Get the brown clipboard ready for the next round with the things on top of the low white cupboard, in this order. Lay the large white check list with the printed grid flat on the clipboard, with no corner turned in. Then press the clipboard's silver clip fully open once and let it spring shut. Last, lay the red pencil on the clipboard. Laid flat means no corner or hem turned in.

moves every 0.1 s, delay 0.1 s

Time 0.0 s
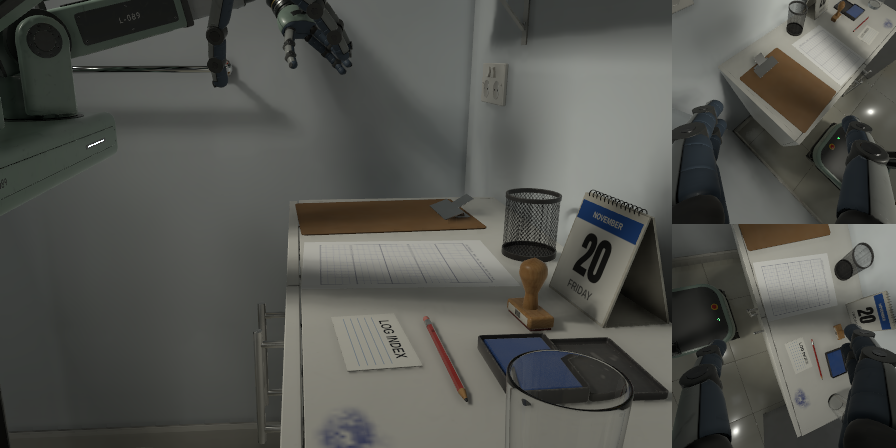C515 R482499424528590534596477482126t500425646i512574647m488574647e444455411 L491502577545573449429495430126t500575645i512426647m488426647e445463592

R500499500 L500499500
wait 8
R502502501500501500500 L499502496500500501500t500499500i500501500m500501500
R513514508503508499500 L496512481497498505500t500488500i500512500m500512500
R525528517505515498500 L492524462494496511500t500488500i500512500m500512500
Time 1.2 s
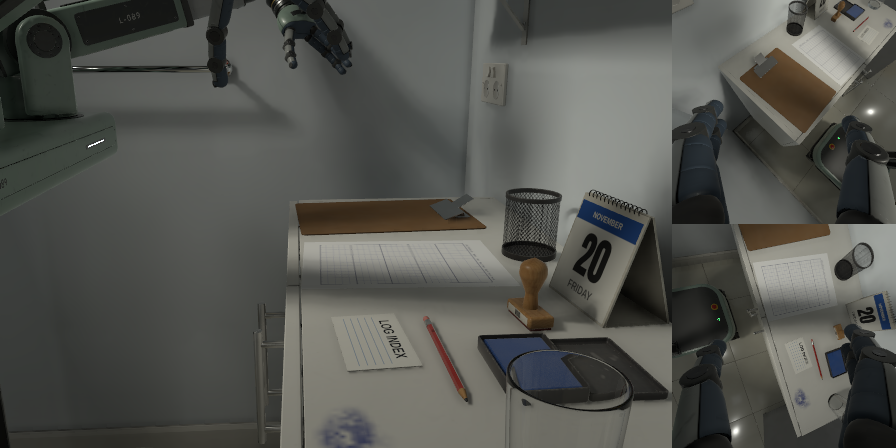C515 R482499424528590534596477482126t500425646i512574647m488574647e444455411 L491502577545573449429495430126t500575645i512426647m488426647e445463592

R534540524507521497500 L488533448491494515500t500490500i500511500m500511500
R539545528508524496500 L486537440490493517500t500493500i500511500m500511500
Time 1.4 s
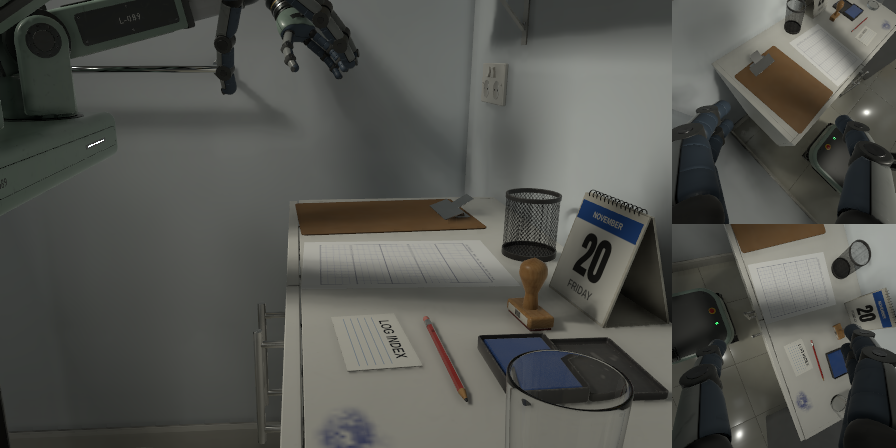C515 R486502425531589534594477476126t500425646i512574647m488574647e445458412 L489505572543574448430490429112t500565646i512436647m488436647e445466588

R541546529509525496500 L485539438490493518500t500494500i500511500m500511500
R541546530509525496500 L485540438489493518500t500494500i500511500m500511500
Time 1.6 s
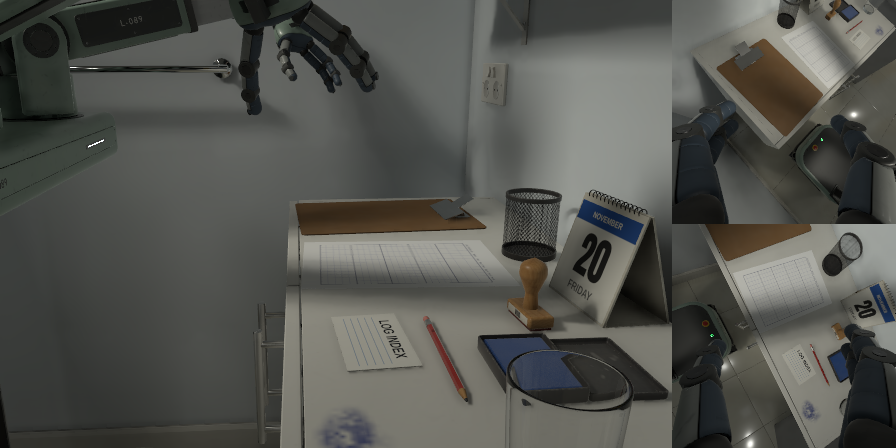C515 R492509430536587533590476464126t500425646i512574647m488574647e447464416 L487511563538575445434481427103t500561646i512441647m488441647e444470582

R541547530509525496500 L485540438489493519500t500494500i500511500m500511500
R541547530508526496500 L486539438489493518500t500493500i500511500m500511500
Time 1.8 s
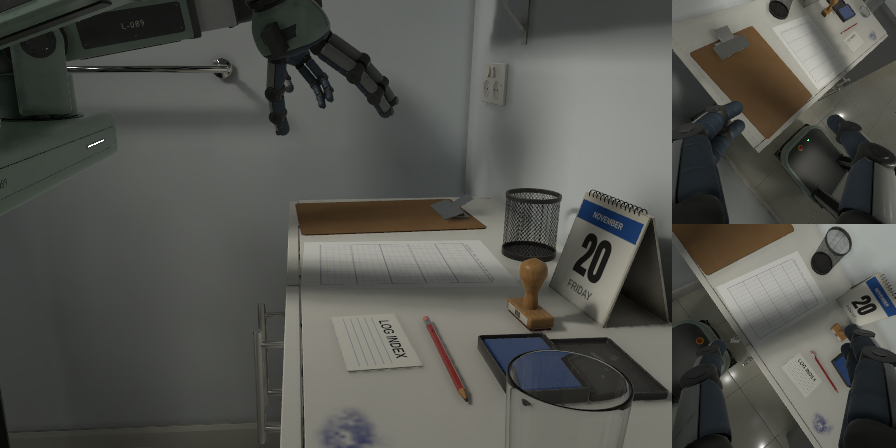C515 R499516434542585532584477451126t500425646i512574647m488574647e449471420 L485517553533575443439470426091t500557646i512449647m488449647e444475574

R541547530508526496500 L486539438490493518500t500492500i500511500m500511500
R542547530508526496500 L487540438490493518500t500491500i500512500m500512500
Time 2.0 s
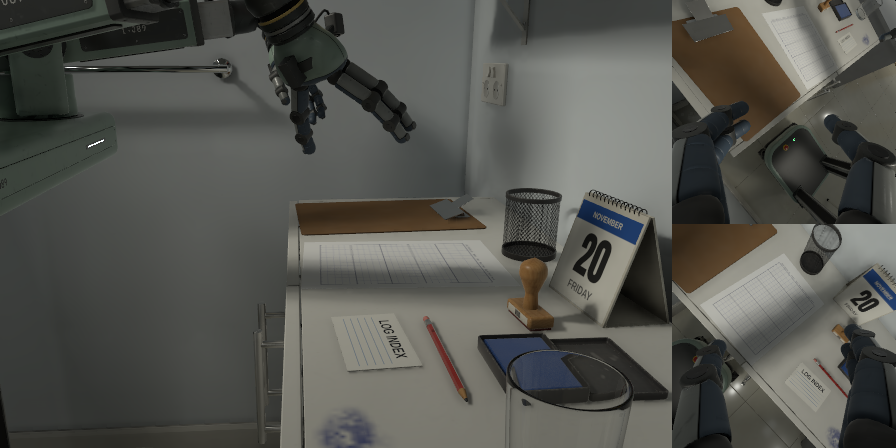C515 R505524438548583530576478439126t500425646i512574647m488574647e452478424 L482523543528575439446460426081t500553646i512455647m488455647e444481568

R542547531509525495500 L487540438490493519500t500491500i500512500m500512500
R542547531509525495500 L488540439489493519500t500491500i500512500m500512500
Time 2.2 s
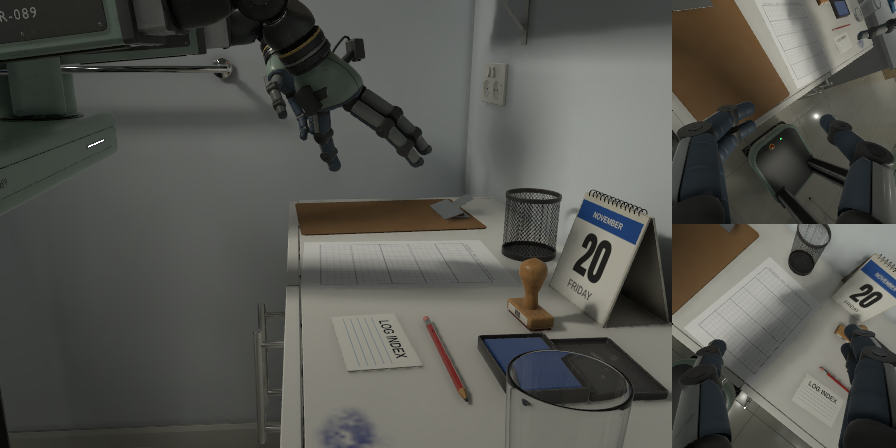C515 R512531443553581526566479428126t500425646i512574647m488574647e455484429 L480530534523574437453451426069t500548646i512462647m488462647e444486561

R542547531509525495500 L488540439489493518500t500491500i500512500m500512500
R542547531509526496500 L489540439489493518500t500489499i500506499m500506499
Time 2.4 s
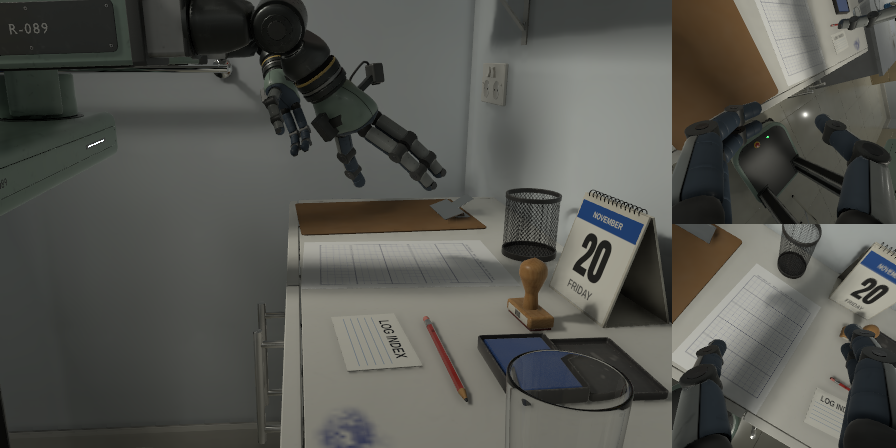C515 R519539447558578522555481419126t500425646i512574647m488574647e458491435 L478536524518572433461443428056t500543646i512469647m488469647e444492555

R542547531509526496500 L490540438490493518500t500488499i500505499m500505499
R542547532509526496500 L490540439490493518500t500488500i500503500m500503500
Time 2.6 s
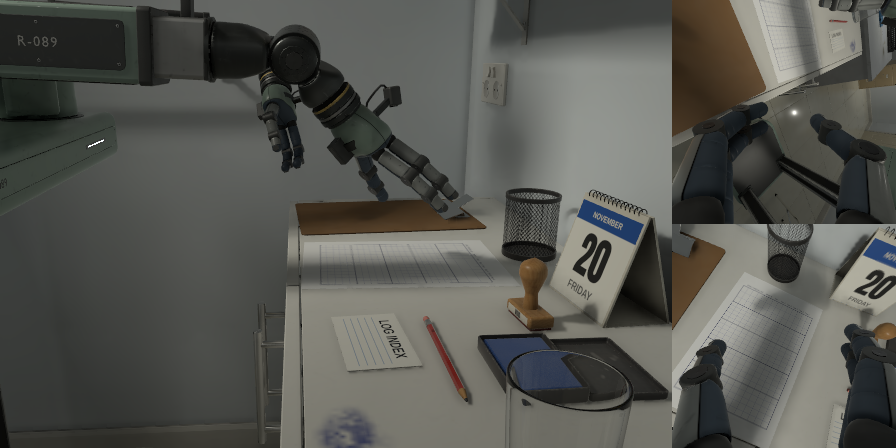C515 R526546452563576517543484411126t500425646i512574647m488574647e462498440 L476543514513570430470435430044t500537646i512475647m488475647e444498549

R542547532508525496500 L489541441490493518500t500498500i500503500m500503500
R540544530508524496500 L488542445490493517500t500492498i500509498m500509498
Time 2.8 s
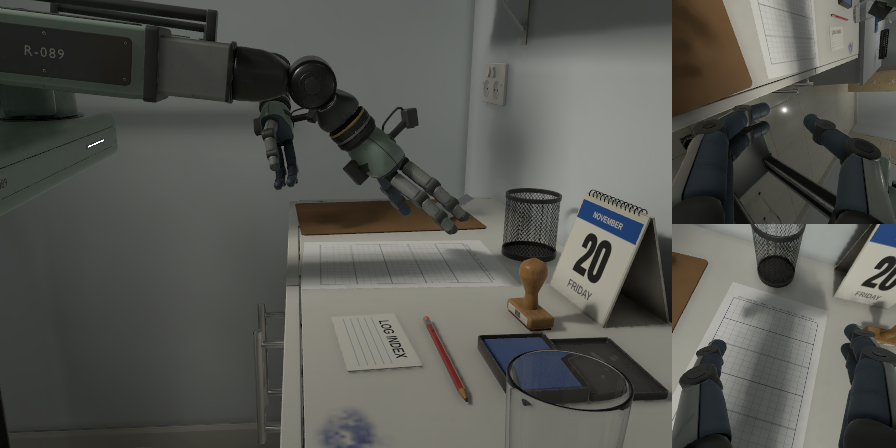C515 R532553456566574511530488405126t500425646i512574647m488574647e467505447 L474549505509567426479429433035t500529645i512477646m488477646e444504543

R529532523506517496500 L491544454492495513500t500497499i500502499m500502499
L495546463494496510500t500489497i500505498m500505498
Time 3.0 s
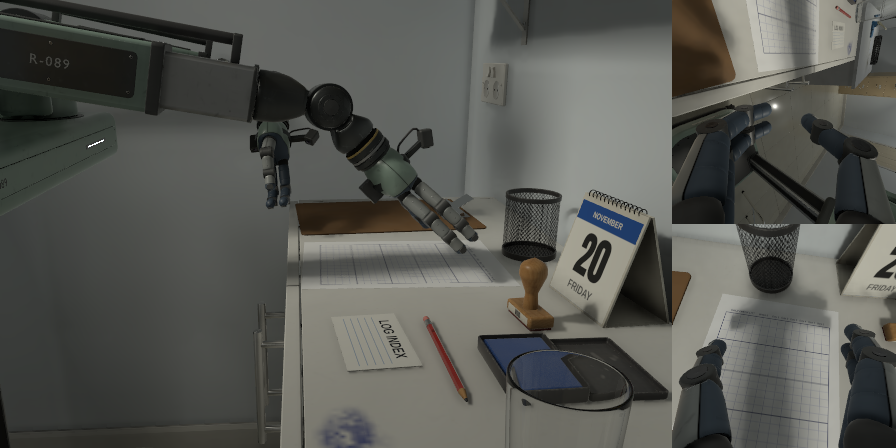C515 R539561461569572505517491402126t500425646i512574647m488574647e473512454 L472555496506564423489424436030t500527645i512480646m488480646e445511538

L500547472496497507500t500499501i500496501m500496501
L502546478497497506500t500498500i500500501m500500501
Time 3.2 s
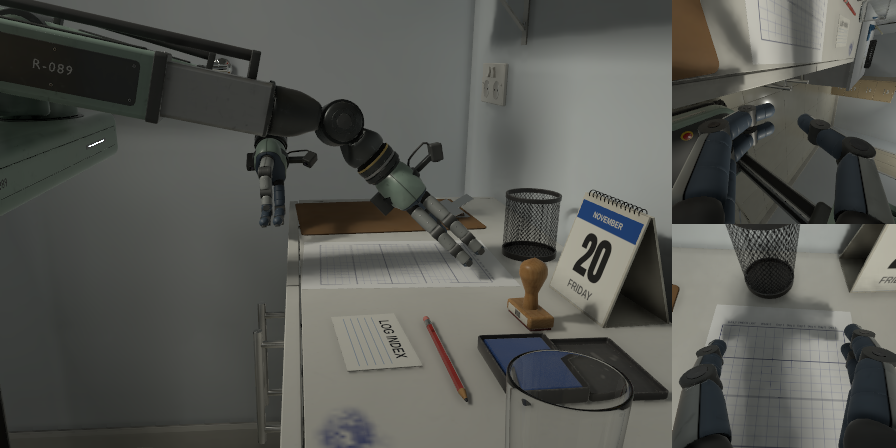C515 R543565464571571502509494401126t500425646i512574647m488574647e476516458 L471563489504561421495421439023t500523644i512482645m488482645e445517534

L503534486498498504500t500503502i500496502m500496502
L502520492
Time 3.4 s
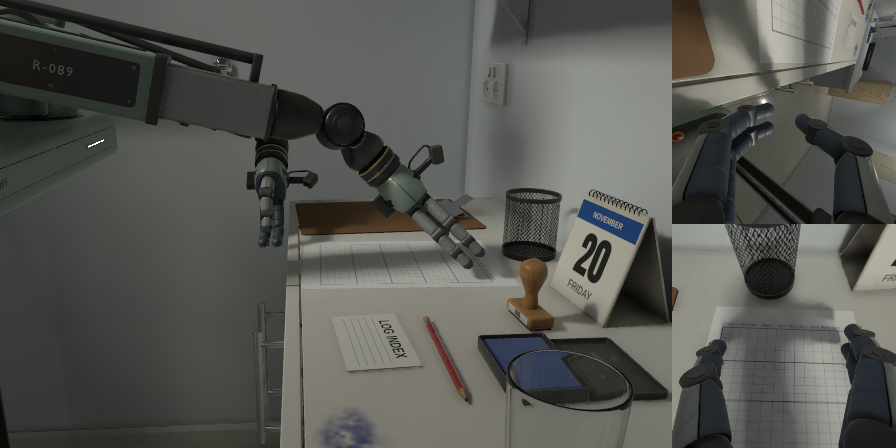C515 R543565464571570502508494401126t500425646i512574647m488574647e476517458 L471570485503560420499420440024t500521644i512481646m488481646e446524531

hold
L500502499i500499500m500499500
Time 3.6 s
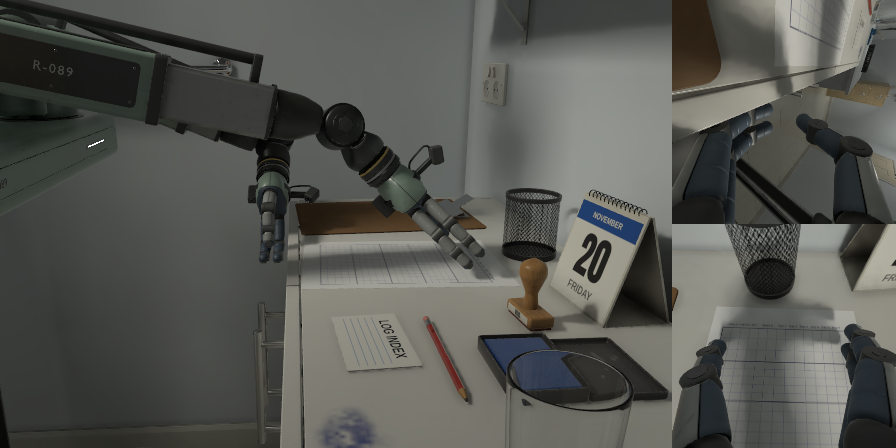C515 R543565464571570502508494401126t500425646i512574647m488574647e476517458 L471574483502559419501419441026t500523645i512479647m488479647e447528530

hold
hold
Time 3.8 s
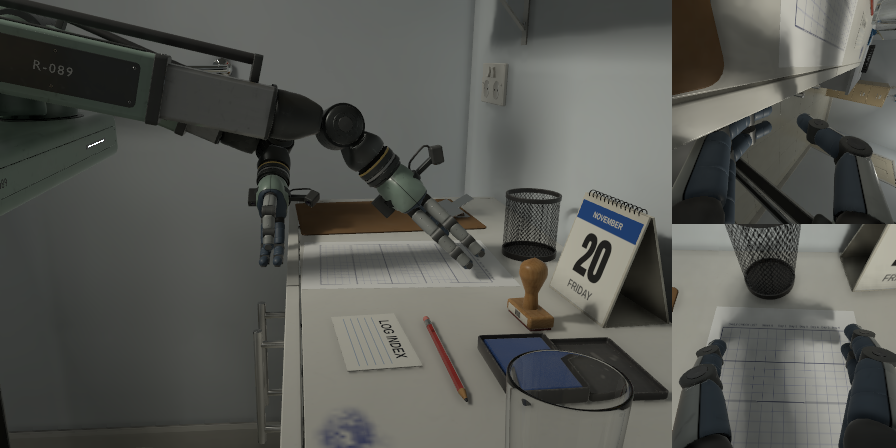C515 R543565464571570502508494401126t500425646i512574647m488574647e476517458 L471575483502559419501419441028t500523646i512478647m488478647e447529530

hold
hold
R500499499 L500498500
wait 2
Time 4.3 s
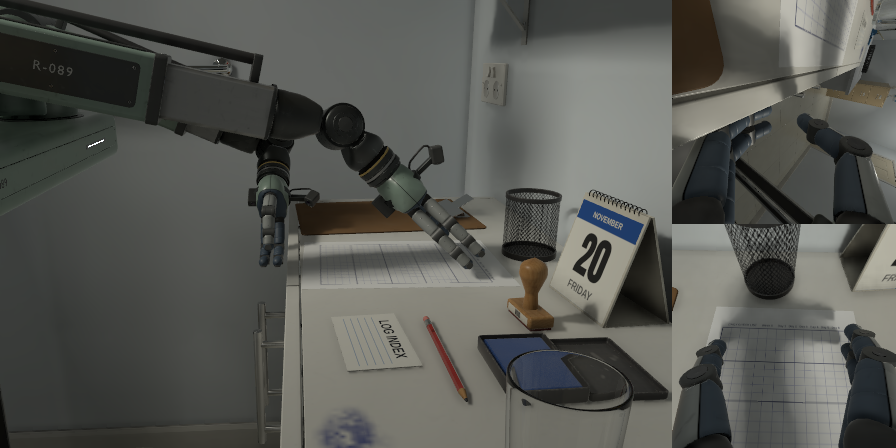C515 R543565464571570502508494401126t500425646i512574647m488574647e476517458 L471575483502559419501419441028t500523646i512478647m488478647e447529530

hold
R500504500500501501500
R500509500
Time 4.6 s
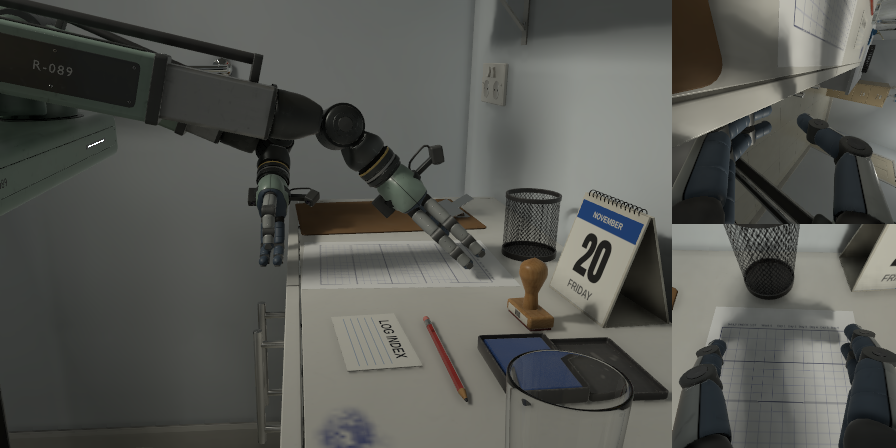C515 R543565464571570502508494401126t500425646i512574647m488574647e476517458 L471575483502559419501419441028t500523646i512478647m488478647e447528530

R499513500
R495513499
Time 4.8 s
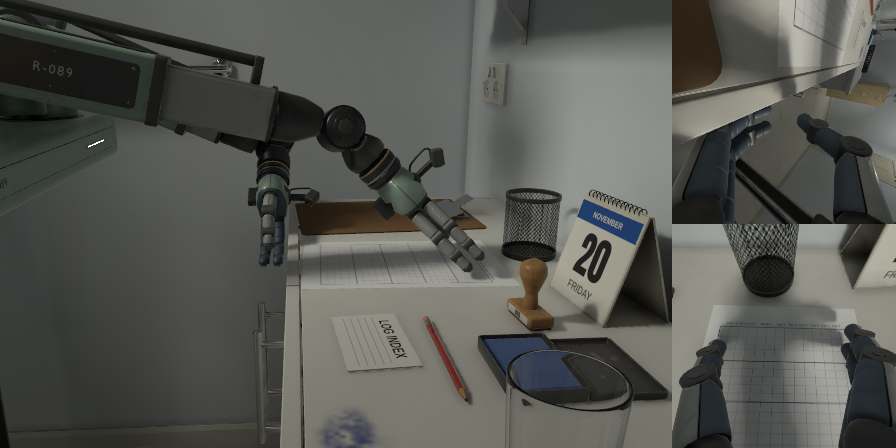C515 R543567464570571501508494400126t500425646i512574647m488574647e476517458 L471575483502559419501419441028t500523646i512478647m488478647e447528530

R485509499
R472505498
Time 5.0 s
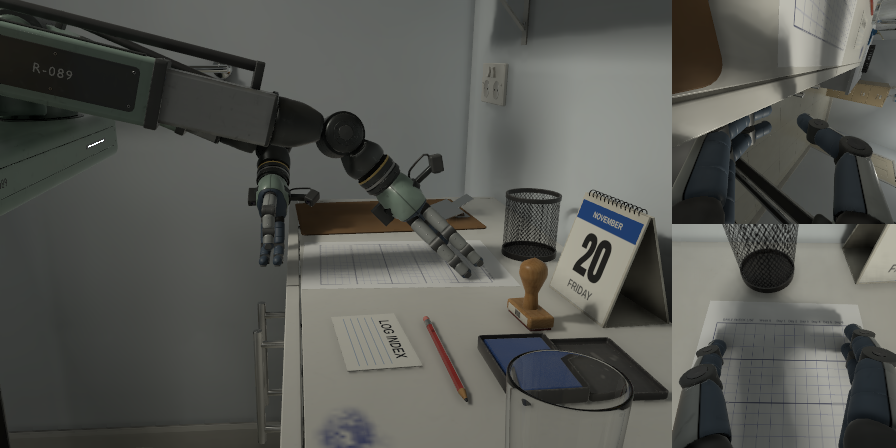C515 R543569464571571501507495400126t500425646i512574647m488574647e476519458 L471575483502559419501419441028t500523646i512478647m488478647e447528530

R462504497
R457504497
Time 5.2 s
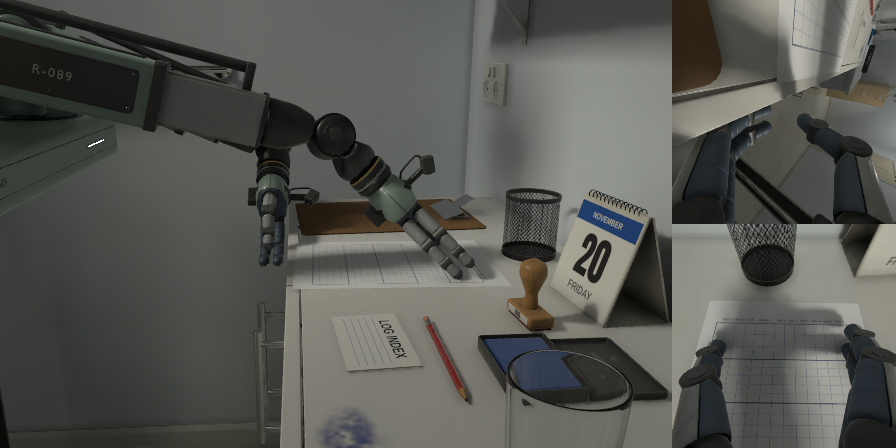C515 R538569463571570502507495400126t500425645i512574647m488574647e473519458 L471575483502559419501419441028t500523646i512478647m488478647e447528530

R456504497
R458504497
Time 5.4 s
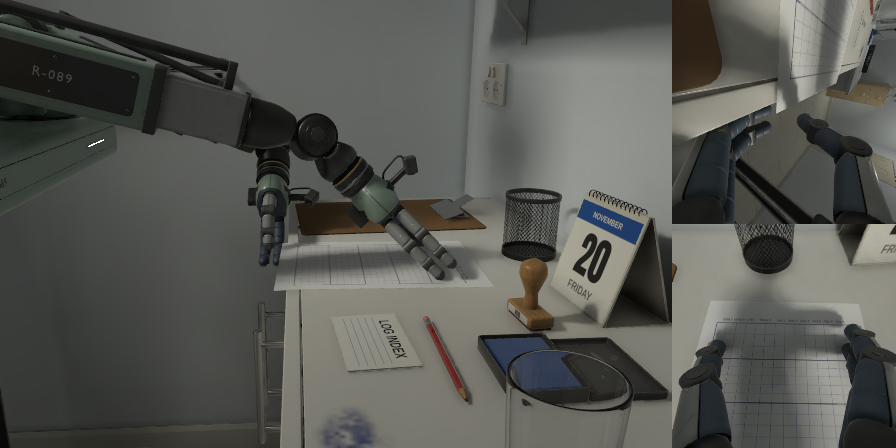C515 R532569463571570502507495400126t500425645i512574647m488574646e467519457 L471575483502559419501419441028t500523646i512478647m488478647e447528530

R468504497
hold
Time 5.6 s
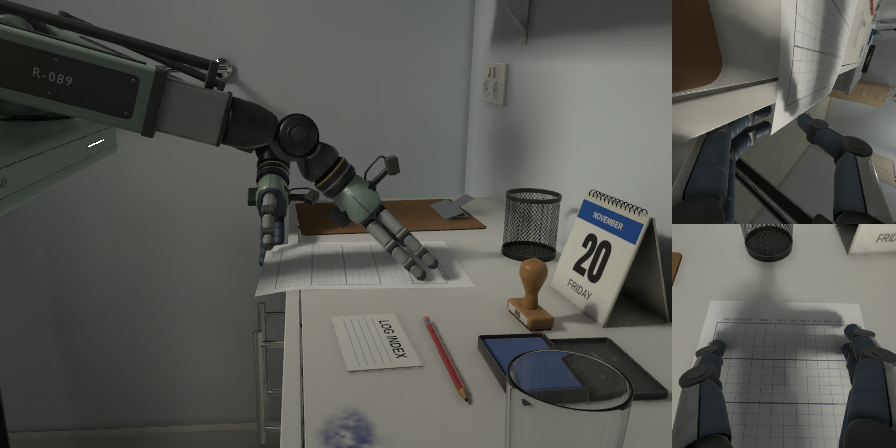C515 R526569463571570502507495400126t500425645i512574647m488574646e460519457 L471575483502559419501419441028t500523646i512478647m488478647e447528530

hold
hold
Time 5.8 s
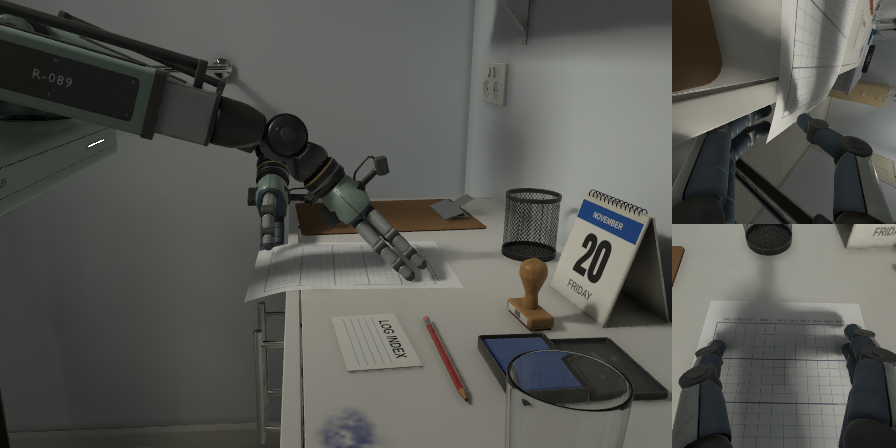C515 R523569463571570502507495400126t500424645i512574647m488574646e457519456 L471575483502559419501419441028t500523646i512478647m488478647e447528530

hold
hold
R499493500 L500497500t500494500i500505500m500505500
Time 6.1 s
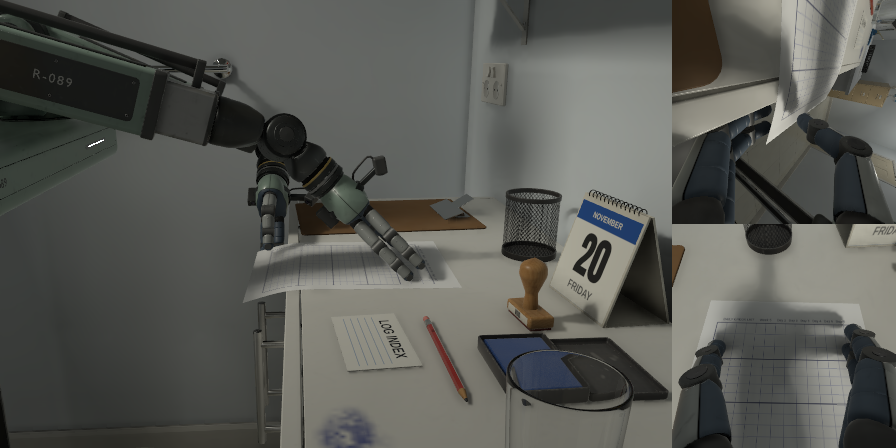C515 R523569463571570502507495400126t500424645i512574647m488574646e456519456 L471575483502559419501419441028t500523646i512478647m488478647e447528530

R500482500t500501501 L501495500
R506467500500497501500 L500493500t500494500i500505500m500505500
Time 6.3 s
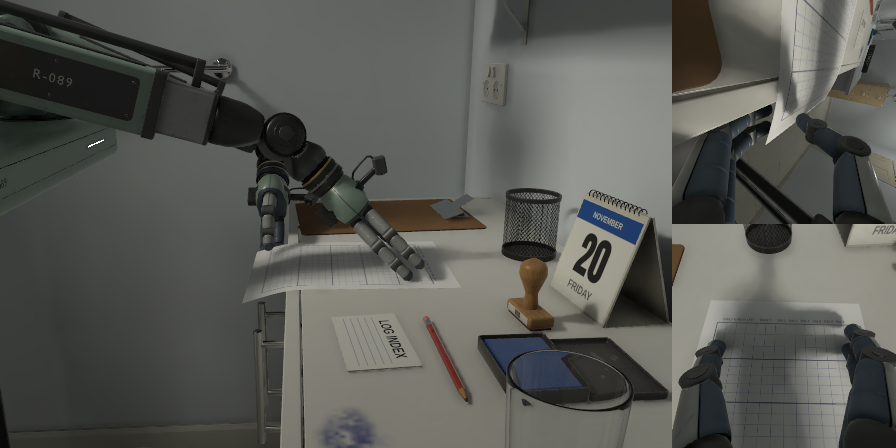C515 R522568463571571501507495400126t500425645i512574647m488574646e456518456 L471575483502559419501419441023t500520646i512480647m488480647e447528530

R511455500502494502500 L500492500t500494500i500506500m500506500
R517447500502491503500t500500499 L500492500t500495500i500505500m500505500
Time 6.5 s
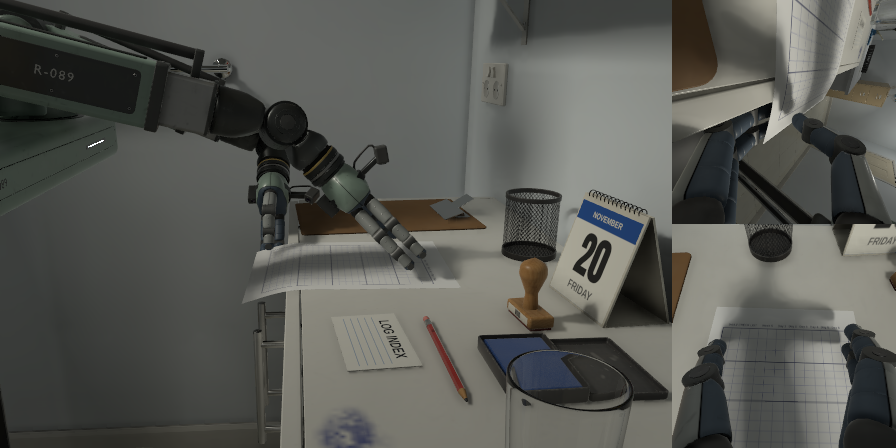C515 R523563463570571502509495401126t500425646i512574647m488574646e456515456 L471573483502559419501419441016t500517646i512483647m488483647e447528530

R521443500503489504500t500500499 L500492499t500494500i500506500m500506500
R523441501503488504500 L500492499t500494500i500506500m500506500
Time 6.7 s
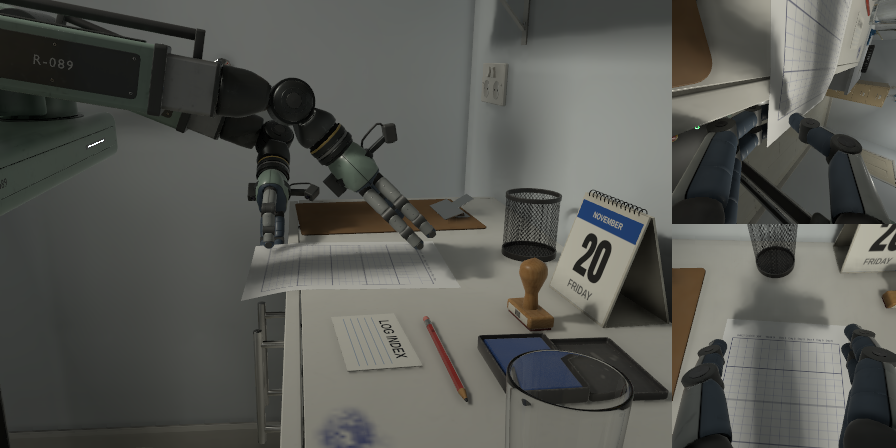C515 R526555463569572507513496401126t500426646i512574647m488574647e459509455 L471572483502559419501419441009t500513646i512487647m488487647e447527530

R522443501503488503500 L500492499t500494500i500506500m500506500
R516457501502491502500 L500492500t500494500i500506500m500506500
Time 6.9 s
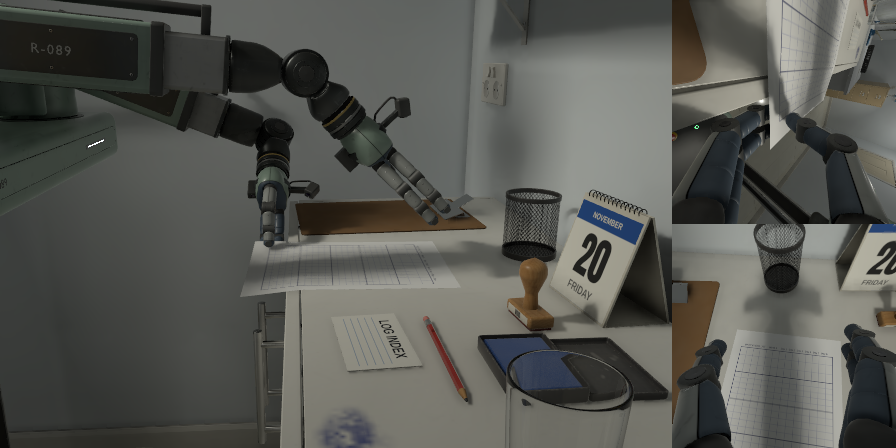C515 R529546463566574512520498402126t500425645i512574647m488574647e463501452 L471571483502559419501419441002t500510646i512490647m488490647e447526530

R509474500 L500492500t500494500i500506500m500506500
R504489500 L500492500t500494500i500506500m500506500
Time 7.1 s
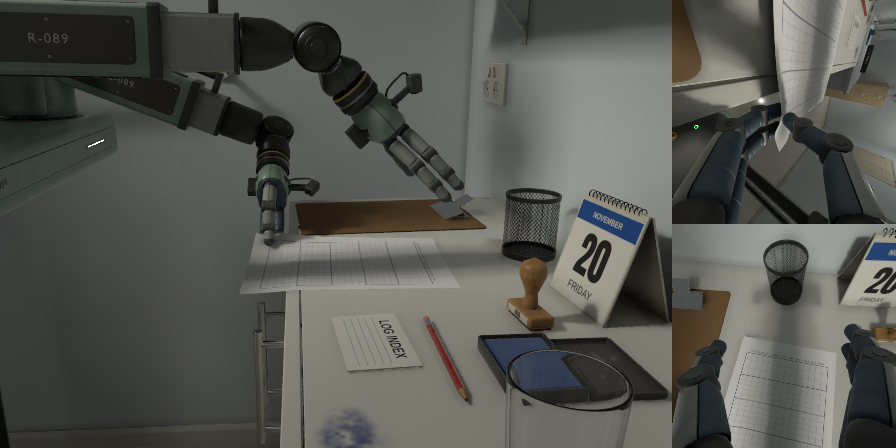C515 R532539463565574516525500403126t500425645i512574647m488574647e467494450 L471570483502559419501419441000t500507646i512493647m488493647e447525530

L500492499t500498499i500503499m500502499
Lt500496498i500505498m500504498
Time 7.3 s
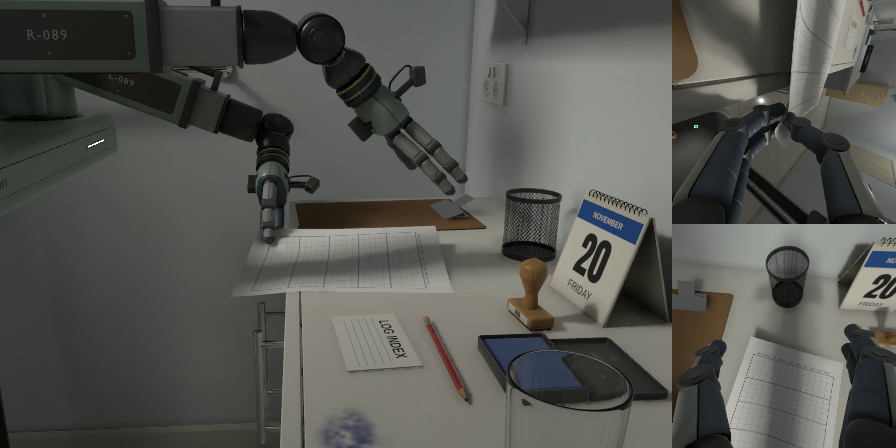C515 R533538463564575517526500403126t500425645i512574647m488574647e468492450 L471569483502559419501419441000t500506647i512494648m488494648e447524530

Lt500495498
L500498500
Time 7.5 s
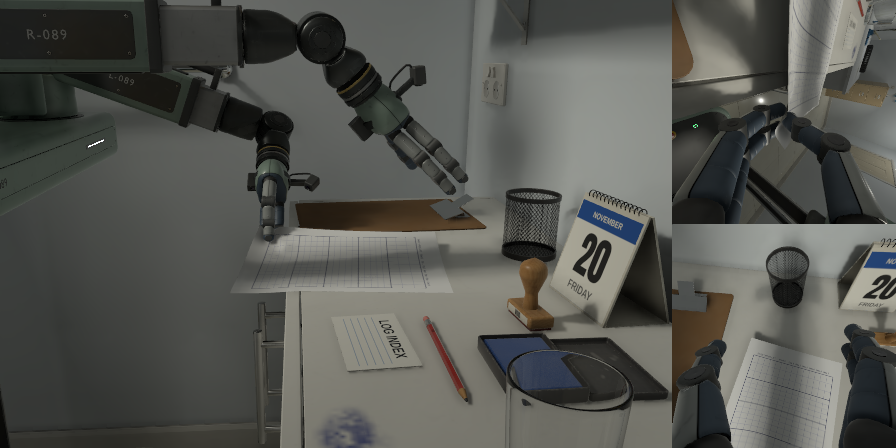C515 R533538463564575517526500403126t500425645i512574647m488574647e468492450 L471568483502559419501419441000t500506647i512494648m488495648e447523530

hold
Lm500504499
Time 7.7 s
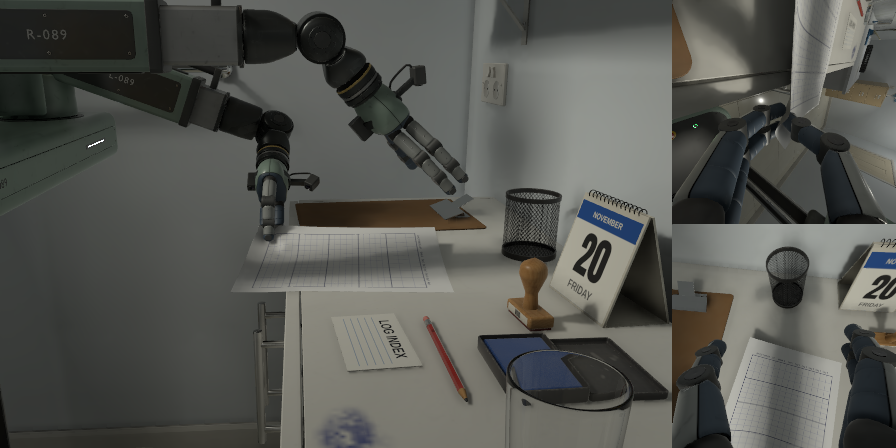C515 R533538463564574517526500403126t500425645i512574647m488574647e468492449 L471568483502559419501419441000t500506647i512494648m488494648e447523530

hold
hold
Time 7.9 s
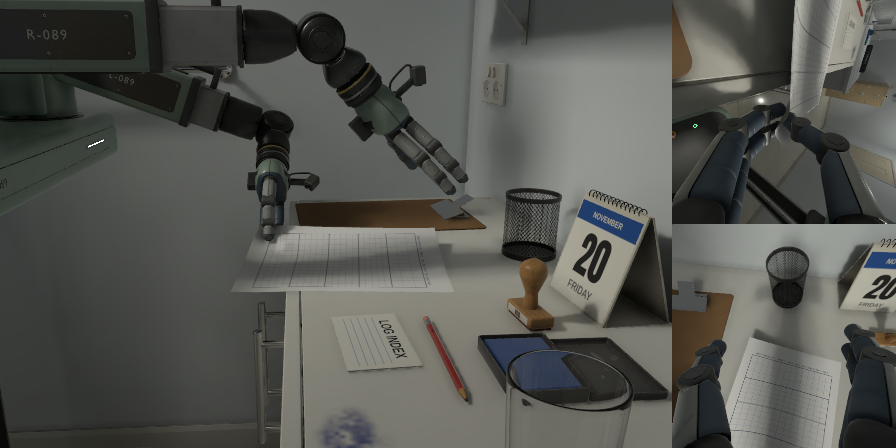C515 R533538463565574517526500403126t500425645i512574647m488574647e468492450 L471568483502559419501419441000t500506647i512494648m488494648e447523530

hold
hold
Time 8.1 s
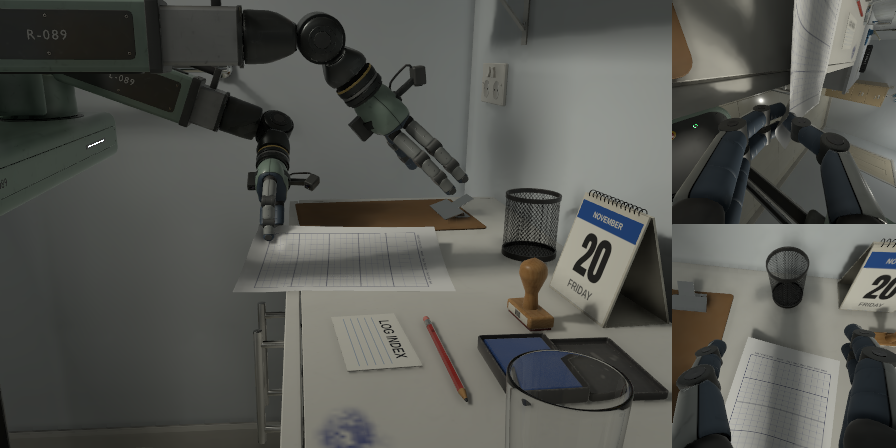C515 R533538463565574517526500403126t500425645i512574647m488574647e468492450 L471568483502559419501419441000t500506647i512494648m488494648e447523530

hold
L502491514500499500500
L504484529500498500500
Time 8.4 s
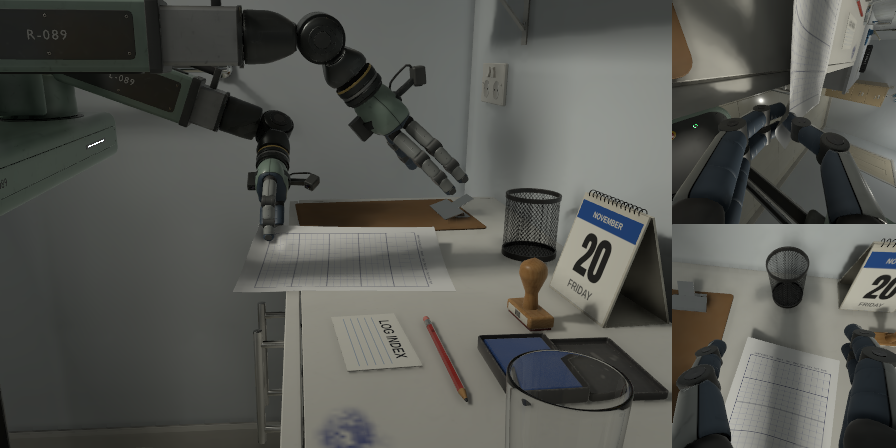C515 R533538463565574517526500403126t500425645i512574647m488574647e468492450 L471568483502559419501419441000t500506647i512494648m488495648e447523530

L507482545501496500500
L508485553501495501500
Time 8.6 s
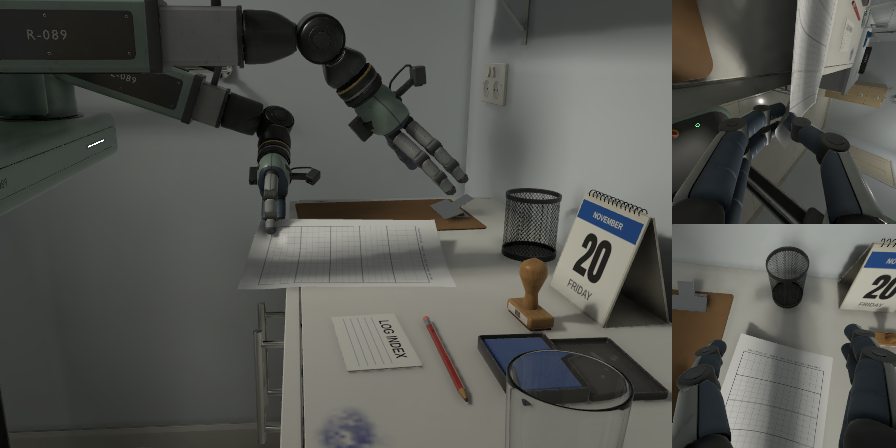C515 R533538463565574517526500403126t500425645i512574647m488574647e468492450 L472565488503559419502419441000t500506647i512494648m488495648e447521532

L509490559502495501500
L510494562502494501500
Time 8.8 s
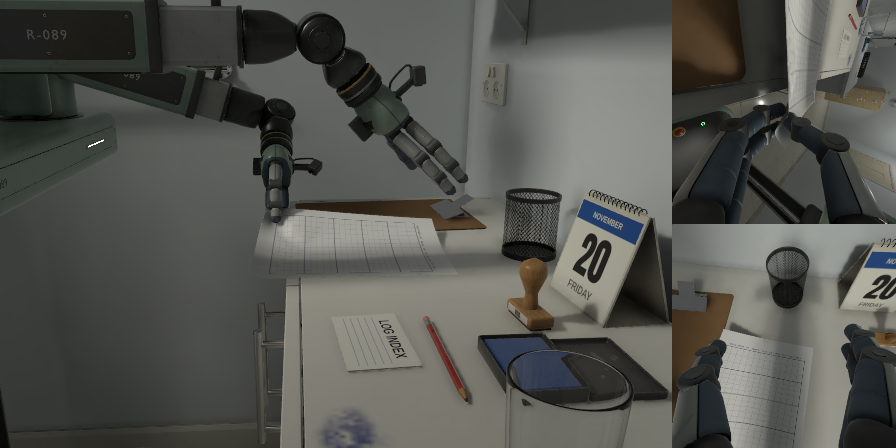C515 R533538463565574517526500403126t500425645i512574647m488574647e468492450 L474563496505560420504420441000t500506647i512494648m488495648e447519538

L509496563502494500500
L508497563502494500500
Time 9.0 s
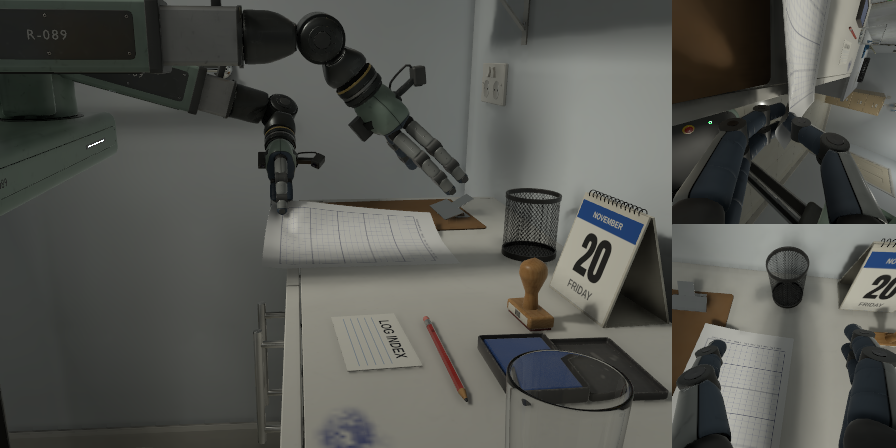C515 R533538463565574517526500403126t500425645i512574647m488574647e468492449 L476562506508560421506420440000t500506647i512494648m488495648e448518545

L506498561502496500500
L504500559502497501500
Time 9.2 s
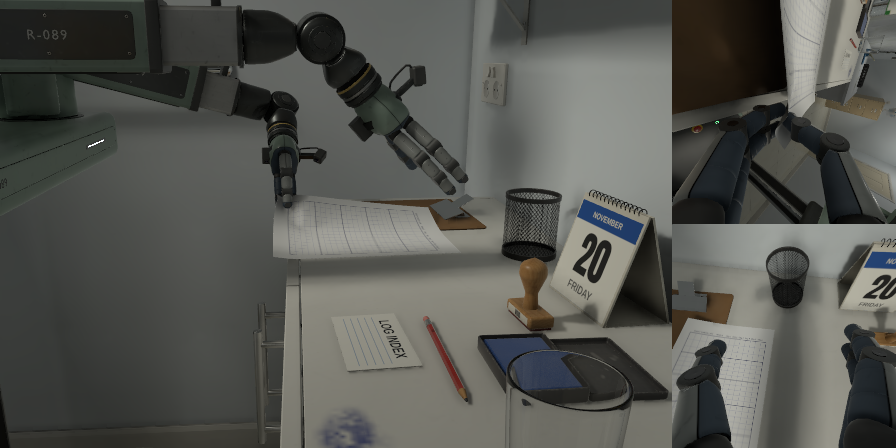C515 R533538463565574517526500403126t500425645i512574647m488574647e468492449 L477562516510561421508421439000t500506647i512494648m488495648e448517553

L501503557503499501500
L499504552503499501500
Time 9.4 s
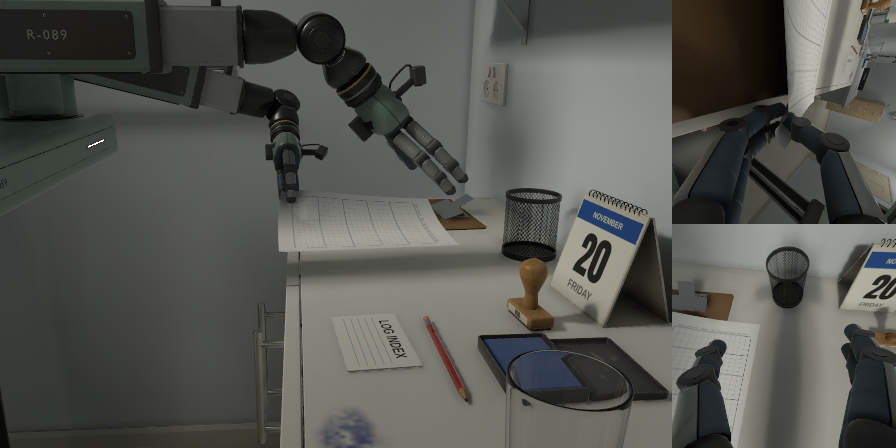C515 R533538463565574517526500403126t500425645i512574647m488574647e468492449 L478562525511562422509421439000t500506647i512494648m488495648e449517560

L498503538503500500500
hold
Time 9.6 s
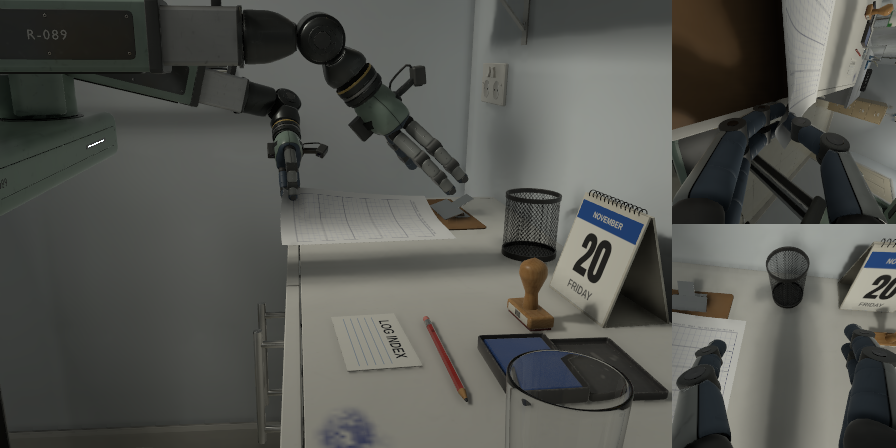C515 R533538463564574517526500403126t500425645i512574647m488574647e468492450 L478563533511563423510422438000t500506647i512494648m488495648e450517567

hold
hold
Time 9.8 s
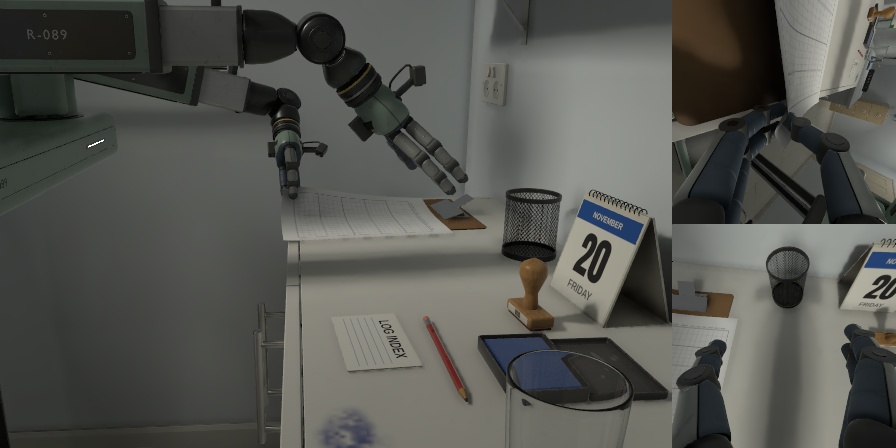C515 R533538463565574517526500403126t500425645i512574647m488574647e468492450 L478563536511564424509423437000t500506647i512494648m488495648e450517571

hold
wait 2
L501500509
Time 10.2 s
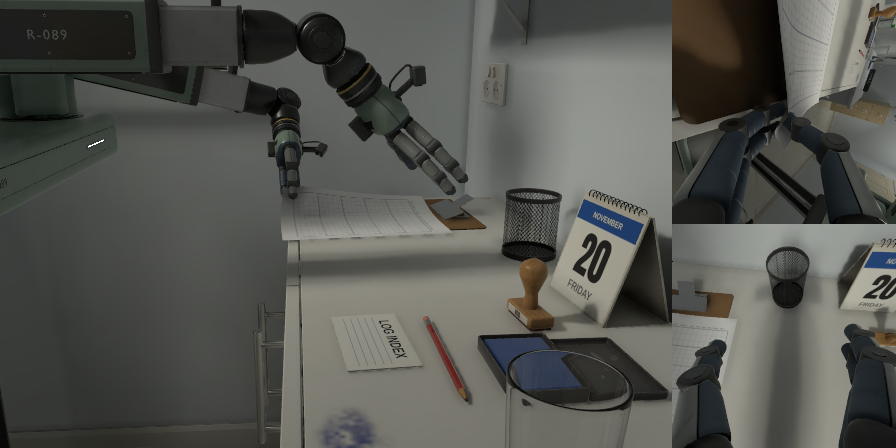C515 R533538463565574517526500403126t500425645i512574647m488574647e468492450 L478563537511564424509423437000t500506647i512494648m488495648e450517571

L502500518
L503500526
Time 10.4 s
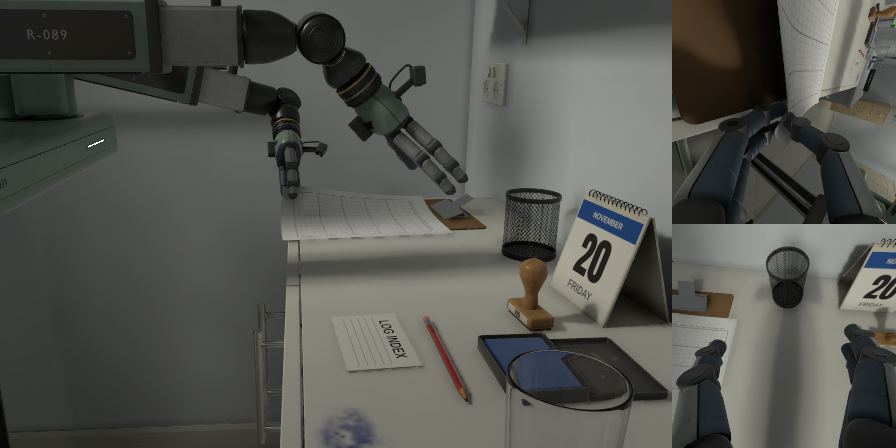C515 R533538463565574517526500403126t500425645i512574647m488574647e468492450 L478563537511564424509423437000t500506647i512494648m488495648e450517571

L503500528
L502500521
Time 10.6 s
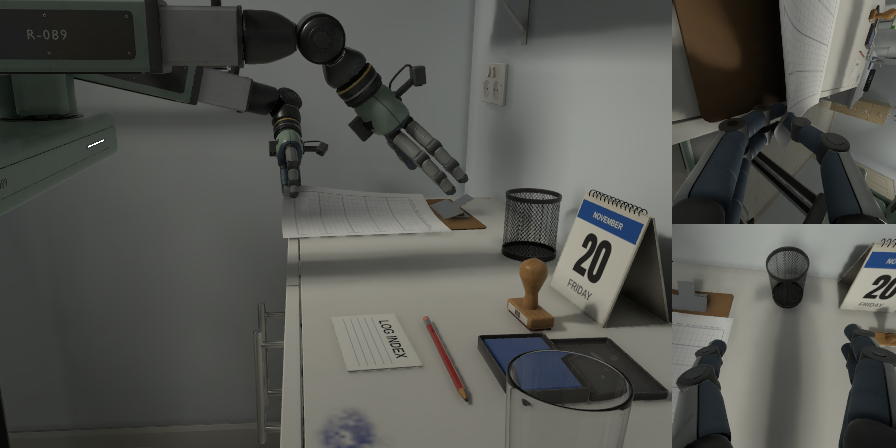C515 R533538463565574517526500403126t500425645i512574647m488574647e468492450 L478563541511564424509423437000t500506647i512494648m488495648e451518575

hold
L500499505
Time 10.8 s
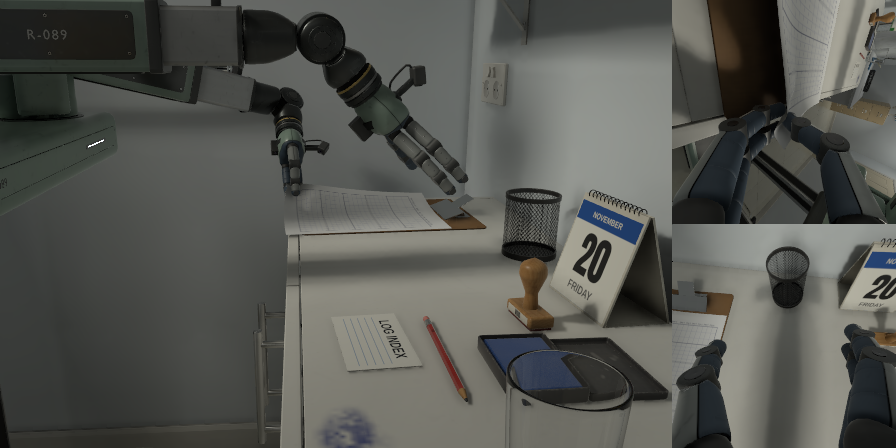C515 R533538463565574517526500403126t500425645i512574647m488574647e468492450 L479563545511564424509423437000t500506647i512494648m488494648e452518578

hold
hold
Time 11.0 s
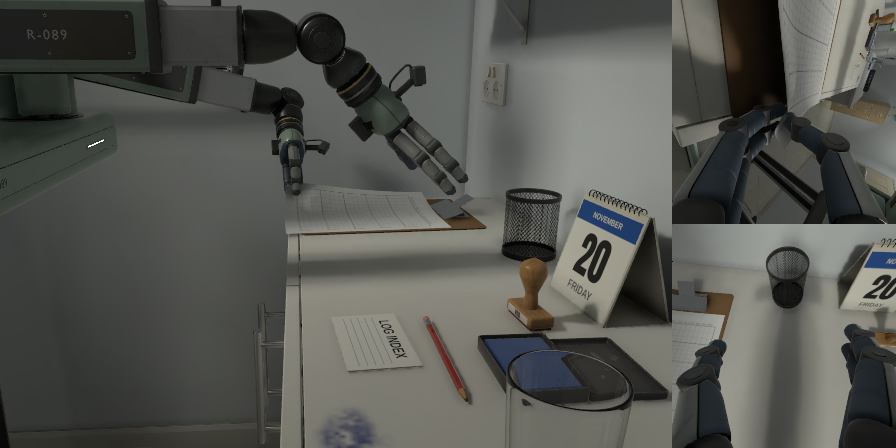C515 R533538463565574517526500403126t500425645i512574647m488574647e468492449 L479563546511564424509423437000t500506647i512494648m488494648e452518579

hold
R499502488496494502500t500505500i500494500m500494500
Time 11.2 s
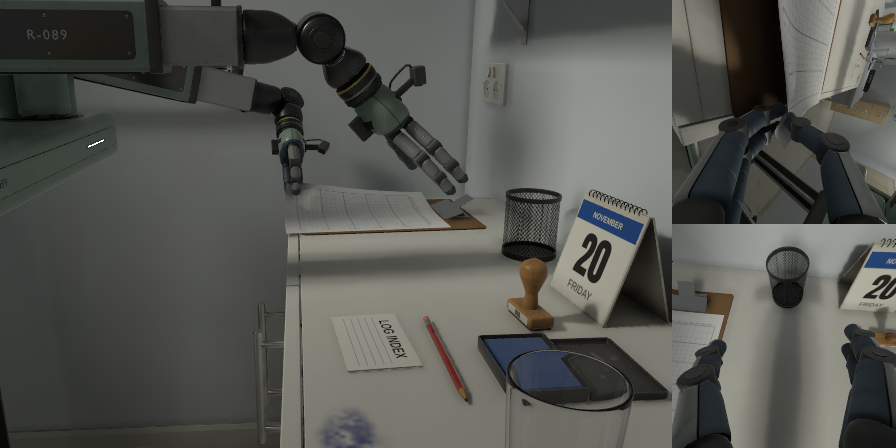C515 R533538463565574517526500403126t500425645i512574647m488574647e468492450 L479563546511564424509423437000t500506647i512494648m488495648e452518579

R499506475492487504500t500513500i500488500m500488500 L500499501t500499499i500501499m500501499
R498508465489482505500t500512500i500489500m500488500 L499499506503500501500t500506499i500495499m500495499
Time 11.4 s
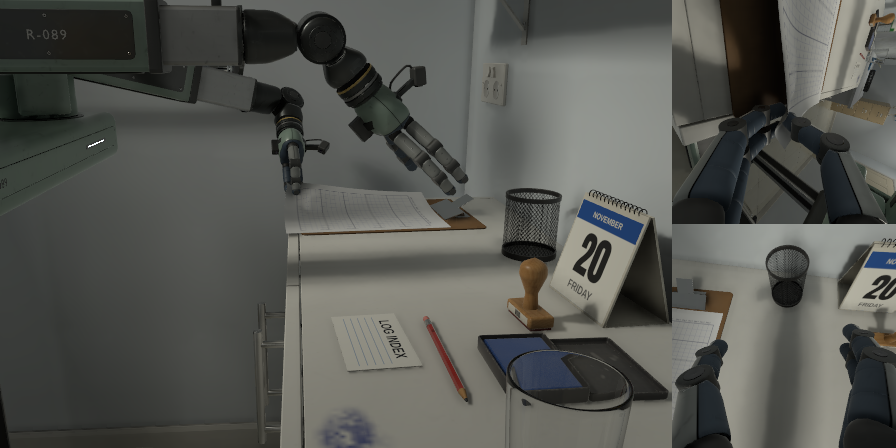C515 R532538462563575517528498404124t500429645i512570647m488570647e469492449 L479563546511564424509423437000t500506647i512494648m488494648e452518579

R498509461487480506500t500510500i500490500m500489500 L497499513507500501500t500510499i500491499m500491499
R497510461487480506500t500507500i500489500m500489500 L495498519511500502500t500510499i500491499m500490499
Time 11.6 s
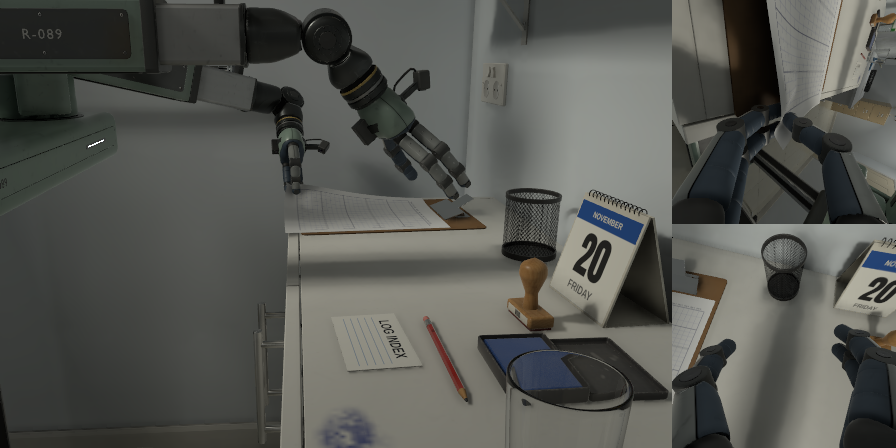C515 R532540456559578519538493408107t500438646i512562647m488562647e470492444 L479563547511565425510424436000t500509646i512492647m488493647e452518580

R497510460486480506500t500505500i500489500m500489500 L496496523513500501500
R497510460486480506500t500505500i500490500m500489500 L504484520515499498500m500497500
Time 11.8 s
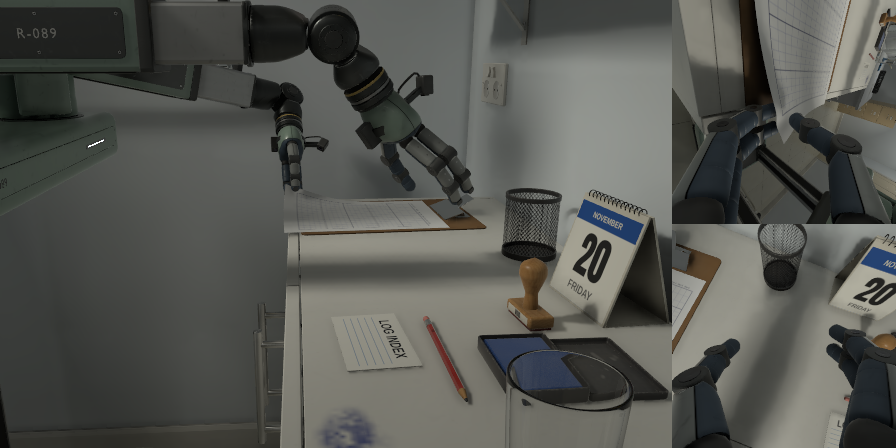C515 R531541450555582519548488413096t500442646i512555647m488555647e473492439 L478563551510570429510428431012t500515646i512486647m488486646e451516580

R498510460486480506500t500506500i500489498m500489497 L515473514515498494500i500499500
R498510460486479506500t500507500i500489494m500489493 L529467504516496490500
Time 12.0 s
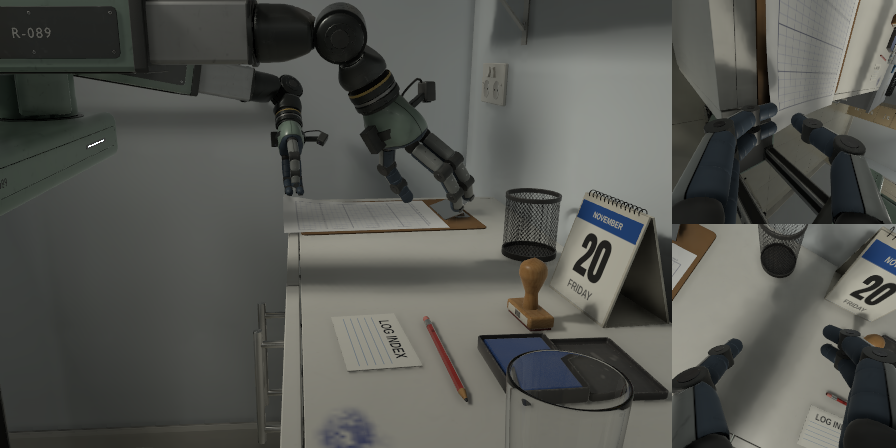C515 R531543444550585519558484420087t500445646i512549647m488548647e475492434 L478561554511575435510434426015t500517645i512484647m488485646e451512580

R498510460486479506500t500508500i500488488m500487487 L541468496517495488500
R498510460486479506500t500509497i500488486m500488487 L553477488517495486500
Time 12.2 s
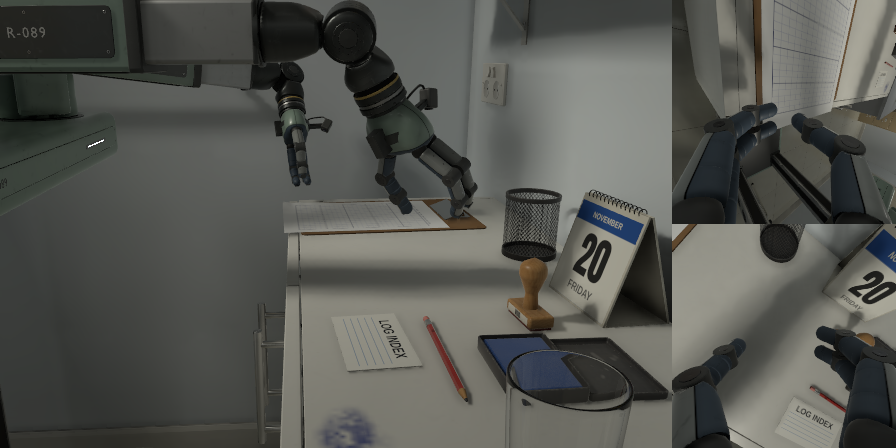C515 R530545437545588518567480428074t500449646i512540643m488540642e477491430 L483556555517579442508440421015t500517645i512484647m488484647e452506578

R498510461486480506500t500509494i500489490m500489491 L562486482518495485500
R498510461486480506500t500509491i500490495m500490496 L568493478518494484500
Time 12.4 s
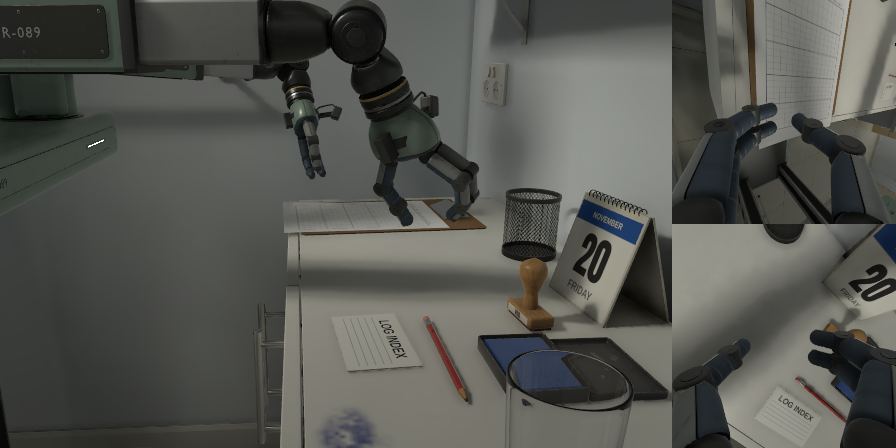C515 R530547431540590516575477438059t500455644i512532634m488531633e480492426 L492553553524583450506447415015t500517645i512484647m488485647e454501573

R497510461486480506500t500512487i500491498m500490498 L571496477518494484500
R497510461486480506500t500511489i500494499m500494499 L572497476518494484500
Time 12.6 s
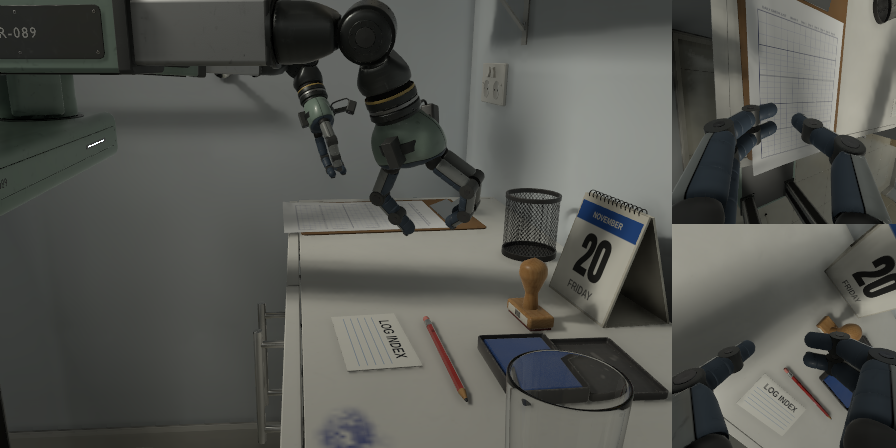C515 R529549425536593513582476448047t500462638i512527631m488526631e482492422 L502552550533585459504455411015t500517645i512484647m488485647e459499567

R497510461486480506500t500508494i500495500m500495500 L573498475519494483500
R497510461486480506500t500506498i500495500m500496500 L573498475519494483500
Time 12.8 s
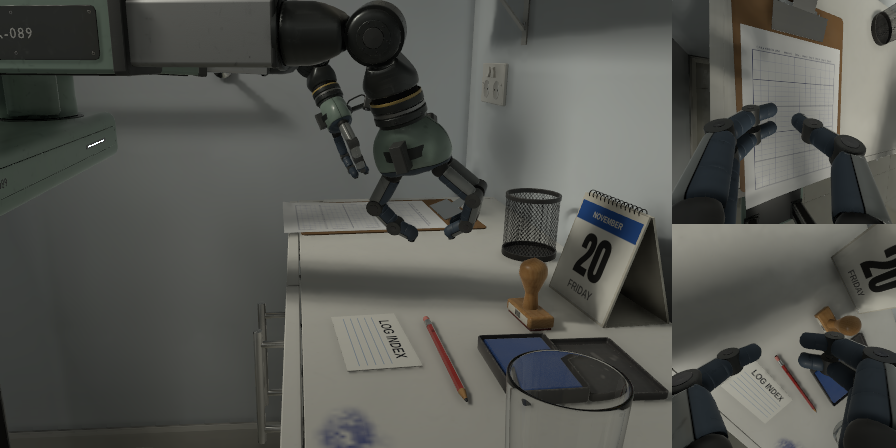C515 R528550419531594510588475459036t500469630i512523630m488522630e484492418 L514552547541586468504464407015t500517645i512484647m488485647e464498559

R497510461486480506500t500505500i500495500 L573498475519494483500
R498511462486480506500t500505500i500497500m500498500 L572499475519494483500
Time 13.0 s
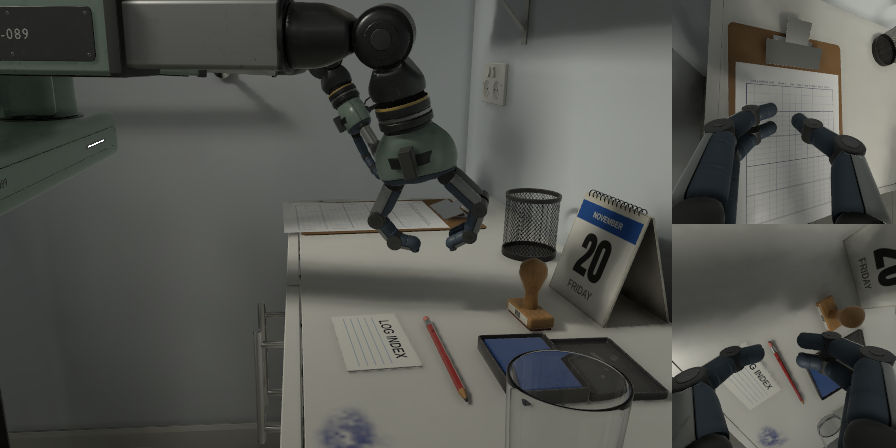C515 R528552413527596506593475471030t500473630i512520631m488519630e486493415 L525552543549584478504473404015t500517645i512484647m488485647e470498552

R498513464486480506500t500504500i500500499 L572500475519494483500
R498518467488482506500t500507497i500497498m500497498 L571501476519494483500
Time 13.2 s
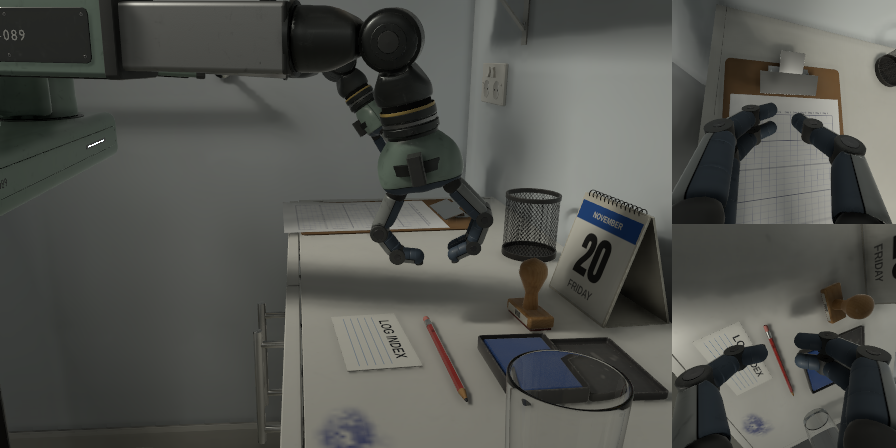C515 R527554407524597501596477483025t500476630i512518631m488518630e488494412 L537552539557581488505482402015t500517645i512484647m488485647e476499544

R498524471490484505500t500505500i500499500m500499500 L568503478518495484500
R498530476491487504500t500503499i500497500m500497499 L559511484513497488500
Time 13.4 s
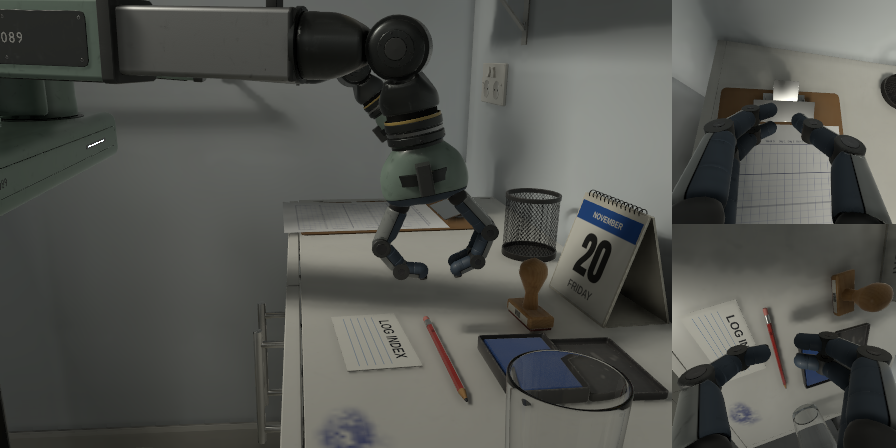C515 R527557401521598497598479494021t500479628i512517629m488517630e490495410 L548552536564577498507492401015t500517645i512484647m488485647e482502536

R498533480492489503500t500501501i500501501m500501501 L548519490507498493500
R498525487t500502500i500498500m500498500 L531517496
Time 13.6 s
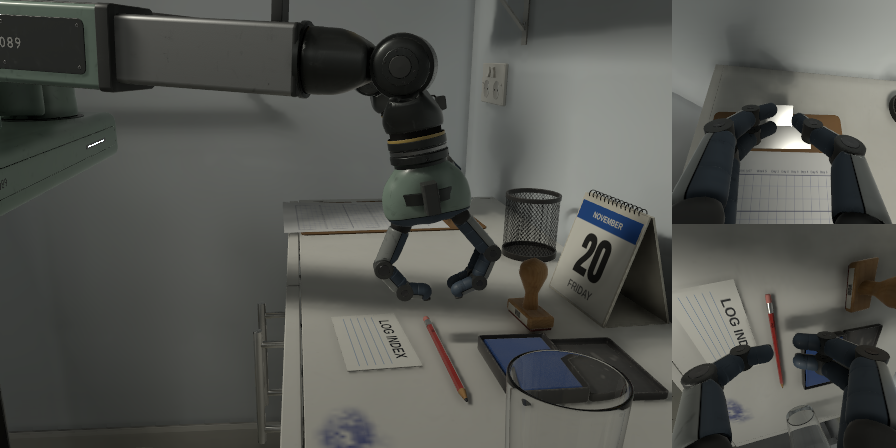C515 R527562397519598494598481503018t500481629i512516630m488516630e491499408 L557553533569572505509499400015t500517645i512484647m488485647e489505530

R499515493497496501500t500500501i500501501m500502501 L516511499
hold
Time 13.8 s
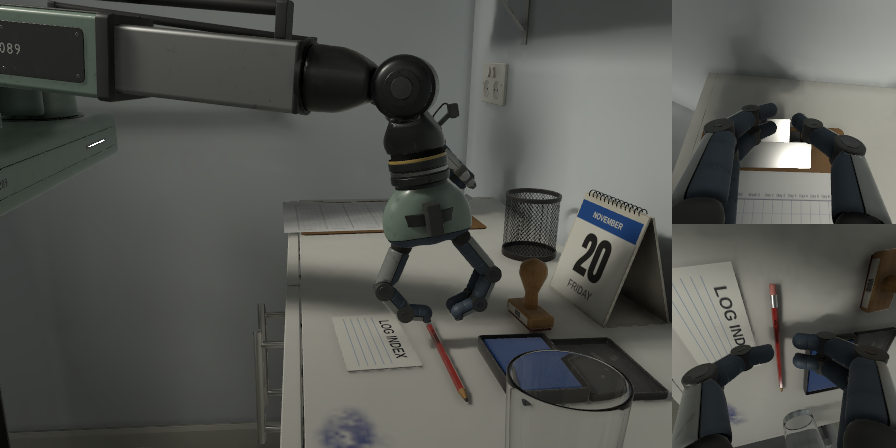C515 R526566396518598492598483506018t500481629i512516630m488516630e491503407 L562556532570571506509499400015t500517645i512484647m488485647e494509528

hold
Ri500501500
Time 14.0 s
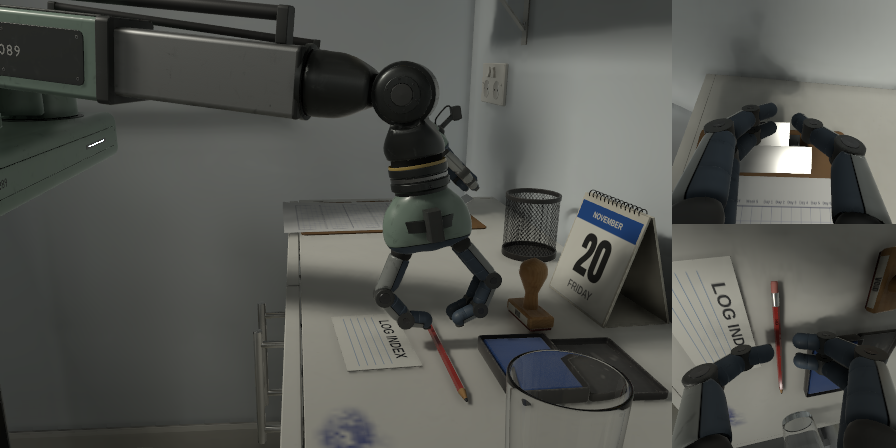C515 R526567395518598492598483508018t500481629i512517631m488517630e491504406 L563557532570571506509500400015t500517645i512484647m488485647e496510528

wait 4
R499498501
hold
hold
hold
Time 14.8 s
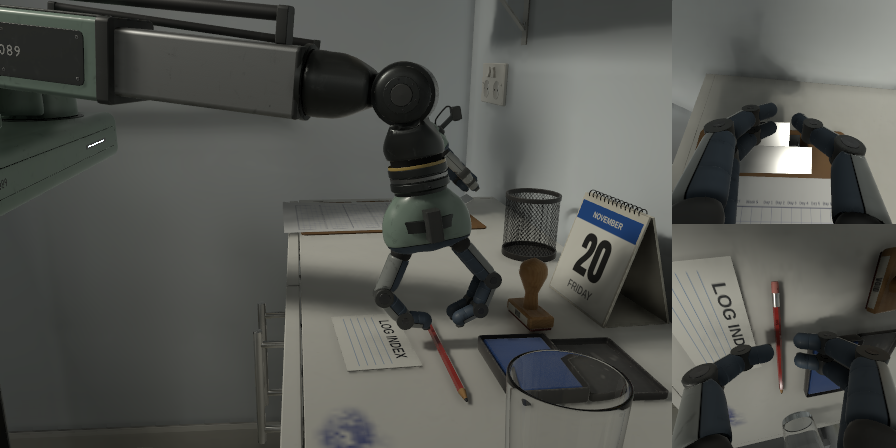C515 R526567395518598492598483508019t500481630i512517631m488518631e491505407 L563557532570571506509500400015t500517645i512484647m488485647e496510528

R499504500499500500500 L499506501
R499509499 L499512500
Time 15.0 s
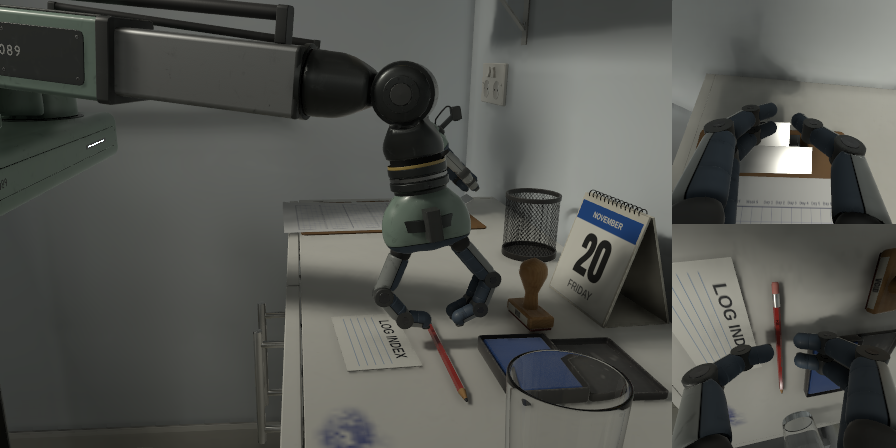C515 R526567395518598492598483508019t500481630i512517631m488518631e491504407 L563557532570571506509500400015t500517645i512484647m488485647e496510528

R499512499 L500516500
R499512499 L502516500
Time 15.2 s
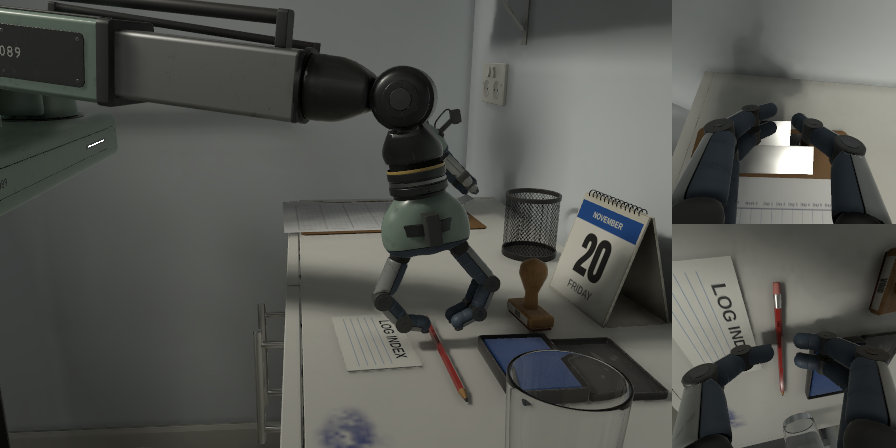C515 R526569395518598491598483508019t500481630i512517631m488518631e491505407 L563559533570571506509500400015t500517645i512484647m488485647e496511528

R499511500 L503514500
R500510500 L504516500
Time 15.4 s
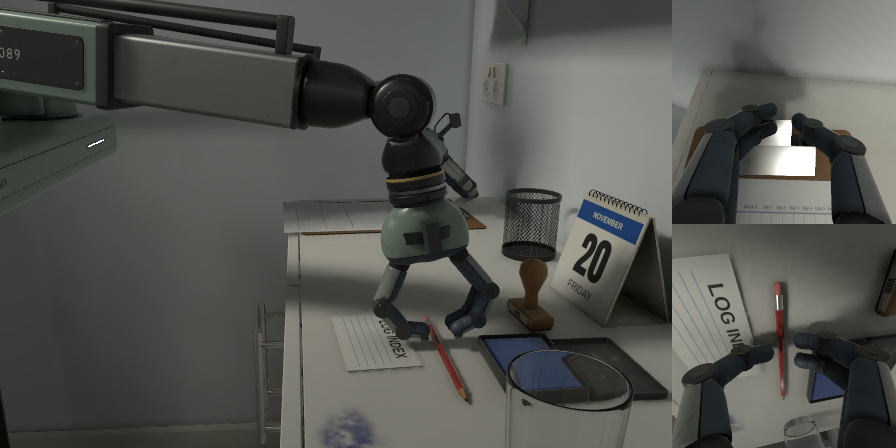C515 R526570395518598491598483508019t500481630i512517631m488518631e491507407 L563560533571571507509500400015t500517645i512484647m488486645e496513528

R501508500 L506518500m500498502
L506519500
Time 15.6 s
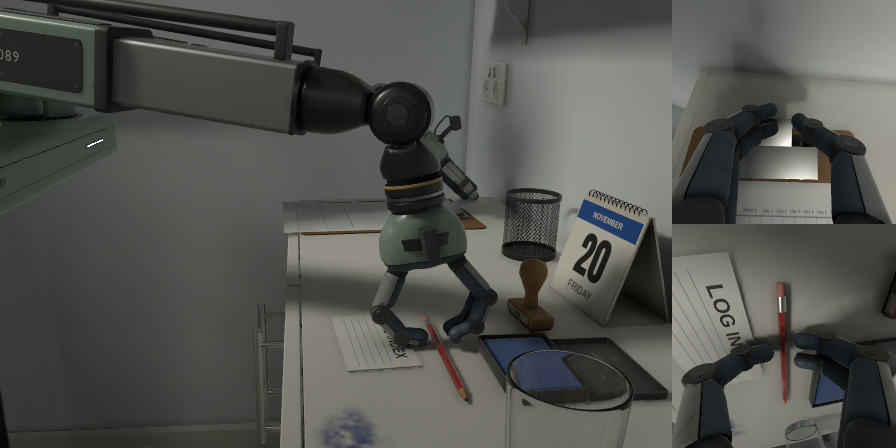C515 R526572395518598491598483508019t500481629i512517631m488518631e491509407 L564562533571570507509500400014t500517645i512484647m488486645e496514528

Lm500497503
L503514499m500496503
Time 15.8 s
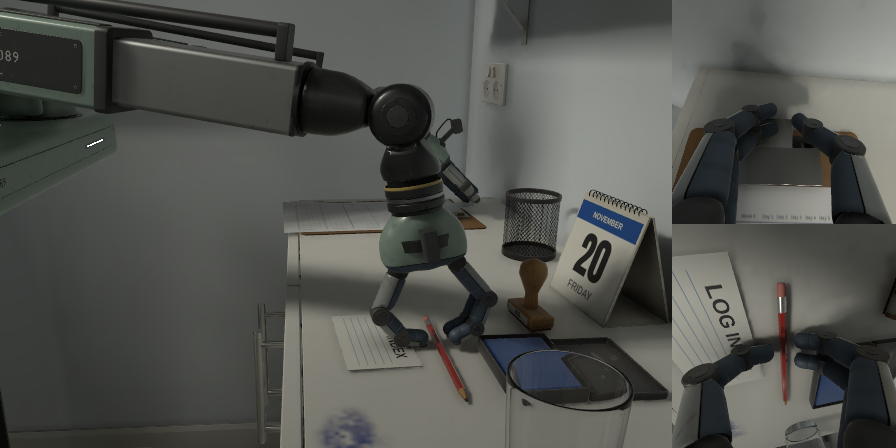C515 R525572395518598491598483508019t500482629i512517631m488518631e491509407 L564563533571570507509500400014t500517645i512484647m488487645e497515528

hold
Lm500495504
Lm500494504
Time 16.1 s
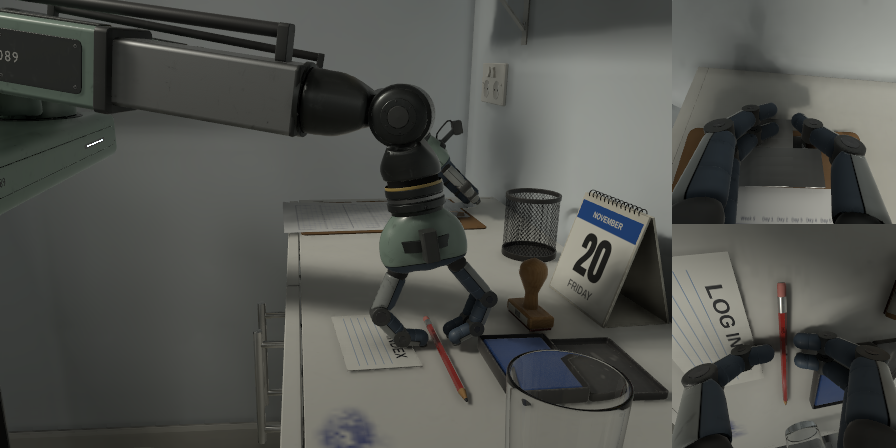C515 R525572395517598491598483508019t500482629i512517631m488518631e491509407 L564563533571570507509501400014t500517645i512484647m488487645e497516528

Lm500493504
Rt500505501i500495500m500495500 L502510499m500493505
L499504499m500492505
Ri500495500m500495500 L496497498m500492505
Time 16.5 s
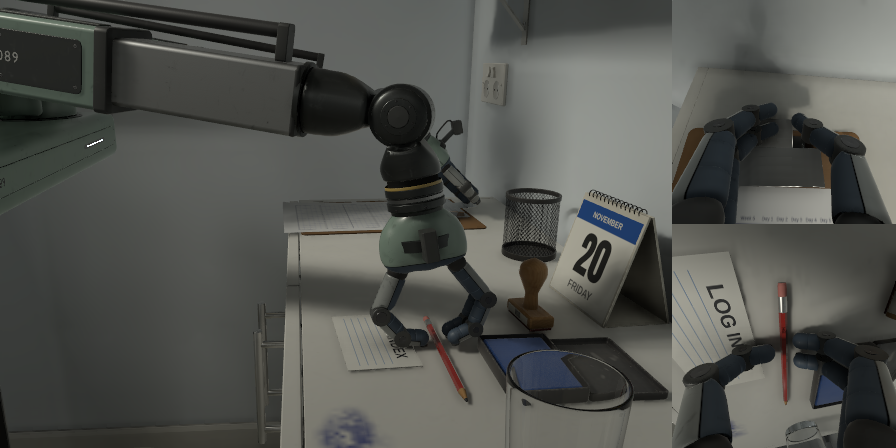C515 R525572395517598491598483508014t500484629i512515631m488516631e491509407 L564563533571570507509501400014t500517645i512484647m488487645e497516528

Rt500503501i500495500m500495500 L492491498
Rt500503500i500495500m500495500 L489486499m500491504
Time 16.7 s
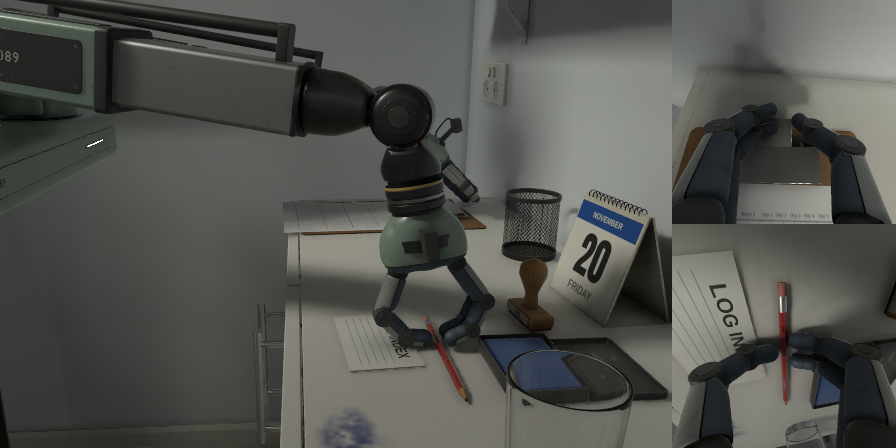C515 R525572395517598491598484508009t500486629i512512631m488513631e491509407 L564562533571570507509500400015t500517645i512484647m488486646e497515528

Rt500504500i500495500m500495500 L485481502
Rt500504500i500495500m500495500 L483474505m500494502
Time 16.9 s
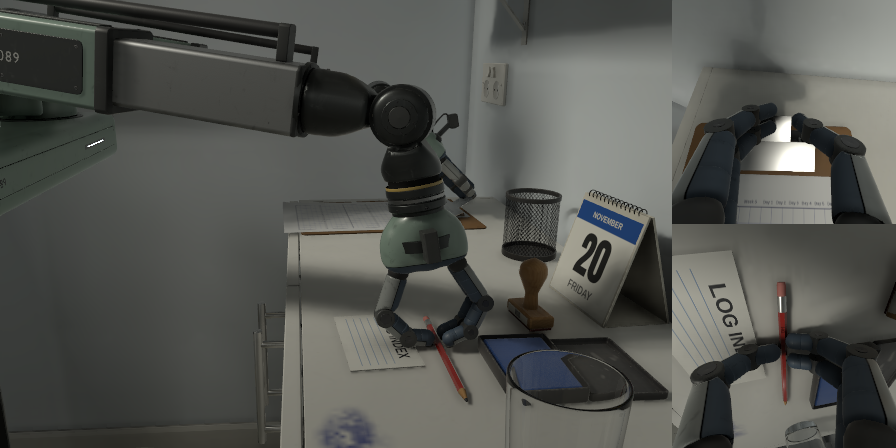C515 R526573395517598491598484508004t500488629i512509631m488510631e491509407 L562560532570571507509500400017t500517645i512484647m488481649e495513527

Rt500504500i500495500m500495500 L478467507m500503498
Rt500500499i500499499m500499499 L476466508m500505497
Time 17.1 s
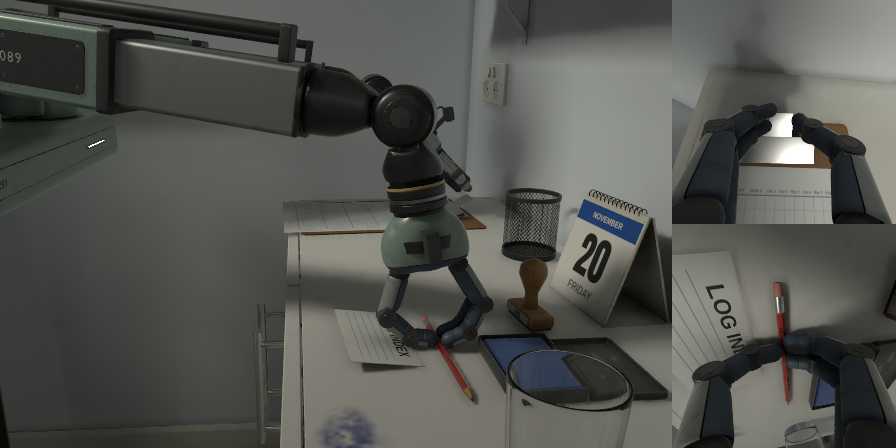C515 R526573395517598491598483508002t500489630i512508631m488508631e491509407 L559556533570571506509500400018t500517645i512484647m488478650e492510528

Rt500502497i500498498m500498497 L482475506m500505497
Lm500503499
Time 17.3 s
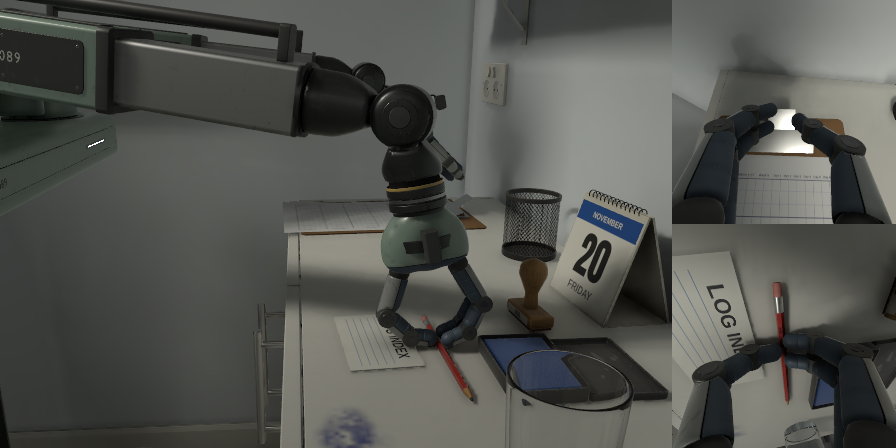C515 R526573395518598491598483508002t500489630i512507631m488508631e491509407 L555551535570571506509500400016t500517645i512484647m488482647e489506529

Rm500498498
Rt500503499
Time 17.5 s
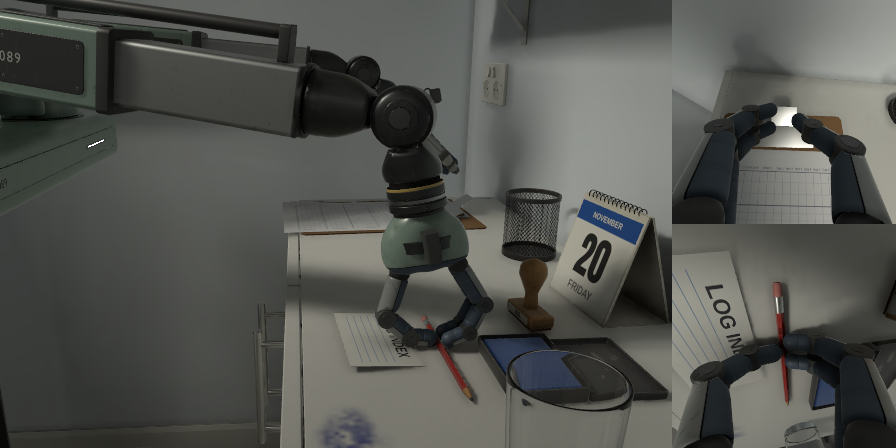C515 R526573395518598491598483508002t500489629i512508630m488508630e491509407 L554549535570571506509500400016t500517645i512484647m488484647e486503530

hold
L500499500
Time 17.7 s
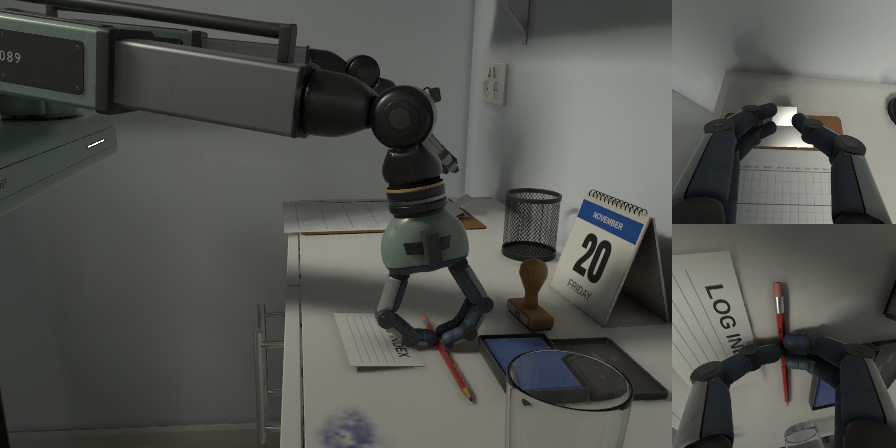C515 R526573395517598491598483508002t500489629i512508630m488508630e491509407 L554549535570571506509500400015t500517645i512484647m488484647e486503530

Rt500505498i500496499m500496498
hold
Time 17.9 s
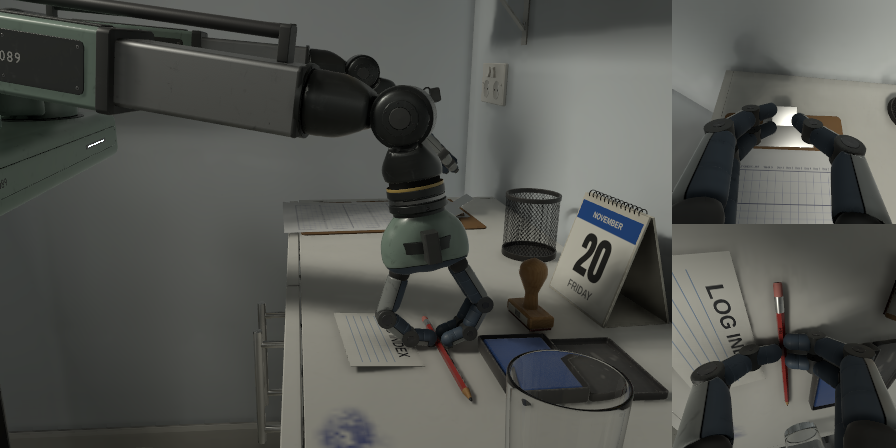C515 R526573395518598491598483508002t500489629i512508630m488508630e491509407 L554548535570571506509500400015t500517645i512484647m488484647e486503530

hold
hold
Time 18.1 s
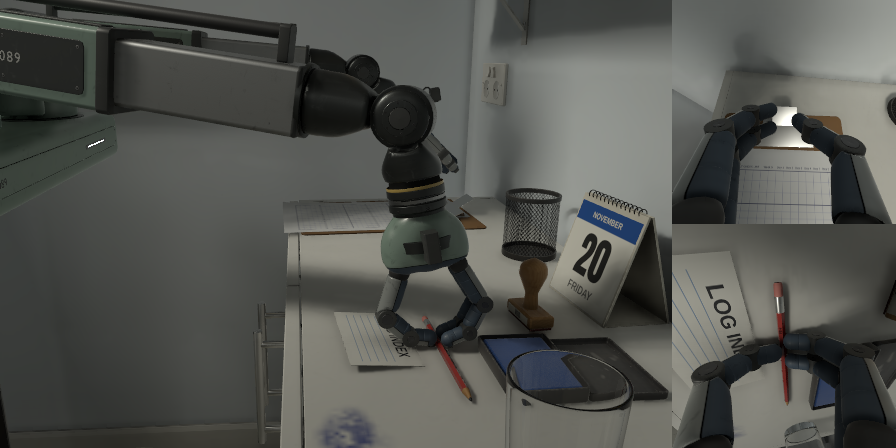C515 R526573395518598491598483508002t500489629i512508630m488508631e491509407 L554548535570571506509500400015t500517645i512484647m488484647e486503530

hold
R500494500 L492495513
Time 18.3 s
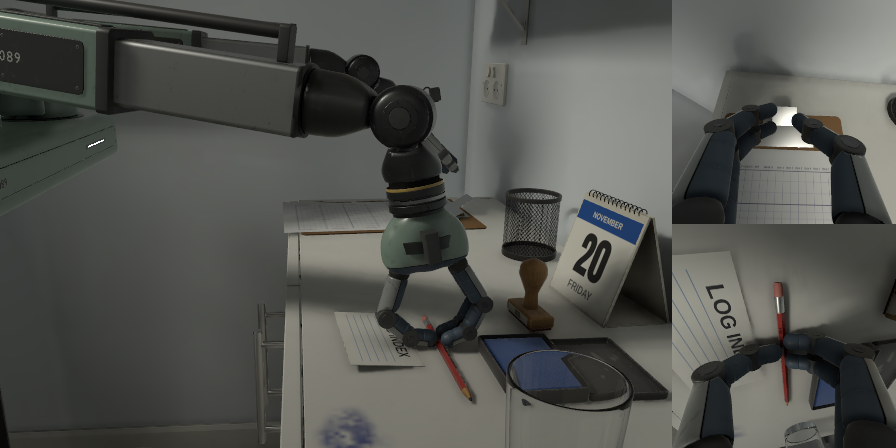C515 R526573395518598491598483508002t500489629i512508630m488508631e491509407 L554548535570571506509500400015t500517645i512484647m488484647e486503530

R499486503500500499500 L483491528500501500500
R498479515500500495500 L476487540
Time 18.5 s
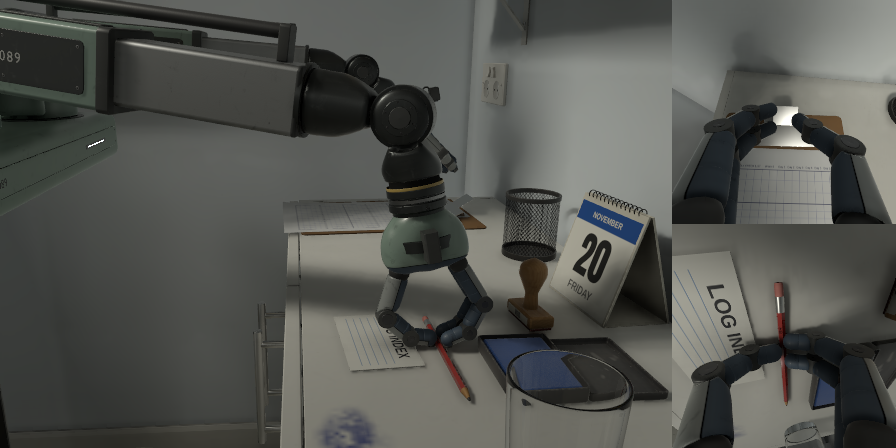C515 R526572395518598491598483508001t500489629i512508630m488508630e491509407 L553548537570571506509500400015t500517645i512484647m488484647e486502530

R495475531500500491500 L472485545
R492474548500500487500 L472485546500501500500
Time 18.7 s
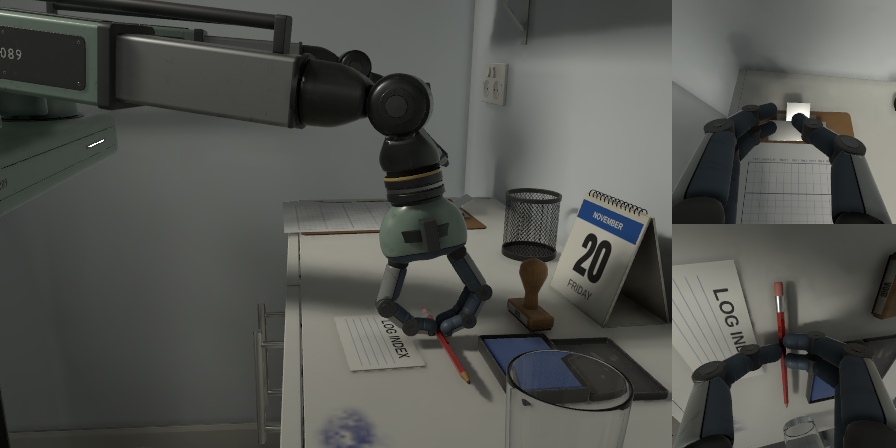C515 R526569397520598491598481508001t500489629i512507631m488508630e490507408 L549546543570571506509500400015t500517645i512484647m488484647e482501535

R491474560500500483500 L472485546
R490475566500500481500 L472485546
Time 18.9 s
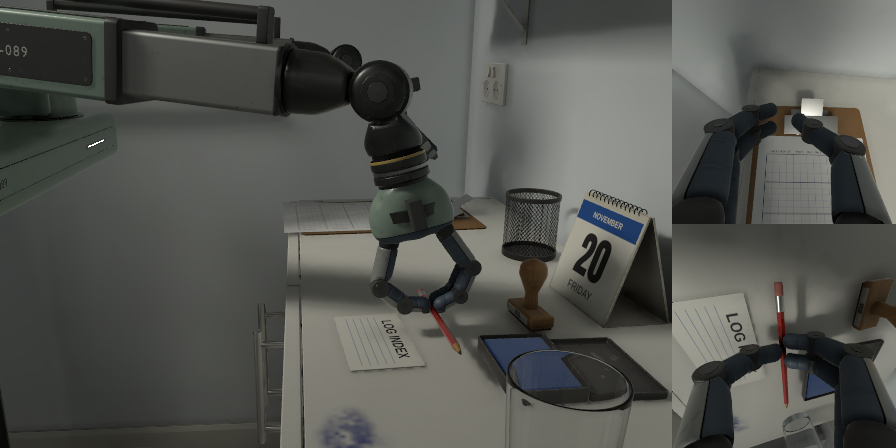C515 R525565404527596491596474508001t500489630i512507631m488508630e486504413 L545544550570571505508500400015t500517645i512484647m488484647e478499541

R490476569500499480500 L471485546501501500500
R489478570501499480500 L471485546
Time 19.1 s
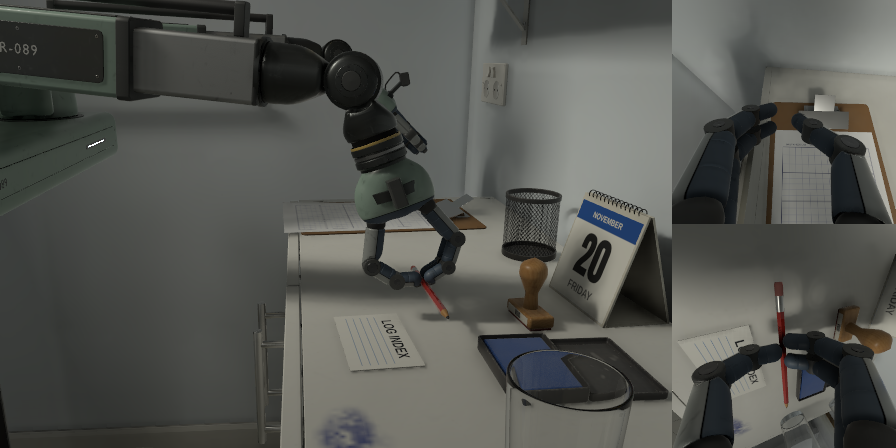C515 R524561415537593490593464508001t500489630i512507631m488508630e479502422 L541542558570571505508500400015t500517645i512484647m488484647e474497547

R489481571501499481500 L471484546
R489484572502499485500 L471485546500501500500
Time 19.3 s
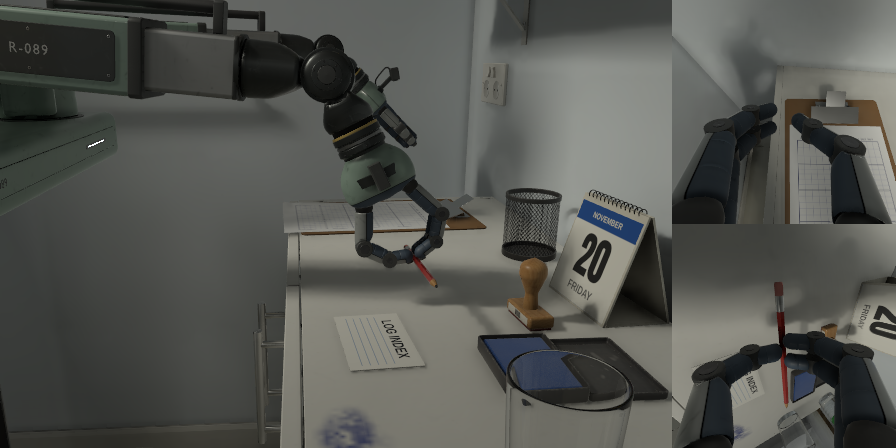C515 R523557426546588490589454509001t500489630i512507631m488508630e471501431 L536539565570571505507500400015t500517645i512484647m488484647e470495553

R490486572503498490500 L472485547
R491489573505498495500 L472485547500501500500
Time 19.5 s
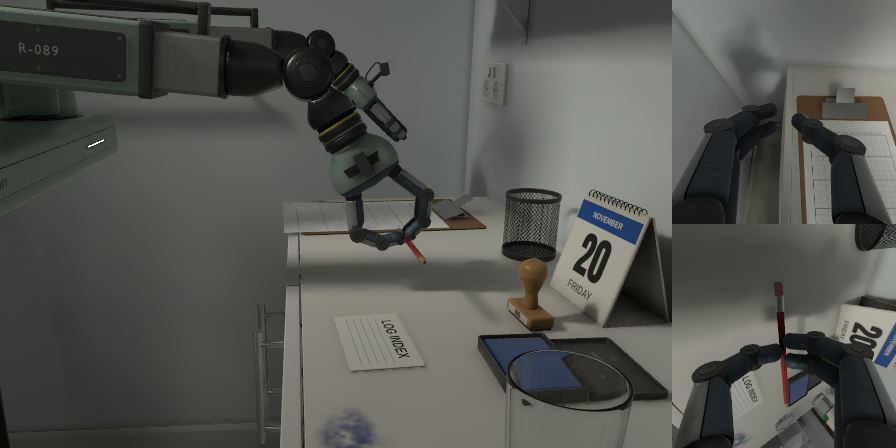C515 R521555437553584491584447509001t500489630i512507631m488508630e465501440 L532537572570571505507500400015t500517645i512484647m488484647e466494559

R491492573505498499500 L473485544
R491495573506498500500 L480489532
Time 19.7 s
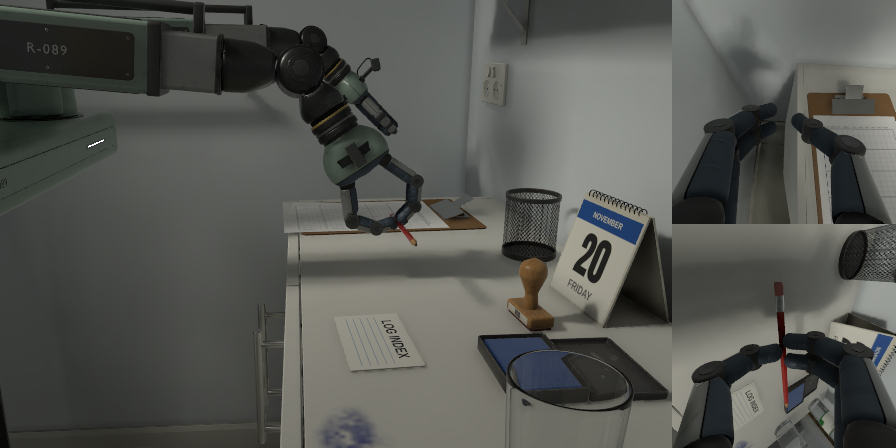C515 R520553449556583493583445508001t500489630i512507631m488508630e462501448 L528535580571571504506500400015t500517645i512484647m488484647e463492565

R491497574506498501500
R491498573506498501500
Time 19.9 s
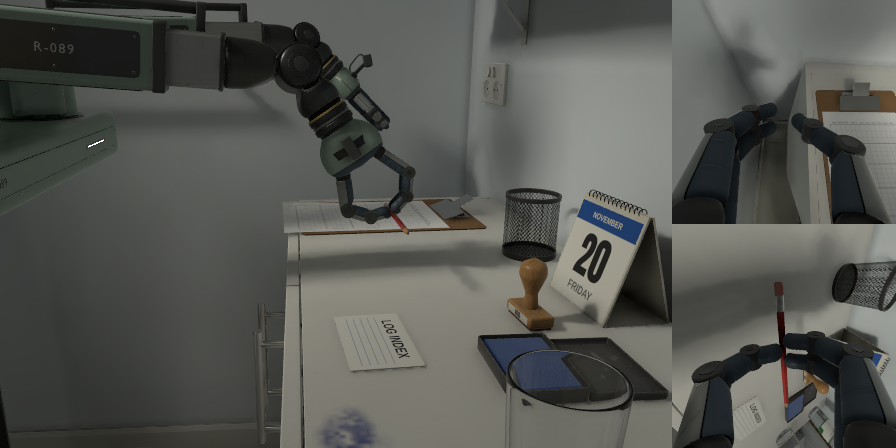C515 R519553460556583496583445508001t500489630i512507631m488508630e461500455 L524533585571571504506500400015t500517645i512484647m488484647e460490570

R491500573505498501500t500505496
R491501573505498501500
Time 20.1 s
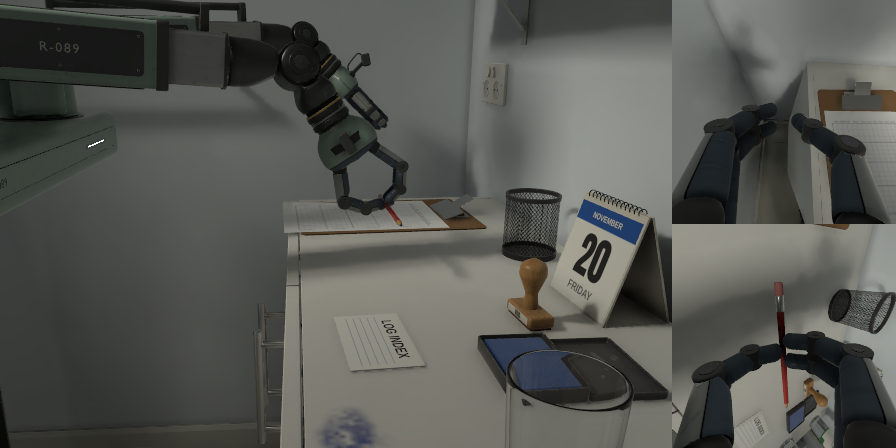C515 R518552472555583499583445507001t500489630i512507631m488508630e460500463 L524533586571571504506500400015t500517645i512484647m488484647e459490572

R491503574505498502500
R492505573503498506500
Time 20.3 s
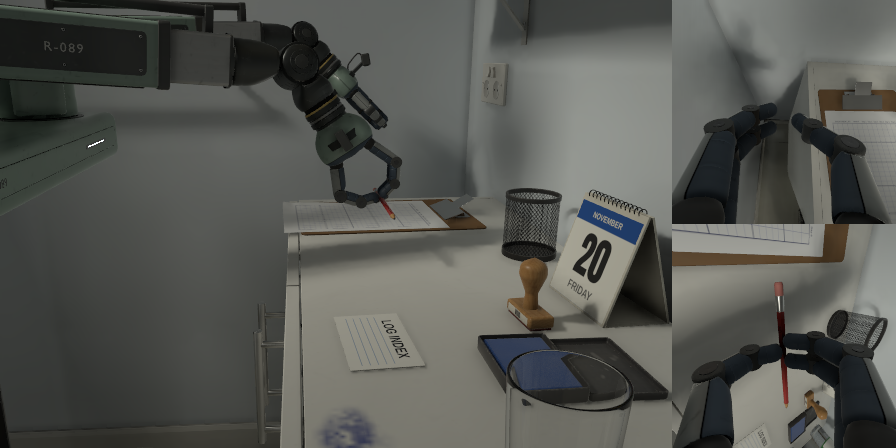C515 R517553483555584502583445506001t500489629i512507631m488508630e460500471 L524533586571571504506500400015t500517645i512484647m488484647e459490572

R492508573499498511500
R493510573496499515500
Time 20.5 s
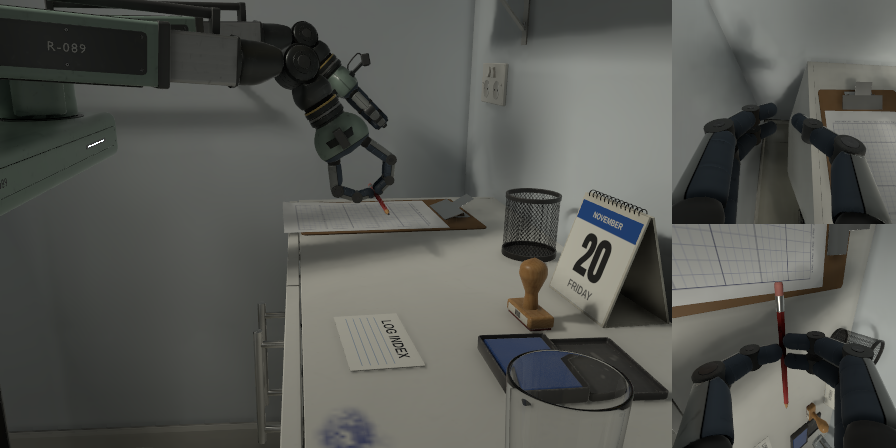C515 R516554495552585504585447506001t500489629i512507631m488508630e461500480 L524533586570571504506500400015t500517645i512484647m488484647e459490572

R493512574494499517500
R493514574493499518500
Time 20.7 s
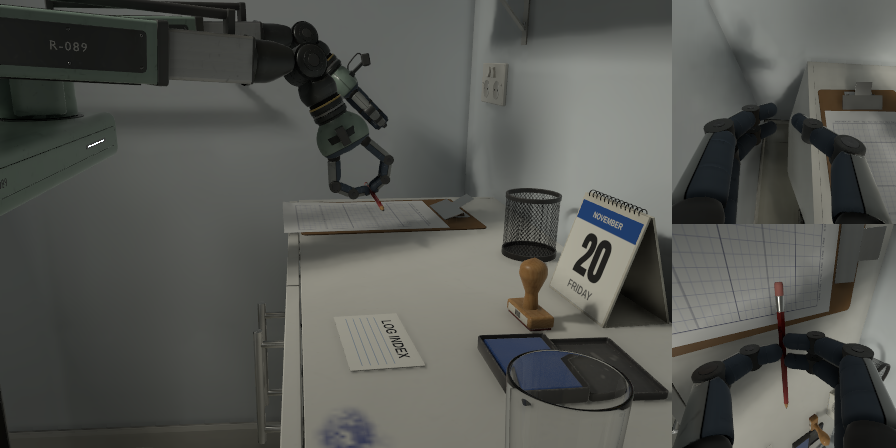C515 R515556506545589502589455508001t500489629i512507631m488508630e464500490 L524533586570571504506500400015t500517645i512484647m488484647e459490572

R493515573492499519500
R493517569492499518500
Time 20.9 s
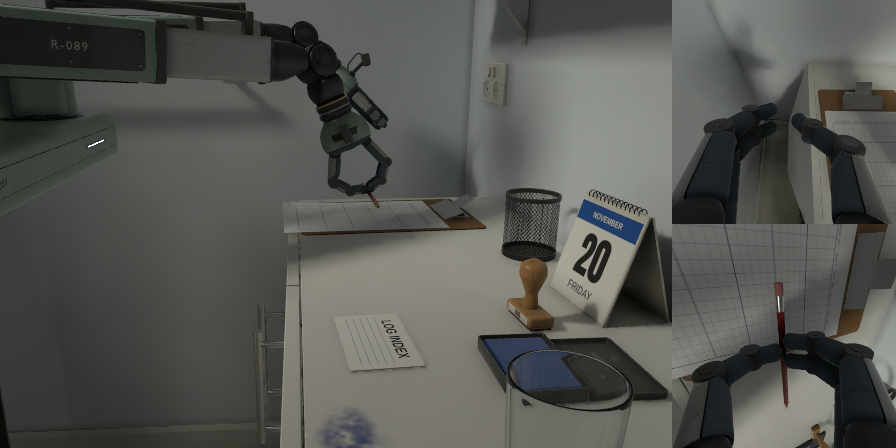C515 R514557515539592499592462509001t500489629i512507631m488508630e469499502 L524533586570571504506500400015t500517645i512484647m488484647e459490572

R494519563493499517500
R495524546495500512500
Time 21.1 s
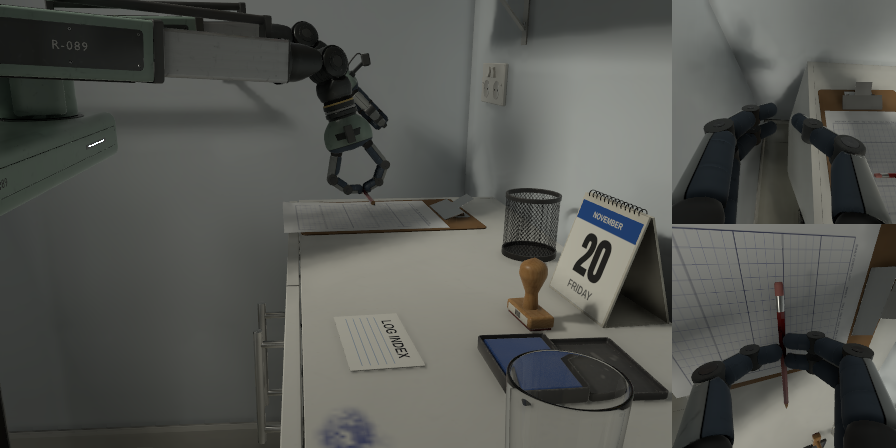C515 R513561529527596494596474512001t500489629i512507631m488508630e475500514 L524533586570571504506500400015t500517645i512484647m488484647e459490572

R497527528
R498526512499500503500
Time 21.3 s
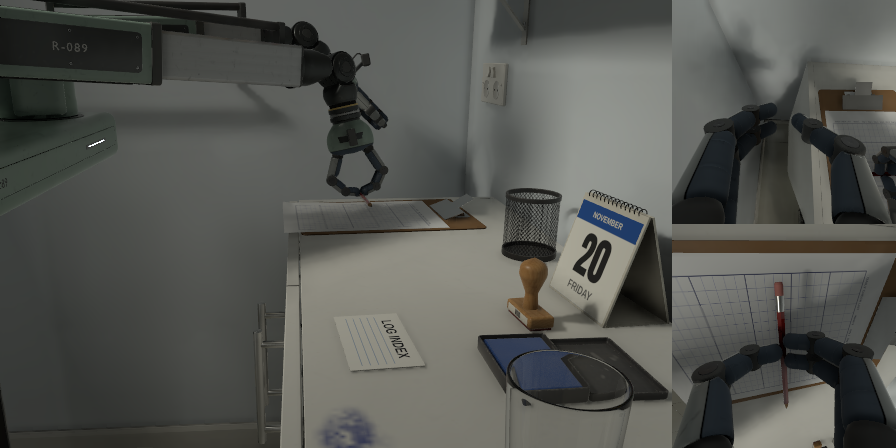C515 R512565536520598492597481512001t500489629i512507631m488508630e479502524 L524533586570571504506500400015t500517645i512484647m488484647e459490572

R499521504
R500514501
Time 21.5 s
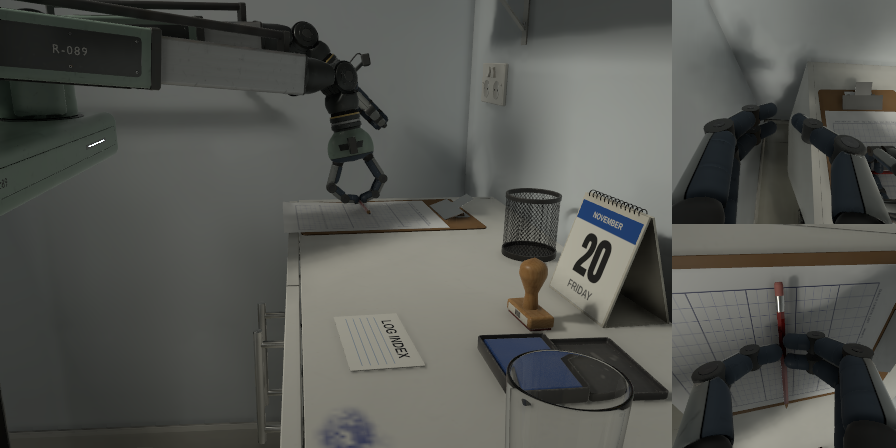C515 R512569538519598491598482512001t500489629i512507631m488508630e481506528 L524533586570571504506500400015t500517645i512484647m488484647e459490572

hold
hold
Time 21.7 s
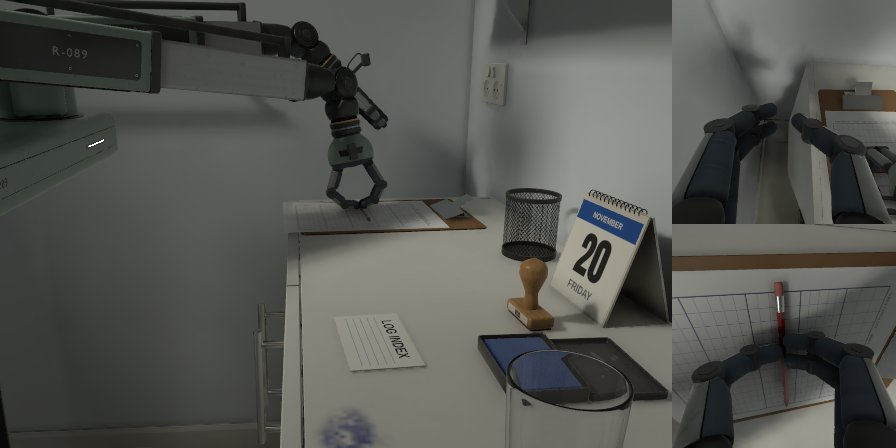C515 R512571539519598491598482513001t500489629i512507631m488508631e481508528 L524533586570571504506500400015t500517645i512484647m488484647e459490572

hold
R500500499t500504498i500497499m500497499
R500499499t500501500i500499500m500499500
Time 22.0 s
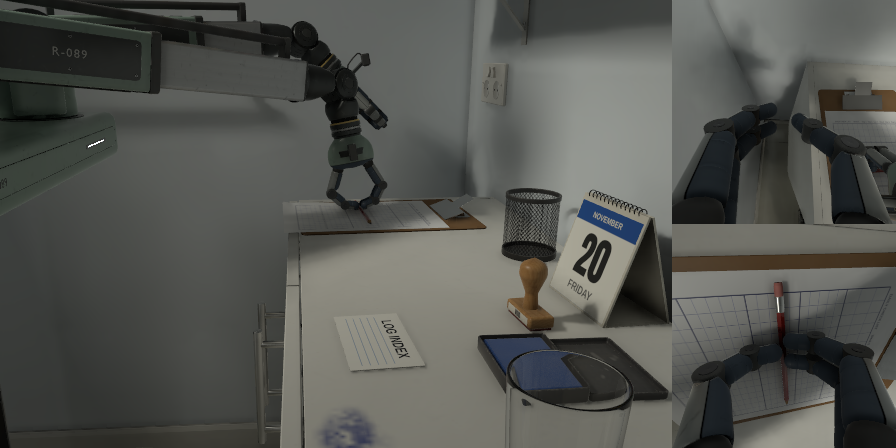C515 R512572539519598491598482513001t500489629i512507631m488508630e481509528 L524533586571571504506500400015t500517645i512484647m488484647e459490572

Rt500499500i500501500m500501500
R500497499t500497500i500503500m500504500
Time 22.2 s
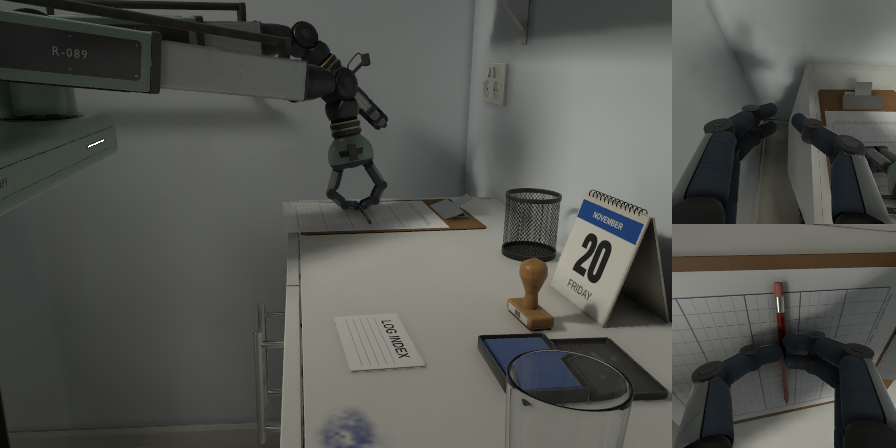C515 R512572539519598491598482513001t500489629i512507631m488508631e481509528 L524533586571571504506500400015t500517645i512484647m488484647e459490572

R500491499t500494500i500506500m500506500
R499483499t500491500i500511500m500510500
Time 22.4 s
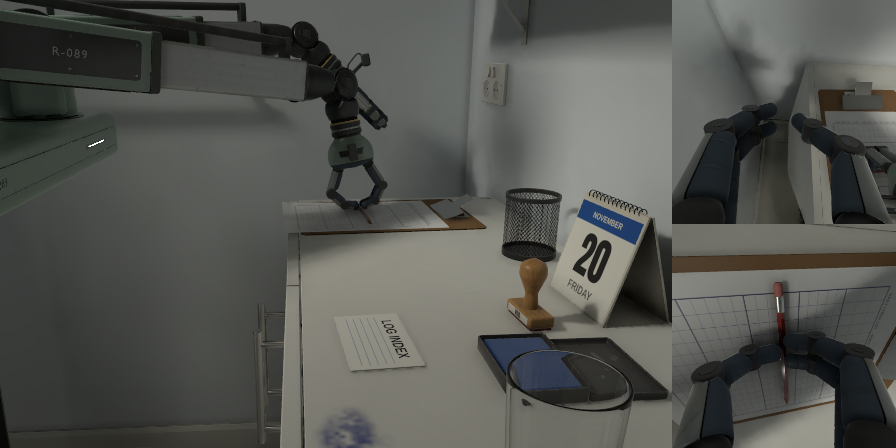C515 R512572539519598491598483513003t500488629i512508631m488509631e481509528 L524533586570571504506500400015t500517645i512484647m488484647e459490572

R496471497502500498500
R493460495504500495500t500496500
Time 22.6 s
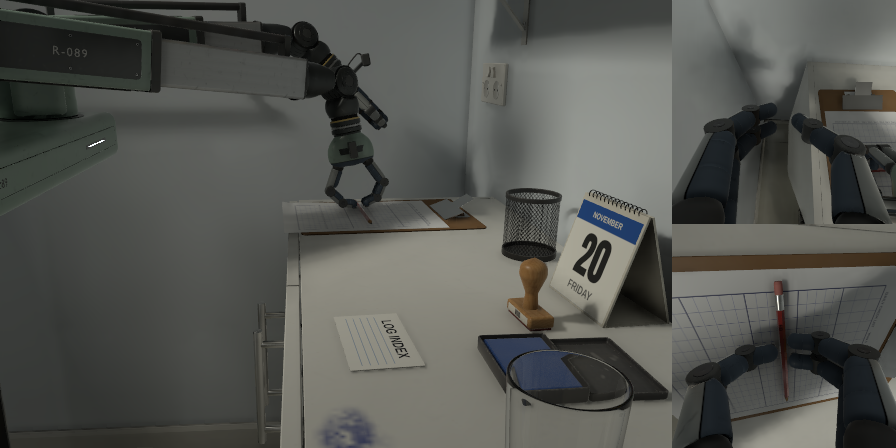C515 R512570538519598491598482513013t500484629i512513631m488513631e481507528 L524533586570571504506500400015t500517645i512484647m488484647e459490572

R487450491508500490500
R483442487511500486500
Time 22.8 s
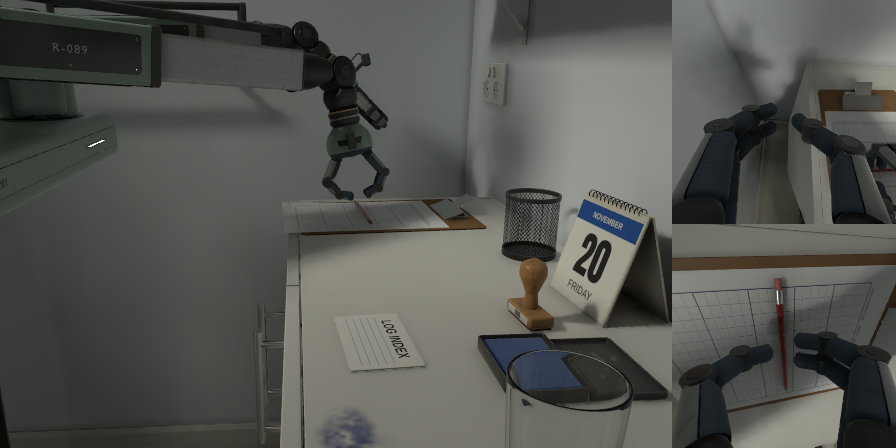C515 R511564538520598493597481512021t500480629i512518631m488518631e479503527 L524533586570571504506500400015t500517645i512484647m488484647e459490572

R479437484513500483500
R479438483513500482500
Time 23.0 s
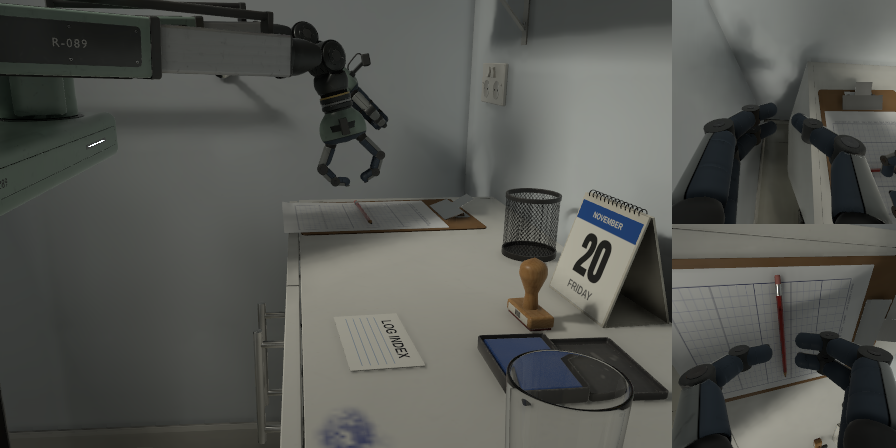C515 R509556537527596498596474511022t500480629i512519631m488518631e473496522 L524533586571571504506500400015t500517645i512484647m488484647e459490572

R484454487510500487500
hold
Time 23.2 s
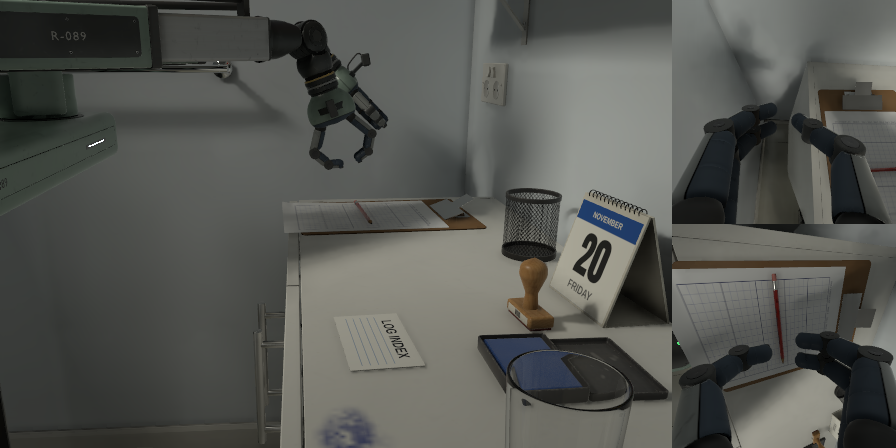C515 R506546534536593504593464509022t500480629i512519631m488519631e464489516 L524533586571571504506500400015t500517645i512484647m488484647e459490572

R496489497502500497500
hold
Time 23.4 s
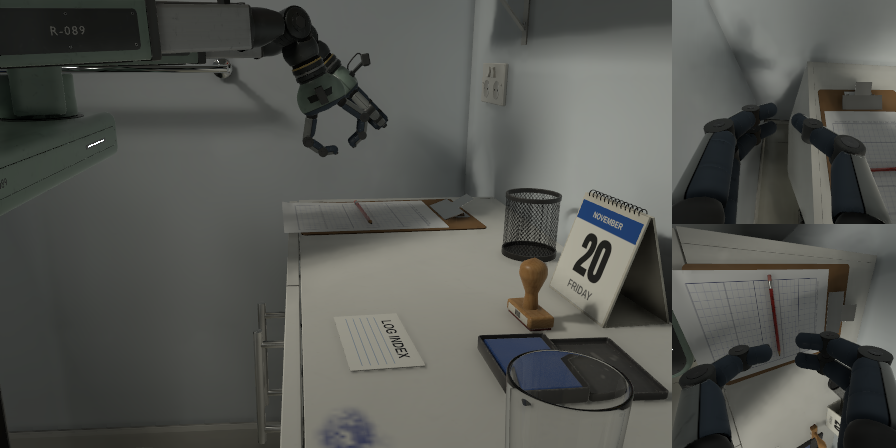C515 R504540533541591508590458507022t500480629i512519631m488519631e459486512 L524533586571571504506500400015t500517645i512484647m488484647e459490572

hold
hold
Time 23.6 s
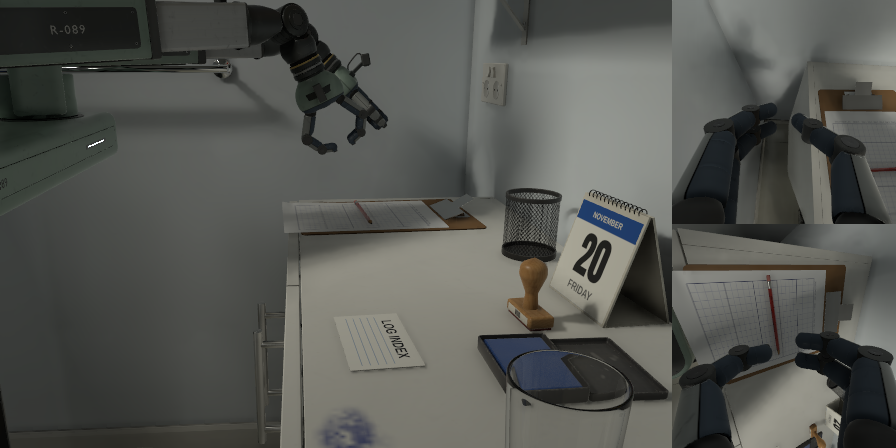C515 R503540533542590509590457507022t500480629i512519631m488519631e458486511 L524533586570571504506500400015t500517645i512484647m488484647e459490572

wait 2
R500500499
R500500498
hold
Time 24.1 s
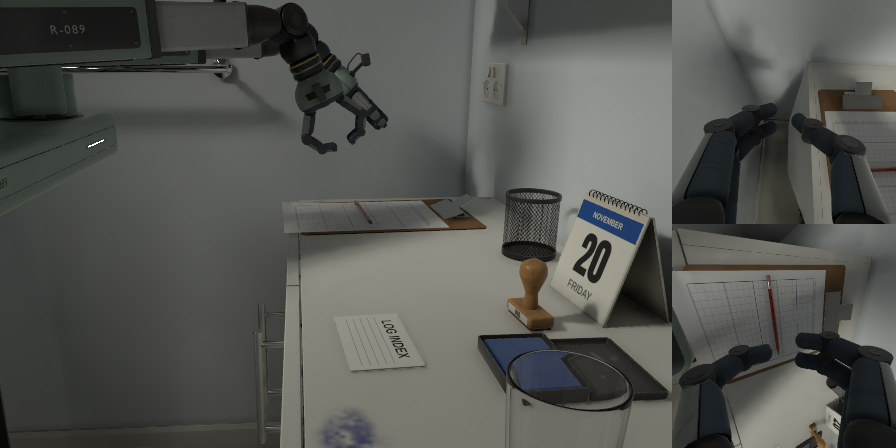C515 R503539533542590509590457507022t500480629i512519631m488519631e458486511 L524533586571571504506500400015t500517645i512484647m488484647e459490572

hold
hold
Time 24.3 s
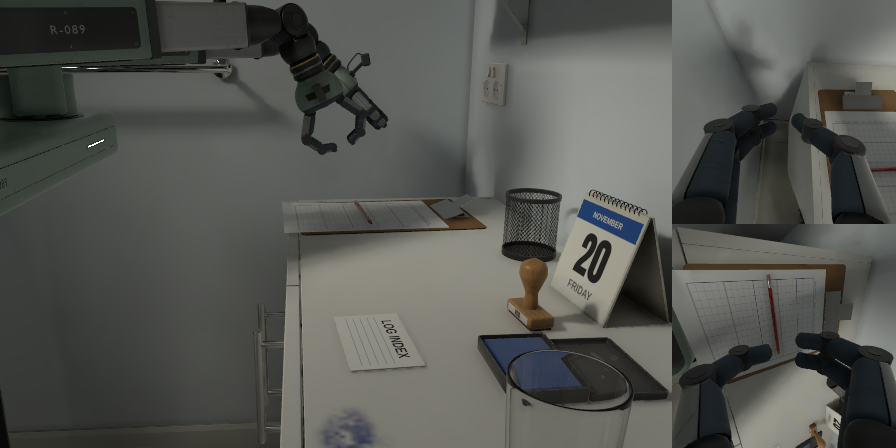C515 R503540532542590509590457507022t500480629i512519631m488519631e458486511 L524533586570571504506500400015t500517645i512484647m488484647e459490572

hold
hold
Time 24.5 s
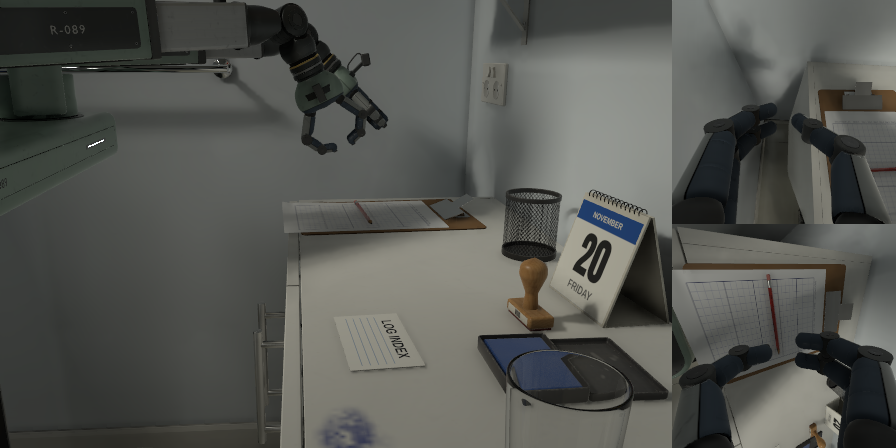C515 R503540532542590509590457507022t500480629i512519631m488519631e458486511 L524533586570571504506500400015t500517645i512484647m488484647e459490572

hold
hold
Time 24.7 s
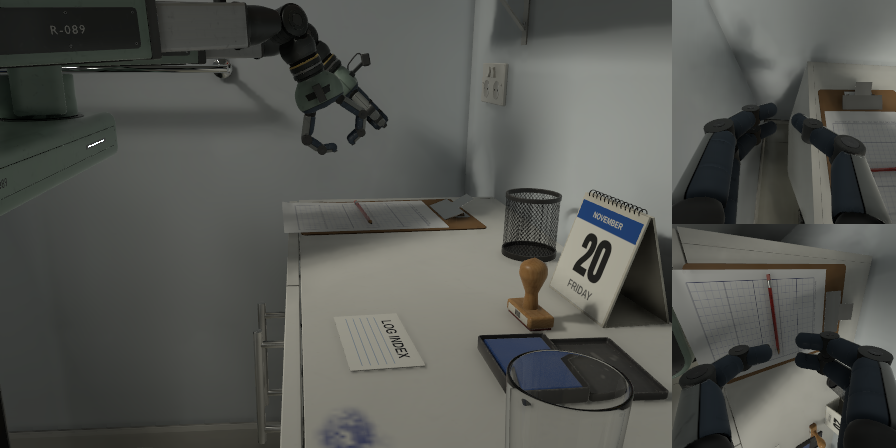C515 R503540532542590509590457507022t500480629i512519631m488519631e458486511 L524533586570571504506500400015t500517645i512484647m488484647e459490572

hold
hold
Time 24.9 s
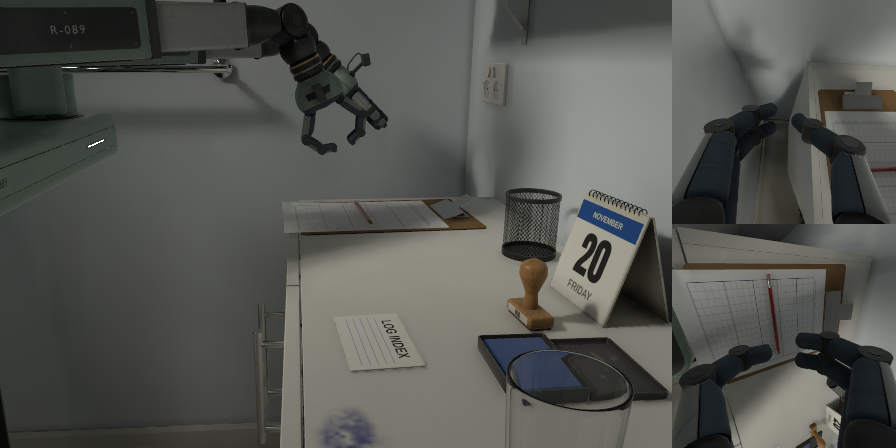C515 R503540532542590509590457507022t500480629i512519631m488519631e458486511 L524533586570571504506500400015t500517645i512484647m488484647e459490572

done
